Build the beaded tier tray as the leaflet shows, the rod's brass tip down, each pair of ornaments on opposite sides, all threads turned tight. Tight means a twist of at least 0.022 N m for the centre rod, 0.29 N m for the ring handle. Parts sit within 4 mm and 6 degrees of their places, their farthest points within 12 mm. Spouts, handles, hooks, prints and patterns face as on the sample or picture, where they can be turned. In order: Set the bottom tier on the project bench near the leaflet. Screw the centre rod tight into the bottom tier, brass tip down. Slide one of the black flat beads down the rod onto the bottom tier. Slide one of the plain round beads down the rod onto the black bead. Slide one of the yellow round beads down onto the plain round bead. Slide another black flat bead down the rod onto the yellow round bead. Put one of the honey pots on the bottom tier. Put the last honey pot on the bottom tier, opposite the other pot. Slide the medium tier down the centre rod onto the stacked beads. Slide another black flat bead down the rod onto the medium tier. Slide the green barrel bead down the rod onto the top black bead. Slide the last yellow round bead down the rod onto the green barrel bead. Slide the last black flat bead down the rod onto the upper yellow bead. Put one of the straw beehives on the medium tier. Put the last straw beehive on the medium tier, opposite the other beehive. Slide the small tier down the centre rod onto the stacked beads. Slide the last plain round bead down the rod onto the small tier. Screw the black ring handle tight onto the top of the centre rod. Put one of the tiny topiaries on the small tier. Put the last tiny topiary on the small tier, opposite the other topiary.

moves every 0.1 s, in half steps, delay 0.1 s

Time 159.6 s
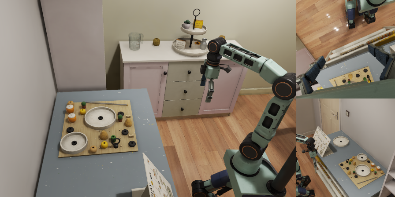C537 R584688515500600499501499400138e643628451

hold
R500496500
R500486500e500486500
R500474500e500472500
R500462500e500462500
R500452500e500460500
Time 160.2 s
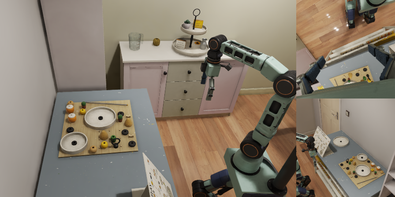C537 R584684515500600500501500400138e643625451

R500450500e498458500
R500454500e498458500
R500458500e500458502
R500460500e500458502
R500460500e500458500
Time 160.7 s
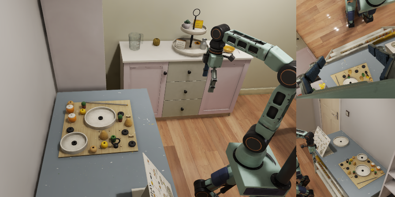C537 R584670515500600499501499400138e643612451

R500460500e500458500
R500460500e500458500
R500460500e500458500
R500458500e500458500
R500458500e500458500
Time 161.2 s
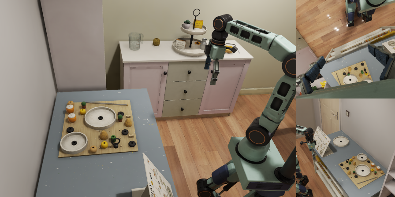C537 R584660515500600499501499400138e643603451

R500460500e500458500
R500464500e500458500
R500476500e502464498
Re500480500
R500498500
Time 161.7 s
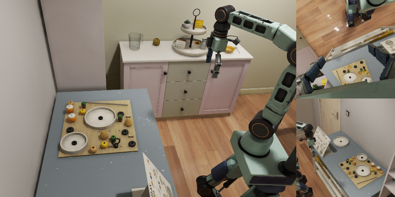C537 R584652515500600499501499400138e643591451

hold
hold
hold
B502498502
B509493507
B520486514
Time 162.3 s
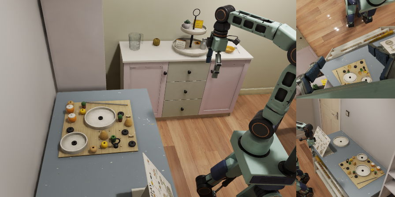C537 R584651515499600500501500400138e642591452

B532478521
B539473526
B543470529
B543470529
B539473527
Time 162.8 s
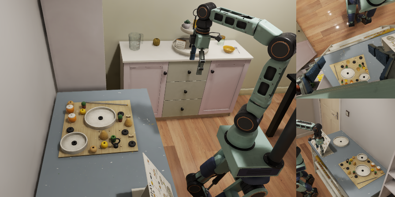C537 R559652522500600500510500401138e621591465

B532478522
B523484516
B512491508
hold
hold
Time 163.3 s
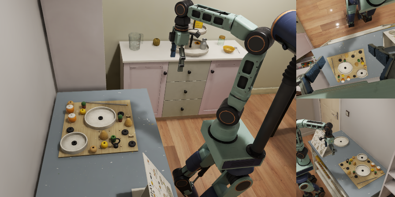C537 R541652526500600499516499401138e609591471

hold
hold
hold
hold
R500500498500500500460
R500500498500500500460
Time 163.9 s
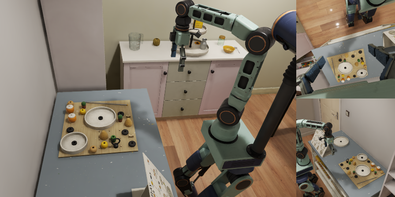C537 R542652525500600499516499401138e610591471

R500500498500500500460
R500500500500500500460
R500500500500500500460
R500500500500500500460
R500500500500500500460
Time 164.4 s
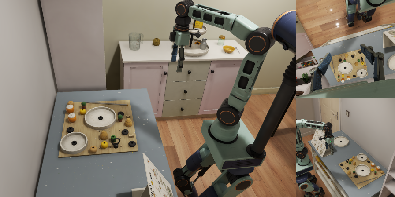C537 R542652525500600499516500401094e610591471

R500500500500500500465
hold
hold
hold
R481500484500492500500
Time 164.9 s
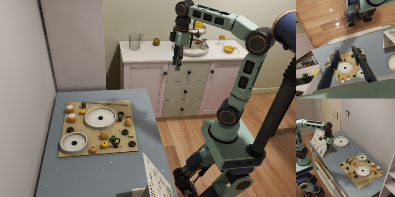C537 R542652525500600499516500401044e610591471

R459500465500482500500
R443504447502472500500
R440506431502466500500
R445508420500464500500
R450510414498462500500
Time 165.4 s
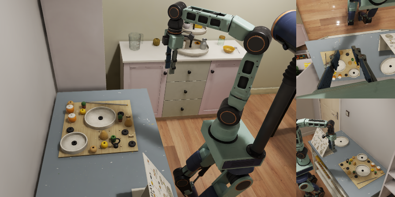C537 R530652512500600501537500407044e607591471

R458512413498462500500
R462514411500462502500
R466514411500464502500
R469512416498466500500
R472512430498470500500
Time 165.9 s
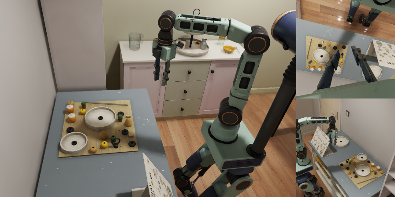C537 R519656489500600501567501426044e604591471

R480508450498478500500
R490504473
hold
hold
hold
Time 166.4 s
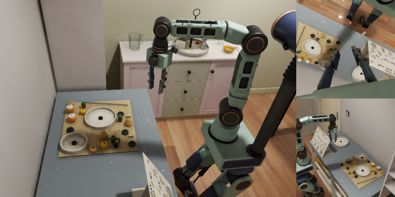C537 R515657480500600500576500435044e602591471

R488510481500502502500
R474524458498506504500
R462536437498510504500
R455542424496514504500
R451546418496514504500
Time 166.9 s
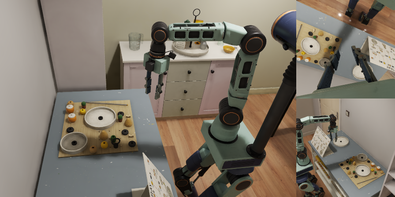C537 R509663470498600499572501431044e597592471

R449546416497514506500
R448548414497514506500
R448546414497516506500
R449546416497516506500
R451546416495514506500
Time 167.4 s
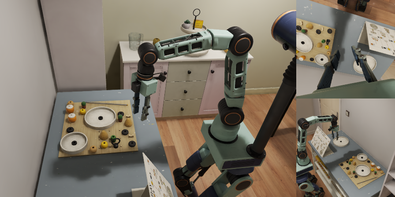C537 R495676447494600498561502421044e582594470

R451546418495514506500
R449546418497514506500
R449546416497514506500
R449546416495514506500
R449546416495516506500
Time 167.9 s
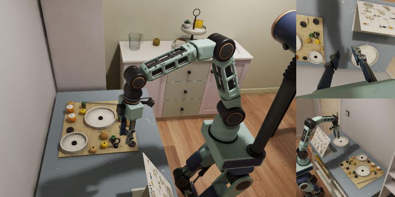C537 R482689424489599496550502414044e565601463

R449546416497516508500
R449546416497514506500
R449546418497514506500
R449546420497514506500
R449546418497514506500
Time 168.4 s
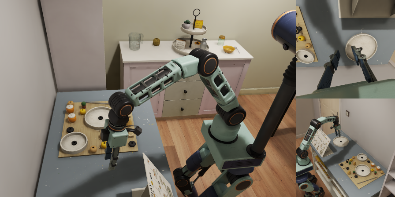C537 R469700404485599495539502408044e553611453

R449546418497516506500
R449548416497516508500
R449546420497514508500
R451542424497514506500
R456534438497512506500
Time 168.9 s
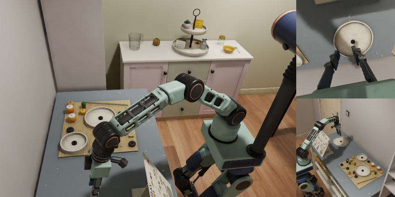C537 R456713381479598496526501403044e541630436

R468526453496508504500
R484512477
R493504493498502502500
hold
hold
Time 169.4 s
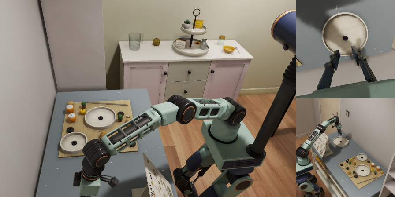C537 R449719371476597495519500402044e536645427

R498520500
R496546500
R492572501
R490584499
R492590497
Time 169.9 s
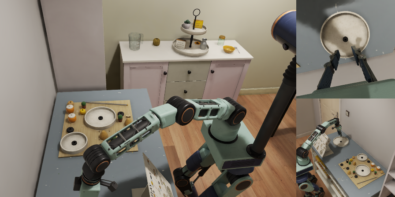C537 R448729371476597495519500402044e534650426

R492590497
R494572499
R494552499
R496526498
hold
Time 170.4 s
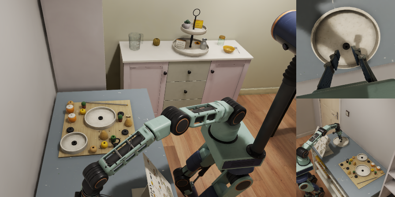C537 R446749371476597495519500402044e532660424

R500498500
hold
R500502500
R494516497
R487530493
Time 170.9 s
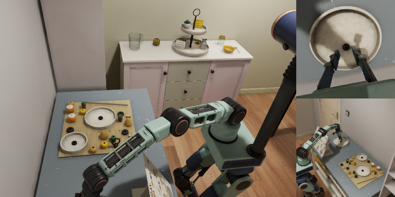C537 R446749370476597495519500402044e532661424

R489536493
R496530496
R500518498
hold
R500502500
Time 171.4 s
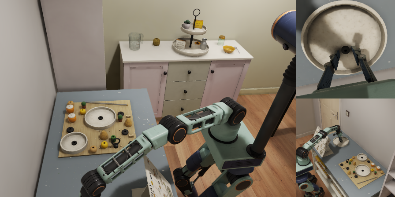C537 R444756369476597495519500402044e531669422

R500502500500500500460
R500502500500500500460
R500502500500500500460
R500502500500500500462
hold
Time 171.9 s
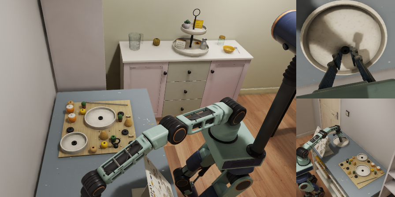C537 R444756369476597495519500402029e531669422

hold
hold
hold
hold
hold
R500474502
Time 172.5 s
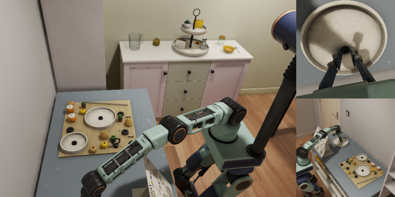C537 R444756369476597495519500402028e531669422

R501450506500498500500
R505434530500492502500
R517438561500486502500e501382558
R526462590500480500500
R531480602500476498500
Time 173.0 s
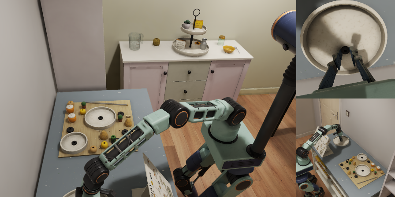C537 R447746381476597493529500404028e531646434

R531494608500478498500
R531494608500478498500
R532494610502478498500
R532496612502476500500
R531496608502476500500
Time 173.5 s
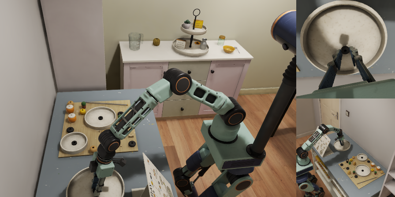C537 R456746411478597487550500413028e534629457

R532496610502478498500
R529496606502478498500
R526502596502478500500
R518516567500482500500
R509528533500488498500
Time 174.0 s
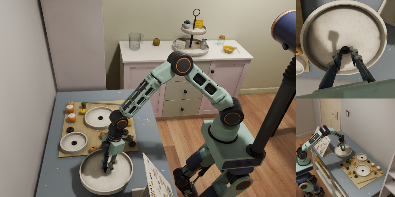C537 R463747435481597484566501425028e537623475

R503520508
R502504502502498500500
hold
hold
hold
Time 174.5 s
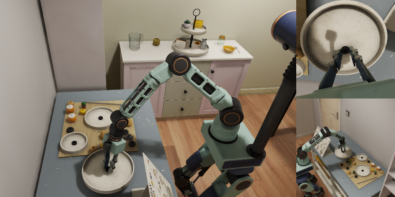C537 R464751438482597484569500428028e535625478

hold
hold
R502494500
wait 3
R502506500
R502516500498500502500
R502520502
R500514502
R502508500
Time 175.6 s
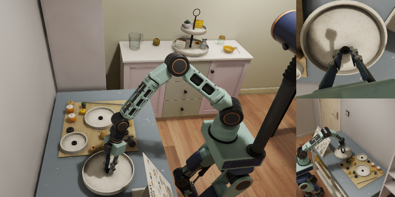C537 R464755438482597483569500428028e534627478

R500506500500500500515
hold
R502502502
hold
hold
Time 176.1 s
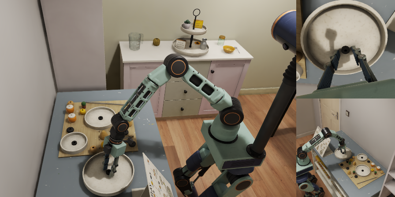C537 R464756438482597483569500428044e533628478

hold
hold
R500476500
R500452504500502500500
R500436520504506496500
R497438538507512491500
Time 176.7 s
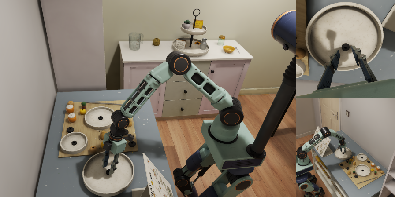C537 R464748440482597484568500426044e537623479

R493452561511518485500
R495472577514522481500
R496484587514526477500e489514511
R501488586512526477500e485520515
R508492590512526477500e483522516
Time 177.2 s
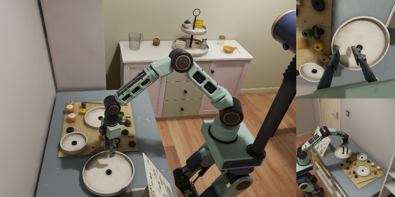C537 R463740457496600496553499415044e538622480

R512494587510524475500
R513496585508524475500
R516496587508526475480
R518496587508526475500
R518498587508524473500
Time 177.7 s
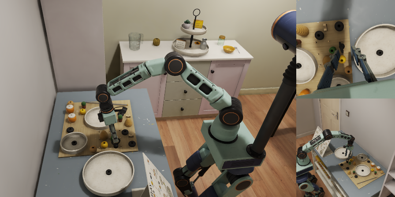C537 R467738481519598502531496405041e533630485

R515498585508524473500
R515498585508524475500
R517498585508524475500
R517498583508524475500
R514498567506520479500
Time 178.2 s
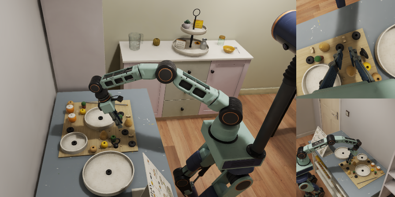C537 R472737506544590500505498400024e524649493

R510500547505514486500
R504500526
R501500508
R500498500502500500500
hold
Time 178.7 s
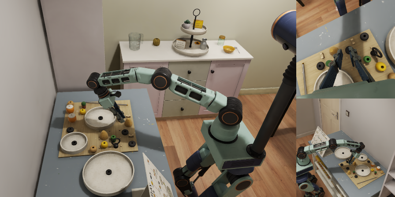C537 R473736512550587499499500400024e522656495

hold
hold
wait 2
B500496500
B501491500
B502486500
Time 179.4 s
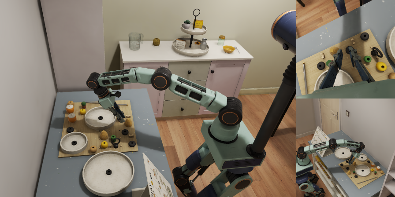C537 R473736513550587500499500400024e522656496

B502482500
B502478500
B503474500
B504471500
B504468500
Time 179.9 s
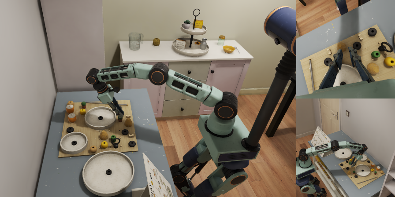C537 R469737526550587500499500400024e518656509

B504466500
B505464500
B505463500
B505463500
B504462500
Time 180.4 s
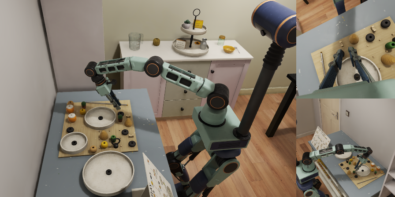C537 R464737543550587500499500400024e513656523

B504463500
B504464500
B505466500
B504468500
B504471500
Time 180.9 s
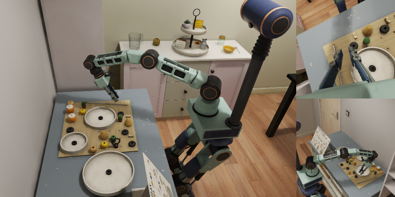C537 R458737561550587499499500400024e508656543

B503474500
B503478500
B502482500
B502486500
B501491500
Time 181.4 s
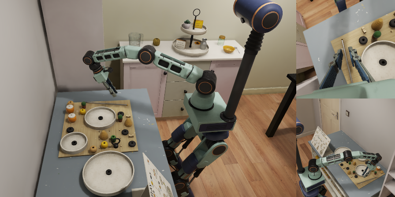C537 R455737573550587499499500400024e504656555

B500496500
hold
hold
hold
R500504500
R498524502
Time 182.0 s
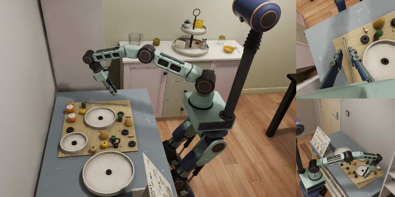C537 R454737575550587499499500400024e503656558

R497546506
R499558506
R500558502
R500556500500502500500
R498556500
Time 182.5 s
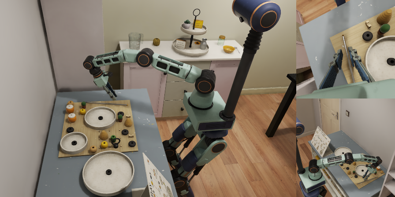C537 R454749576550587499498500400024e501666558

R498548500
R500536500
R500520500
hold
R500502500
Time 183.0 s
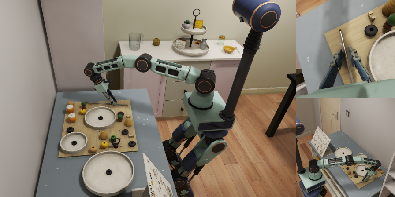C537 R454759576550586499498500400024e500671558

R500500500500500500493
R500500500
R500502500
hold
R500500500500500500483
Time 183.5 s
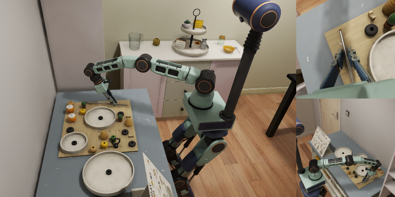C537 R454759576550586499498500400017e500671558

hold
hold
hold
hold
hold
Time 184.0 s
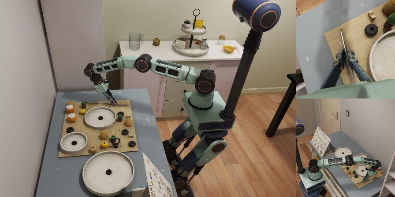C537 R454759576550586499498500400009e500671558

hold
hold
R500474500
R500448496498498502500
R500436478495492506500
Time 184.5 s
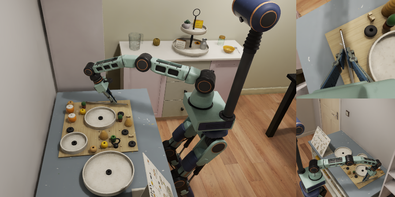C537 R454756576550586499498500400008e500670558

R502440456491486511500
R502454436485480517500
R506466425482476520500
R505472419480474520500
R503474417480474522500
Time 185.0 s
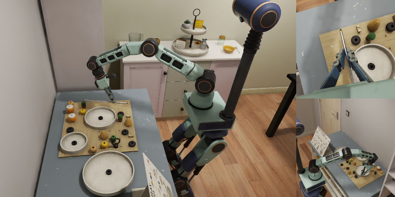C537 R455743558537593495518488402008e509641556

R503474419482474522500
R505472421480474522500
R505472419480474520500e535452505
R503474419480474520500
R503474419480474520500
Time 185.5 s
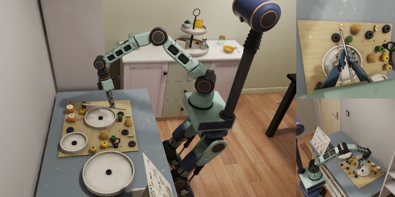C537 R456736537520597486545478413008e518626555

R505474419480476522500
R505472419480476522500
R505472419480474520500
R503474419480474520500
R505474419480474522500
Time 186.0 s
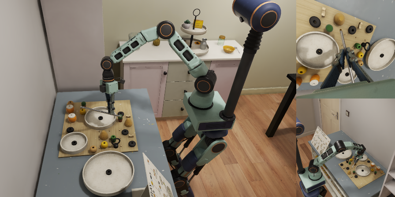C537 R457729515506596471568475431008e526618555

R505472419480474522500
R505472419480474522500
R503474419480474520500
R505474419482474520500
R505474419480474522500
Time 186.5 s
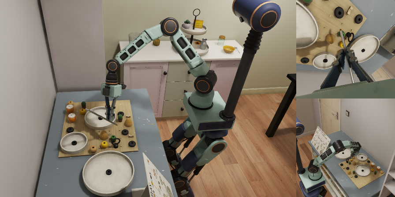C537 R458722493497590456587481455008e529616557

R505472417480474522500
R505472419480474520500
R505474421480474520500e484524523
R505476421480476520500e480532526
R505482423478476520500e472540523
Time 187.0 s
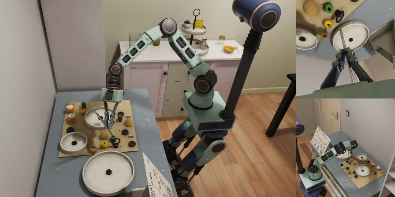C537 R459716473493580441597492478008e527619561

R508500425475472514500
R506520429475472508500
R504540435474472502500
R505550441474472500500
R505554445474472498500
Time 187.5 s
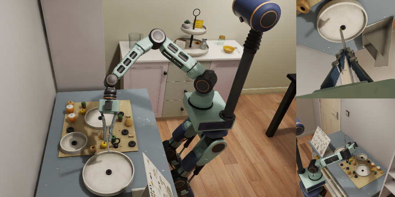C537 R461721454504565424600499505008e514637565

R505552447476474498500
R506544457482480498500
R505532469486486499500
R503516484492492501500
hold
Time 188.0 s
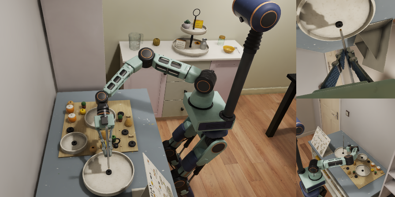C537 R462732442522550416597500525008e502667562

hold
hold
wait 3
R498498500
hold
hold
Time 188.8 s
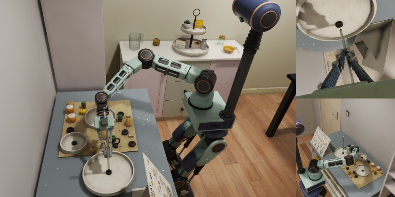C537 R462732442521550416597500525008e502667562

hold
R500508498
R500516496
R500518496
R500514498
R500510500
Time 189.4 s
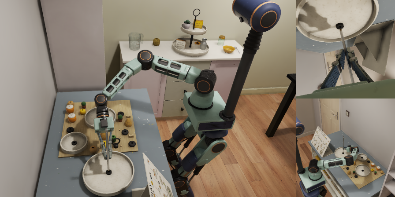C537 R462735441521550416597500525008e501669561

R500510500
R500510500
R502510500
R500508500500500498500
hold
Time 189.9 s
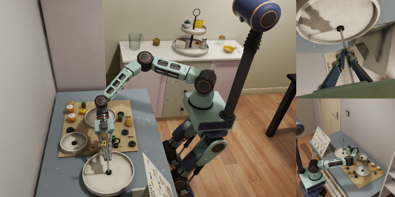C537 R462737441521550416597500525008e501670560

hold
R500506500502500500523
R500504500
R502492498508496503500
R502476496515492509500
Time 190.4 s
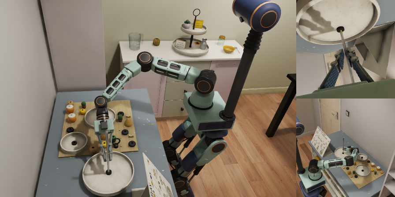C537 R462738441522550416597500525019e501671560

R503464494523490512500
R503458494529488514500
R501450494531488515500
R501450494531488515500
R501450494532486517500
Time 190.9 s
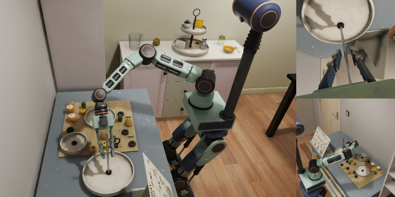C537 R462727440522571433593504535032e504647545

R503452494532486517500
R501452494531488515500
R501452494531488515500
R501452494531486515500
R503452494531486515500
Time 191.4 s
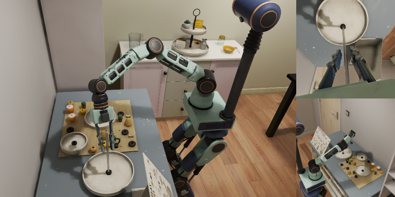C537 R463713438517590460587505548032e511633527

R501452494532488517500
R501450494532488517500
R501452494531486515500
R499456494529486516500
R502464496525490512500
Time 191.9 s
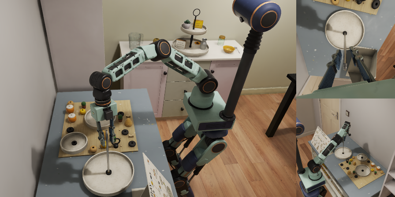C537 R463700437506599489580502560032e518629509

R502472498519488510492
R500486498509458507500
R500496500502426502500
R500502502500412500500
R498502500500410500500
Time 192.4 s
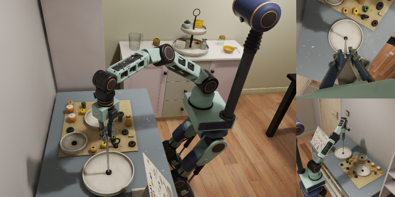C537 R463695436500600500557500582024e519630503

R500500500500408500500
R500500500500408500500e487514507
R500500500500410500500
R500500500500410500500
R500500500500408500500
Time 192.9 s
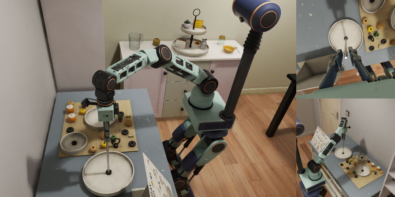C537 R463695436500600500476500597024e517633505

R500500500500416500500
R500502500500448500500
R500500500500480500500
hold
hold
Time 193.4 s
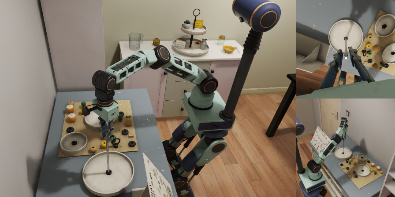C537 R463695436500600500426500567024e516634506

hold
hold
R498500500500500500494
R498500502500500500484
hold
hold
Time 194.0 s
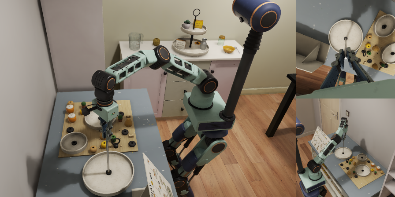C537 R463695437500600500426500567009e515634506

R500500500500500500497
R500500500500508500500
R500500500500544500500
R500500500500582500500
R500500500500602500500
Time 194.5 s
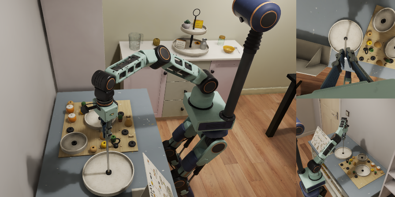C537 R463695437500600500442500582009e516634506

R500500500500606500500e506492497
R500500500500604500500
R500500500500604500500
R502500500500606500500
R500500500500606500500
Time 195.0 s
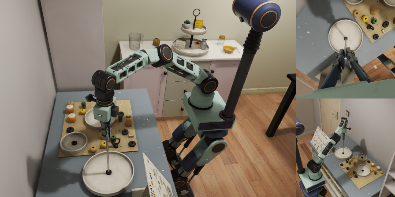C537 R463695437500600500545500589009e519631504

R500500500500604500500
R500500500500606500500
R502500500500604500500
R500500500500606500500
R500500500500606500500e505498492
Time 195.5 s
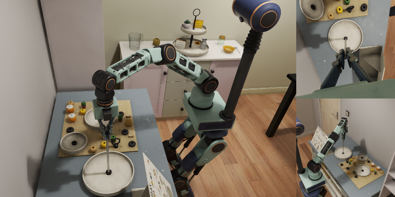C537 R463695437500600499598500522009e521628502

R500500500502604500500
R502500500500604500500
R502500500500604500500
R502500500500604500500
R502502500500606500500
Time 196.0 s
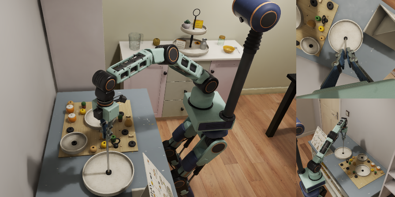C537 R463695437500600500566500425009e525627499

R502502500500606500500
R502502500500606498500
R502502500500606498500
R502502500500604500500
R502502500500604500500
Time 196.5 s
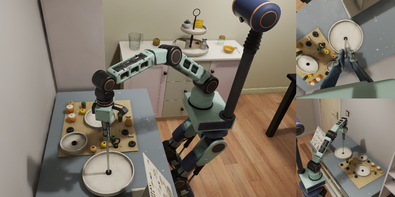C537 R463695437500600500483500401009e527626497

R502502500500606500500e506496495
R502502500500604500500
R502502500500606500500
R502502498500604500500
R502502500500606500500
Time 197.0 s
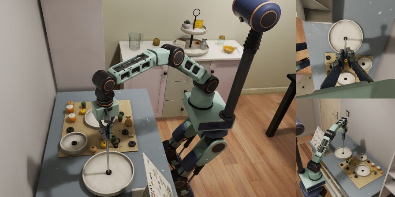C537 R463695437500600500405500468009e530625494

R502502500500606500500
R502502500500604500500
R502502498500606500500
R502502498500596500513
R502502500500562500500
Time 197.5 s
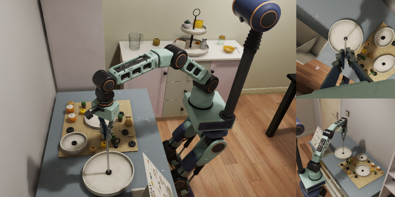C537 R463695437500600500415500553009e532624491

hold
hold
R498500500500492500500
R500500498500456500500
R500500500500418500500
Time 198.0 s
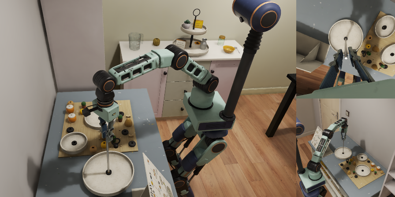C537 R463696437500600500418500557022e533624490

R500500500500398500500
R498500500500394500500
R500500500500396500500
R500500502500396500500
R500498500500396500500e485502517
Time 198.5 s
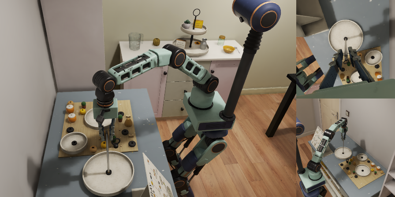C537 R463696437500600500403500474022e531625493

R500500500500394500500
R498500500500394500500
R500500500500394500500
R500500500500396500500
R500500500500394500500
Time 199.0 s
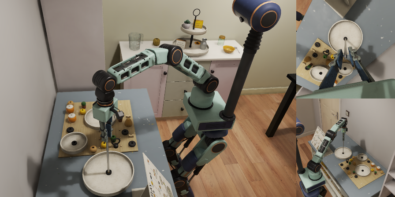C537 R463696437500600500477500403022e527625497

R500500500500394500500
R500500500500396500500
R500500502502396500500
R500500500500396500500
R500500498500394500500
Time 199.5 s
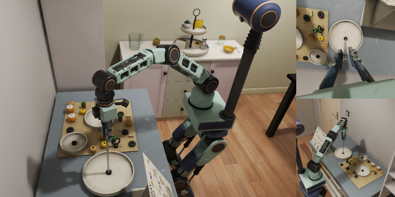C537 R463695437500600500561500420022e525626499

R498500500500394500500e485510513
R500500500500396500500
R500500502500398500500
R502500500500394500500
R500502500500394502500
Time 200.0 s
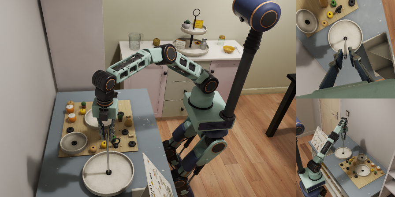C537 R463695437500600500599500516022e521628502

R498500500500394502500
R500500500500396500500
R498500500500396500500
R500500500500394500500e487514509
R502500500500394500500
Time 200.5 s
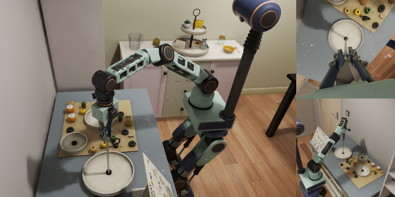C537 R463696437500600500550500587022e519630504

R500500500500396500500
R500500500500396500500
R500500500500394502500
R498500500500396502500
R500500500500402500500
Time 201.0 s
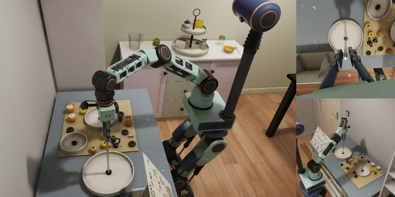C537 R463695437500600500447500585022e516633506

R500500500500438500500
hold
hold
hold
R500500500500500500496
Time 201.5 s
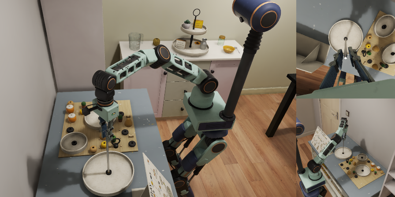C537 R463695437500600500426500567022e516634506

R500500500
hold
R500500500500500500489
hold
hold
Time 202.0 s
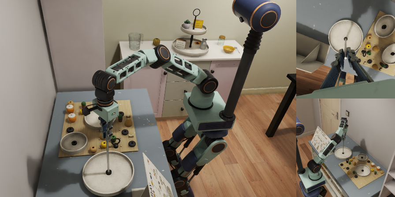C537 R463695437500600500426500567009e516634507

R500500500
R500500500500508500500
R500500500500544500497e498502498
R500500500500582500500
R500500500500600500500
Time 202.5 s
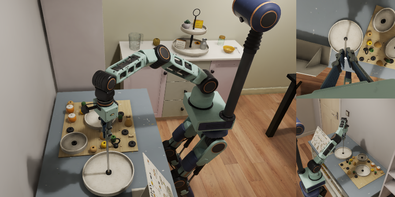C537 R463695437500600500451500587009e516633506

R500500500500606500500
R500500500500606498500
R500502500500606498500
R500502500500606500500
R500502500500604500500
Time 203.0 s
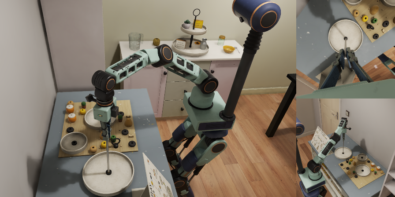C537 R463695437500600500536500593009e518631504

R500502500500604500500
R500502500500604500500e506494495
R500502500500604500500
R500502500500606500500
R500502500500606500500
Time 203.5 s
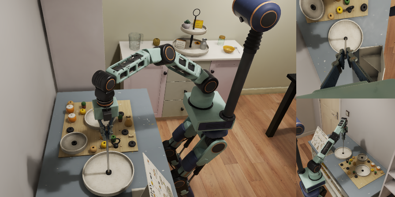C537 R463696437500600500599500512009e521628502

R500502500500604500500
R500502500500604500500
R502502500500606500500
R502502500500606500500
R502502500500606498500
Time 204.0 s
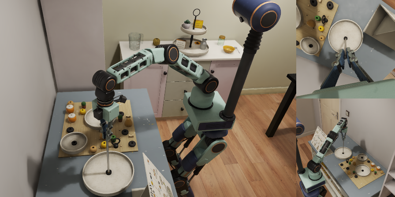C537 R463696437500600500565500424009e525626499

R502502500500604498500
R502502500500606500500e503498492
R502502500500606500500
R502502500500606498500
R502502500500604498500
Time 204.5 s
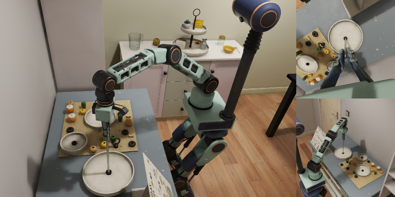C537 R463696437500600500473500404009e527626497

R502502500500604500500
R502502500500606500500
R502502498500606500500
R502502498500606500500
R502502500500604500500
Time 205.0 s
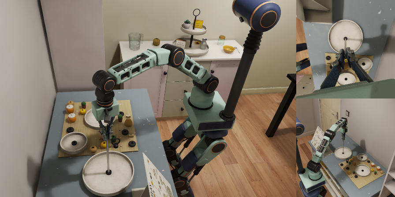C537 R463696437500600500405500469009e530625494

R502502498500604500500
R502502498500604500500
R502502498500604500500
R502504500500596500513
R502502498500562500500
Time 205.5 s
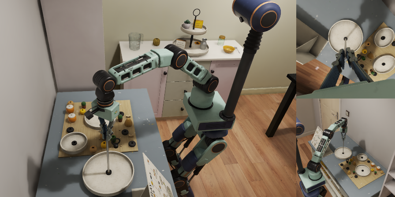C537 R463696437500600500415500553009e532624491

R500500498500522500500
hold
R500500500500492500500
R500500500500456500500
R500500500500418500500
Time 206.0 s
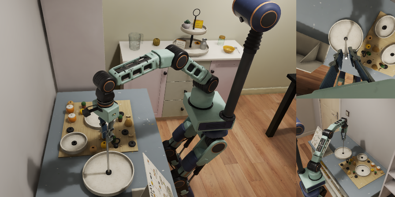C537 R463696437500600500422500563022e533624490

R498500502500398500500
R498500502500394500500e483502518
R500500500500394500500
R500500500500396500500
R500500500500394500500
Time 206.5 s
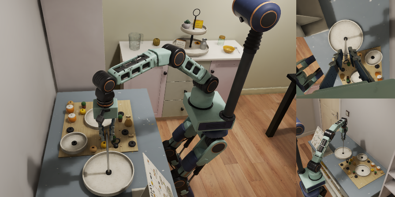C537 R463696437500600500403500474022e530625493

R500500500500394500500
R498500500500394500500
R500500500500394500500
R500500500500396500500
R502500500502396500500
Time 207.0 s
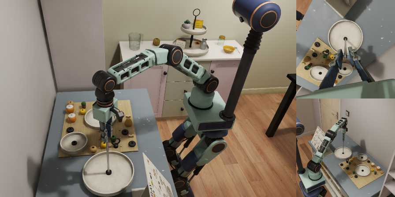C537 R463696437500600500477500403022e527625497

R500500500502396500500
R500500500500394500500
R500500500500396500500e485506517
R500500500500394500500
R498500500500396500500
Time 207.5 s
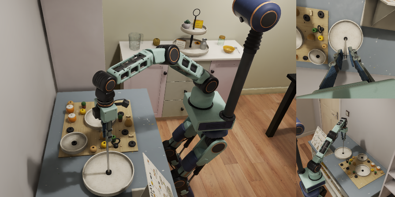C537 R463696437500600500560500420022e525626499

R500500500500394500500
R500500500500394500500
R500500500500394500500
R500500500500394500500
R500500502502394500500
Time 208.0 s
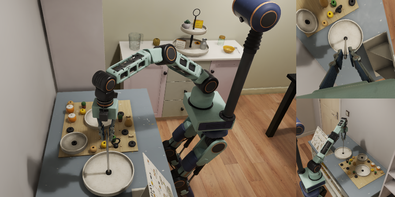C537 R463696437500600500599500516022e521628502

R500500500500396500500
R500500500500396500500
R500500502500396500500
R500500500500396500500e487512509
R500502498500394500500
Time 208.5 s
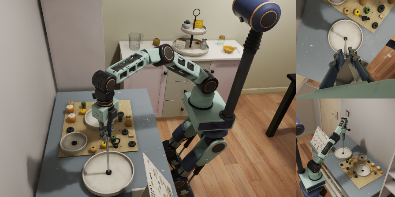C537 R463696437500600500542500591022e519631504

R498500500500394500500
R500500500500396500500
R500500500500394502500
R500500500500396502500
R500500500500402500500e489514507
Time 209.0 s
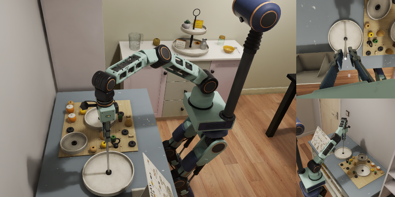C537 R463696437500600500456500590022e517633506

R500500500500438500500
hold
hold
R500500500500500500500
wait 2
R500500500500500500496
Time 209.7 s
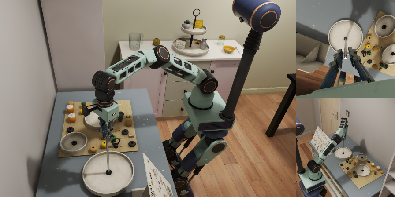C537 R463696437500600500426500567022e515634507

hold
R500500500500500500485
hold
hold
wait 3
R500498500500508500500
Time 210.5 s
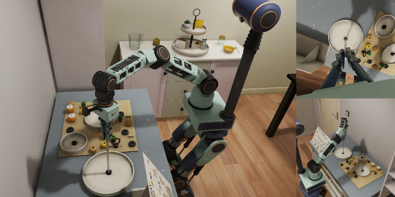C537 R463696437500600500426500567009e515634507

R500500500500544500497
R500500500500582500500
R500500500500602500500
R500500500500606500500
R500500500500606500500
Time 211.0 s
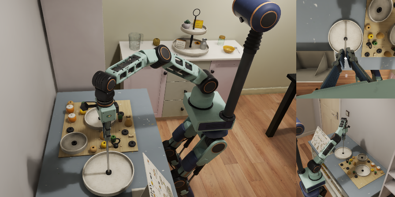C537 R463696437500600500468500595009e517633506

R500500500500604500500
R500500500500606500500e506494497
R500500500500604500500
R500500500500604500500
R500500500500606500500
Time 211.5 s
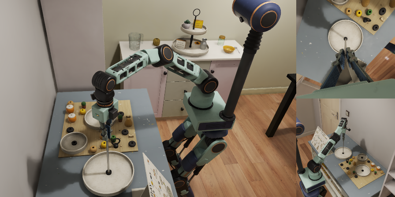C537 R463696437500600500561500579009e519631504

R500500500500604500500
R500500500500606500500
R500500500500604500500
R500500500500604500500
R500500500500606500500
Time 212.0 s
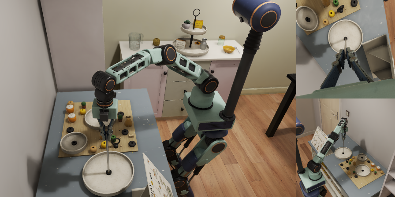C537 R463696437500600500599500483009e523628501

R502500500500606500500
R502500500500604500500
R500500500500604500500e505498494
R500500500500604500500
R500500500500606500500
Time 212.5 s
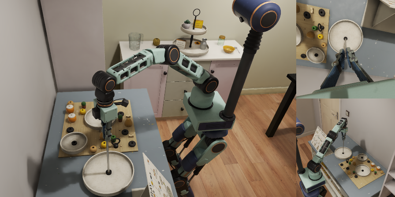C537 R463696437500600500549500413009e525626499

R502500500500606500500
R502500500500604500500
R502500500500606500500
R502500500500606500500
R502500500500604500500
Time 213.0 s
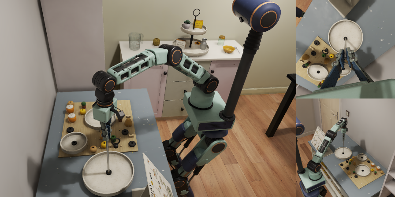C537 R463696437500600500446500416009e528625495

R502500500500604500500
R502500500500604500500
R502502500500604500500
R502502500500606500500
R502502500500606500500e505500492
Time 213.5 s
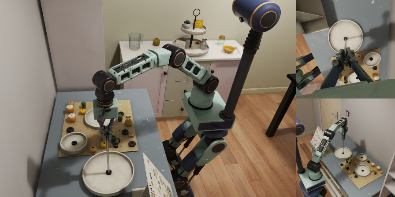C537 R463696437500600500400500497009e531624492

R502502498500604500500
R502502500500596500513
R502502500500562500500
hold
R498498500500504500500
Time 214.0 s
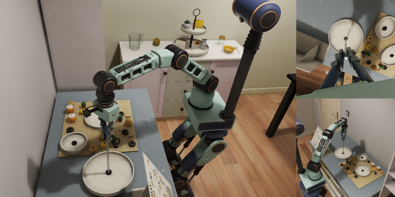C537 R463696437500600500425500566019e533624490

R498498500500494500500
R498500500500456500500
R498500500500416500500
R500500500500398500500
R500500500500394500500
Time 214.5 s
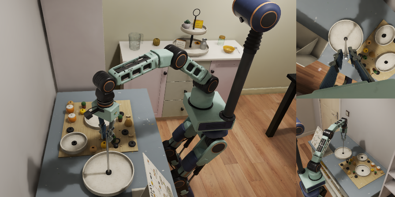C537 R463696437500600500406500533022e531625492

R500500500500394500500
R500500500500396500500
R500500500500394500500
R500500502500396500500
R500500502500396500500
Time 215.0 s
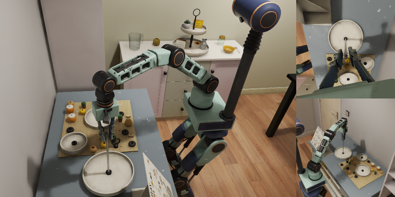C537 R463696437500600500415500447022e529625494

R500500500500396500500e485504515
R500500500500394500500
R498500500500394500500
R500500500500396500500
R500500500500394500500
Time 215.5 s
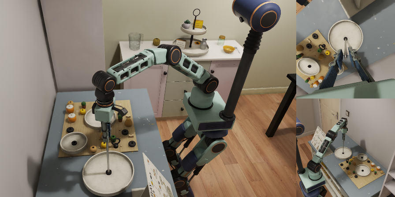C537 R463696437500600500496500400022e526626498

R500500500500396500500
R500500500500394500500
R500500500500396500500
R500500500500396500500
R500500500500394502500e485506513
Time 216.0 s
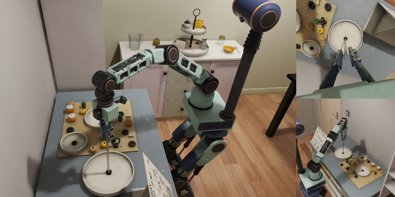C537 R463696437500600500581500441022e524627500

R500500500500396502500
R500500500500396500500
R500500500500396500500
R500500500500396500500
R500500500500394500500
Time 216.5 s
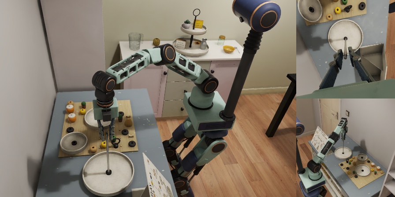C537 R463696437500600500594500535022e521629503

R500500500500394500500
R500502500502396500500
R500500500500396500500
R500500500500394500500e487512511
R500500502500396502500
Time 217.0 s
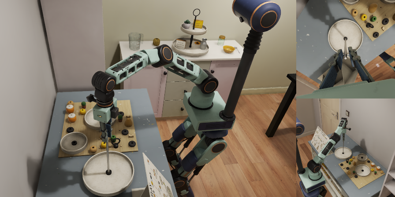C537 R463696437500600500513500599022e517632505

R500500500500396500500
R500500498500396500500
R498500500500400500500
R500500500500438500500
R500500500500478500500
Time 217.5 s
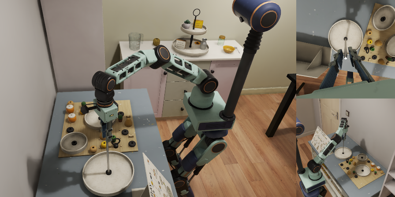C537 R463696437500600500429500570022e515634506

hold
hold
R500500500500502500496
hold
R500498500500500500500
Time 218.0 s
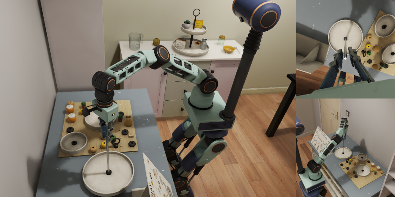C537 R463696437500600500426500568019e515634506

R500498500500500500489
hold
hold
hold
R500500500500506500500
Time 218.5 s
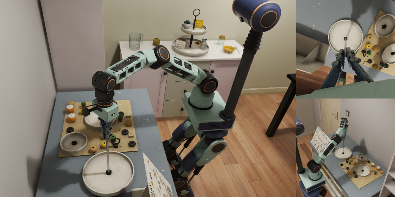C537 R463696437500600500426500568009e515634506

R500500500500542500497
R500502500500582500500
R500502500500602500500e506494499
R500502500500606500500
R500502500500606500500
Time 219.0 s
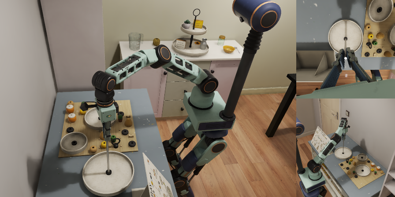C537 R463696437500600500478500597009e517633505

R500502500500606500500
R500502500500606500500
R500502500500606500500
R500502500500604500500
R500502500500604500500
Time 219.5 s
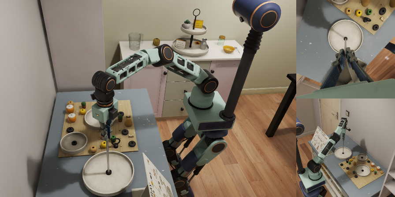C537 R463696437500600500562500579009e519630504

R500502500500604500500
R500502500500606500500e508494495
R500502500500606500500
R500502500500604500500
R502502500500604500500
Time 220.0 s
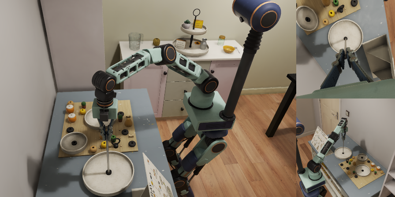C537 R463696437500600500598500483009e522628501

R500502500500604500500
R500502500500604500500
R502502500500606500500
R502502500500606498500
R502502500500604498500
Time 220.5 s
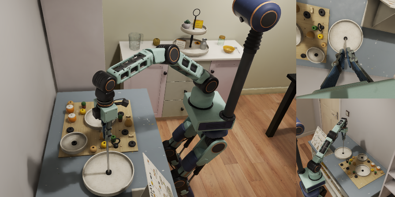C537 R463696437500600500549500413009e525626499

R502502500500604500500
R502502500500606500500e505498494
R502502500500606500500
R502502500500604498500
R502502500500604498500
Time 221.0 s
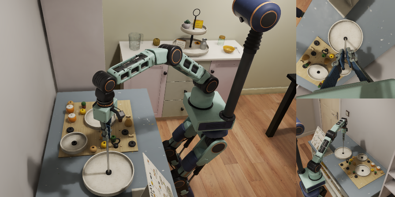C537 R463696437500600500455500411009e528625496

R502502500500604500500
R502502500500606500500
R502502500500606500500
R502502500500604500500
R502504500500602500500
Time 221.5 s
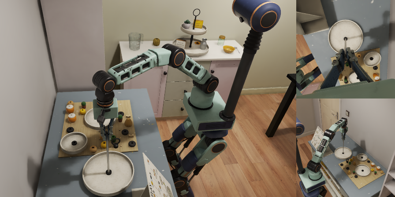C537 R463696437500600500401500489009e531624493

R502504500500604500500
R502504500500598498513
R502504500502562498500
R502504500502524500500
hold
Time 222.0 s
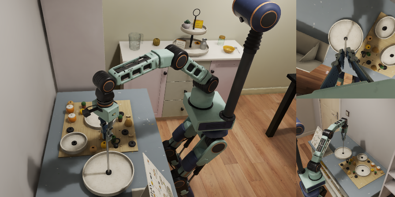C537 R463697437501600500425500566015e533625490

R500498500500492500500
R500498498500456500500
R498500498500416500500
R500500500500398500500
R498500502500394500500e486500519
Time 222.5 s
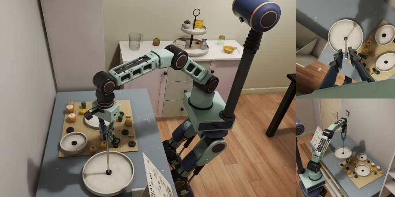C537 R463696437500600500405500532022e532625491

R500500500500396500500
R500500500500396500500
R500500500500396500500
R500500500500394500500
R500500502500394500500
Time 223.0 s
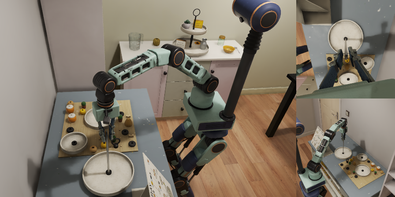C537 R463696437500600500421500439022e529625495

R500500500500396500500
R498500500500396500500
R500500500502396498500
R500500500502394500500
R500500500500396500500
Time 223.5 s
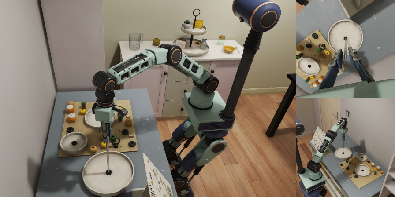C537 R463696437500600500506500400022e526626498

R500498500500394500500e485506515
R500500500500394500500
R500500500500396500500
R500500500500396500500
R498500500500396500500
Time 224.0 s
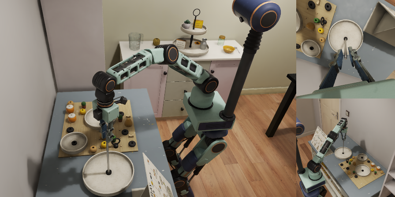C537 R463696437500600500586500450022e523627501

R500500500500394500500
R500500500500394500500
R500500502500396500500
R500502500500394500500
R500500500500396502500e485510509
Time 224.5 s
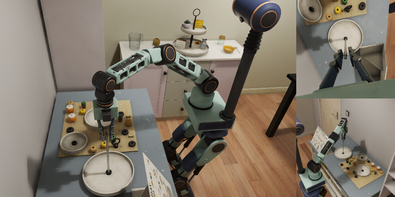C537 R463696437500600500594500535022e521629503

R500500500500394502500
R500500500500396500500
R500500500502394500500
R500500500500396500500
R500500500500396500500
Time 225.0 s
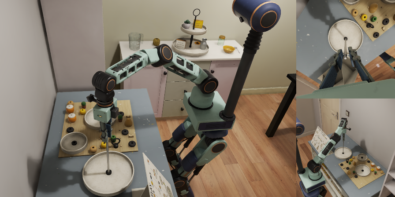C537 R463696437500600500513500599022e517632505

R500500502500394500500
R500500500500396500500
R500500500500402500500e489514507
R500500500500438500500
hold
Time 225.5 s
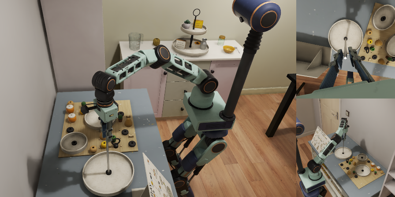C537 R463696437500600500429500570022e515635507

hold
hold
R498500500500500500496
R500500498
hold
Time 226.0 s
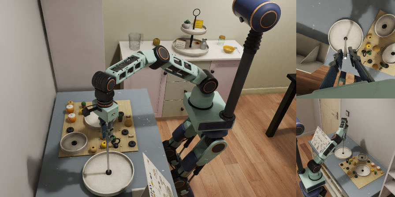C537 R463696437500600500426500567018e515635507

hold
R500500500500500500489
hold
hold
hold
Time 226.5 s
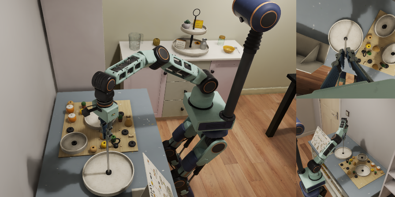C537 R463696437500600500426500567009e515635507

R500500500500508500500
R500500500500544500497
R500500500500582500500
R500500500500600500500
R500500500500604500500
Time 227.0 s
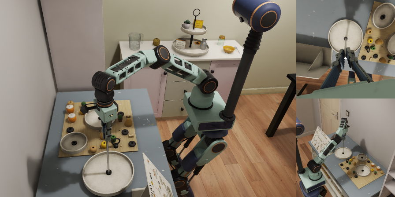C537 R463696437500600500451500587009e516634506

R500500500500606500500
R500500500500606500500
R500500500500604500500e506492495
R500500500500604500500
R500500500500606500500
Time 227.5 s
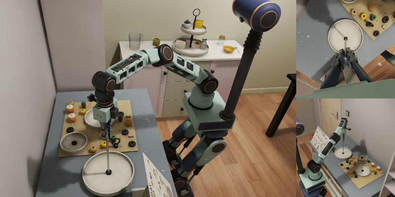C537 R463696437500600500545500589009e518631504

R502500500500606500500
R500500500500604500500
R500500500500606500500
R502500500500606500500
R502500500500606500500
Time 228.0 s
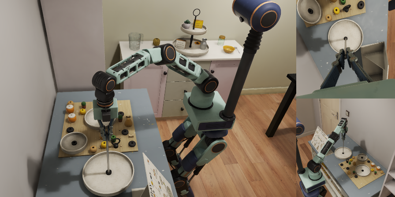C537 R463696437500600500599500512009e521628502

R502500500500606500500e507496491
R502502500500604500500
R502502500500606498500
R502502500500604498500
R502502500500606500500
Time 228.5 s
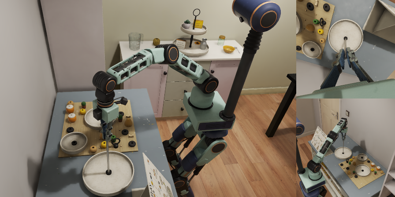C537 R463696437500600500565500424009e524627500

R502502500500604500500
R502502500500604498500
R502502500500606498500
R502502500500606500500
R502502500500606500500
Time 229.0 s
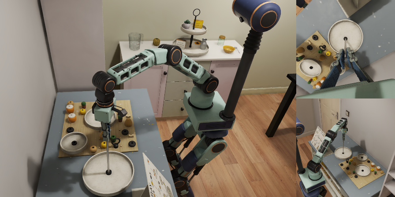C537 R463696437500600500472500404009e527625496

R502502500500606500500e505500492
R502502498500604500500
R502502500500604500500
R502502500500598500525
R502502500500564500500
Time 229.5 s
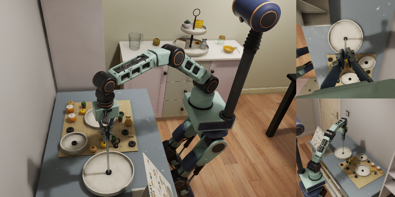C537 R463696437500600500405500469009e530625494

R500502500500524500500
hold
hold
hold
hold
hold
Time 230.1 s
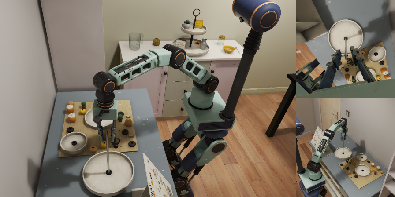C537 R463697437500600500400500497034e531625493

R500498500500458500500
R500496500500416500500
R500496500500402500500
R500496500500402500500
R500496500500400500500
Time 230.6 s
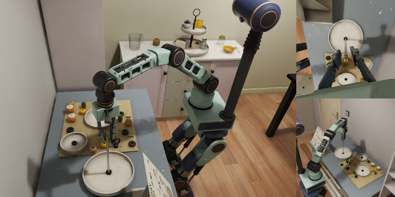C537 R463696437500600500418500443034e530625494

R500496500500398500500
R500496500500398500500
R498496500500400500500
R500496500502400500500
R500498500502400500500e485506513
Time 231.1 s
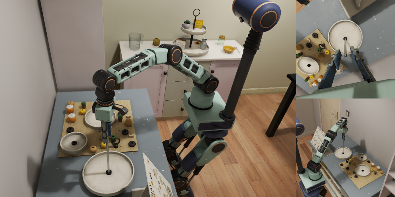C537 R463695437500600500498500400034e527625497

R500496500500400500500
R502496504500408500500
R521496516500442500500
R539496533500478500500
R547502556498490500500
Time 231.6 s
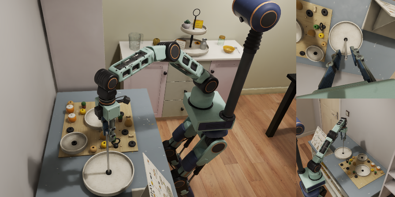C537 R467694440500600500565500424034e527620504

R548516568494486501500
R530536572490476501500
R512550569486468501524
R502556568486464501500
R502556568486464503500
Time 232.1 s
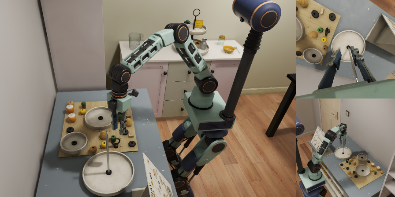C537 R474703457499600491579496439036e535609520

R504556566486464503500
R504554566486466503500
R502556566486464503500
R502556566486464503500e484516570
R504554566486464503500e480524574
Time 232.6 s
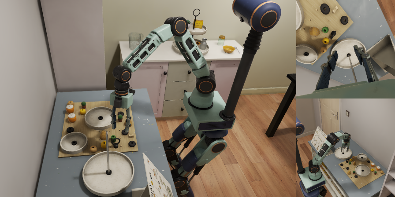C537 R475719476501597476596493473058e534608541

R504554568486464503500
R502556568486464503500
R502556568486464503500
R502556566486464503500
R502556568486466503500
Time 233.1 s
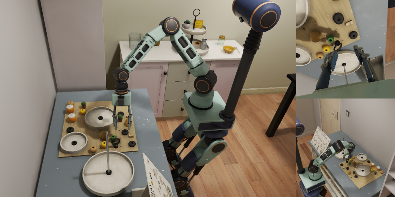C537 R476733493507594466600494503058e529616558

R502556568486466503500
R504552564486468503500
R503544552490472503500
R501534538492478503500
R502518520
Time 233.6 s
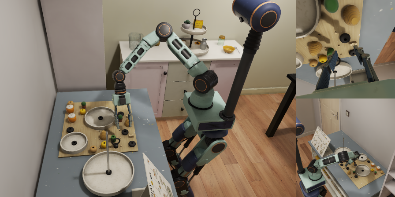C537 R477747509516589457594500534058e525634579

hold
hold
hold
R504516498
R508534497
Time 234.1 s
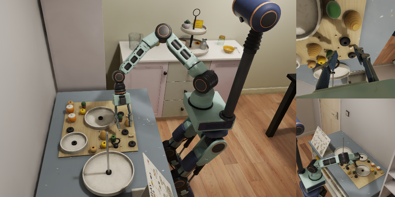C537 R477749510516589457594500535058e524635580

R506542497
R502540500
R500534500
R500524500
R500514500
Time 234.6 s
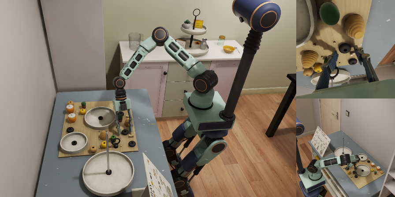C537 R478758510516589457594500535058e521639580

R500506500
hold
hold
R500500500500498500460
R500500500500498500460
R500500500500500500460
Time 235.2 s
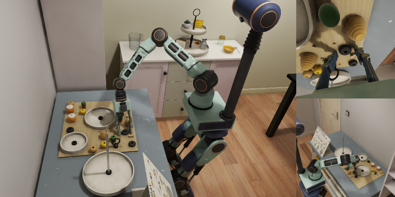C537 R478759510516589457594500535058e520641580

R500500500500500500460
R500500500500500500460
R500500500500500500490
R500500500500500500490
R500500500500500500490
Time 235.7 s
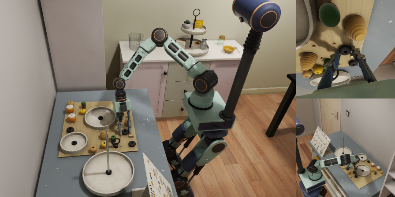C537 R478759510516589457594500535040e520641580

hold
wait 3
R500474500
R500448496
R497426484500504500500
R493414466500506500500
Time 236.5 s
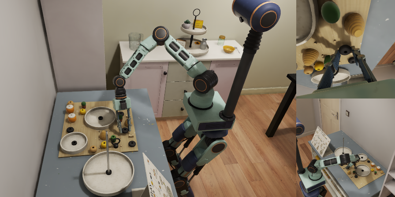C537 R478754510516589457594500535040e522637579

R490412449500508500500
R488414435500508500500
R486416431500510500500
R486418433500510498500
R486420433498510498500
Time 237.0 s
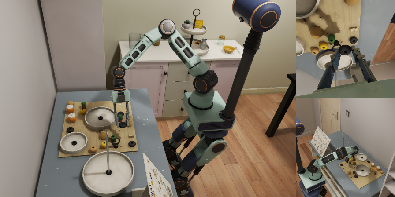C537 R475728494512590457596500527040e528622568

R484418431498512500500
R486418431498512500500
R488418433500510500500
R486416431500510500500
R486418433498510500500
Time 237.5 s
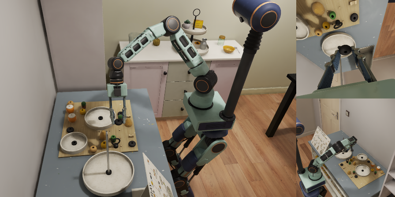C537 R471706476508589456599500517040e531614556

R486418433498510500500e501488462
R484420433500512500500
R484424431500512500500
R486428427498510500500
R483440417498510500500
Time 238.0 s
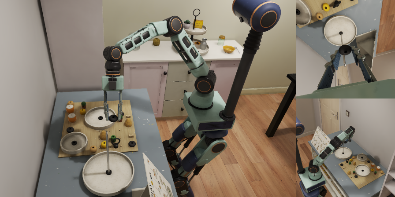C537 R467684457504589455600499507040e530612543

R483460415498512502500
R485480423498510502500
R489492443500506502500
R493498470500504500500
hold
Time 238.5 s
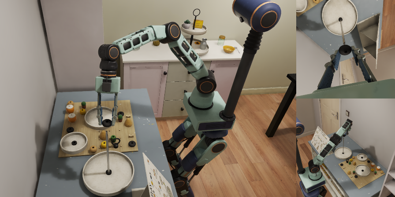C537 R463677438500589455600500499040e526615530

hold
R500500500
R500504498
R502516498
R502530496
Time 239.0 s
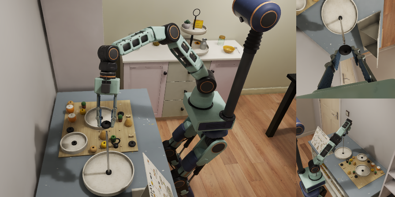C537 R463677438499589455600500499040e526615530

R500536496
R500532498
R500528502
R500530502
R500540500
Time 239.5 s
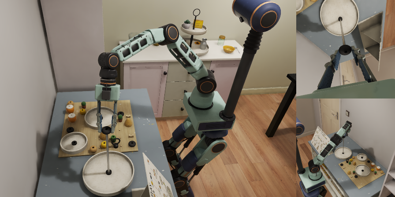C537 R463685437500589455600500499040e525616531

R500552500
R500568500
R500582500
R500588498
R500590500e472532504
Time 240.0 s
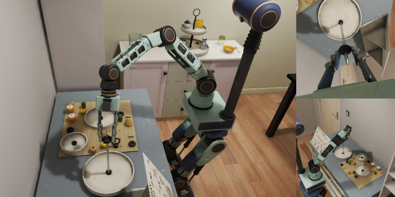C537 R463701437500589455600500499040e522619531

R500590500
R500588500
R500590498
R500592500
R500592500
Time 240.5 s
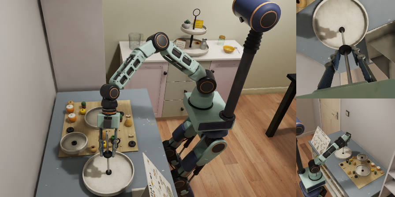C537 R463725437500589455600500499040e514628531

R500588500
R500582500
R500572500
R500556500
R500538500
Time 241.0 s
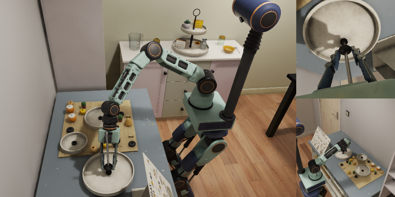C537 R463749437500589455600500499040e507639528

R500520502
R500508502500500500516
R500502500
hold
hold
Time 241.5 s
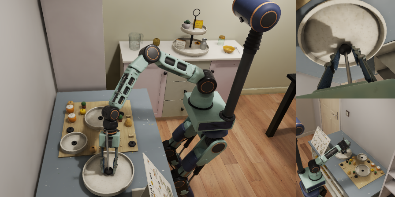C537 R463754437500589455600500499047e506642527

hold
hold
R500486522
R498470548
R488460573500504500500
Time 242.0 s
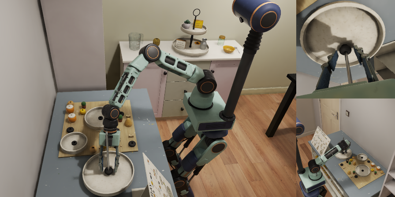C537 R463751442499589455600500499056e507639531

R477462584500508500497
R451476585500516500500
R431494580500524500500
R418506573500530498500
R420506569500530500500
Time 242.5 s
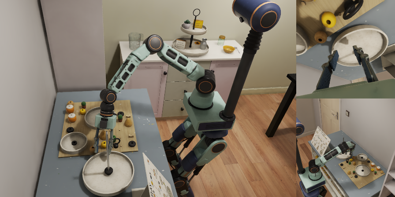C537 R451746462493589455599500484053e510636543

R435504558500524500500
R453504542500518500500
R474502522
hold
R500500500
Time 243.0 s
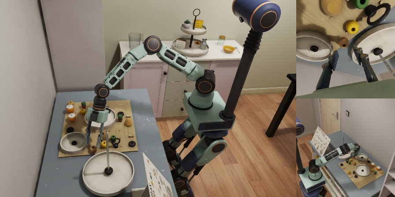C537 R438747474486589457595499468053e508639547

hold
hold
hold
R500518502
R498534502
R498544502
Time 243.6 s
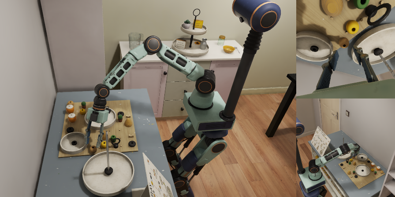C537 R438750474486589457595500468053e507640547

R500542500
R500532500
R500524500
R500514500
hold
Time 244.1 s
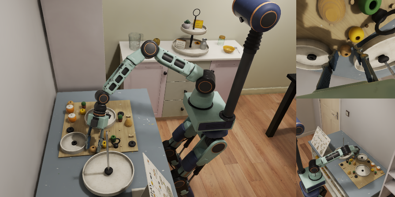C537 R438758474486589457595500468053e505645546

hold
R500500500500502500460
R500500500500502500460
R500500500500500500460
hold
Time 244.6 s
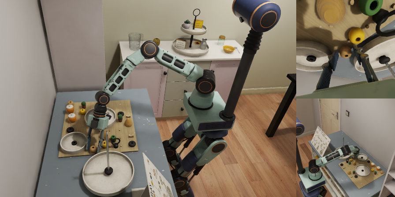C537 R438759474485589457594500467053e505645546

hold
R500500500500500500460
R500500500500500500490
R500500500500500500490
R500500500500500500490
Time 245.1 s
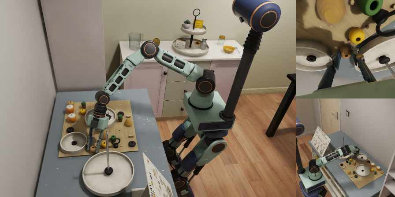C537 R438759474485589457595500468036e505645546

hold
hold
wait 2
R500476500
R502450500
R505424494500498500500
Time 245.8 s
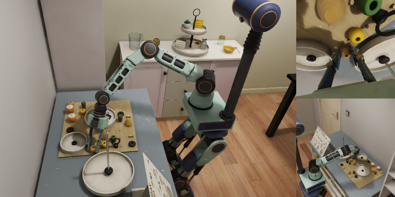C537 R438755474485589457595500467035e507642546

R513412485500496500500
R518404476500496500500
R521404470500494500500
R523406468500494498500
R523406466500494498500
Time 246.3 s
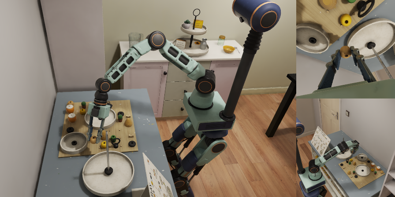C537 R442731468486589457596500471035e515628545

R523406468500492500500
R523404468500492500500e528466494
R523404468500494500500
R523406468500494500500
R525406466500494500500
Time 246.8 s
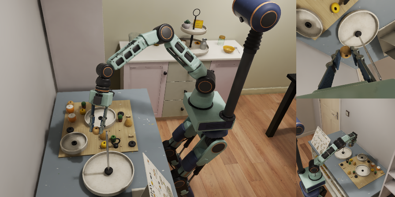C537 R448708461489589456597501476035e522619542

R525406466500494498500
R525408464498494498500
R528414457498492500500
R536434447500492500500
R541452438500494500500
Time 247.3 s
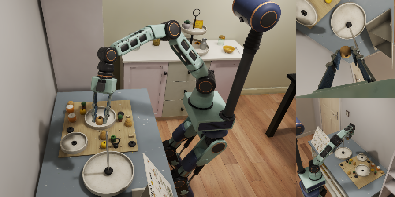C537 R456681449492589455599500483035e529612535

R537478445500496500500
R528490455500496500500
R516498475
hold
hold
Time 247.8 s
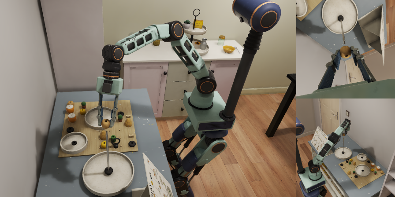C537 R463676438493589456599500486035e530611530

hold
hold
hold
R500516500
R500532500498500500500
R500536500
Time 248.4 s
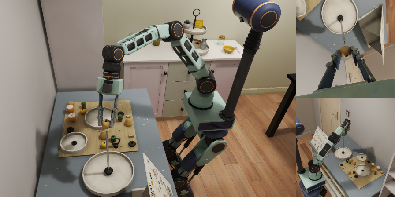C537 R463678438494589455599500486035e530612531

R500530500
R500526500
R500528500
R500534500
R500544500
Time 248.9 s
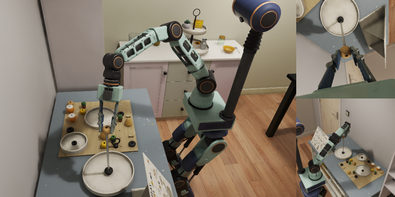C537 R463686438494589455599500486035e529613531

R500562500e480516506
R500576500
R500586500
R500588500
R500586500
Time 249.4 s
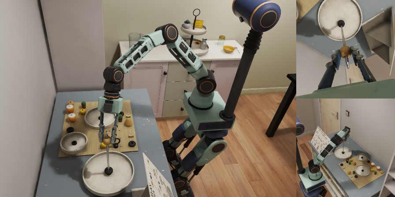C537 R463703438494589455599500486035e524617532

R500586500
R500586500
R500588500
R500586500
R500584500
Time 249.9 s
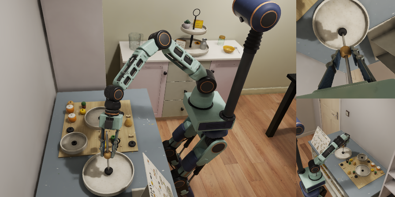C537 R463729438494589455599500486035e515627530

R500578500
R500570500
R500552500
R500536500
R500518500
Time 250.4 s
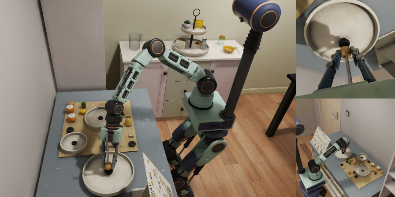C537 R463748438494589455599500486035e510635527

R500508500500500500517
hold
hold
hold
hold
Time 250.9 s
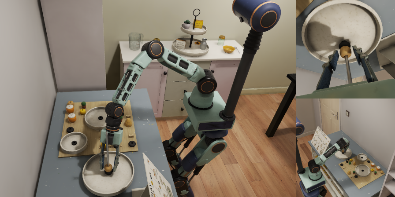C537 R463749438494589454599500486053e509636527

hold
R502486520
R506472542
R506460564500496500500
R502456574500492500500
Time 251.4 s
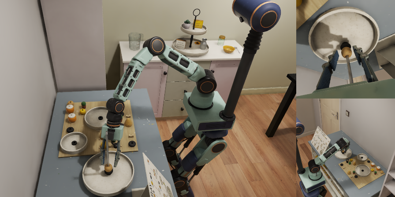C537 R464745444493589455599500486053e511633531

R492462573500482500500
R483470562500470498500
R476478552502464498500
R474484548502464500500
R476488546500464500500
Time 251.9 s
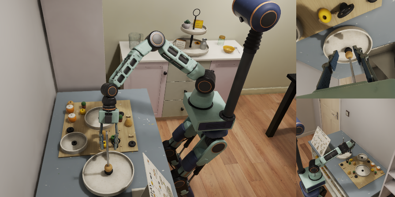C537 R460736462505589455599500513053e511635549

R478494546500466500500
R478504546500466500500
R479512540500464500500
R479522540502464500500
R483530536502466500500
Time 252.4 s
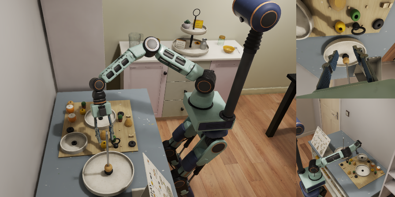C537 R454737473519589458591500542053e507644553

R485536533500466500500e477556492
R485540533500468500500e477558490
R488536527502474500500
R491526517502480500500
R497514508
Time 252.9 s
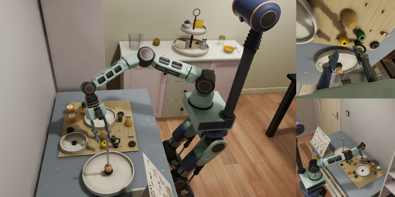C537 R451746481530589466575500566053e501658550

R498506504
R500500500500500502500
hold
R500502500
R504522496
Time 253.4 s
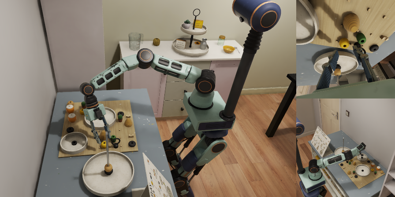C537 R450747482531589467573500568053e500660549

R505542494
R503544494
R502534498
R500520500
hold
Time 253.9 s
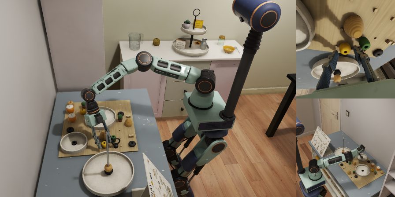C537 R451756481531589467573500568053e499664548

hold
R500500500500500500460
R500500500500500500460
R500500500500500500460
R500500500500500500460
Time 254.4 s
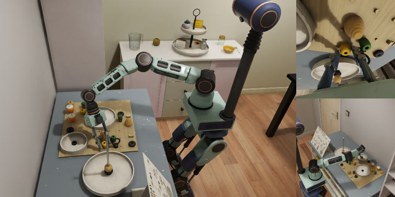C537 R451757481531589467573500568037e499664548

R500500500500500500490
R500500500500500500490
R500500500500500500490
hold
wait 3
R500476500
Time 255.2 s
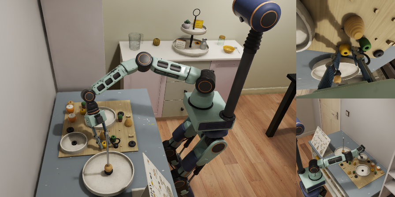C537 R451757481531589467573500568036e499664548

R500450498500502500500
R503424492500506500500
R506410481500512500500
R510404471500520500500
R511404461500526498500
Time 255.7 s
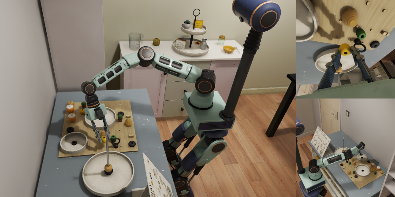C537 R452742479529589465577500564036e502655549

R510406457500528498500e526442502
R512406459498528498500
R510404459498528500500
R510404459500528500500
R512406457500528498500
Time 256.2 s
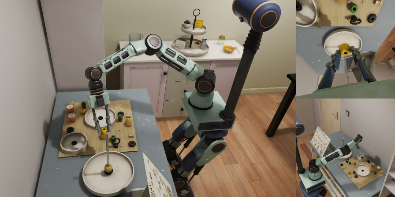C537 R454716469519589459591500542036e510637549

R512406459500528500500
R510404459498530500500
R512404457498530500500
R512408455500530500500
R514416449500528500500
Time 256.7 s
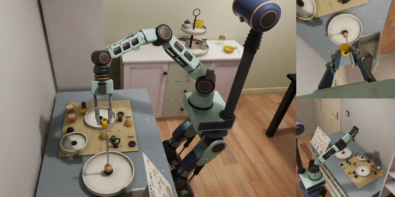C537 R458687456506589455599500513036e522619542

R517434436500528498500
R518452428498528500500
R518474432498524500500
R516490448500518500500e510492475
R506498473
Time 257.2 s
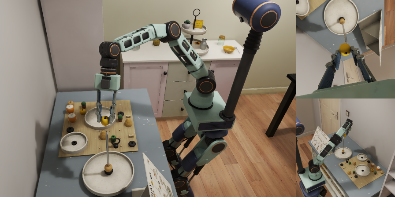C537 R462674440496589455600500490036e528613533

R501500492498502500500
hold
hold
R500518500
R500534500
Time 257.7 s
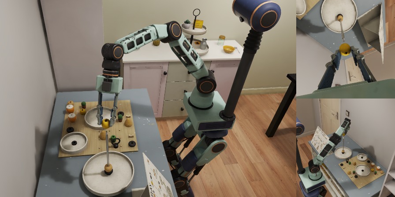C537 R463674437494589455599500486036e528613532

R500536500
R500530500
R500528500
R500530500
R500536500
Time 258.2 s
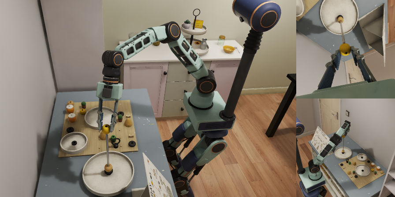C537 R463683437494589455599500486036e527614533

R500544500
R500562500
R500578500
R500586500
R500588500
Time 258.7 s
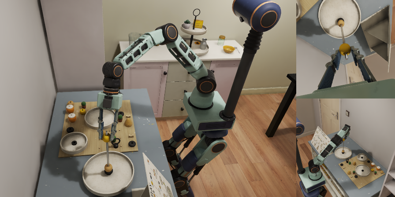C537 R463697437494589455599500486036e524617533

R500588500
R500588500
R500586500
R500584500
R500580500
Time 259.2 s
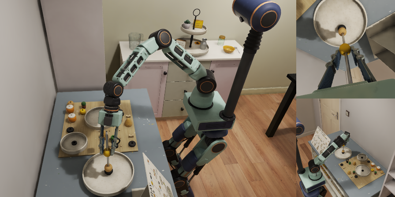C537 R463721437494589455599500486036e517624532

R500572500
R500554500
R500534500
R500518500
R500508500502500500516
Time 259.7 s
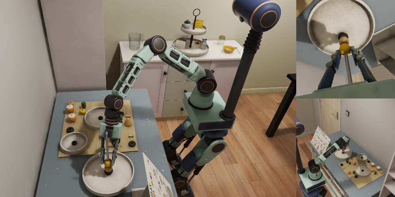C537 R463738437494589455599500486036e512632529

hold
hold
hold
hold
hold
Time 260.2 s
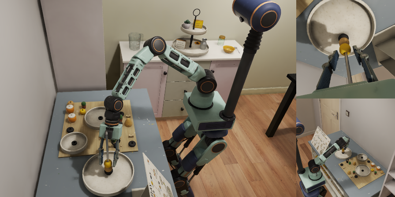C537 R463739437494589455599500486053e512632529

R504488518e504494524
R505476540e514480541
R510466563e523468554
R517466575500496500505
R529488580500490500500
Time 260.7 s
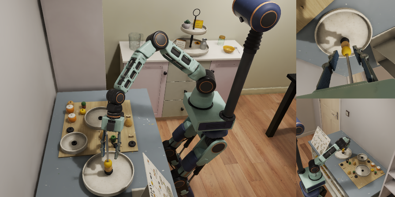C537 R465734447494589455599500486053e514628536

R541512581500484500500
R549530578500480500500
R551534578500478498500
R551536576500478498500
R549536576500478498500
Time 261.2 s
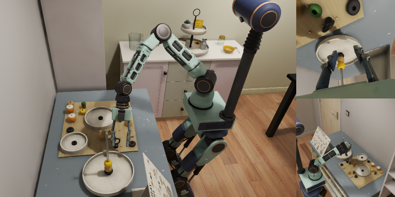C537 R477738468501589454600500502058e519625555

R549536574502480500500
R546534570502482500500
R537528557500484498500
R528520542500488498500
R514510521
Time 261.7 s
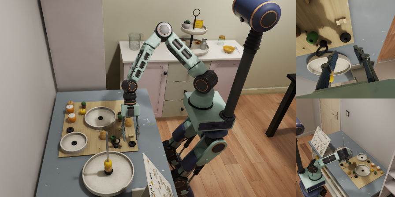C537 R489747487509589455598500520058e523630573

R505502508502498500500
hold
hold
R500518500
R500536500
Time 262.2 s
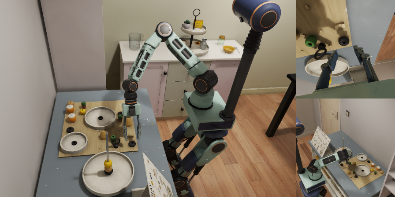C537 R490749488509589456598500521058e523630573

R498544500
R498542500
R500534500
R500524500
R500512500
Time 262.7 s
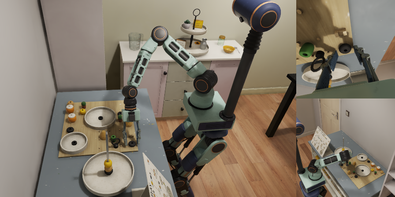C537 R490759488509589455598500521058e518636572

R500506500
hold
hold
R500500500500500500460
R500500500500500500460
R500500500500500500460
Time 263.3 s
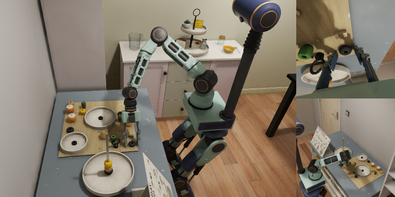C537 R490759488509589456598500521054e518636571

R498500500500500500460
R498500500500500500490
R500500500500500500490
R500500500500500500490
hold
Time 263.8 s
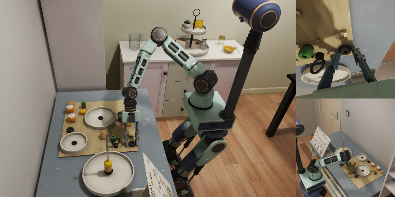C537 R490759488510589456598500521041e518636571

hold
hold
hold
R502474500
R500446498
R495422488500504500500
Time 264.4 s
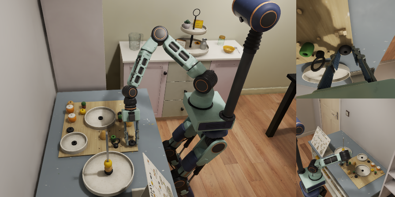C537 R490756488509589456598500521041e519635572

R486408473500508500500
R480402460500510500500
R476406452500514498500
R476408450498516498500
R473406448498516500500e524464472
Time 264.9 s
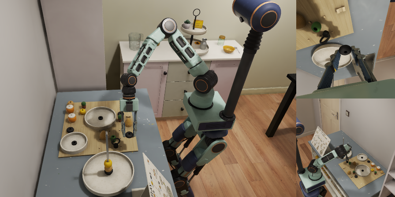C537 R485731479505589455599500511041e528622567

R474406450500514500500
R473408448500514500500
R475408448498516500500
R473406448498516500500
R474406450498516500500
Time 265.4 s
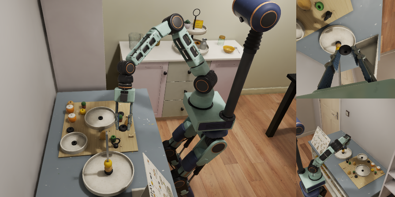C537 R478705465498589455600500496041e534612557

R474410450500516500500
R471410446500516500500
R471416442500516500500
R466432435498516500500
R464452427498516502500
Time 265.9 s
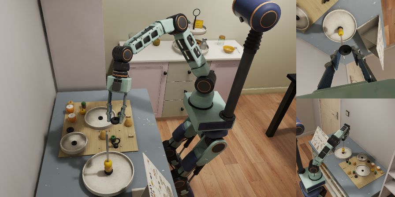C537 R470681450492589456598500482041e536607545

R464474433498514502500
R473492448500510502500
R483498471
hold
R500500502498500500500
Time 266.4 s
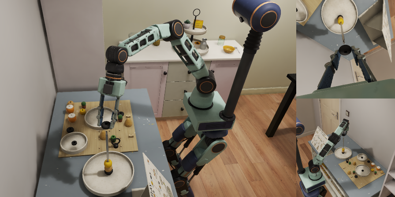C537 R463677437488589457596500473041e531611532

hold
R500502500
R500516500
R500532500
R500536500
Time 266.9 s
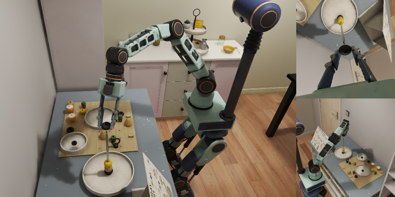C537 R463679437488589456596500473041e531611532

R500532500e491508507
R500528500
R500530500
R500538500
R500546500
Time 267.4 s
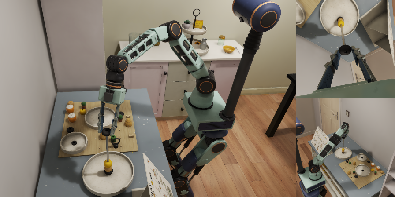C537 R463688437488589456596500473041e528613533

R500564500
R500580500
R500590500
R500592500
R500590500
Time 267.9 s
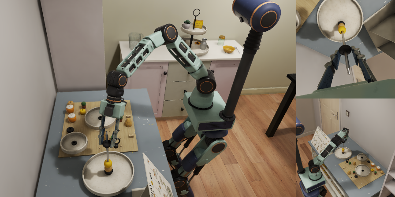C537 R463708437488589456596500473041e524617533

R500586500
R500582500
R500570500
R500554500
R500536500
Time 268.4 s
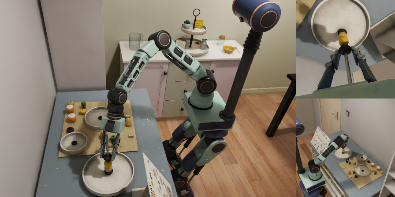C537 R463730437488589456596500473041e516625530

R502520500
R500508500500500500516
hold
hold
hold
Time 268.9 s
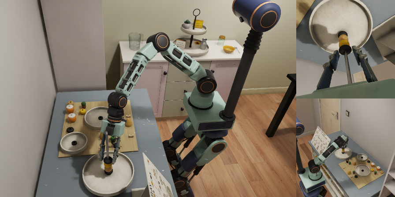C537 R463733437488589456596500473054e515627529

hold
hold
R506486524
R510470547e518474545
R506462574502504500500e527468558
R494466587502510498500
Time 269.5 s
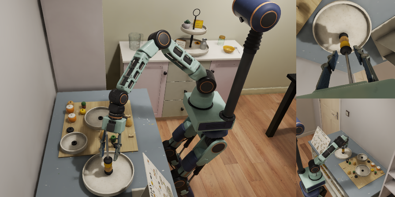C537 R464729444487589456596500473057e519622537

R466486589504518496500
R437506588504526496509
R425520581505530494500
R423520585505530494500
R423518583506530495500
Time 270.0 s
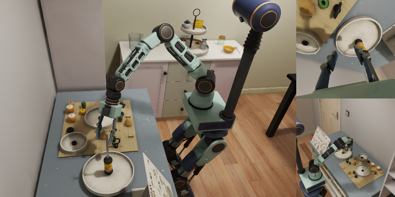C537 R453728465483591462590498456066e521621544

R423520585506532495500
R427518581506532495500
R425520583506532495500
R423518583506532495500
R425520583506532495500
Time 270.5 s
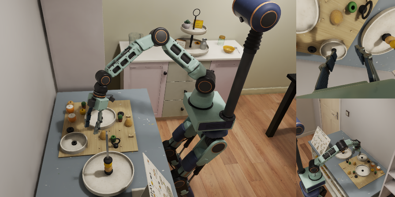C537 R431733490478594473571496430066e515629546

R425518585506530497500
R425518583506530497500
R425518585508532495500e468556497
R425520583508532495500
R425520583506530497500
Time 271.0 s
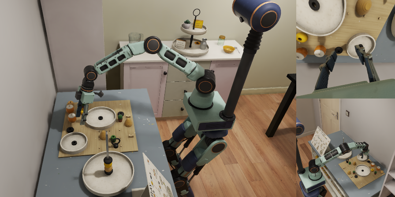C537 R411738513477596484548497412066e506643545

R429518578506530497500
R441514563504526498500
R456510548504518500500
R474506528502510502500
R491502509502504502500
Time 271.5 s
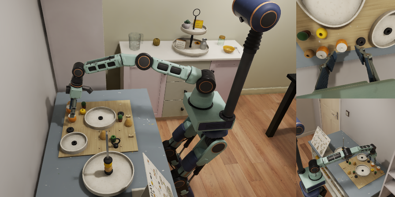C537 R396742529477597492528499404066e499661541

R498498500
hold
R498502500
R500520502
R502540502
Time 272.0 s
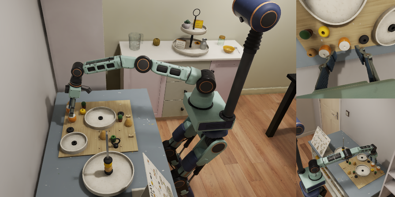C537 R395742530476597494527500404066e499663541

R500552502
R500552500
R500542500
R500528500
R500516500
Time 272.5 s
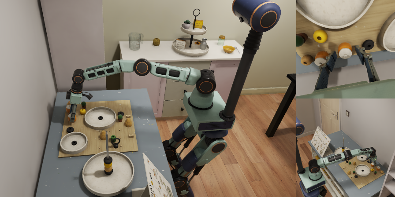C537 R395755531476597494527500404066e498669541

R500508500
hold
R500500500
R500500500500500500460
R500500500500500500460
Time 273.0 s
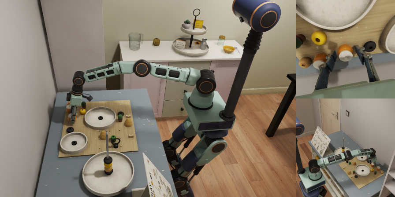C537 R395756531476597494527500404064e498670541

R500500500500500500460
R500500500500500500460
R500500500500500500490
R500500500500500500490
R500500500500500500490
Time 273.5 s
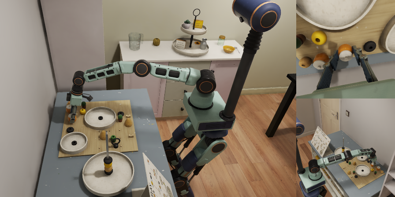C537 R395756531476597494527500404048e498670541

hold
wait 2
R500476500
R504452496
R518440480500498500500
R539452460500496500500
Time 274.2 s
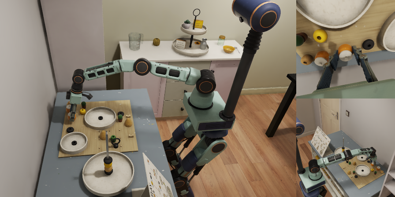C537 R396750530476597494527500404048e499662542

R557470441500494498500
R570488428500492498500
R575498421500490498500e529428491
R577498421500492498500
R576498423500492498500
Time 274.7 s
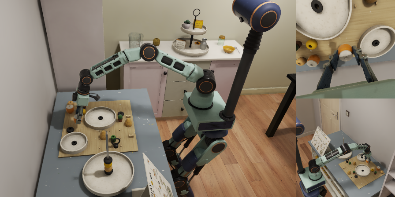C537 R413745513477597493533501406048e507639539

R574498423498492498500
R576498423498492498500
R576498423500492498500
R576498423500492500500
R575498421500492500500
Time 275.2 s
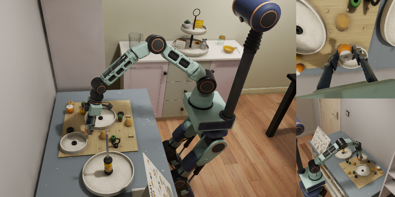C537 R433744492477597491539500408048e515627531

R576496423500492498500
R574498423500492498500
R574498425500492498500
R574498425500492500500
R571496422500492500500
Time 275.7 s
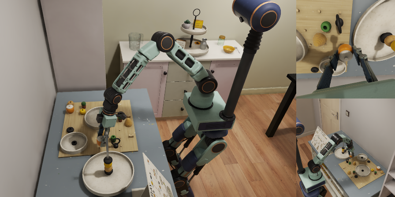C537 R453744471478597489546500411048e523619519

R571498420500492498500e523488462
R569498418500492498500e521494462
R563498418500492500500e520496458
R560494410498492500500
R556496411498492500500
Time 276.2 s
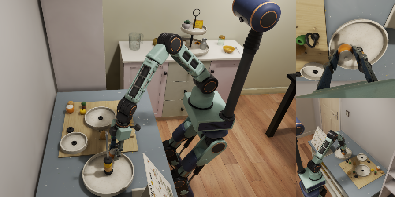C537 R472743449479597488552501415048e529617507

R549504419500492498500
R540516432500494498500
R518530458498494500500
R503538484
R496528500500498500500
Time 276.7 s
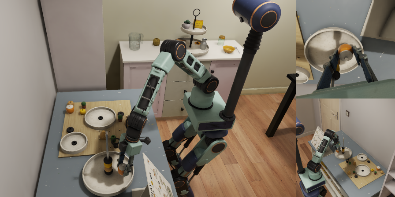C537 R481747432480597486557500418048e530622497

hold
hold
hold
R500508500
R498514500498500502500
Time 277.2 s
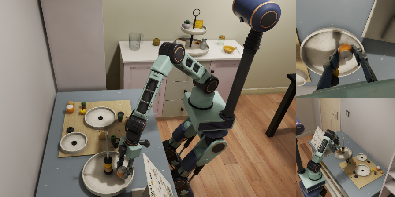C537 R481750432480597486558500418048e529623496

R498516502
R500512502
R500508502
R500504500500500500515
R500502500
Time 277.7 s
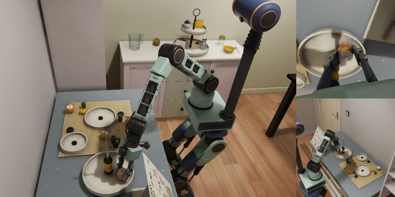C537 R481753432479597485558500418048e529624495

hold
hold
hold
hold
R502474500
R504448502
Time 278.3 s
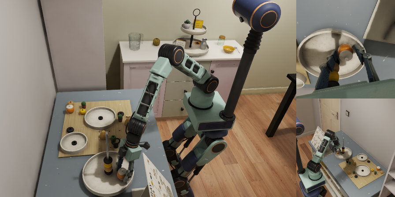C537 R481753432479597485558500418063e529624495

R501428514500502502500
R490430529500508502500
R469450555498514502500
R451476581498520502500
R440492594498522502500
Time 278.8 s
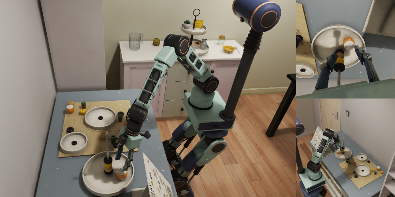C537 R477737441476596486551500414063e535614506

R438494590498522504500
R434496590498522504500
R435500586500522504500
R431504588500522504500e481506530
R429506584500522504503e476510528
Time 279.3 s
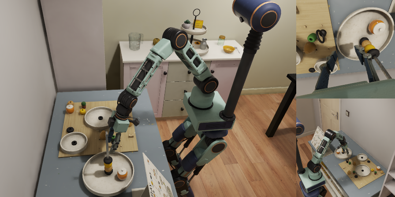C537 R460736465471595490533500406063e532613515

R427506585501522506500e478514524
R427504583501522506500
R429504582501522506500
R429506582501522506500
R429506582501522506500
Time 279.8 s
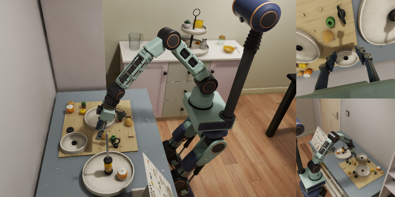C537 R442737486466594496515501401066e526616520

R429506584500522504500
R429504584500522504500
R429504584501522506500
R429506582501522506500
R429506582501522506500
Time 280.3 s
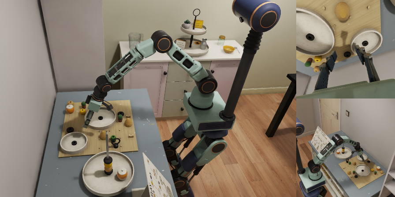C537 R421739511462592504492502400066e517626527

R429506582501522506500
R427504585501522506500
R429504582501522506500
R431506584501522506500
R431506580501520506500
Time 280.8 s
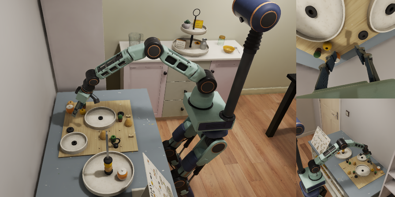C537 R402741533460591513472501404066e507639533

R433504580501520506500
R445504565501518506500
R460502548503512506500
R478500524502506504500
R493500507500502502500
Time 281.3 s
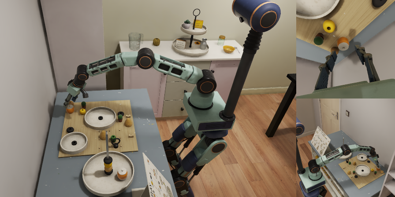C537 R388742550459589519458500409066e501655537

hold
hold
hold
hold
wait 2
R500522500
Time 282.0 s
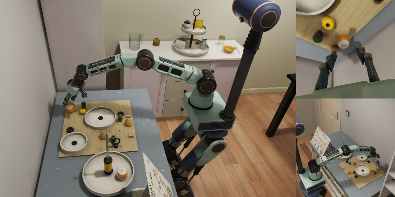C537 R388742551459589519457500410066e501655537

R500542502
R500556504
R500552502
R500542500
R500530500
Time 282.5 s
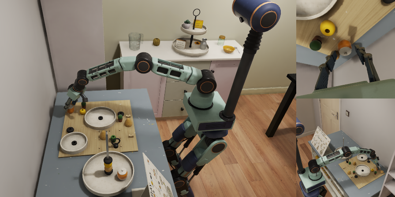C537 R388752551459589519457500410066e499660537

R500518500
hold
R500500500
R500500500500500500460
R500500500500500500460
R500500500500500500460
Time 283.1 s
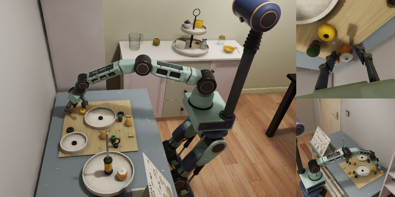C537 R388756551459589519457500410066e499663536

hold
R500500500
R500500500500500500460
R500500500500500500460
R500500500500500500490
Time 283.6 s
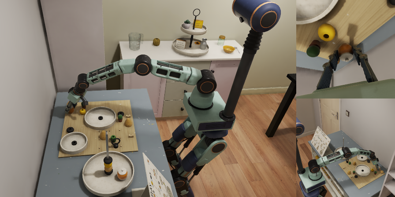C537 R388756551459589519457500410049e499663536

R500500500500500500490
R500500500500500500490
hold
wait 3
R500476500
R502452496500498500500
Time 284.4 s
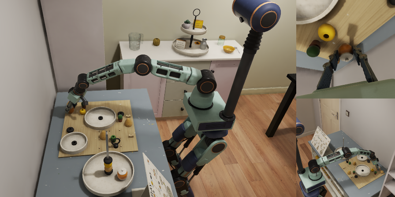C537 R388756551459589519457500410048e499661536

R509440483500490500500e511450511
R517454468500480498500
R522472454500470500500
R527488445500464500500
R529496439500462500500
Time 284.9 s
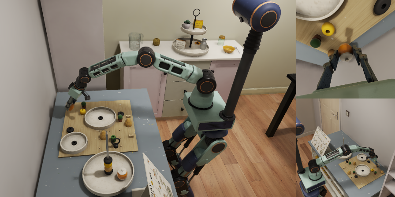C537 R392745543456589512474500404048e504647539

R529498441500462498500
R529498441500462498500
R529498441498462500500
R529498441498462500500
R531498441500462498500
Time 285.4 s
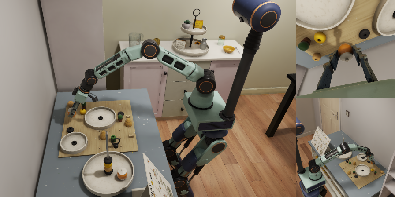C537 R398744529454589498505500400048e507641542

R529496441500462498500
R529498441500462500500
R531500443500462500500
R531498441498462500500
R531498441498462498500
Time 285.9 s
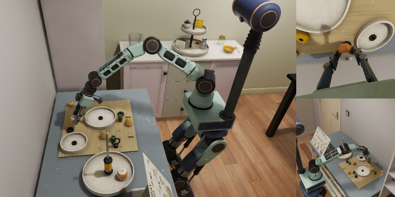C537 R407744513458589482540501408048e509638548

R529498443500464498500
R529498441500462500500
R529498443500462500500
R531500443498462500500
R531498441498462500500
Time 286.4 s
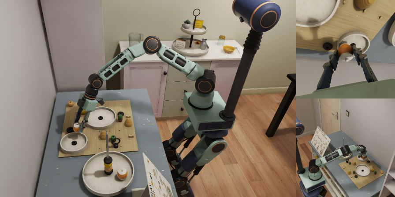C537 R416743495469589468572500431048e508642552

R531498441500462500500
R529498443500464500500e486528501
R529498441500462500500
R529498443500462500500
R531498441498462500500
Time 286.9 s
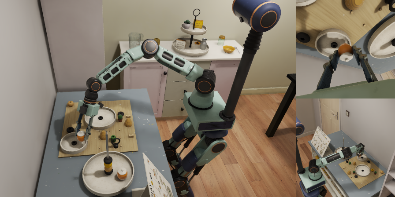C537 R423743481480589459590500457048e505647552

R531498441500464500500
R531498443500464500500
R531498441500462500500
R529500443500462500500
R531498441500462500500
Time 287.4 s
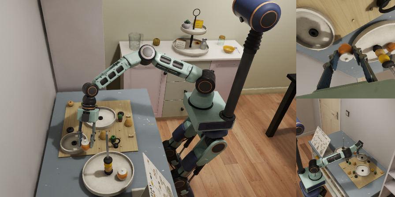C537 R431743465496589455600500491048e502654546

R531498441500462500500
R531498443500462500500
R531500443500464500500
R529502445500464500500
R524514456500464500500
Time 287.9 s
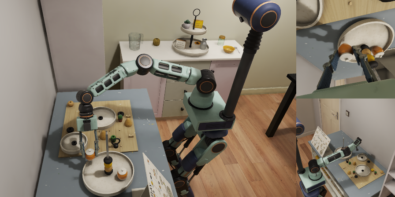C537 R440742448514589457595500530048e499663529

R520528472500464500500
R515536485500470500500
R508532495500480500500
R504518500500490500500
hold
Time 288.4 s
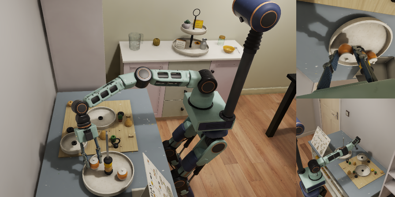C537 R444749442524589462584500554048e499672518

R500500500
hold
hold
R500508500
R500516500
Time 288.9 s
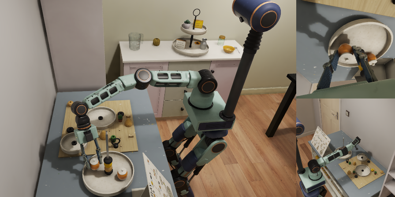C537 R444750442525589462584500555048e499673518

R500518500
R500514500
hold
R500504500500498500515
hold
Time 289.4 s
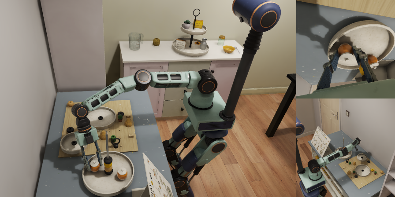C537 R445753442525589462584500555048e498675517

hold
hold
hold
hold
R498474502
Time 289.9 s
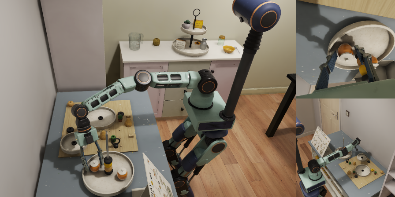C537 R445753442525589462583500555063e499675517

R495446506500502500500
R490430523500508500500
R490436543500514500500e497454556
R488460573500522500500e498452597
R492490597498530500481
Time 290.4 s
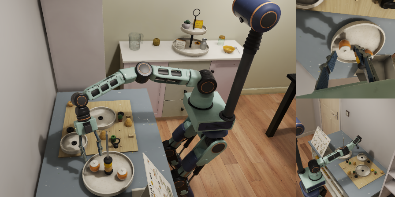C537 R442740449522589461587500549063e499667524

R494506611498534498500
R494510613500536498500
R494510611500536500500
R496510611500534500500
R494508613500534498500
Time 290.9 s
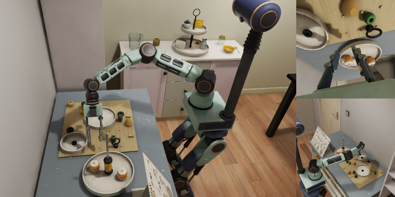C537 R441742482506589455599501514044e505652560

R494508611500534498500
R494510611500536500500e542476573
R494508611500536500500e542480567
R494508613502534500500e543482558
R494508611502534500500
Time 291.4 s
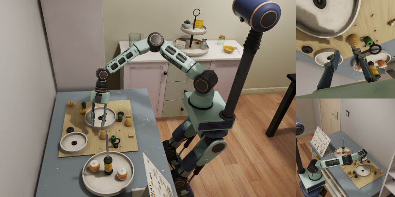C537 R439744512491589455598500481044e517646579

R493510609500534498500
R493508607500534498500
R494508589500528500500
R497506562500520500500
R499504532502510500500
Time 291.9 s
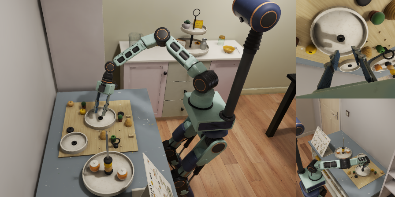C537 R438746537480589459589500455044e526643589

R499500512502504500500
hold
hold
R500518498
R500536498
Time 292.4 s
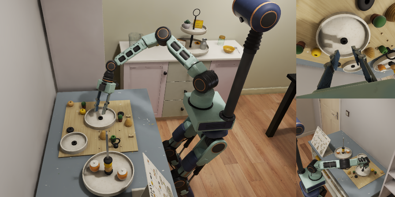C537 R438747538479589460589500454044e526643589

R500544498
R500540500
R500532500
R500524500
R502514500
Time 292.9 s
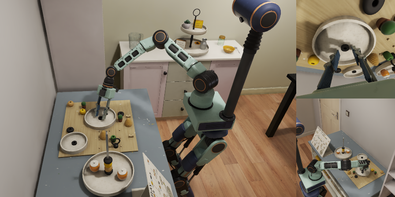C537 R438757538479589460589500454044e523648589

R500506500
hold
R500502500500500500460
R500502500500500500460
R500502500500500500460
R500502500500500500461
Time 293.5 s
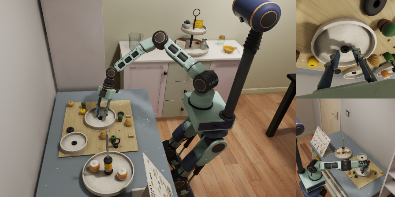C537 R438757538479589460589500454039e523649589

hold
hold
hold
hold
hold
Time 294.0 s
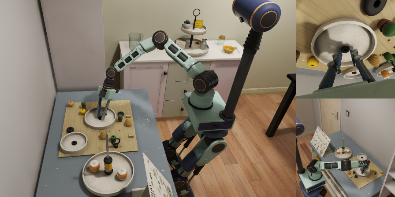C537 R438757538479589460589500454028e523649589

hold
R500478500
R502450496
R502422480500506500500
R504414459500510500500
R507416439500514500500
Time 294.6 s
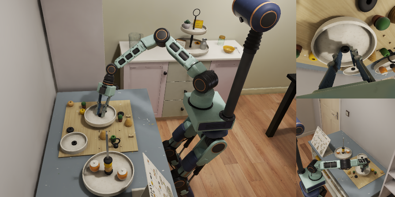C537 R438746535478589460587500451028e526638586

R508422425500518500500
R509424419500520500500e517430442
R511426421500520500500
R509428423498520500500
R509428421498520500500
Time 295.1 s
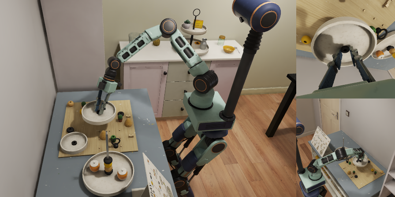C537 R441725515471589466577500436028e532619569

R509428421500520500500
R511426421500520500500
R511426421500518500500
R509426421498520500500
R509426423498520500500
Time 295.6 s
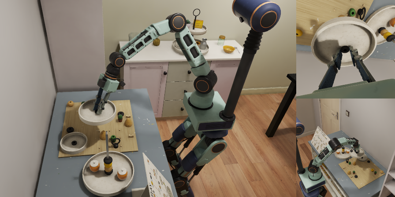C537 R443706494465589471564500423028e539606549

R509426423500520500500
R511426421500520500500
R511428421500520500500
R510428425500520502500
R508430429500518502500
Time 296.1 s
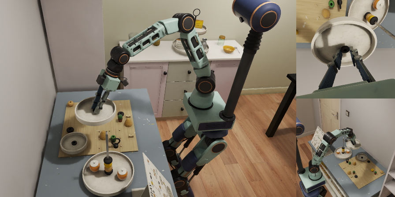C537 R445688475461589478549500413028e544602536

R509442439498516500500
R506458455498512500500
R502478478
hold
R500500500
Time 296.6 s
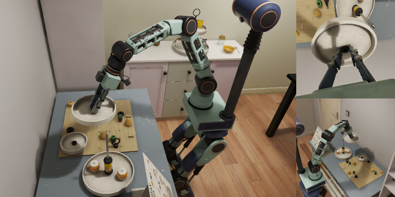C537 R447675461458589483538500407028e545602527

hold
R504500496
R514500481
R529502461
R541502442e502500482
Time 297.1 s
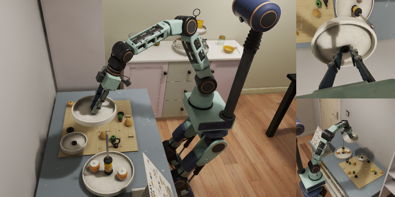C537 R448675459458589483538500407028e545602527

R546504434
R548504432
R547504436
R538502447
R529504459
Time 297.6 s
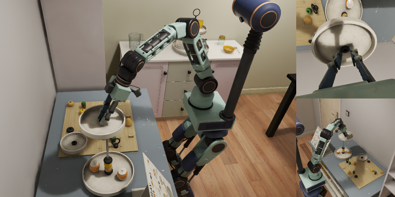C537 R460677442458589483538500407028e546602520

R516510479
R505516494
R500520500
R500522502
R502524500
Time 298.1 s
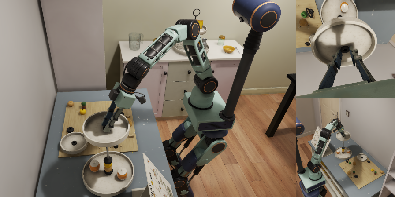C537 R464680437458589483538500407028e546603517

R500526500
R500532500
R500538500
R502556500
R502574500
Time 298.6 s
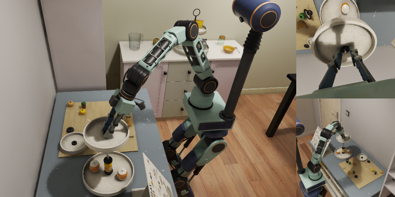C537 R464688437458589483538500407028e545604516

R500582498
R500582498
R502582498e472522482
R502582498
R502576498
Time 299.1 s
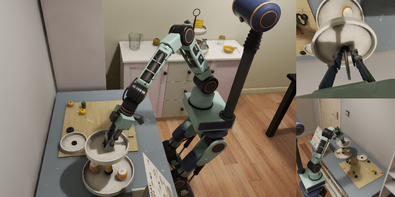C537 R464712437458589483538500407028e538610511

R502566498
R502548498
R502532498
R502516498
R500506498500500500515
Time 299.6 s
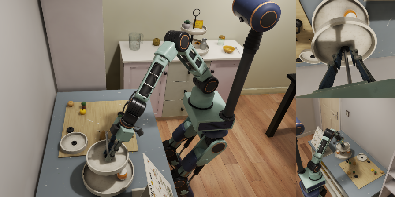C537 R464726437458589483538500407028e535613507

hold
hold
hold
R500502502
hold
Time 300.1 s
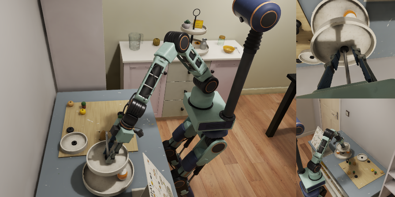C537 R464727437458589483538500407043e535613506

hold
R521488510
R542472520
R545456534500504500500
R528456548500510500500
R481470564500520498500
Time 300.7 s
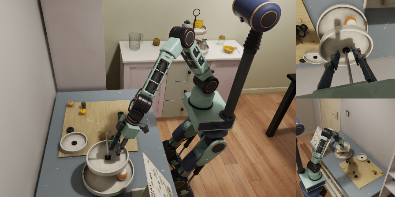C537 R471720442457589484536500407043e544605512

R436486572500526498500
R410496574500530498500
R410502574502530500500e463518513
R412508574502530500500
R414518572500530500514
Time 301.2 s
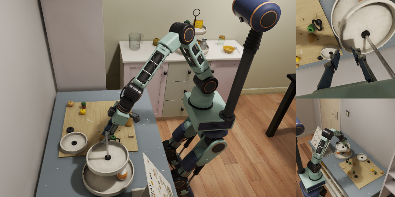C537 R454718461455589495512500401043e537608516

R414528572500530502500
R418536569500530502500
R420542567500530502500
R420548567500530502500
R420550567500530502500
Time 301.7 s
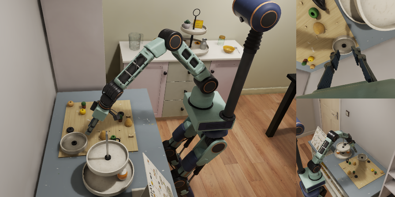C537 R433725478456589506486500401044e527617515

R422548567500528502500
R421548565500528502500
R421548565500530502500
R421548565500530502500e447588509
R425546563500528502500
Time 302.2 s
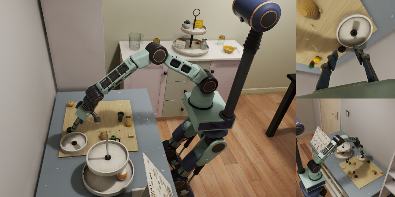C537 R410740498459589520457500410057e509641515

R438538554500522502500
R455526538500516502500
R476512520
R492504505
hold
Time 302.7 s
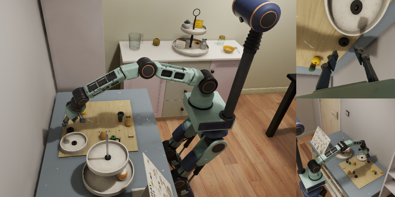C537 R398748509463589526444500417057e502655516

R500500498
R500504500
R498518500
R498532500
R498542500
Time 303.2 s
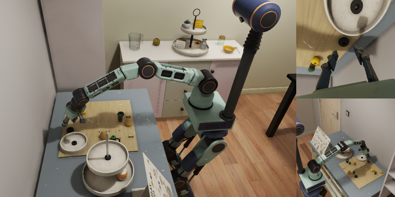C537 R398750509462589526444500417057e502658516

R498540500
R500532500
R500522500
R500514500
hold
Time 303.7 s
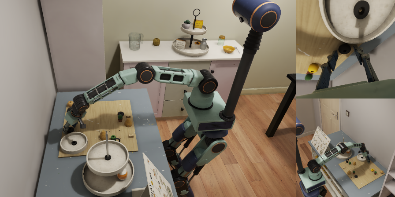C537 R397758509462589526444500417057e501662515

hold
R500500500500502500460
R500500500500502500460
R500500500500500500460
R500500500500500500460
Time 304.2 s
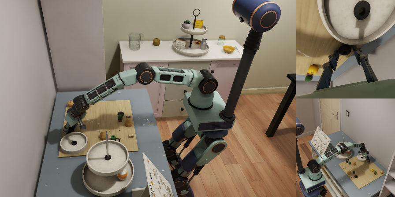C537 R397759509462589526443500418045e501663515

R500500502500500500490
R500500500500500500490
R500500500500500500490
hold
hold
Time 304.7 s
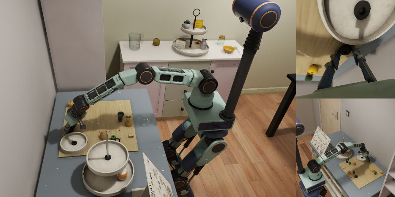C537 R397759509462589526443500418041e501663515

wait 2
R500474500
R504446498500498500500
R517422482500492500500
R531418465500484498500
R546416450500478498500
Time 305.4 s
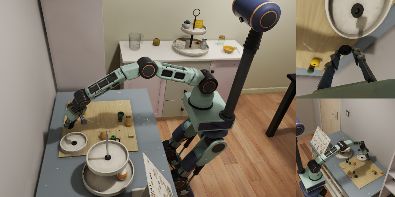C537 R400745505461589523449500414041e505649515

R555422441500474498500
R559428439500472500500e545414508
R559428437500470498500
R559426437500470498500
R557428437500472498500
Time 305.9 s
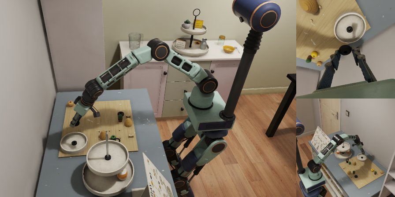C537 R416724489456589512473500404041e518626517

R557428437500472498500
R557428437500472498500
R557428439500470500500
R559428439500470500500
R559428439500472498500
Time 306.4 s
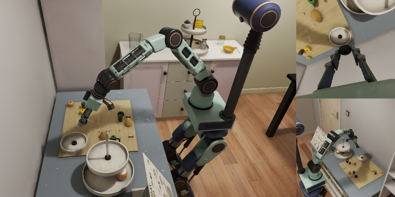C537 R430707473454589501497500400041e528615519

R557428439500472498500
R557430439500472498500
R559428437500470500500
R559430435500470500500
R561436435500472500500e525484506
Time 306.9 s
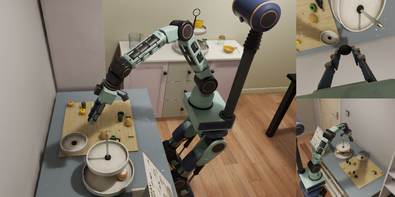C537 R448685455456589488527500404041e542605521

R562450432500472498500
R564462430500472498500
R557478437500476500500
R542492452500482500500
R522500474
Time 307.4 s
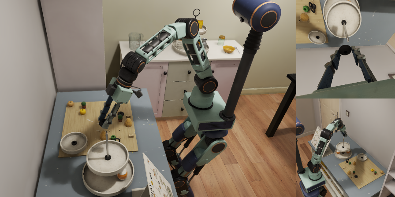C537 R463676438460589479548501412041e546602520

hold
hold
hold
R500500500
hold
R500508500
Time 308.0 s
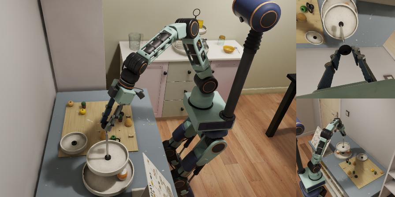C537 R464677437461589478549500413041e546602520

R498522500
R498532500
R500532500
R500528500
R502528500
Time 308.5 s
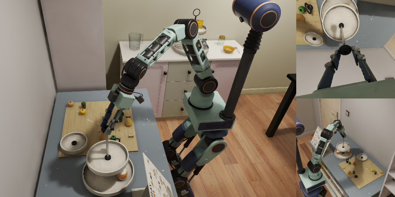C537 R463684437460589478549500413041e544603519

R500528500
R500530500
R500540500
R500556500
R500570500
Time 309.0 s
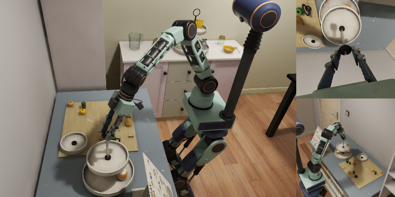C537 R463694437461589478549500413041e542605518

R500578498
R500582498
R500580500e475520486
R502578500498498500500
R500568500
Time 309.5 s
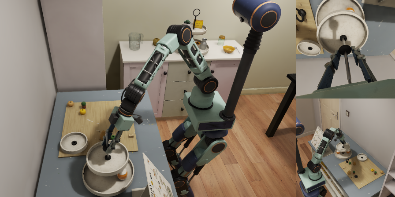C537 R463714437460589478549500413041e537609514

R500554498
R500540498
R500524500
R500512500
R500504498500500500516
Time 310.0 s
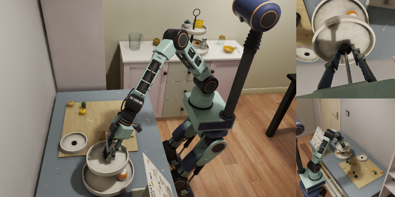C537 R463725437460589477549500413041e534612511

hold
hold
R500498502
hold
hold
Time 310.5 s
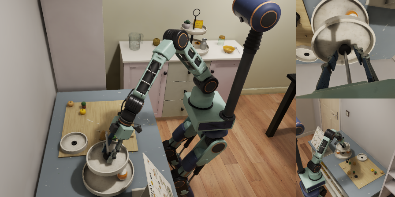C537 R463725437460589477549499413057e534612510

hold
R519488510
R538472523
R551460538500496500500
R552462546502490500500
R529482552502478500500
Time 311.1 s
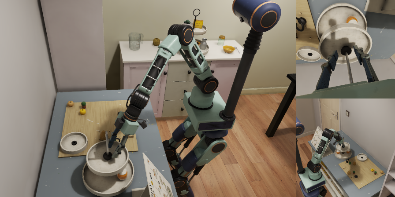C537 R472719443461589476551500414057e543604517

R503502552500468500500
R485512554500464498500
R482512552502462498500
R486512551500462500500
R484512552500462500500e456536596
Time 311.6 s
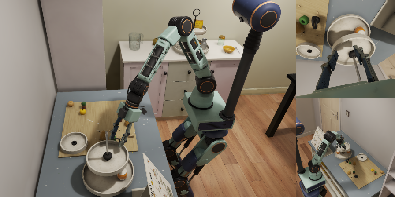C537 R472720457470589466575500433057e537606537

R484512552500462500500e454546598
R484514552500464500500
R486518549500464500500
R486520547500462500500
R486524545500462500500
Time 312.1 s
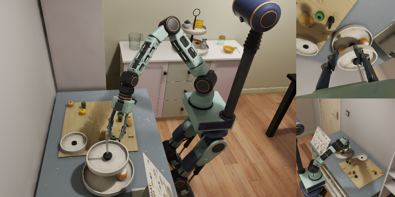C537 R468723470483589458593500463057e527620561

R488528543500464500485
R490532541502464500500
R489534539502462500500
R489538537500462500500
R491540535500464500500
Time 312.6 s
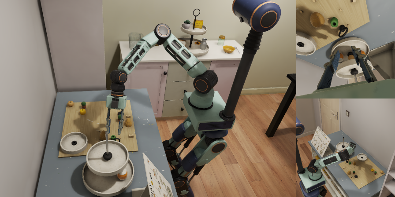C537 R465731481499589455600500498042e519638575

R491542533500464500500
R493544533502462500500
R493544533502464500500
R493542531500466502500e480554504
R492534525500472502500e484546501
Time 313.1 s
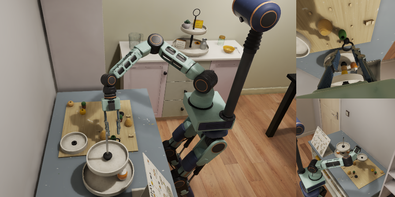C537 R463743490515589457595500532042e512654578

R496524518502480500500
R499514510502488500500
hold
hold
hold
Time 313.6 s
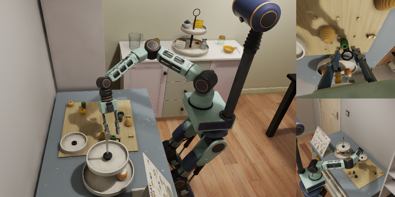C537 R462747494520589459590500544042e511659577

R500516500
R500532500
R500540500
R498540500
R500534500
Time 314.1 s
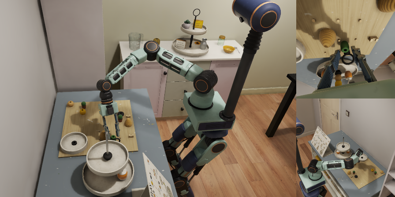C537 R462754494520589459590500544042e509663577

R500524500
R500512500
R500506500
R500502500
hold
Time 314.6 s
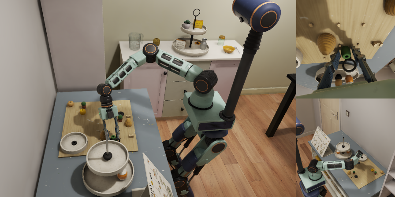C537 R462759494520589459590500544042e509664576

R500500500500500500460
R500500500500500500460
R500500500500500500460
hold
hold
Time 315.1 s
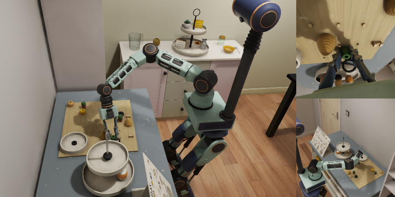C537 R462759494520589459590500544029e509664576

hold
hold
hold
R500476500
R500448498500502500500
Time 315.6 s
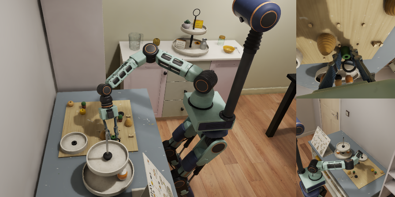C537 R462757494520589459590500544028e509663576

R501424488500510500500e514458505
R502412474500518500500e516448501
R503408462500526500500
R502412452500532500500
R501416448498536500500
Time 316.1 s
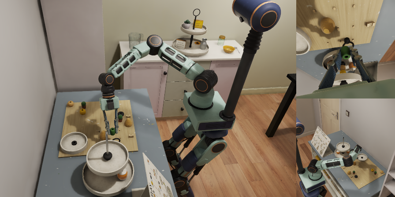C537 R462737487513589457596500529028e513651576

R501414448498536498500
R502414450498536498500
R501416448498536500500
R503418448500536500500e533434463
R502416450500536500500
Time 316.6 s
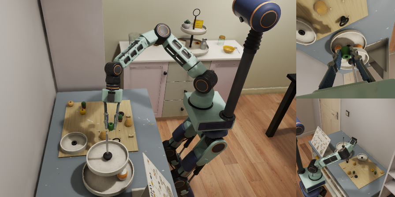C537 R463714474498589455600500495028e520631569

R502416450500536500500
R503416448498536500500
R501418448498536500500
R502416450498536500500
R501422446500536500500
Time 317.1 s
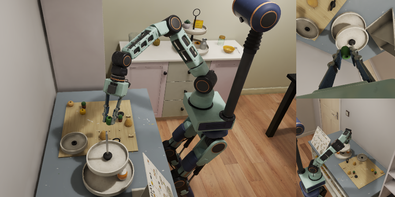C537 R463689458481589459591500459028e533611552

R501432442500536500500
R500450434500536500500e518478430
R502466428500536500500e508488431
R500482434500528500500
R499494448498520502500
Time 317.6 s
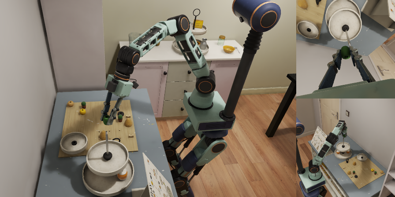C537 R463677441470589467574500432028e537606533

R500500474498512502500
hold
hold
hold
hold
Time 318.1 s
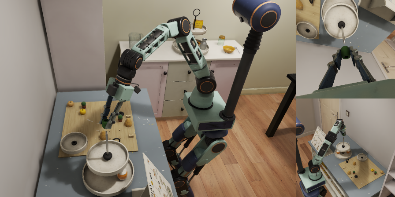C537 R463677438467589468570500428028e538606530

hold
R502516500
R502530498
R500534498
R500530500
R502528500
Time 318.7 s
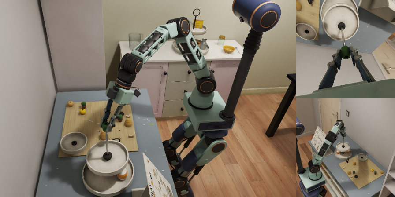C537 R463682437467589468570500429028e537606530

R502528500
R500534500
R498540500
R500560500
R500576500
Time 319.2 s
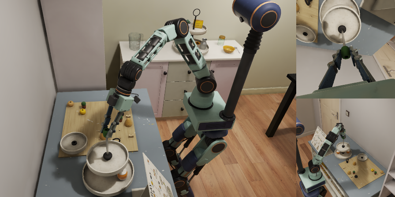C537 R464692437467589468570500429028e534608529

R500584498e475518490
R500582500e475522488
R500576500e479520486
R500566498e483518485
R500550498e487512487
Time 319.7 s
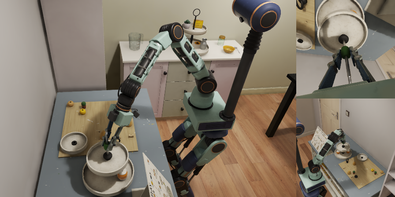C537 R464714437467589468570500429028e529613525

R500534500e491508491
R500518500
R500508500500500500517
R500502500
hold
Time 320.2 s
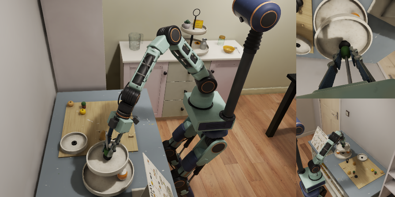C537 R464720437467589468570500429034e527615524

R500500500
hold
hold
R515486515
R531472533
R537460555500504500500
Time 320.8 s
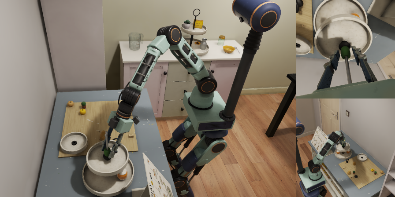C537 R466719439467589468570500428045e531611526

R528460572500510500500
R495472583500518500500
R462488592502528498500
R442502591500532498500
R436504594500534498500e500500520
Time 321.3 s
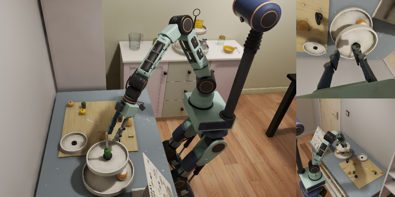C537 R467711458463589473560500420045e541604534

R440506592500534500500e494504519
R440512592502534500500e491506511
R440518590502534500500
R441524587500532500509
R443532587500532500500
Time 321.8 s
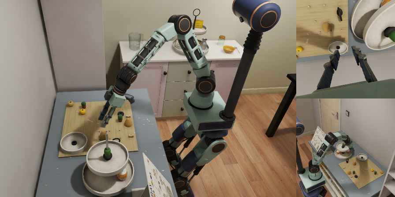C537 R450714483457589485532500405045e539605538

R445536587500534500500
R445540583500534502500
R445544585502534502500
R445544581502532500500
R445544583500532500500
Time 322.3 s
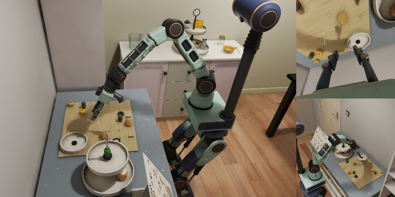C537 R435724506455589499501500400054e531611537

R445546583500532502500e456540506
R447546583500532502500
R447546585500534502500
R447544585500534502500
R447542583502532500500
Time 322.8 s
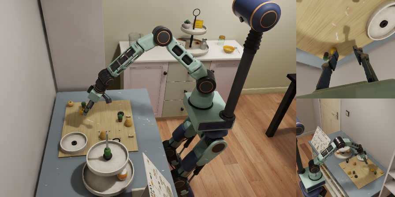C537 R419738531457589514468500405054e516625539

R449542579502530500500
R457536564500526502500
R470526547500520502500
R484512525
hold
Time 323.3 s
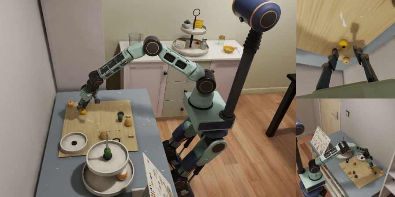C537 R408747548462589524447500415054e508638541

hold
hold
R500516500
R500534500
R500544500
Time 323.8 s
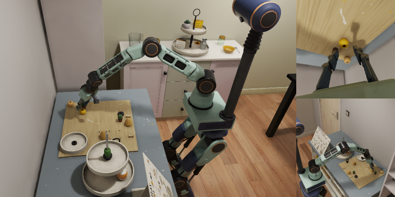C537 R408749548462589524447500415054e507639540

R502542500
R500532500e492518501
R500524500e494514505
R500512502
hold
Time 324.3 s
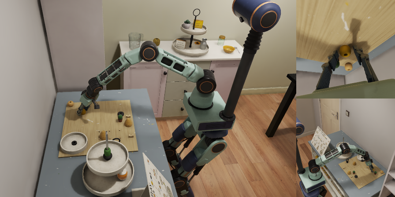C537 R408758549462589524447500415054e505644540

R500502498
R500502498500500500460
R500500500500500500460
R500500500500500500460
R500500500500500500460
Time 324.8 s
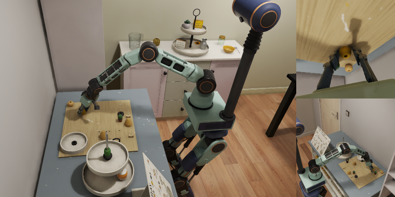C537 R408759549461589524447500415036e505644540

R500500500500500500490
R500500500500500500490
R500500500500500500490
hold
hold
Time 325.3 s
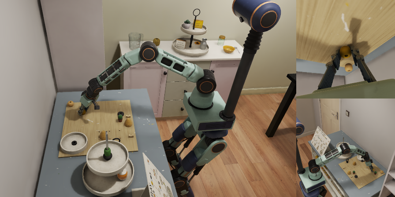C537 R408759549461589524447500415035e505644540

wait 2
R500474500
R502448496
R512428477500494500500
R524426456500486500500
R533428437500480500500
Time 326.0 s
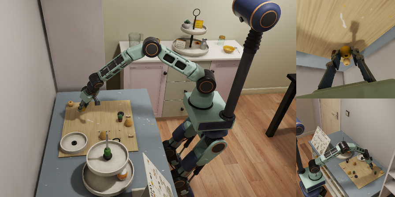C537 R410747545460589523450500413035e508637540

R537434422500476498500
R541442418500474498500
R543440416500474498500e542450496
R543440416500474500500e542454498
R541442420500474500500
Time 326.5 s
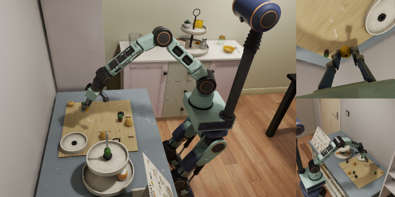C537 R421728522456589512473500404035e522619537

R541442416500472498500
R541440416500474498500
R541440418500474498500
R543442418500474498500
R541442418500474500500
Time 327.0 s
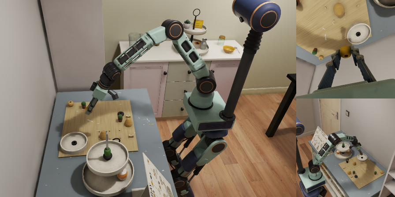C537 R431714502454589502495500400035e531611535

R541442418500474500500
R541440416500474500500
R541440418500474498500e522486502
R541442418498474498500
R541442420498474500500
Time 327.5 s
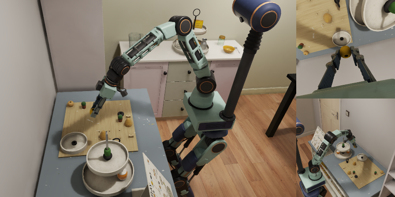C537 R443698479455589491520501402035e540605534

R541440416500472500500
R541442416500474500500
R543444416500474500500
R543448416500474500500
R545458412500472498500
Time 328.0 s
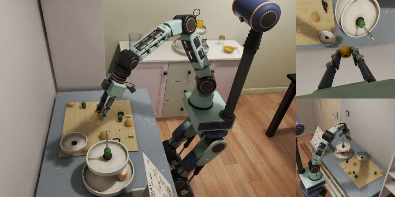C537 R454682457459589481544501410035e544602531

R543474414500474498500e485510485
R536486425498480500500
R525494446498486500500
R514498471498492500500
hold
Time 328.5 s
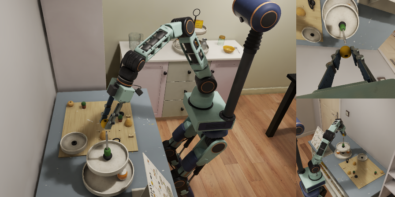C537 R464677437464589473560500420035e541604526

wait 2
R500500500
hold
R500508500
R500524500
R500534500
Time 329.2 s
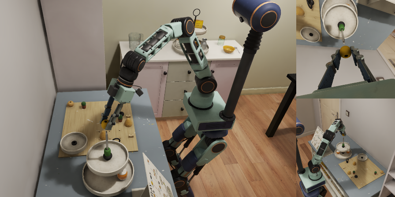C537 R464677437464589473560500420035e541604526

R500532500
R500528500
R500528500
R500532500
R500536500
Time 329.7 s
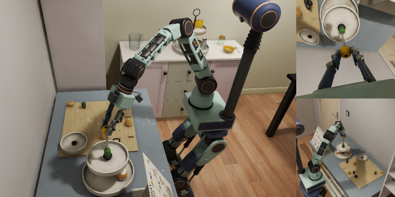C537 R464686437464589473560500420035e540605525

R500548500
R500568500
R500578500
R500574500e477516492
R502558500
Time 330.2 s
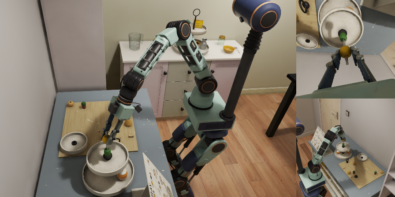C537 R464703437464589473560500420035e535608523

R500542500
R500526498
R500512500
R500504500500498500518
R500502500
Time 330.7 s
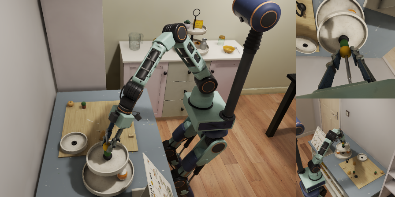C537 R464711437464589473560500420035e533610521

hold
R500500500
hold
hold
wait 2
R517486513
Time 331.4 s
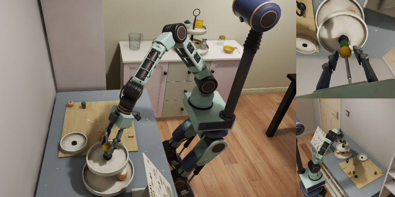C537 R464711437464589472560500420053e533610522

R535472529
R549464550500496502500
R550472568500492500500
R529498584502484498500
R506526596502476498504
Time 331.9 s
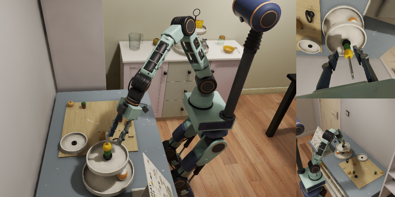C537 R473705447464589471563500422053e544602529

R493542601500470498500e484514592
R491544601500470500500e475526603
R491542601500470500500e475534605
R491542599500470500500e477542606
R491544601502472500500e477552610
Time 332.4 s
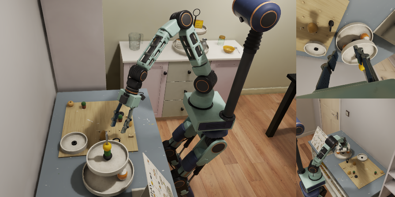C537 R473714473472589463580500440057e542605553

R493544601502472500500e483560610
R493544601502472498500e491566607
R491542601500472498500e497572599
R491544603500470500500e502574592
R493544601502470500500e505574582
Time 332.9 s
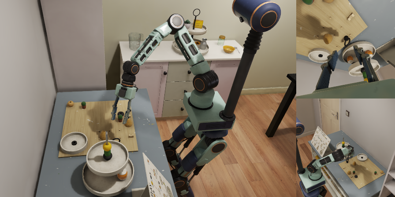C537 R471726500484589457593500464057e539622583

R493544601502472500500e508574572
R493544601502472500500e509572561
R493544601502470500500e508570551
R493542599502470500500e506566542
R493542599502472500500e503562534
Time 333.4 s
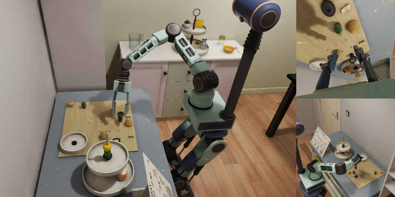C537 R469737528496589454600500491057e541643602

R494540593502474500500
R497534577502478500500
R497526554502484500500
R497514530502492502500
hold
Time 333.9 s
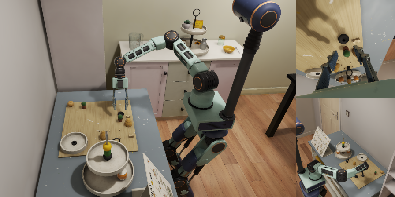C537 R468747550507589455599500514057e541656608

hold
hold
R502516498
R504534496
R502542496
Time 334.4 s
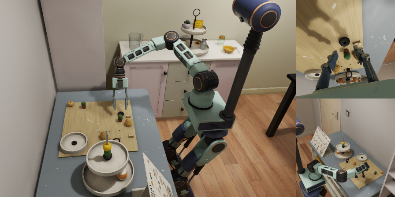C537 R468749551506589455599500514057e541657608

R500540498
R500534500
R500524500
R500514500
R500506500
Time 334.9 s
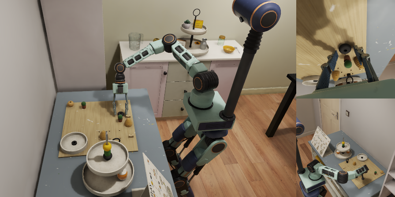C537 R468759550506589455599500514057e539662609

Re502510504
R500500500500500500460
R500500500500500500460
R500500500500500500460
R500500500
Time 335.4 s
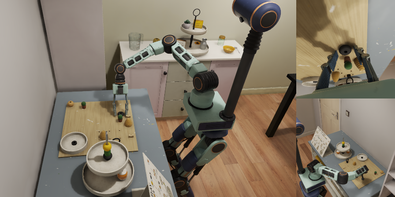C537 R468759550506589455599500514057e539663609

hold
R500500500500500500460
R500500500500500500460
R500500500500500500490
R500500500500500500490
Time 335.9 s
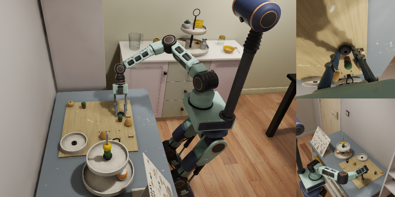C537 R468759550506589455599500514041e539663609

R500500500500500500490
hold
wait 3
R500474500
R499446494
R500424474500506500500
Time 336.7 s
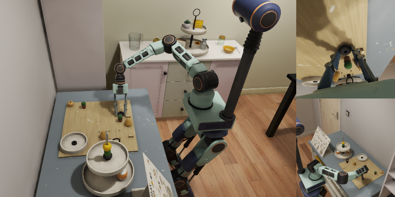C537 R468757550506589455599500514041e540662609

R498420450500514498500
R498424426500520498500
R498432412498522500500
R496434406498524500500e497442468
R496434408498526500500e497442464
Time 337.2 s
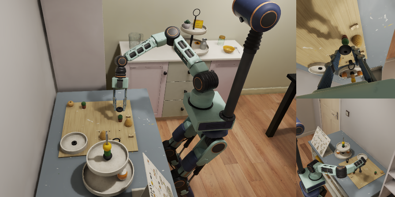C537 R467737536500589455600500501041e541646604

R496436408498526500500
R498434406498524500500
R496436410498524500500
R496436410498526500500
R496434406498526500500
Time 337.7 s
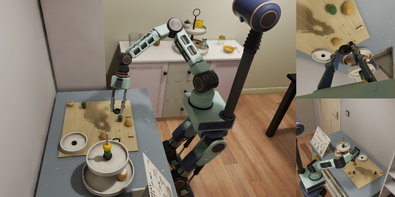C537 R466720511490589456597500477041e540628590

R498434406500524500500
R496434408500524500500e506446425
R496436410498524500500e508452425
R496436410498526500500e509454423
R498434408500526500500e511458419
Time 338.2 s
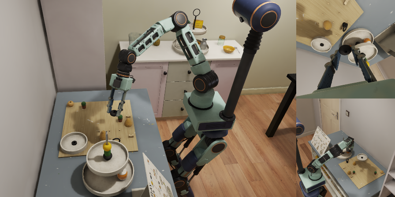C537 R465702486480589460589500455041e541612570

R498436408500524500500
R496436410498524500500
R496438408498526502500
R498442406500526502500
R497452400500526502500
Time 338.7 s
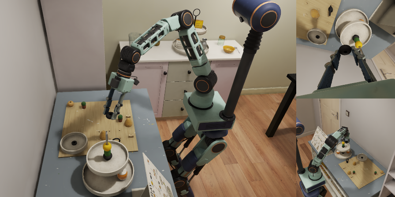C537 R464683459470589467574500433041e544603542

R495466402498524500500
R495482416498520500500e475516438
R497494438498514502500e478516454
R499500466498508502500
hold
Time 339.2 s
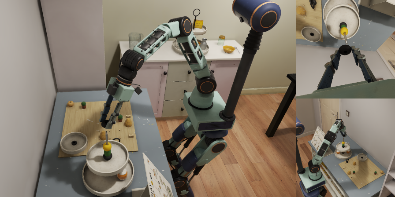C537 R463677437464589473561500420041e539606527

hold
hold
hold
hold
R500516500
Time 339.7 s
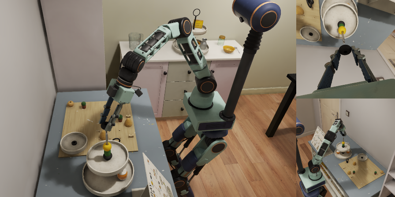C537 R463677437463589473560500420041e539606527

R500532500502500500500
R500536498
R500530498
R502528502
R500528500
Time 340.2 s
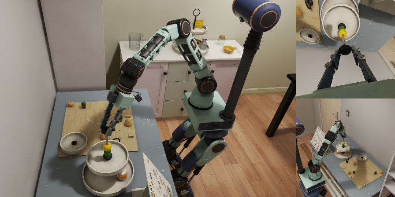C537 R463685437464589473560501420041e537606526

R500534500
R500544500
R500554500
R500560500
R500554500
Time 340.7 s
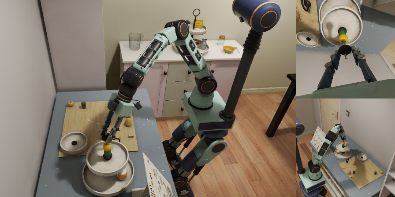C537 R463698437464589473560501420041e535609525

R500536500
R500518500
R500508498500500500516
hold
hold
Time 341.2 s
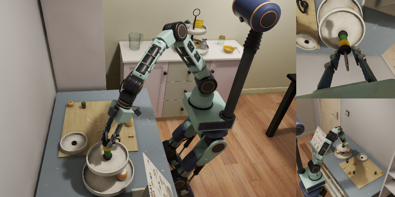C537 R463703437463589473560501420053e534610524

hold
hold
hold
R517486515e512488517
R535474529e531474529
R546468546500498498500e549464536
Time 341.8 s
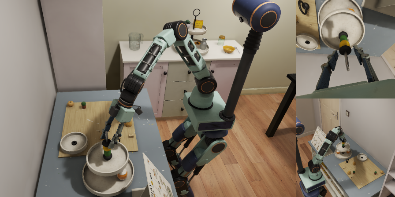C537 R465702439463589473560501420057e534609525

R543478556502496498500e552466540
R514510567504496496500
R482546574505494494503
R464568575507492491500
R462570576507492491500
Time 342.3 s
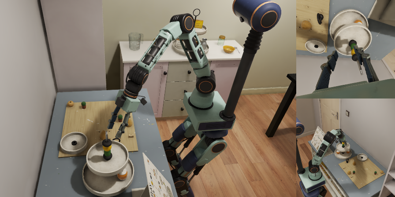C537 R469704456467591474563501422060e542603535

R466568573505492494500
R464568575505492494500
R464568575507492493500
R462568576507492493500e455546542
R464568573505492494500
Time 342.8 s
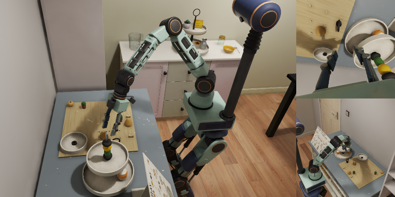C537 R460723476476594477569501428060e530612545

R462568576505492494500
R464566573508492495500
R468564569508492495500
R473554559506494495500
R480538542504496498500
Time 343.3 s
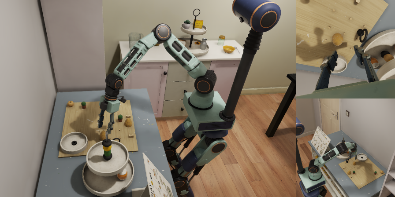C537 R450742496484597481575500434060e518627557

R490520523
hold
hold
hold
R498518500
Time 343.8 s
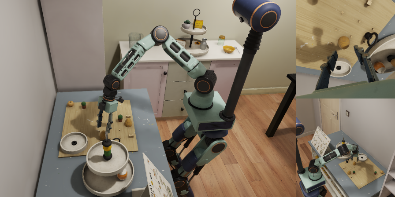C537 R449744499484597482576500435060e517629558

R496538502
R498550502e480528502
R500548500
R500540500
R500528500500500500500
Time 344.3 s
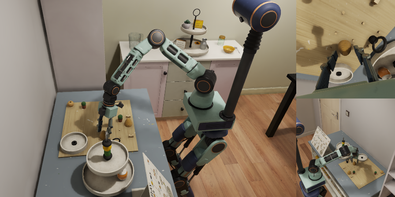C537 R448756500484597482576500434060e513635557

R500516500
R500506500
hold
hold
R500500500500500500483
hold
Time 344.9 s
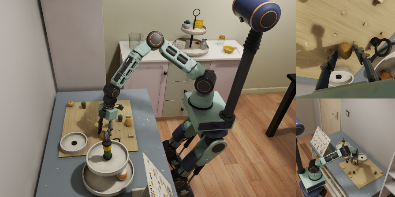C537 R448758500484597482576500435060e512636557

hold
hold
hold
hold
R500500500500500500494
hold
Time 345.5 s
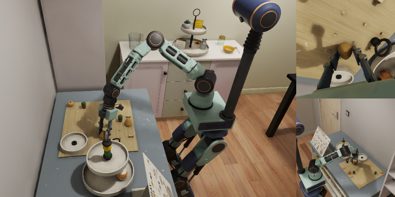C537 R448758500484597482576500434047e512636557

hold
hold
hold
R500474500
R502444498500502500500
R513420483500510500500
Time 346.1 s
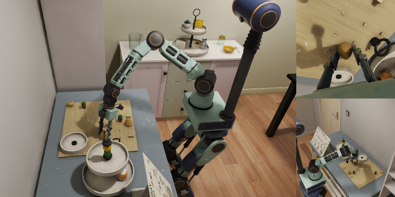C537 R448754500484597482575500434047e514633557

R523414466500518500500
R534414449500526500500
R541418438500532498500e544438448
R543422436500536498500e543444446
R543422436500536498500e547448446
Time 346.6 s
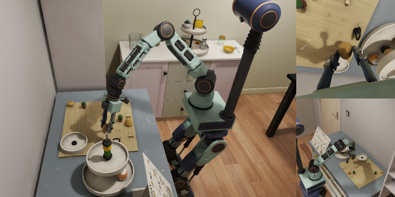C537 R455734489480597485562500421047e524619549

R544424434500536498500e547454444
R542428430500536500500e543462444
R541438422500536500500
R539452416500538500500
R534472409500538500500
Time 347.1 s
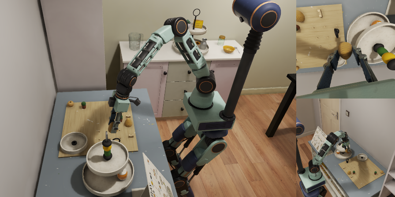C537 R467713469477597494528501404047e537606530

R534488401498538498500
R529508397498536500500
R525518397498536500500e477538420
R522528402500536500500e475546418
R517536416500534500500e481546421
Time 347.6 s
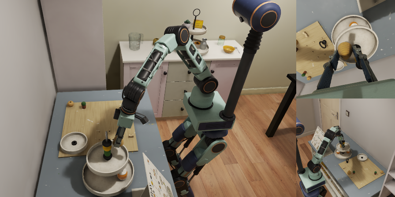C537 R475713442476597502493500400047e533614508

R508544449498528502500e487536445
R498546480498520502500
R494528499498510500500
hold
hold
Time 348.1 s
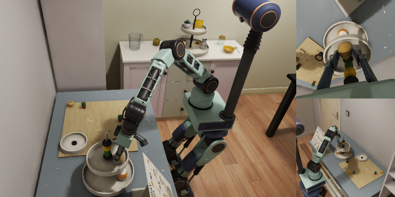C537 R476722432477597507475501403047e530621499

hold
hold
hold
R500510500
R500518500500500502500
R502520502
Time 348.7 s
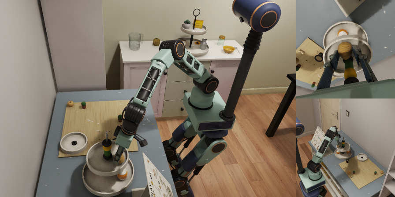C537 R476724433476597507474500403047e530621499

R502514500
R500510500
R500506500500500500515
hold
hold
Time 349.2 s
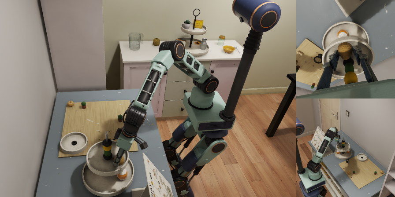C537 R476726432476597506475500403058e530622499

hold
hold
hold
R502474500
R506448501
R509428515
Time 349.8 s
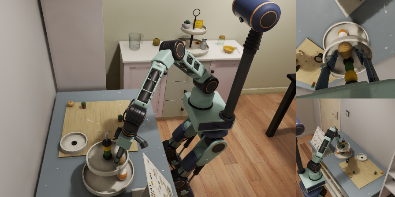C537 R477723433476597506474500403062e530621499

R511426535500502498500
R508450566499504494500
R504478594499504492500e518460569
R503508606497504492500e516466571
R503526602497506492500e515474561
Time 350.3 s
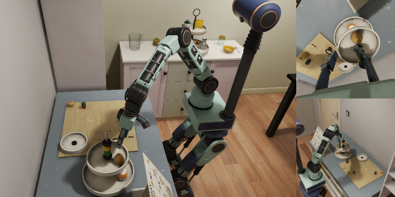C537 R479711452480598505472499404062e538608515

R505538600499506492500e510482551
R503544598499504492500
R503546598499504492500
R503544598499506492500
R503546600497506492500
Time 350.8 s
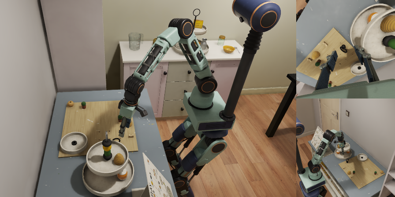C537 R480721476486599504468500405062e540605525

R503544598497504492500
R503546598499504492500
R503546600499506492500
R503546598497506492500e488510549
R503544598497504492500e485512554
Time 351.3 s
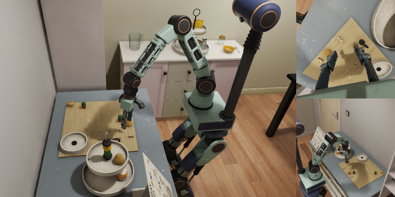C537 R481735505494600502463499407062e539605539

R502544596497504494500e484514550
R504544594499504494500e486516545
R503536576499504494500
R501526556500504496500
R501512530
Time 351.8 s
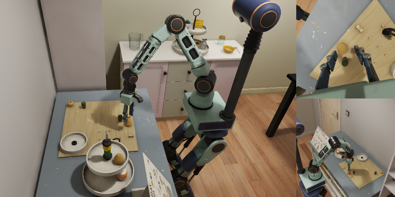C537 R482745527500600500459500409062e535609551

hold
hold
hold
R498520502
R498538504
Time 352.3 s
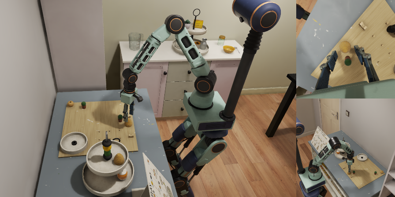C537 R482747529500600500459500409062e534610551

R498548502
R500548500
R500540498
R500528500
R500514500500500500500
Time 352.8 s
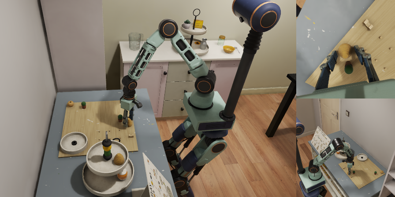C537 R482757529500600500459500409062e528615551

hold
R500502500
R500500500500500500481
R500500500
hold
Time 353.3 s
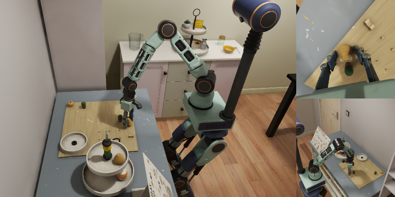C537 R482759529500600500459500409052e526616550

hold
hold
hold
R500500500500500500494
hold
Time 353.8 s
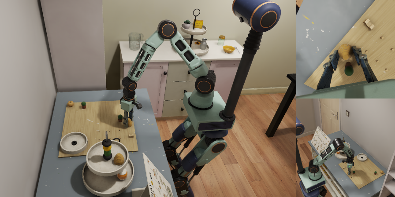C537 R482759529500600500459500409047e526616550

hold
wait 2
R500474500
R498448496
R494428480e538468501
R488420459e535470491
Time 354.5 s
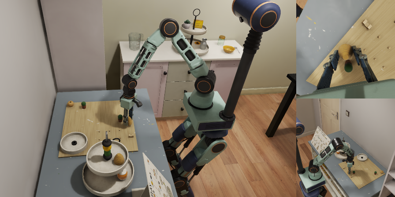C537 R482753529500600500459500409047e530613550

R481420437e524476478
R477430424e512486471
R473434416500498500500e503494468
R474438414
R474446412
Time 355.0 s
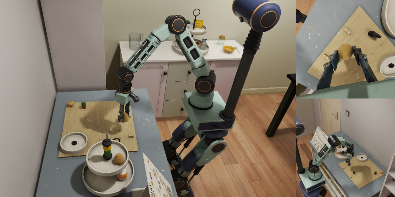C537 R476733512500600500460500409047e536608545

R472452408
R470460404
R467468400
R467476400
R467480398e460536451
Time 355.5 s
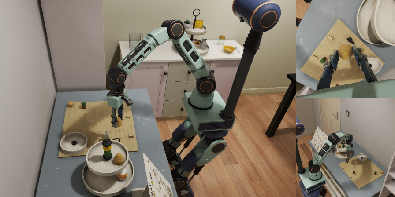C537 R467720484500600501460501408047e529613530

R469482396498498500500e459542447
R469482396e463546441
R467482396
R465488401
R460510411
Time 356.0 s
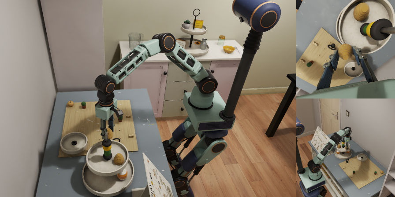C537 R459715456501600500461501408047e518627513

R455532424
R459542443
R467538465
R481522486
hold
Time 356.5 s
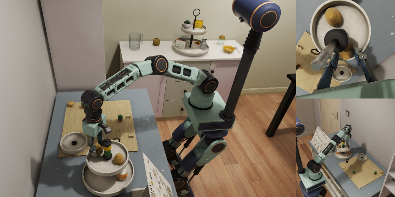C537 R449722441501600500461501408047e513643499

hold
hold
hold
hold
R502508500
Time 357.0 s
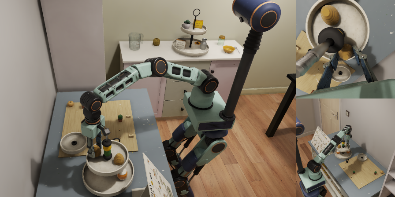C537 R449723440500600500461500408047e513644499

R502516500
R502518500502500502500
R502514500
R502508500
R500504502500500500514
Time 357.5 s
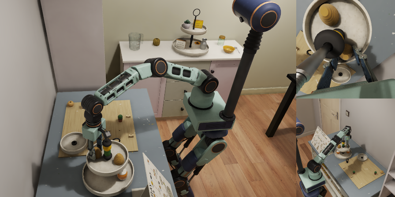C537 R449726440499600501461500408047e513644499

hold
hold
hold
hold
hold
R496472500
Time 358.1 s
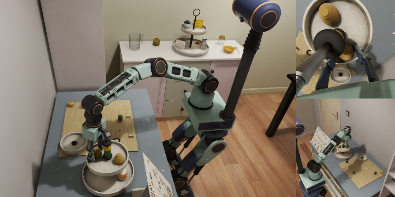C537 R449727440499600501461500408061e513644499

R490446503500498500500
R481438514500494504500
R472452527501486506483
R461488542499478512500
R452524552497470516500e491474557
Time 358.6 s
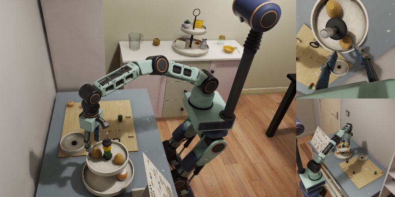C537 R443716445494600500470498405054e514640502

R449544559500466518500e487480563
R449546557500464518500
R451546556498464518500
R451544558498466518500
R449544559498466520500
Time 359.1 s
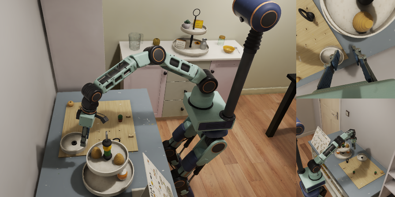C537 R429728461478597494503495400045e510636518

R451544554498466520500
R451544556500466518500
R451544558500466518500
R451544556498466518500
R453542554498468518500
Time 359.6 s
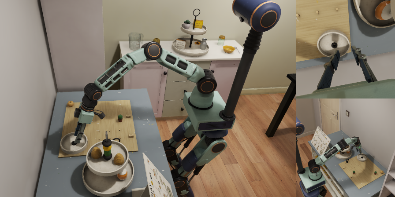C537 R416740477465592484536497407044e507640533

R460534546499474516500
R473526534499480512500e488530543
R485514517
hold
hold
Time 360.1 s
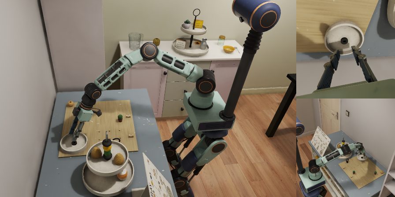C537 R410746484460589477549500413044e504646542

R502500500
R500504502
R502518500
R502534498
R502542496
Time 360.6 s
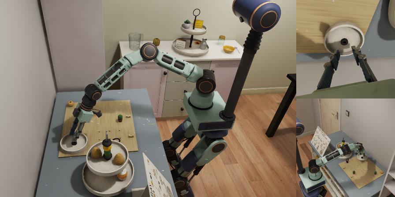C537 R410750484460589478549500413044e504647541

R500540498
R500534500
R500524502
R500512500
R500506500
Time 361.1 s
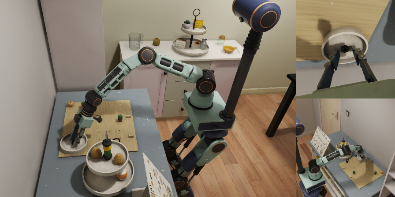C537 R410757484460589478549500413045e502651540

hold
R500502500500498500460
R500502500500498500460
R500502500500500500460
R500502498500500500461
hold
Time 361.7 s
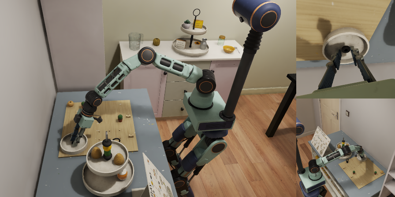C537 R410757484460589477550500413028e502651540

hold
hold
hold
hold
hold
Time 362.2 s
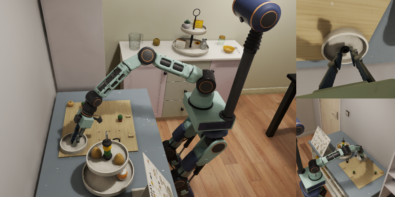C537 R410757484460589478550500413027e502651540

R500474500
R502444498
R513414485
R526404472500498498500
R537400459500496500500e530440497
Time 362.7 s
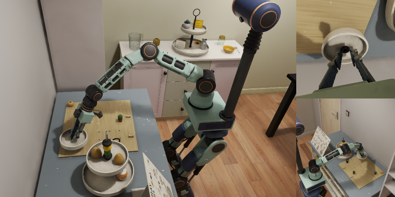C537 R413742481461589477550500413027e506641540

R544404452500496500500
R544410452500496500500
R546408448500494498500
R544408450500494498500
R546408450500494500500
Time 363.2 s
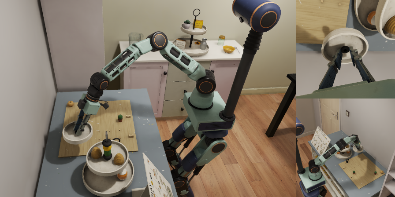C537 R424717468462589476554500416027e516626537

R548408448500494500500
R546410450500496500500e529464487
R544408450500496500500
R544408450500496500500
R546410450500494500500
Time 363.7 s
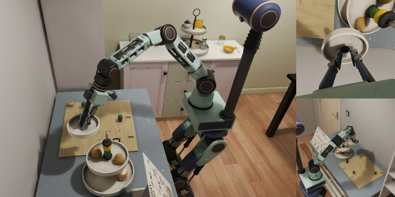C537 R437692454463589474557500418027e525616533

R542414452
R535428461500496500500
R525446470
R513472485498498500500
R504492496
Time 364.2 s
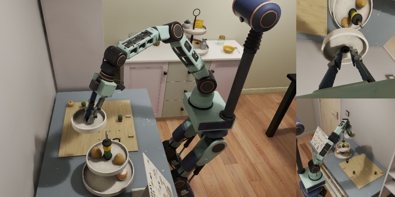C537 R445675445463589473560501420027e530612528

hold
hold
R521500492
R545502482
R564504474e528480500
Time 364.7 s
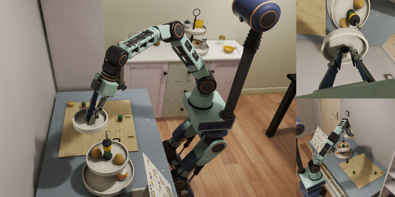C537 R448676443463589472560500420027e531611528

R568506472
R560506477502500498500
R548504480
R527510490
R512516495
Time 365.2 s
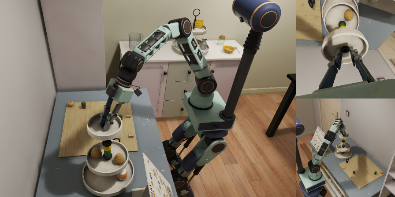C537 R463677437464589473560501420027e539606527

R502520500
R500522500
R500524500
R500526500
R500528500
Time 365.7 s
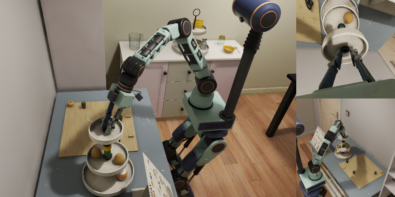C537 R464684437464589473560500420027e538606527

R500530500
R500540502
R500548500
R500542500
R500530500
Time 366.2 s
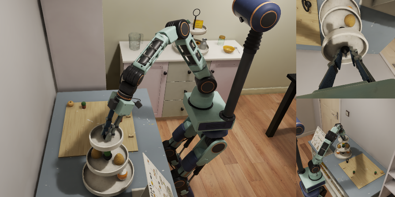C537 R464695437464589473560500420027e536608525

R500516500
R500508500500500500516
hold
hold
hold
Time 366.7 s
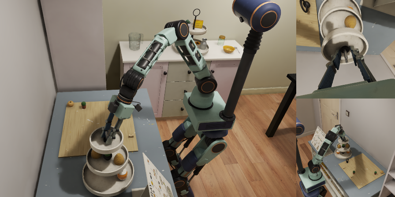C537 R464697437464589473560500420040e535608525

R500502500
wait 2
R517488513
R535472529e537472531
R542450549
R534440565500504500500
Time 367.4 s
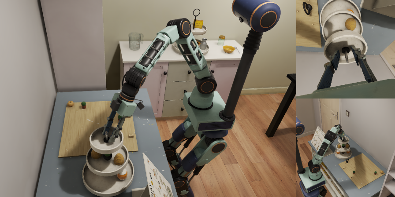C537 R469693441464589473560500420043e543603530

R498444574500510500500
R461456582500514498500
R439492584500516498500
R433522586500516498500
R437542584502516500500
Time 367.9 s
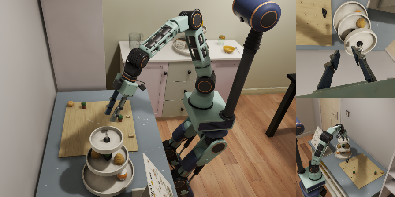C537 R462684462461589477551500414043e550599538

R437546582502516500511e472516525
R439548582500516500500e468518525
R437550584500516502500e468520525
R439550582500516502500e468520521
R439550580500516500500
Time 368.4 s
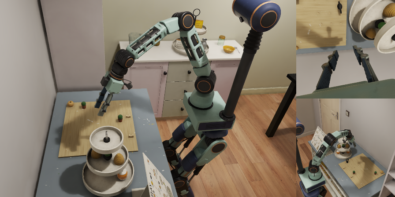C537 R446697485458589483538500407054e541605545

R441548581500514500500
R439548582500514502500
R439548582502516502500
R439548582502516502500
R441550579500516500500
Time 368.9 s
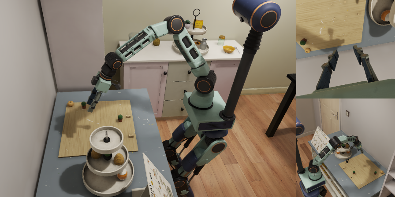C537 R429710507456589489525500403054e530613550

R441548581500516500500e460544526
R439548582500516502500e460546526
R439548580500516502500
R441548581500516502500
R441550581500516502500
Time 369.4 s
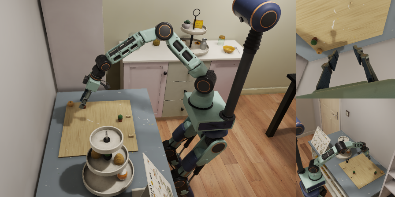C537 R413723528455589495510500401054e519626556

R439548582500516502500
R439548582502516500500
R441548579502514500500
R441548579500514502500
R441548579500516502500
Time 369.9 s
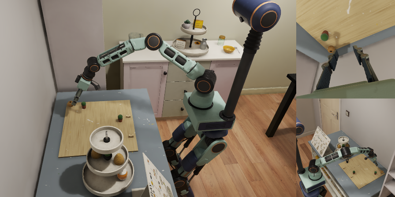C537 R397737551456590502496500400054e508646560

R442546575500516502500
R451538562500512502500
R466526545502508502500
R480512524
R493504507500502502500
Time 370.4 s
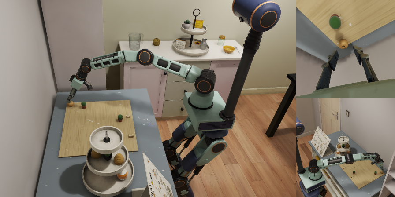C537 R385747567456590506486500401054e501665559

hold
hold
hold
R500516498
R502534498
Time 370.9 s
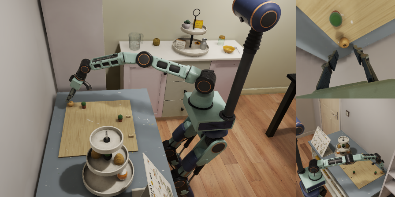C537 R384747568455589507485500401054e501667558

R502544498
R500540498
R500530498
R500524498
R500514500
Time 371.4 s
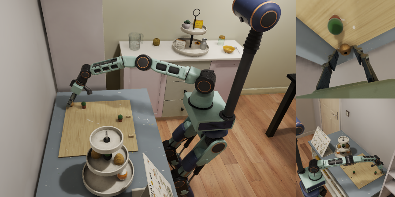C537 R384756567455589507485500401054e500671558

hold
hold
R500500500500500500460
R500500500500500500460
R500500500500500500460
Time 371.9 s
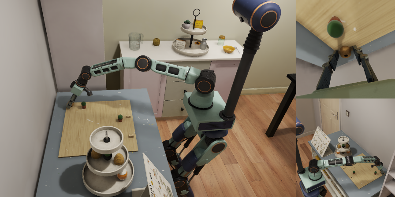C537 R384758567455589507485500401042e500672558

R500500500500500500460
R500500500500500500490
R500500500500500500490
R500500500500500500490
hold
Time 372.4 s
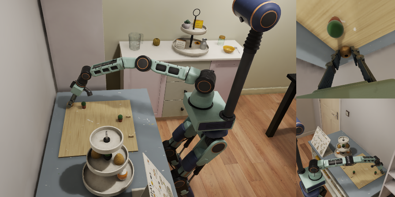C537 R384758567455589507485500401036e500672558

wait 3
R500474500
R502448496e509464507
R514430477500496500500e515434513
R528428453500492500500e523410512
R540434434500488500500e527404506
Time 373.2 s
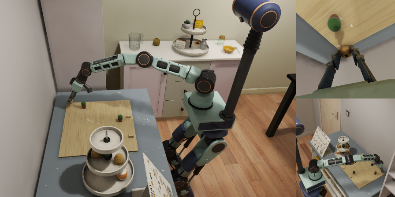C537 R386747564454589506487500401036e503659560

R549444421500486498500e532408497
R551450417500484498500e531418491
R553450413500484498500e533426487
R551450415500484498500
R551450415500484498500
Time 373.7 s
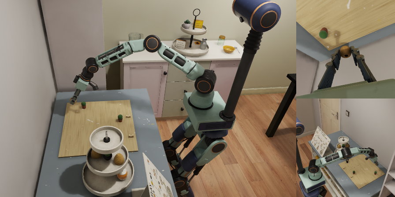C537 R399732543454589500500500400036e512636557

R551450415498484498500
R553450413498486498500
R551450415500486498500
R551450415500484500500
R551450417500484500500e531460485
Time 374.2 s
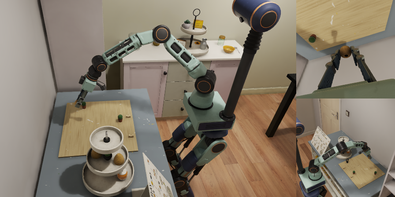C537 R413719520455589494514500401036e522621551

R551450417500484498500
R551452417500486498500
R551452415500486498500
R553448415500484500500
R551450417500484500500
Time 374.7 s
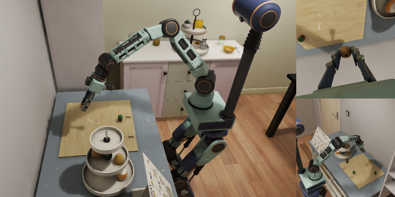C537 R426707499456589489526501403036e529613546

R551450417498484498500
R551450415498486498500e521484484
R551450415500486500500
R551450417500484500500
R551450415500484500500
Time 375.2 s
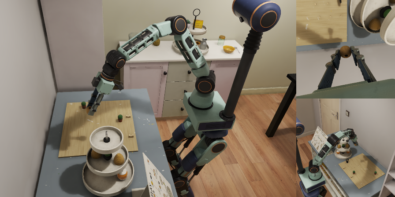C537 R441692474458589482541500409036e537606539

R553450415500484500500
R553454415500486498500
R553456415498486498500
R553464413500484500500e502500476
R551476415500484500500
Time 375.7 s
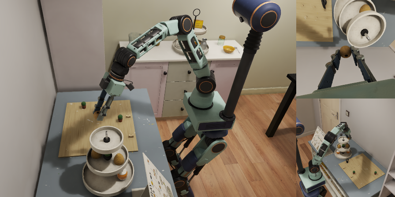C537 R455679452462589476553500415036e540604532

R542488428500488500500
R532496447498492500500
R518500472
R505500492
hold
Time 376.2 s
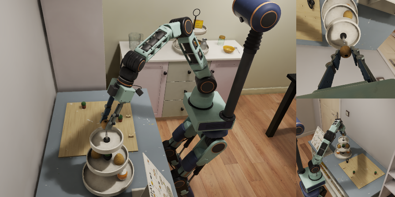C537 R464677437463589473560500420036e540605527

hold
hold
R500516500
R498530500
R498534500
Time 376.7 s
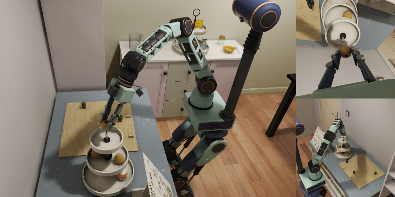C537 R464679437464589473560500420036e539605527

R500530502
R502528500
R500528500
R498534500
R498536500
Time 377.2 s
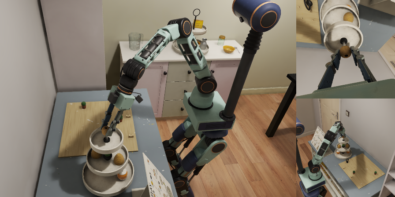C537 R464687437463589473560500420036e538606526

R500536500500498500500
R500530500
R500518500
R500508498500500500516
hold
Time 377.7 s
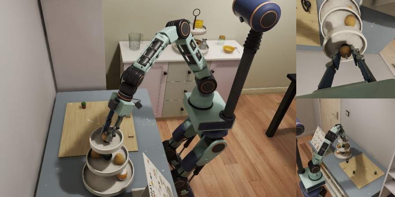C537 R464694437464589472560500420036e537607526

R498502498
hold
hold
hold
hold
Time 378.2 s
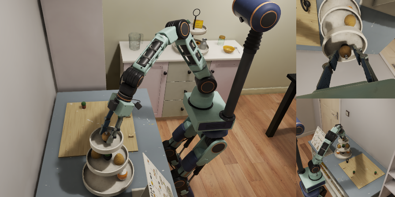C537 R463695437464589472560500420053e536607526

hold
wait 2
R517488513e513490515
R532476527
R546462546502502500500
R545464560504502496500
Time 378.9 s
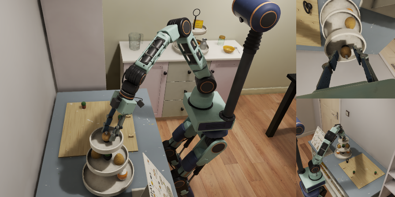C537 R467692440464589472560500420053e540605529

R525484578505506492500
R498508593509510487500
R484532594511510483500
R482548590512512481490e470514527
R484566574512512481500
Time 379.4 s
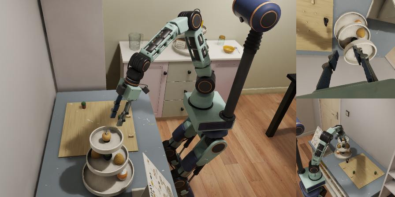C537 R471690461469593479555500417053e550599537

R487582555510512481500
R491594539510512481500
R495598531509512483500
R496600526509510485500
R494596527509510485500
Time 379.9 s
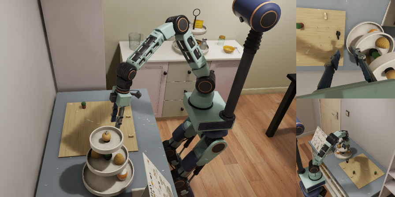C537 R469712475485598491546499411043e535608539

R494596525509510485500e437552493
R494590525509510485500
R498576520507508487500
R497554514503506492500
R501526508
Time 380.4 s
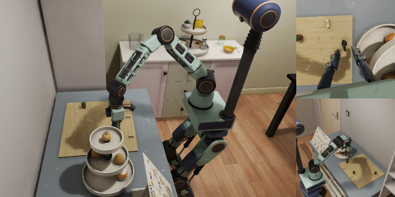C537 R467738482499600500537500407043e519622536

R500506504500502500500
R500498500
hold
hold
R500500500
R500510500
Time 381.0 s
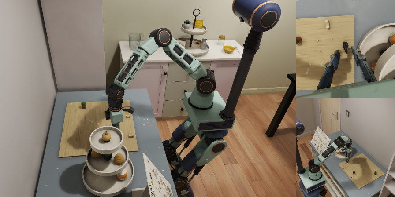C537 R467740483500600500536500407043e518623536

R498530500
R498546498
R498554498
R500554500
R500552502
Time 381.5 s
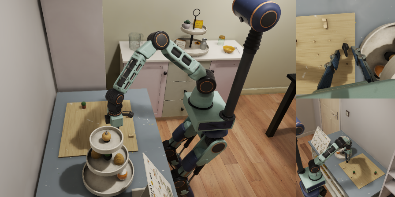C537 R467750483500600500536500407043e514628534

R502544500e484526495
R500532498e486522497
R500520500
R500510500
R500504500
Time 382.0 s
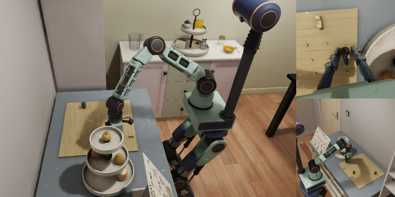C537 R467759483500600500536500407043e511633533

hold
R500500500500500500460
R500500500500500500460
R500500500500500500460
hold
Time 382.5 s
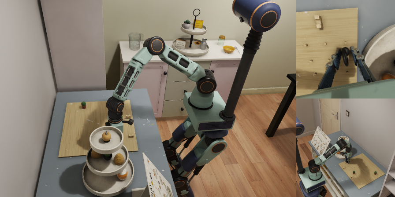C537 R467760483500600500536500407026e511633533

hold
hold
hold
hold
R500474500
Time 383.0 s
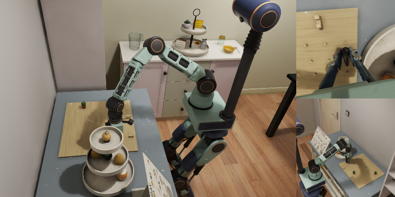C537 R467760483500600500536500407025e511633533

R500446500
R500418500
R500404496502502500500
R499394488502508498500
R498396478500514498500e530466499
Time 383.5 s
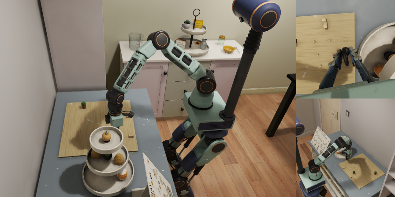C537 R467741482499600500535500406025e519622534

R493398470500520500500e528472494
R493400464500524500500
R493400460500524500500
R493400462500524500500
R493402462500526500500
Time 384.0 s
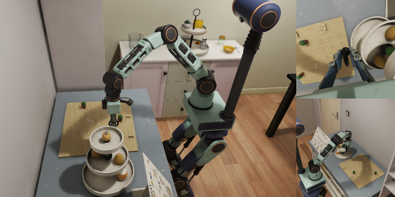C537 R465714473500600500516500401025e526615530

R493402460500526498500
R492402459500524500500
R490406457500524500500
R489414443500526500500e486520449
R486430427500526500500e476538434
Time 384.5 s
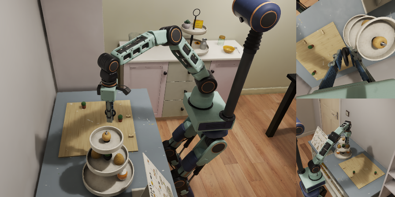C537 R463687462500600500492500400025e527616519

R484456411500526500500
R488478407500524500500
R489492419500520502500
R493502438500514502500
R497504468500508500500
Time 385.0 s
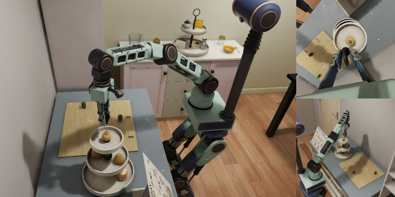C537 R460678440500600500471500404025e522632495

hold
R498500500
hold
hold
R506506497
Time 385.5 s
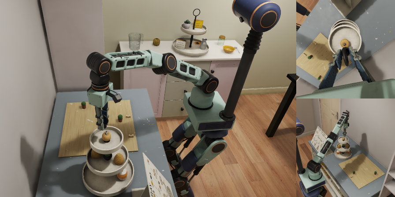C537 R459678437500600500469500405025e522635493

R514512495
R516516495498500502500
R514516497
R508514499
R502514500
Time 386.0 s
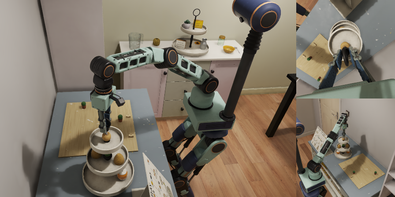C537 R462681436499600500469499405025e523629497

R500514500
R500514500
R500514500
R500512500
R500506500
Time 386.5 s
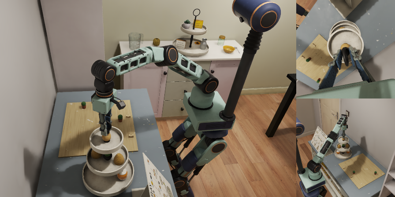C537 R463685436499600499469499405025e523628499

hold
R500502498
hold
R500502498500506500500
R500502498500540500500
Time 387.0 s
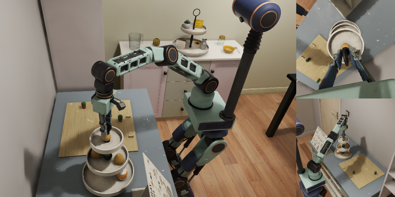C537 R463686436499600500467499405025e523628499

R500502498500578498500
R500502498498594498500
R500502498498596498500
R500502498498598498500e504498498
R500502496498600500500
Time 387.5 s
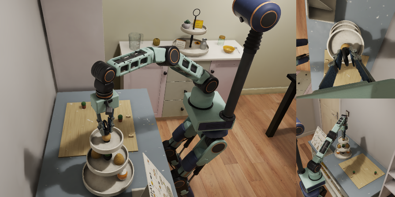C537 R463686437500600500412500452025e525627498

R500502496498598500500
R500502496498598500500
R500502496498598500500
R498502496498590500500
R498502496498564500500
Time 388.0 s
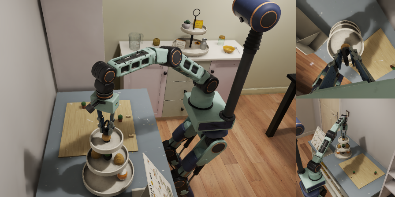C537 R463686437500600501412499547025e527627495

R498504496498530500540
R498504496498510500500
hold
R500498502498500500500
R500496502
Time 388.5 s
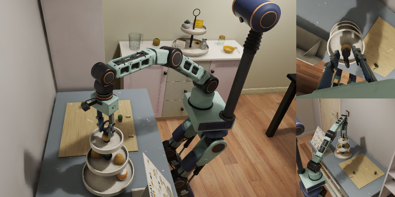C537 R463687436500600500419500559051e528627494

hold
R500502500500492500500
R500500500500454500500e491500511
R498498500500414502500
R498500500500394502500
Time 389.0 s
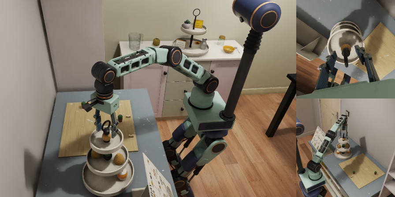C537 R462686436499600499404500529065e526626497

R500502500502392500500
R500500500502390500500
R500500500500388500500
R500500502500390500500
R500500500500392500500e489508511
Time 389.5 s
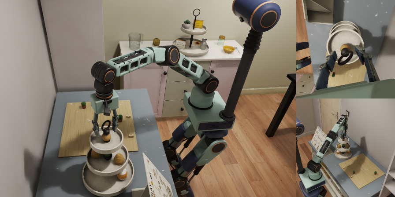C537 R463686436500600499426499433065e524627498

R500500500500392502500
R500500500500390502500
R502500500502388500500
R500502500502390500500
R498502500500392500500e489510509
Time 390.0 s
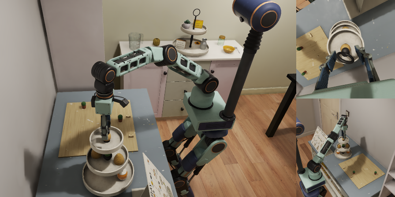C537 R463686436500600500509500400065e522628500

R500498500500390502500
R500498500500390502500
R500500500502390500500
R500502500502390500500
R500502500500390500500e489510507
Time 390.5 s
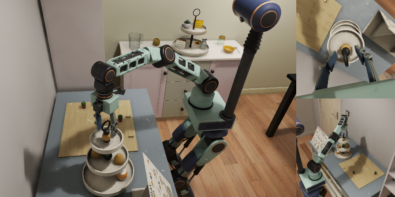C537 R463686436500600499590500456065e520630501

R500500502500390502500
R498500502500390502500
R500500498502390502500
R500500498502392500500e492514503
R500500500500390500500
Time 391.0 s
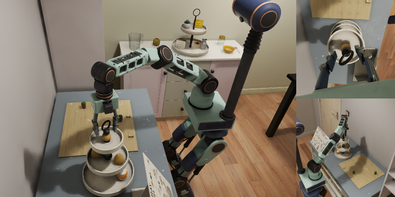C537 R463686436500600500578500563065e517633503

R498500502500390500500
R500500500500390502500
R502500498500390502500
R500500500500390502500e492512503
R500500500500392500500
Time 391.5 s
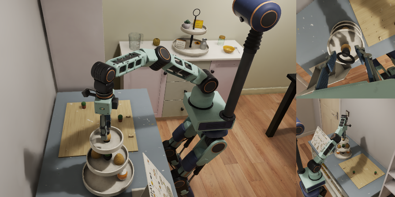C537 R463686436500600499496501600065e516634504

R500502500502390500500
R500500500500398502500
R500500500500436502500
R498498502500476500500
hold
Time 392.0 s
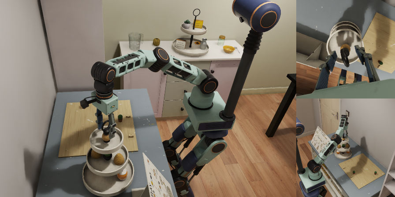C537 R463686436499600499426500567065e515637505

hold
R502498500500500500476
R504496500500500500460
R502496500500500500460
R500498500500500500460
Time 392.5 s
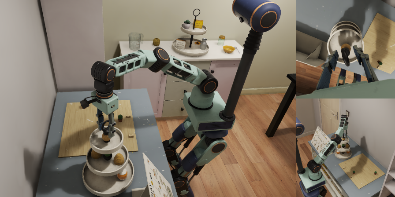C537 R463686436500600499425500567041e515636504

R500500500500500500460
hold
hold
hold
hold
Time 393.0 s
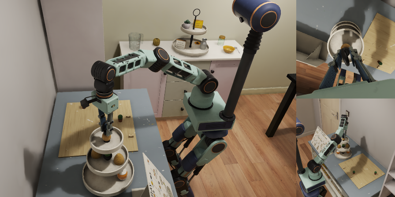C537 R463686436500600499425500567026e515636504

R500500500500508500500
R500502500500546500500
R500502500500586500500e500498500
R500502500500604500500
R500502500500610498500
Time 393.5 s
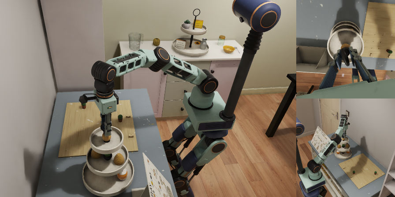C537 R463686436499600500470500595025e515636504

R500502500500610498500
R500500498498608498500
R502500498498610498500
R502500498498610500500e502494502
R500502498498608500500
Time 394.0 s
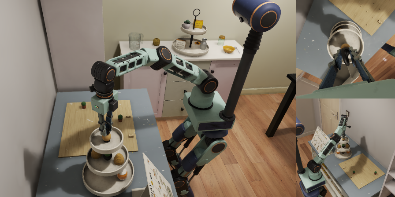C537 R463686436499600500558500582025e517633503

R500502498498608498500
R500502498498610500500
R500502498498610500500
R500500498498610500500
R500500498498608500500
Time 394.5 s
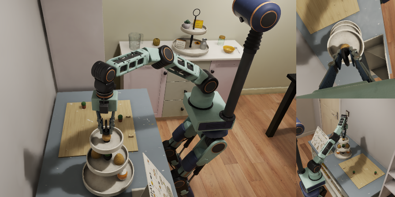C537 R463686436500600500599500483025e520631502

R500500498498608500500
R500500498498610500500e504494502
R500500498498610500500
R500502498498608500500
R500502498498610500500
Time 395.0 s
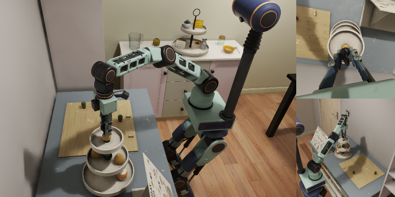C537 R463686436500600501547501412025e521630500

R500502498496612500500
R500502498496608500500
R500502498498608500500
R500502498498610500500
R500502498498610500500e504494504
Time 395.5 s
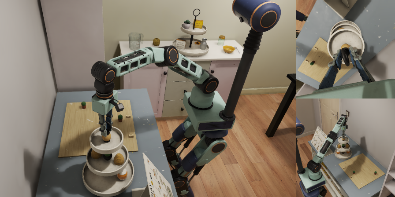C537 R463686436500600500441500419025e524628498

R500502498498610500500
R500502498498610500500
R500502500498610500500
R500502500498608500500
R500502498498610500500
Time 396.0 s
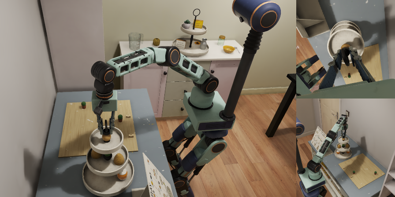C537 R463686436500600500400500509025e526627496

R500502498498602500500
R502502498500570500500
R502502500500532500540
R502502500500510500500
R500500500
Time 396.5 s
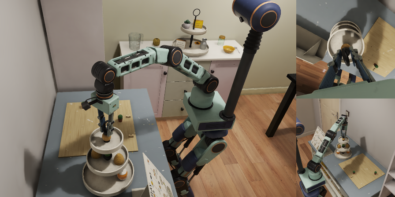C537 R463686436500600500419500559033e528626495

hold
hold
hold
R500500500500492500500
R500500500500454500500
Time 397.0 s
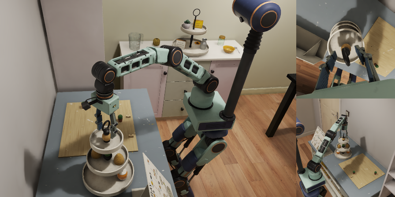C537 R463686436500600500418500557066e528626495

R500500500500414500500
R500500500500394500500e487504513
R500500500500390502500
R498500502500390502500
R500500500500390500500
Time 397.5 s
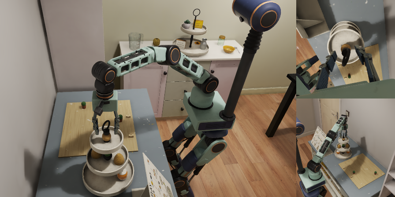C537 R463686436499600499405499469066e525626498

R500500500502388500500
R500500500502390500500
R500500500500392500500e489510509
R498500500500392500500
R500500500500390502500
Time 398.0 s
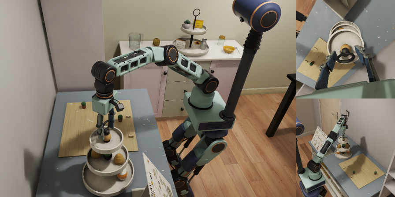C537 R463686436500600499468499405066e523628499

R500500500500390502500
R500500500500390500500
R500502500502390500500e486512505
R500500500502392502500
R500500502500390502500
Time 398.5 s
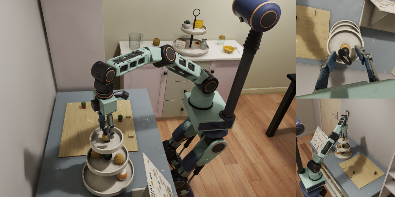C537 R463686436499600500572500430066e520630502

R500500500500388500500
R500500500502390500500
R500500498502390502500
R500500500500390502500e489512507
R500500500500390500500
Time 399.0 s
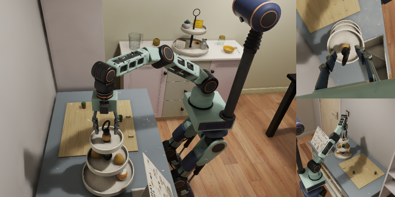C537 R463686436499600499596501527066e518632503

R498502502500390500500
R500500500500390502500
R502500500502392502500
R500500500502390502500
R500500500500390500500
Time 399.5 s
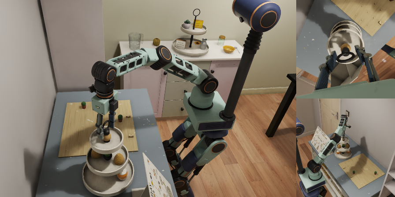C537 R463686436499600500527501596066e517634504

R500500500500390500500e488512505
R500500500500390502500
R500502500502390502500
R500500500502398500500
R500500498500436500500
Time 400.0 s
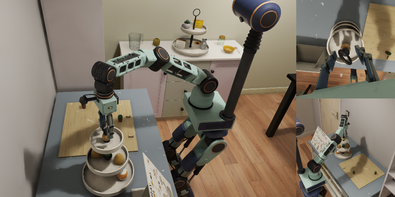C537 R463686436500600500433500574066e515636504

hold
hold
R500498500500500500500
R500500500
hold
R500500500500500500476
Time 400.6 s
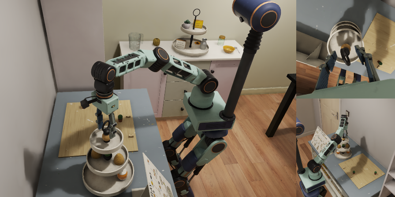C537 R463686436500600499426500567066e515636505

hold
hold
hold
hold
hold
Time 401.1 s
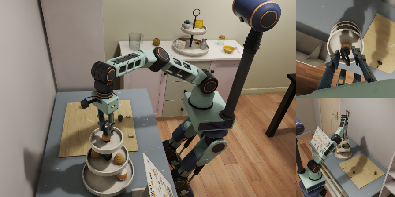C537 R463686436500600499426500567042e515636505

R500500500500500500460
R500500500500500500460
R500500500500500500460
hold
hold
hold
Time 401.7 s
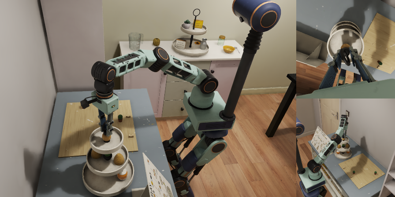C537 R463686436500600499426500567026e515636505

R500500500500508500500
R500500500500546500500
R500500500500586500500e502498500
R500500500500606498500
R500500500498610498500
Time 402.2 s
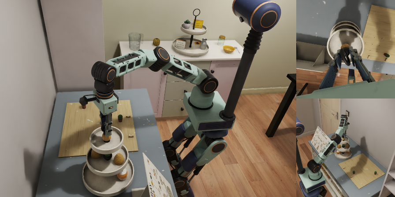C537 R463686436499600500460500592026e515636504

R502500500498610500500
R502500500498608500500
R500500498498608498500
R500500498498608498500e506496499
R500500500498610500500
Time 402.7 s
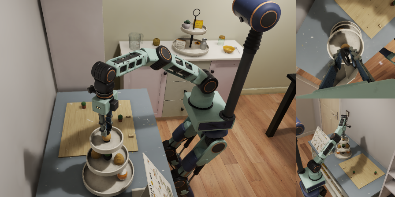C537 R463686436500600500549500587026e517633503

R500500500498610500500
R500500498498610500500
R500500498498608500500e504494504
R500500498498610500500
R500500500498610500500
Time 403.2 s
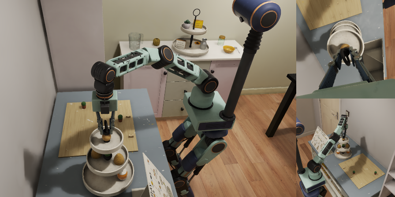C537 R463686436500600500600500504026e519632502

R500500498498610500500
R500500498498610500500
R500500498498608500500
R500500498498610500500
R500500498498610500500e506494501
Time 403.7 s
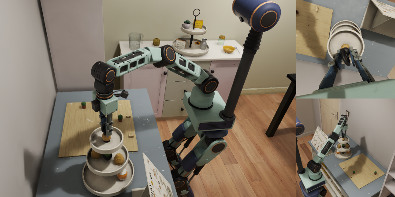C537 R463686436500600500547500412026e522629500

R500500498498610500500
R500500500498610500500
R500500498498612500500
R500500500498610500500
R500500500498608500500
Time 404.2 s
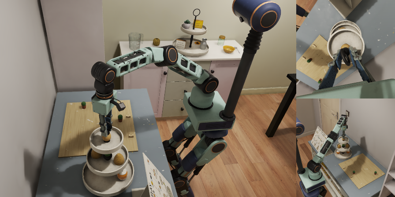C537 R463686436500600500457500410026e523628499

R500500498498608500500
R500500498498608500500e508494501
R500500500498610500500
R500500500498610500500
R502500500498610500500
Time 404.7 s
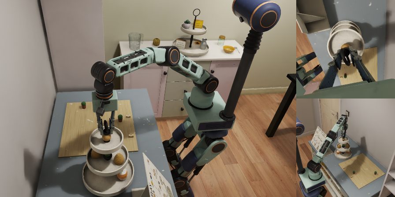C537 R463686436500600500400500498026e526627497

R502500498500602500500
R502500498500570500500
R502500500500534500540
R502500500500512500500
hold
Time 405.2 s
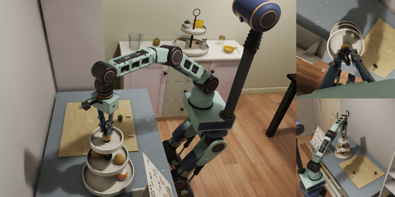C537 R463686436500600499419500559029e528626495

hold
hold
hold
R498500500500492500500
R500500500500454500500
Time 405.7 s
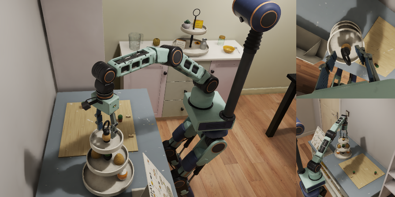C537 R463686436500600500419500558066e528626495

R500500500500414502500
R500500500500394502500e489502515
R500500500500390500500
R498502500500390500500
R500500500500390500500
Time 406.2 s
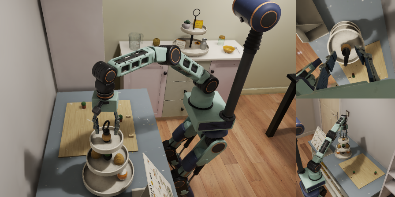C537 R463686436500600499402500479066e525627498

R500500500502388502500
R500500500502390502500
R500500500500392500500
R500500502500390500500e485508511
R500500500500388500500
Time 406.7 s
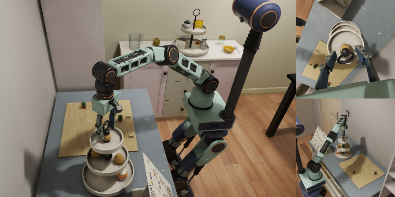C537 R463686436500600499467499405066e523628500

R500500500502388500500
R500500500502390502500
R500500500500390502500
R500500500500390500500
R500500500500390500500e487512507
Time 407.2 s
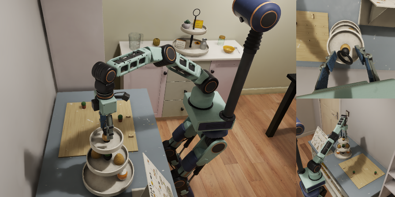C537 R463686436499600499565500424066e521630501

R500502500500390500500
R498500502500390502500
R500500500502390502500
R502500498502390502500
R500502500500390500500
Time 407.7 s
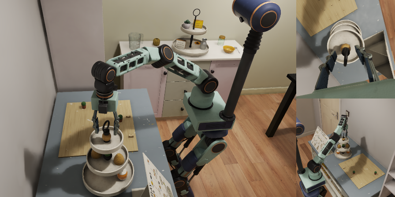C537 R463686436500600499600500506066e519631503

R500500502500392500500e489512507
R498500500500390502500
R500500498500390502500
R500500500502390502500
R500500500502390502500
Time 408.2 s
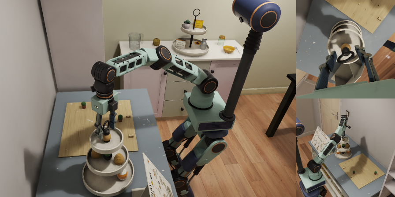C537 R463686436500600499537501593066e516634504

R500500500500390500500e490512505
R500500500500390500500
R498500502500392502500
R500500500500398502500
R502500500500436500500
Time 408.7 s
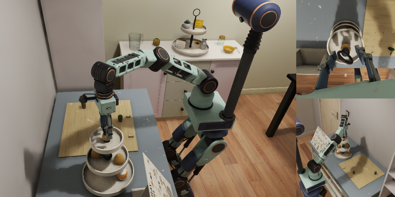C537 R463686436500600499448500585066e515636505

hold
R500500500500496500500
hold
hold
R500500500500502500475
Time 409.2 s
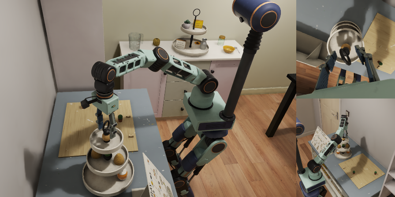C537 R463686436500600499425500567066e514636505

hold
hold
hold
hold
hold
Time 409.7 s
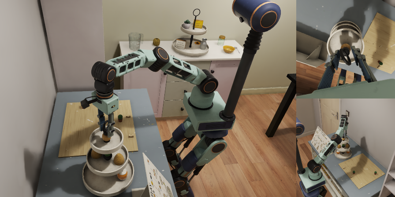C537 R463686436500600499426500567041e514636505

R500500498500500500460
hold
hold
hold
R500500500
hold
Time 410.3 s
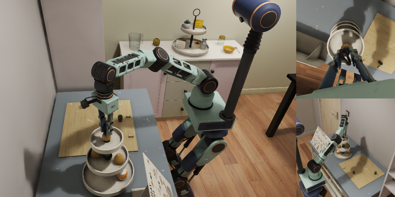C537 R463686436500600499426500567026e515636505

R500500500500506500500
R500500500500544500500
R500500500500586500500e502498498
R500500500500606498500
R500500500500610498500
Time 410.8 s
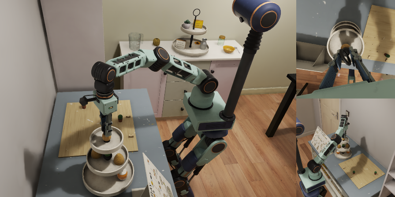C537 R463686436499600499460500592026e515636505

R502500500500610498500
R502500500498608498500
R500500500498610498500
R500500498498610498500e502496500
R500500498498610500500
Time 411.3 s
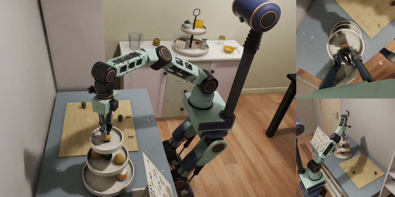C537 R463686436500600500548500588026e517634503

R500500500498610500500
R500500498498608500500
R500500498498610500500
R500500498498612500500
R500500498498610500500e506494503
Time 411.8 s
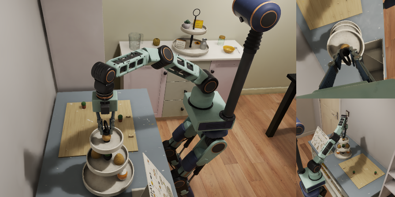C537 R463686436500600500600500505026e519632502

R500500498498610500500
R500500498498610500500
R500500498498610500500
R500500498498608500500
R500500498498610500500
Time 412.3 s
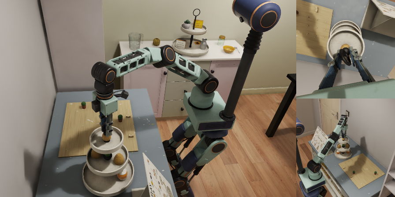C537 R463686436500600500547500412026e522630500

R500500498496610500500
R500500498496610500500e504490504
R500500498498608500500
R500500498496608500500
R500500500496608500500
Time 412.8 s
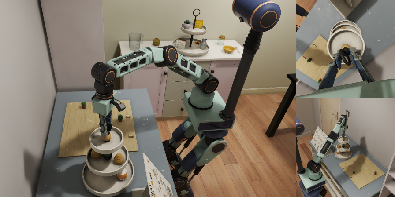C537 R463687436500600501458501409026e523629499

R500500498498612500500
R500500498498610500500
R500500500498608500500
R500500500498608502500e508490501
R502500500500610500500
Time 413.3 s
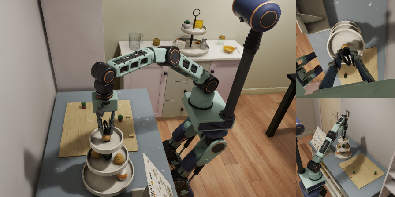C537 R463687436500600500400500498026e526627497

R500500500500604500500
R502500498500568500500
R502500500500534500540
hold
R502500500500502500500
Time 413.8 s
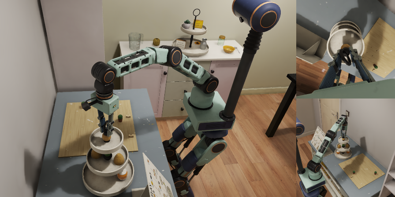C537 R463687436500600500418500558026e527626496

hold
R498500500
hold
R500500500500494500500
R500500500500458500500
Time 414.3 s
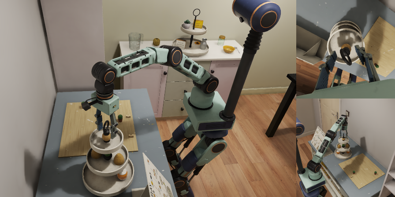C537 R463687436500600500419500558066e527626496

R498500500500418502500
R498500500500400502500
R500500500500398500500
R500500500500398500500e487506511
R500500500500396500500
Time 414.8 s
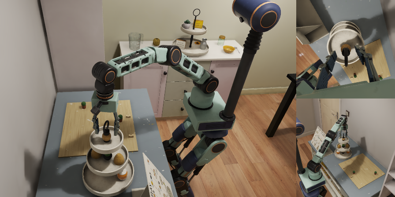C537 R463687436500600499401500484066e525627498

R500500502502396500500
R500500500502398502500
R500500500500398502500
R500500502500398500500
R500500500500396500500e487510509
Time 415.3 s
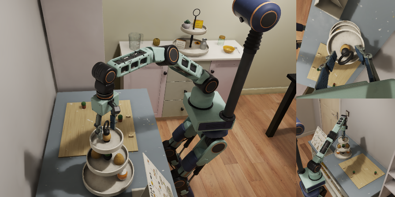C537 R463686436499600499456499410066e524628500

R500502500500396500500
R500500500502396500500
R500500500502398502500
R500500500500396502500
R500500502500398500500
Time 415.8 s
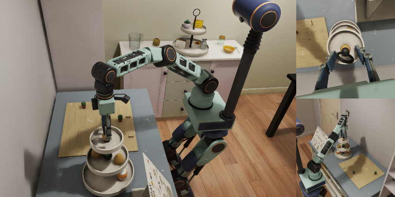C537 R463687436499600500549500413066e521629502

R500500500500398500500
R500502498502404500500e490512505
R500500500502440500500
R498500500500480500500
hold
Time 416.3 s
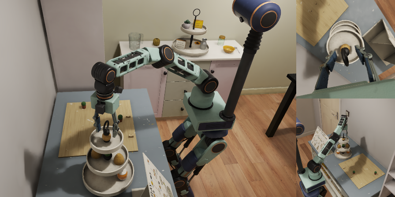C537 R463687436500600500595500470066e519631502

hold
R500500500500500500475
R498500498500500500460
R498500498500500500460
R500502500500500500460
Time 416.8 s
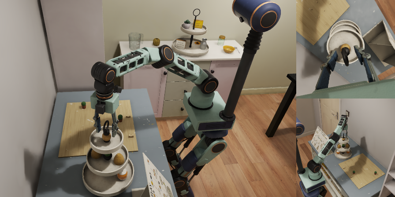C537 R463687436500600499595500470049e519632502

R500500502500500500460
R500500500500500500472
hold
hold
hold
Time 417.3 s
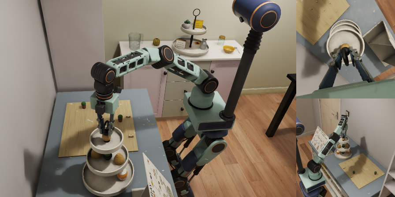C537 R463687436500600499595500470025e519632502

R500498500500508500500
R500498500500542500500
R500500500500580500500
R500500500500598500500
R500498500500600500500
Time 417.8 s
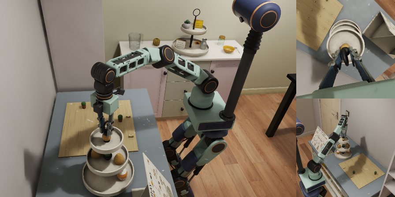C537 R463687436500600500576500435025e521630501

R502500500500600500500e504496498
R502500500498602500500
R502500500498602498500
R502500498498600498500
R502500498498600498500
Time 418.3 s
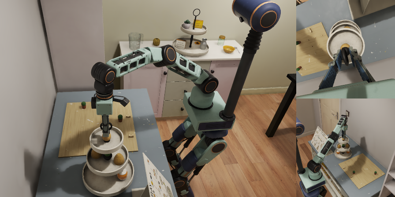C537 R463687436499600500493500400025e522629500

R502500498498602500500
R502500496498602500500
R502500496496600500500
R502500496496600500500
R502500496496600500500e504494500
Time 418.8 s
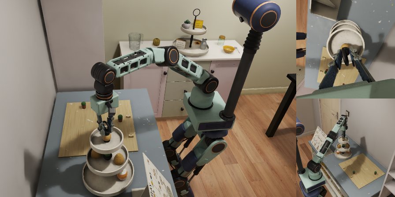C537 R463687437500600500415500448025e525627497

R499500494498602500500
R500500496496602500500
R500500496496600500500
R500500496498596500500
R500500496498566502500
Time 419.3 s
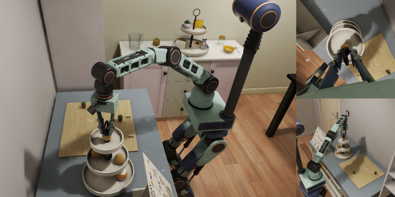C537 R463687437500600500407500538025e527627496

R498500496498532502540
hold
R498500496498502500500
hold
hold
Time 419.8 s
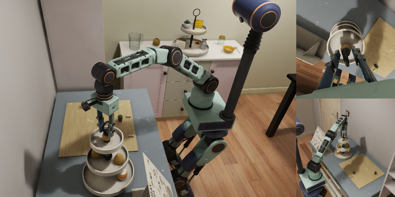C537 R463687436500600499418500558055e527626495

hold
R500500500500492500500
R500500500500454502500
R500500500500414502500
R500498502502394502500e487504511
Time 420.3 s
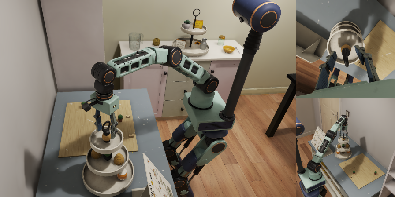C537 R463687436499600499407500537065e527626496

R500500502502392500500
R498500500500390500500
R500500500500390500500
R500500500500390500500
R500500500502388502500
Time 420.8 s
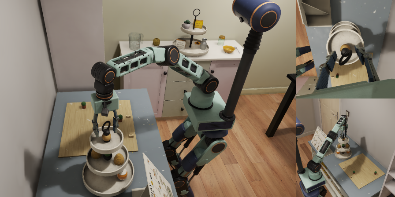C537 R463687436500600499419499441065e524628499

R500500500502388502500
R502500500500388500500e487508511
R500500500500390500500
R498502502500390500500
R500500500500390500500
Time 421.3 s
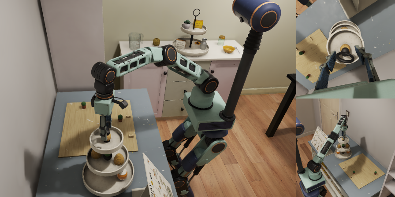C537 R463687436500600499510499401065e522629501

R498500500502390502500
R500500500502390502500
R502500500500390500500e489508509
R500500500500390500500
R498500500500390502500
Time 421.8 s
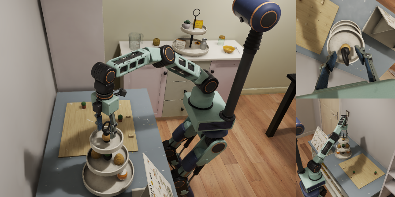C537 R463687436500600499590500457065e519631502

R500500500500390502500
R502500500502390500500
R500502500502392502500e488514503
R500502498500392502500
R498500502500392500500
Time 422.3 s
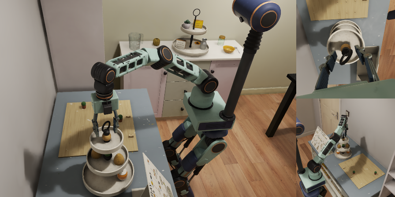C537 R463687436500600500588501547065e518633503

R500500500502390500500
R500500498500390502500
R500498500500390502500
R500498502500390500500e490510505
R500502500500390500500
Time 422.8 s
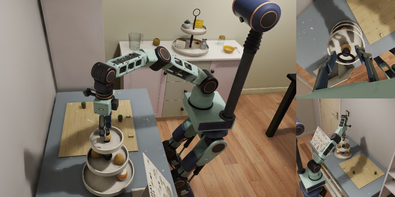C537 R463687436500600499495501600065e515636504

R500502500500390502500
R500500500502398502500
R500500500502436500500
R500502498500476500500
R500500500
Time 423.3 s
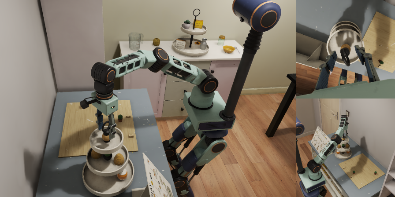C537 R463687436500600500425500566065e514637504

hold
R500500500500502500476
R502500500
hold
hold
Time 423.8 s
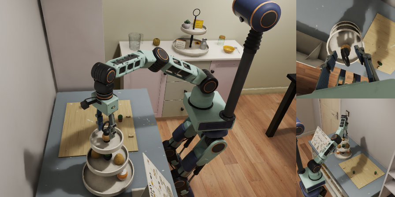C537 R463687436500600500425500566058e514637505

R500500502500500500460
R500500502500500500460
hold
hold
hold
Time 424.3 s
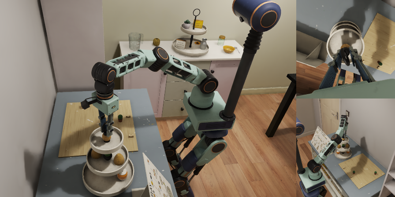C537 R463687436499600500425500566026e514636505

hold
R500500500500506500500
R500500500500544500500e500504500
R500500500500586498500
R500500500498606498500
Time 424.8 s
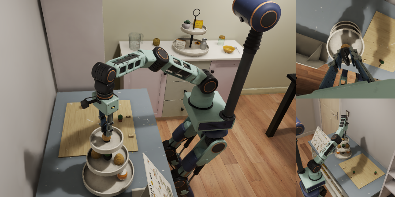C537 R463687436499600500434500575026e514637505

R502502500498608500500
R500502498498610498500
R500502498498608498500
R500502500498610500500e502494504
R500502500498610500500
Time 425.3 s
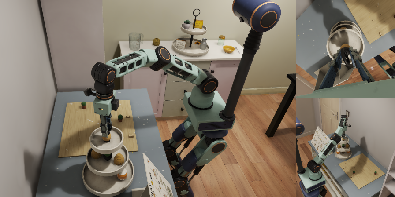C537 R463687436500600500529500596026e516634504

R500502500498608500500
R500502500498610500500
R500504500498610500500
R500504500498608500500
R500504500498610500500
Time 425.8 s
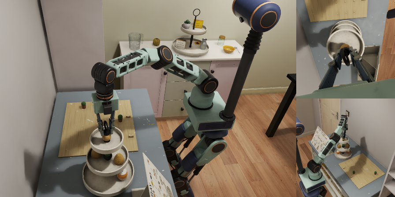C537 R463687436500600500599500515026e519632502

R502504500498610500500e502490502
R502504500500608500500
R502504500498608498500
R502504500498610498500
R502506500498608498500
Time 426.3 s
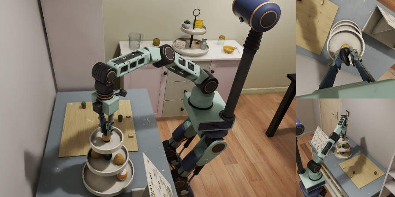C537 R463687436499600500565500424026e521629502

R502506498498610498500
R502506498498610498500
R502506498498608498500e504494500
R502506498498610498500
R502506500496610498500
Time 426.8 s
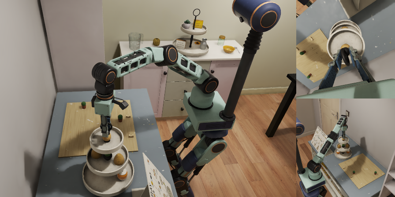C537 R463687436499600500469500405026e523628499

R502506498496610500500
R502508498498608500500
R502508498498610500500
R502508498498610500500e506494499
R502508498498610500500
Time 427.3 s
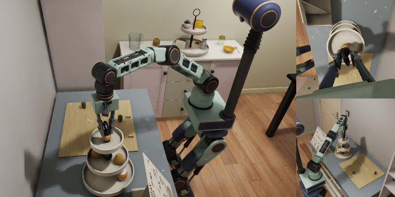C537 R463687436500600500406500467026e526626497

R502508498498610500500
R502508498498600500500
R502508498500568498500
R502508498500534498500
R502504498
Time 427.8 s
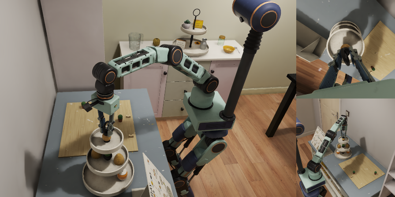C537 R463687436499600500417500555026e528625496

R502500498500504498540
hold
hold
hold
hold
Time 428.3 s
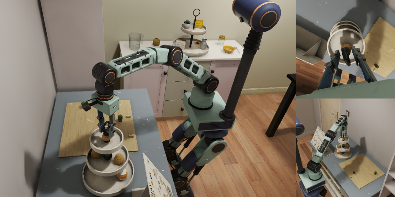C537 R463687436500600500419500558049e528626495

hold
R500500500500492500500
R500500500500454502500
R500500500500414502500
R500500502500394500500
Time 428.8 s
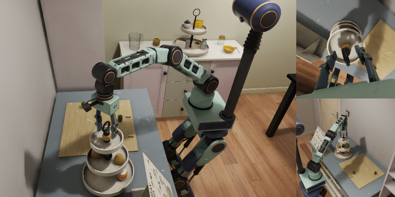C537 R463687436499600499408500538066e527625496

R498500502500390500500
R498500500500390500500e485508511
R502500500502390502500
R500502500502390502500
R500500500500390500500
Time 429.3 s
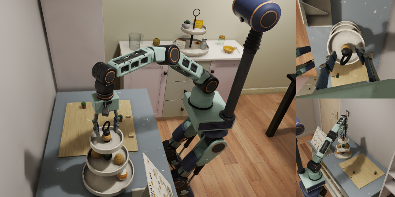C537 R463687436499600500419499441066e525626499

R498500500500390500500
R498500500500390500500e487510509
R502500500502390502500
R500500502502392502500
R500500500500392500500
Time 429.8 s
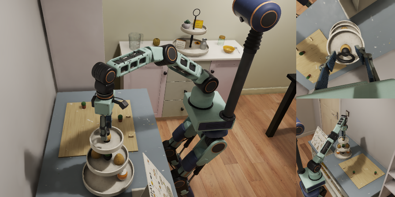C537 R463687436499600499499499400066e522628501

R498500500500390500500
R498502500500390500500e489512507
R502500500502396502500
R500500500502436502500
R502500500500478500500
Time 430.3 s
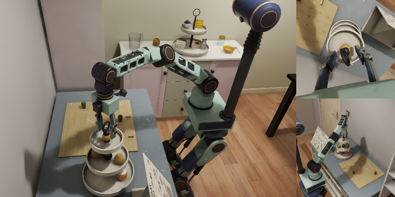C537 R463687436499600499584500445066e520630502

hold
R500500500500500500500
hold
R500500500500500500475
R498500500
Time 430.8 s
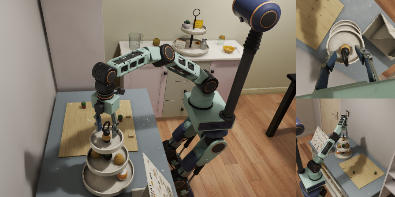C537 R463687436499600499589500454066e520630503

R496500498500500500460
R498500498500500500460
R500500498500500500460
R500500500500500500471
hold
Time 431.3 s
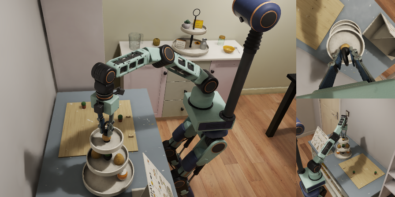C537 R463687436500600499589500454026e520631502

hold
R500500500500502500500
R500500500500514500500
R500502500500524500500
R500502500500530500500
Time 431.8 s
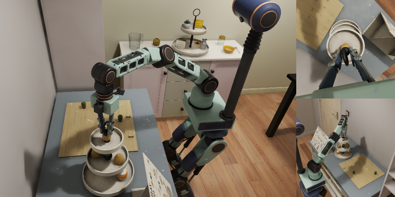C537 R463687436500600499586500449025e520630502

R500504500500530500500
R500504500500530500500
R500506500500530500500
R500506500500532500500
R500508500500530500500
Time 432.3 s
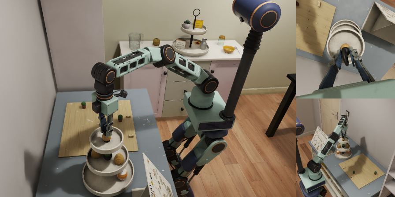C537 R463687436499600499571500430025e521630501

R500508498500524500500
R500508498500518500500
hold
hold
R500508500500540498500e497504506
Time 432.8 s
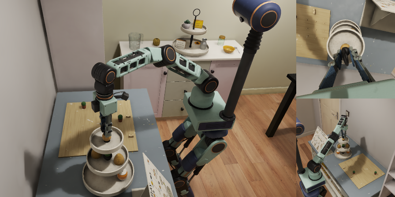C537 R463687436499600500557500418025e521630501

R500508500498578498500
R500508498498590498500
R502508498498592498500
R502508498498592498500
R502508496498592498500
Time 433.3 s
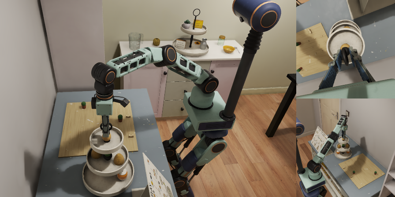C537 R463687436499600500501500400025e522629500

R502508496498592498500
R502508496498586498500
R502508496498562500500
R500508496498534500500
hold
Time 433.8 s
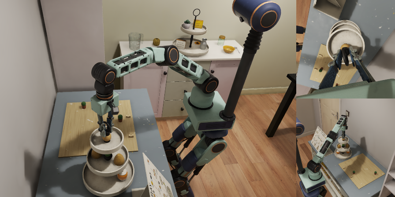C537 R463687436499600500433500426025e524627498

R498508498498506500500
hold
hold
R498504500
R498500500500504500540
hold
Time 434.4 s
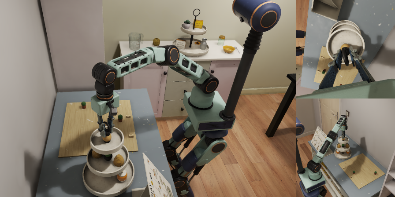C537 R463687436499600500430499429025e524627498

hold
hold
hold
hold
hold
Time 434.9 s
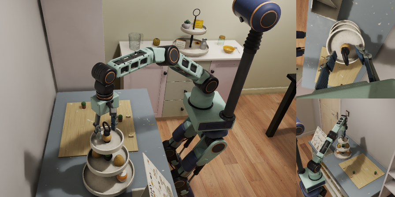C537 R463687436499600500428499430065e524627498

hold
R500500498500500500476
R502500498500500500460
R502500500500500500460
R502500500500500500460
R500500500500500500460
R500500500500500500468
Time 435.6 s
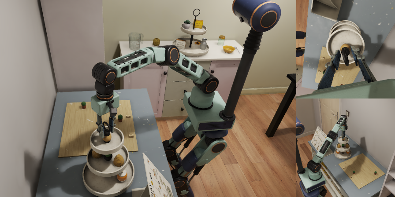C537 R463687436499600500428499430026e525627498

hold
hold
hold
hold
R500504500
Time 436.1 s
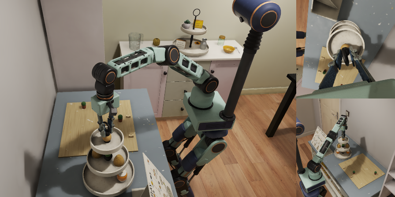C537 R463687436499600500428499430025e525627498

R500508500500496500500
R500510500500474500500
R500510500500450500500e489506511
R500512500500438500500
R500512500500438500500
R500514500500460500500
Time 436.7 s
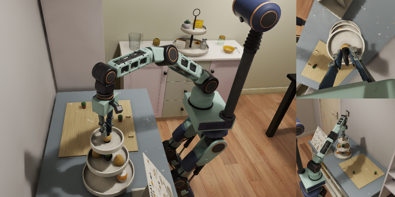C537 R463687436499600499455499411025e523628499

hold
R500514500500506500500
R500514500500518500500
R500514500500522500500
R500514500500520498500
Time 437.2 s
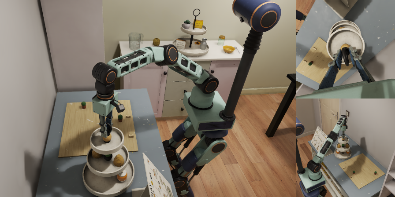C537 R463687436499600499457499410025e523628500

hold
hold
R500506500
R500502500500504498540
R500500500
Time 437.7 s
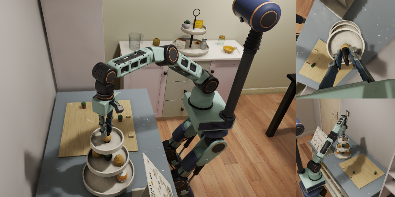C537 R463687436499600499454499411025e523628499

hold
R502500500500502500500
hold
R500500500
hold
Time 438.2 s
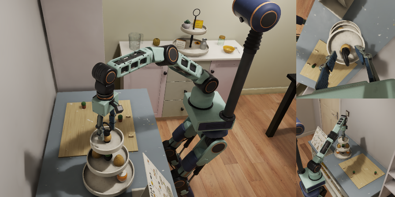C537 R463687436500600499452499412065e523628499

hold
R479494512
R454490526
R434488544500498500500
R431490556500496500500
R458498566500492500500
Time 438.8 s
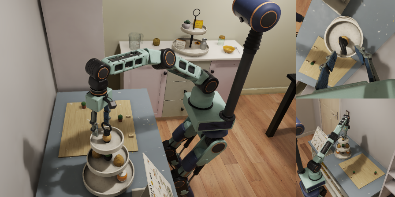C537 R453685443500600499453499412065e518636497

R492510569502490500500
R510514571502488502500
R517522581500484502500
R520530593500480500500e524440596
R523536598500478498500
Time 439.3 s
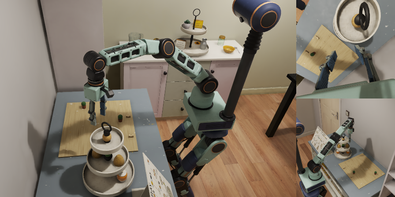C537 R452689463499600500464500407065e522620520

R522544594500478498500
R522552588502480500500
R522560586502480500481
R520566587502480498500
R517570583500480498500
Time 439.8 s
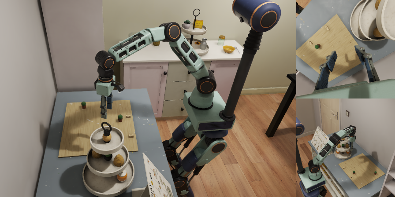C537 R458703488499600500483500401062e529612537

R517568579500480500500e508496549
R517570581502480500500
R517570581500480500500
R517570581500480500500
R519570581502480500500
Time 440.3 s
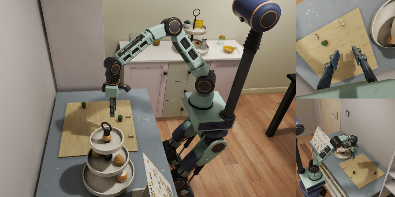C537 R463722510500600500502500400046e531612549

R517570579502480500500
R517568579500480500500
R517564577500480500500e494522549
R514554563500484500500
R510540545500490500500
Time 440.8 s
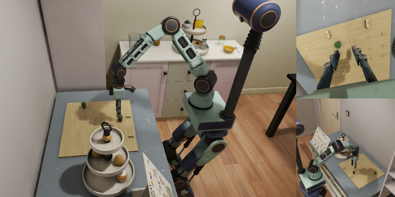C537 R467739529500600500519500402046e530615559

R506520524502494500500
R503506508
hold
hold
hold
hold
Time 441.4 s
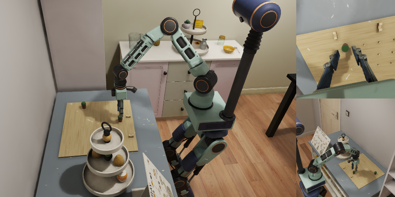C537 R469744536500600500524500403046e530618563

R498516500
R498532500
R500540500
R500536500
R500530500
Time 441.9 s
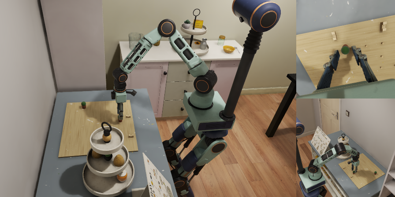C537 R469751536500600500524500403046e527620562

R500520502
R500512500
hold
R500502500
R500500500500500500479
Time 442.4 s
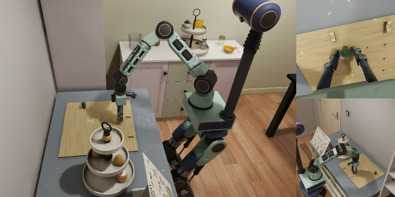C537 R468755536500600500524500403046e524623562

hold
hold
hold
hold
hold
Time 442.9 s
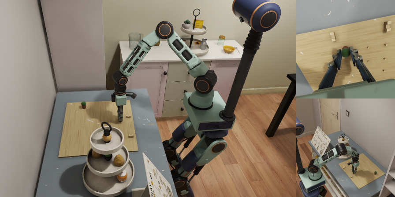C537 R469755536500600500524500403028e524623562

R500500500500500500496
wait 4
R500474500
R502446496
R506422479
R507414461e537460485
R509414441e534464477
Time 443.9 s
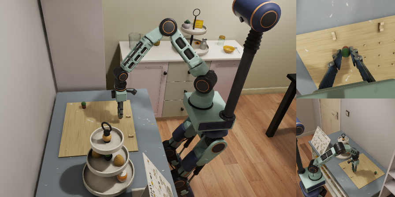C537 R469742533499600500524500403028e531615560

R512420429
R513422423
R513422421
R513426419498502500500
R515428414
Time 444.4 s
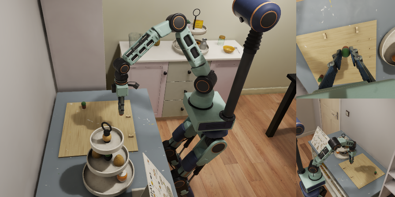C537 R472720513500600500524500403028e539607550

R515432414
R514436410500500498500e501494468
R514442408e493498468
R514446406e491500465
R516450404e491504461
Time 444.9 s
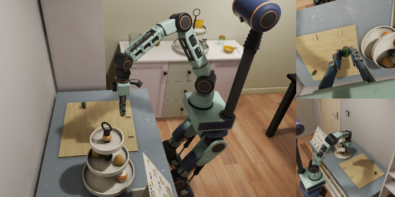C537 R476703489500600500523500403028e540604540

R516452402500502500500e486508457
R516454402e484510455
R516454402e482514453
R517454400
R515456400
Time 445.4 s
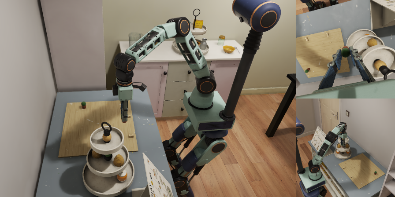C537 R480690463500600501523501403028e535608527

R513458400
R508464403498502500500
R485492415
R462522429
R451540450
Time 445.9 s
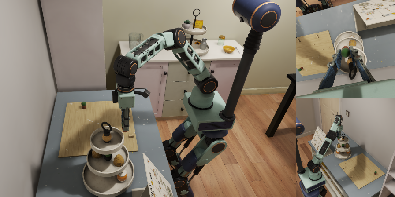C537 R480682437500600500522500402028e528619507

R459536471
R477520488
hold
hold
hold
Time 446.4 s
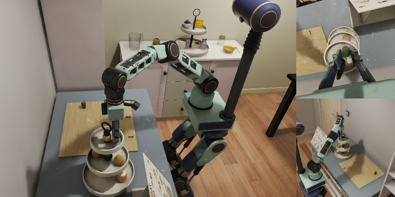C537 R473689432500600500522500402028e525625502

hold
hold
R500508500
R500518498
R500520498
R500516498
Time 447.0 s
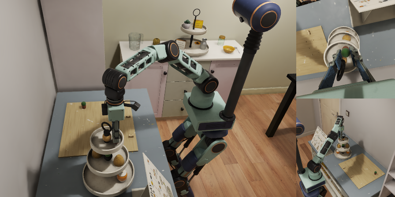C537 R473691432500600500522500402028e524625503

hold
R500504500500500500516
R500502500
hold
hold
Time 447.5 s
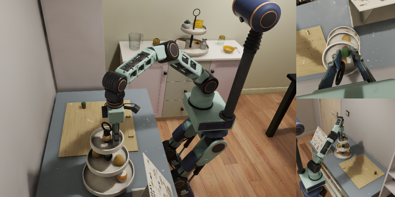C537 R473693431500600500522500402036e524625503

hold
hold
R502474498e500500498
R506446499e506496497
R508428517500502500500
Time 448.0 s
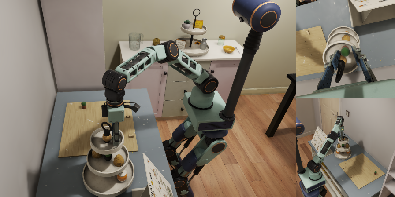C537 R473689431500600500522500402045e524625503

R505430538500504502500
R496450571500506504500
R486478598500508504500
R481494610498510502500
R479502610498510504500e527458582
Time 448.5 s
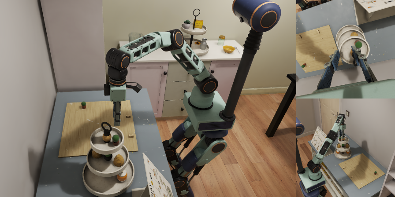C537 R472677451497600499516500401045e531613518

R473510607500510504500
R467520603500510504500
R458534596500508504500
R454544592502508504500
R449552587502510504500
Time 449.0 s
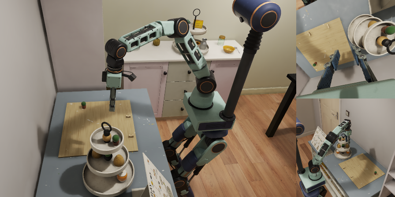C537 R464682476493600499508500400045e536607532

R447556581501510506500e485510535
R447558581501510506500
R447556581500510504500
R447556581500508504500
R447556581501508506500
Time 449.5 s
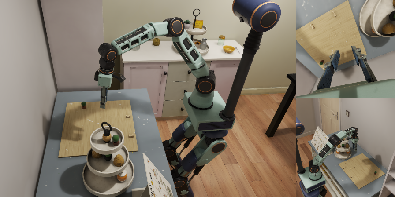C537 R450697498489599500499500400045e532610541

R447558581503510506500
R447558579503510506500
R447556579501510506500e471532533
R447556581501510506500e471536535
R445556581501508506500
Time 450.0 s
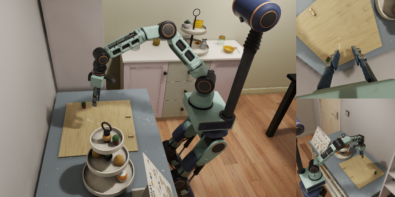C537 R434715523485599503489501401045e523620550

R447556579501508506500
R447556581501510506500
R447556581501510506500
R447558579501510506500
R449558581501510506500
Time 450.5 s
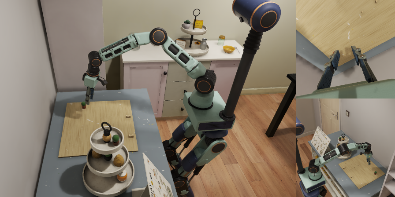C537 R419730544481598504481500402044e514633557

R449556581501508506500e470562527
R450552577503508506500e472566525
R459544562503508506500
R468534545500506504500
R484516523
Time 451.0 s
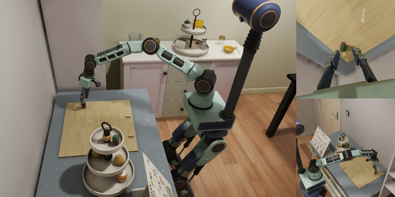C537 R408743563478597506474500403045e507649562

hold
R500498500502500502500
hold
R498502498
R498516498
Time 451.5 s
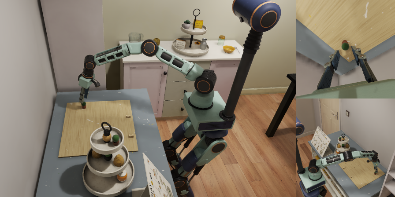C537 R407744564477597507473500404045e507650562

R498530500
R498538502
R498538500
R500530500
R500522500
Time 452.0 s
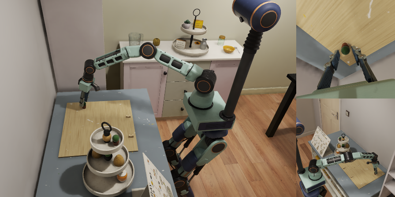C537 R407753564477597507473500404045e505655562

R500512500
R500506498
R500502500
hold
R500500500500500500481
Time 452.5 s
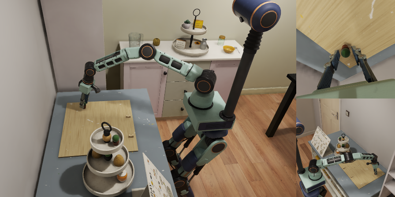C537 R407754564477597507473500404045e505656562

hold
hold
hold
hold
hold
R500500500500500500495
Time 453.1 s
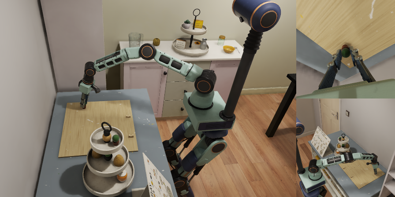C537 R407754564477597507473500404029e505656562

hold
hold
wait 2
R500474500
R502448496
R508426477
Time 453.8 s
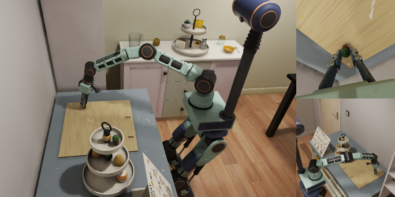C537 R407751564477597507473500404029e506652562

R518424454
R526430431500500500500
R531438419e524440476
R533444415
R533444413
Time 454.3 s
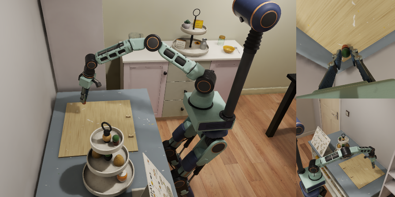C537 R412734550476597507473500404029e511638557

R532442411
R533442413
R533444415
R533444413
R533442413e519470468
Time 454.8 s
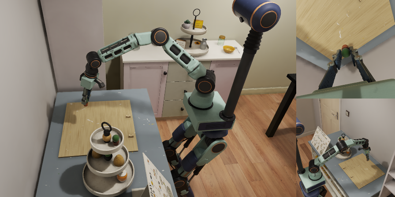C537 R421718527476597507473500404029e517625547

R533444415
R533442415
R534442411
R532444411
R532448411
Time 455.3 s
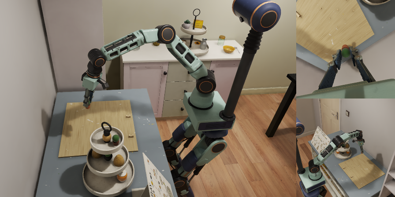C537 R430703503476597507473500404029e523618536

R534452409
R536454407
R536460405500498500500e504502459
R536466403
R538472402
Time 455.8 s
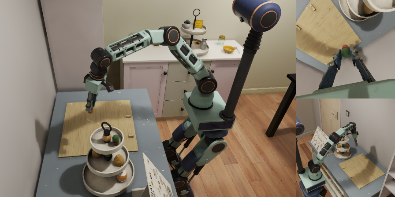C537 R440689475476597507474500403029e526616522

R538474402
R537476400
R536480403
R536490407
R533502419498500500500
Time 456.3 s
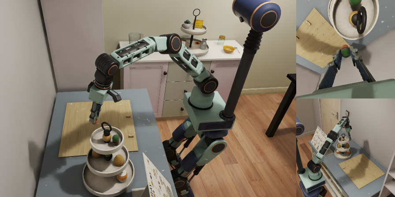C537 R450682449476597507474501403029e527621505

R522522452
R512536481
R504528496
hold
hold
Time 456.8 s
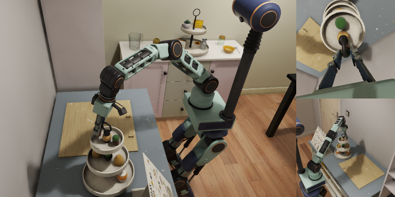C537 R454688439476597506474500403029e527622502

hold
hold
R502508500
R502518500e493504507
R502520500
R500516500
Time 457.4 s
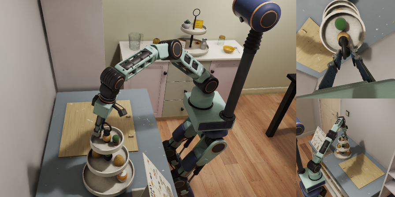C537 R454690439476597506474500403029e526622503

R502508500
R500504500500500500515
hold
R500500500
hold
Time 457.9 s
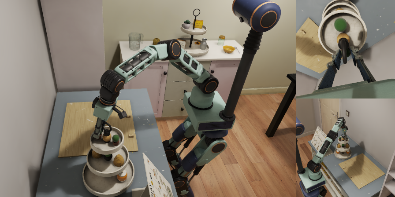C537 R454692439476597506474500403037e526623503

hold
hold
R498478500
R494452505
R493428515
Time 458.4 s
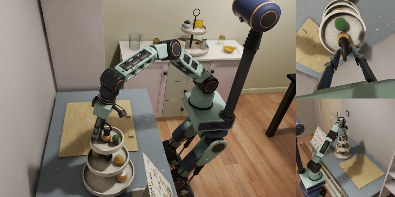C537 R454687440476597506474500403044e527622502

R495420531500500498500
R501430556500500496500
R507444582500500496540
R510454593500500496540
R512456593499500494540
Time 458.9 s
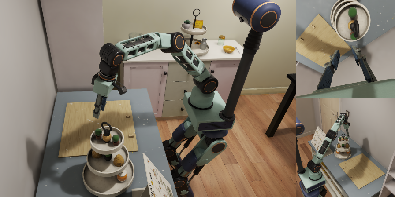C537 R454671454478597506474500403046e530616509

R510460591499500494540
R510462589499500494538e525470556
R510468571e518480545
R507478552e515486529
R502488528502500498500e507494511
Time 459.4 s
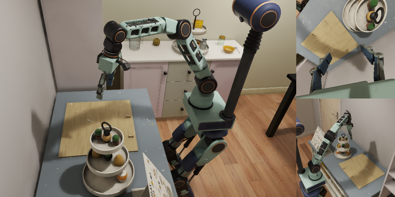C537 R457661476482598504475499403100e538606525

hold
hold
hold
hold
hold
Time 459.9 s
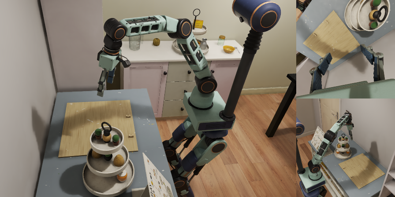C537 R457660478483598505475500403100e539606526

hold
hold
hold
hold
hold
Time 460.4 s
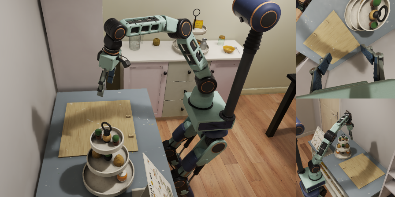C537 R457660478483598505475500403100e538606526

hold
hold
hold
hold
hold
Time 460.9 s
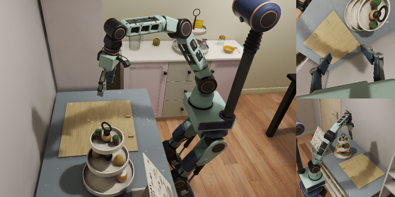C537 R457660478483598505475500403100e538606526

done
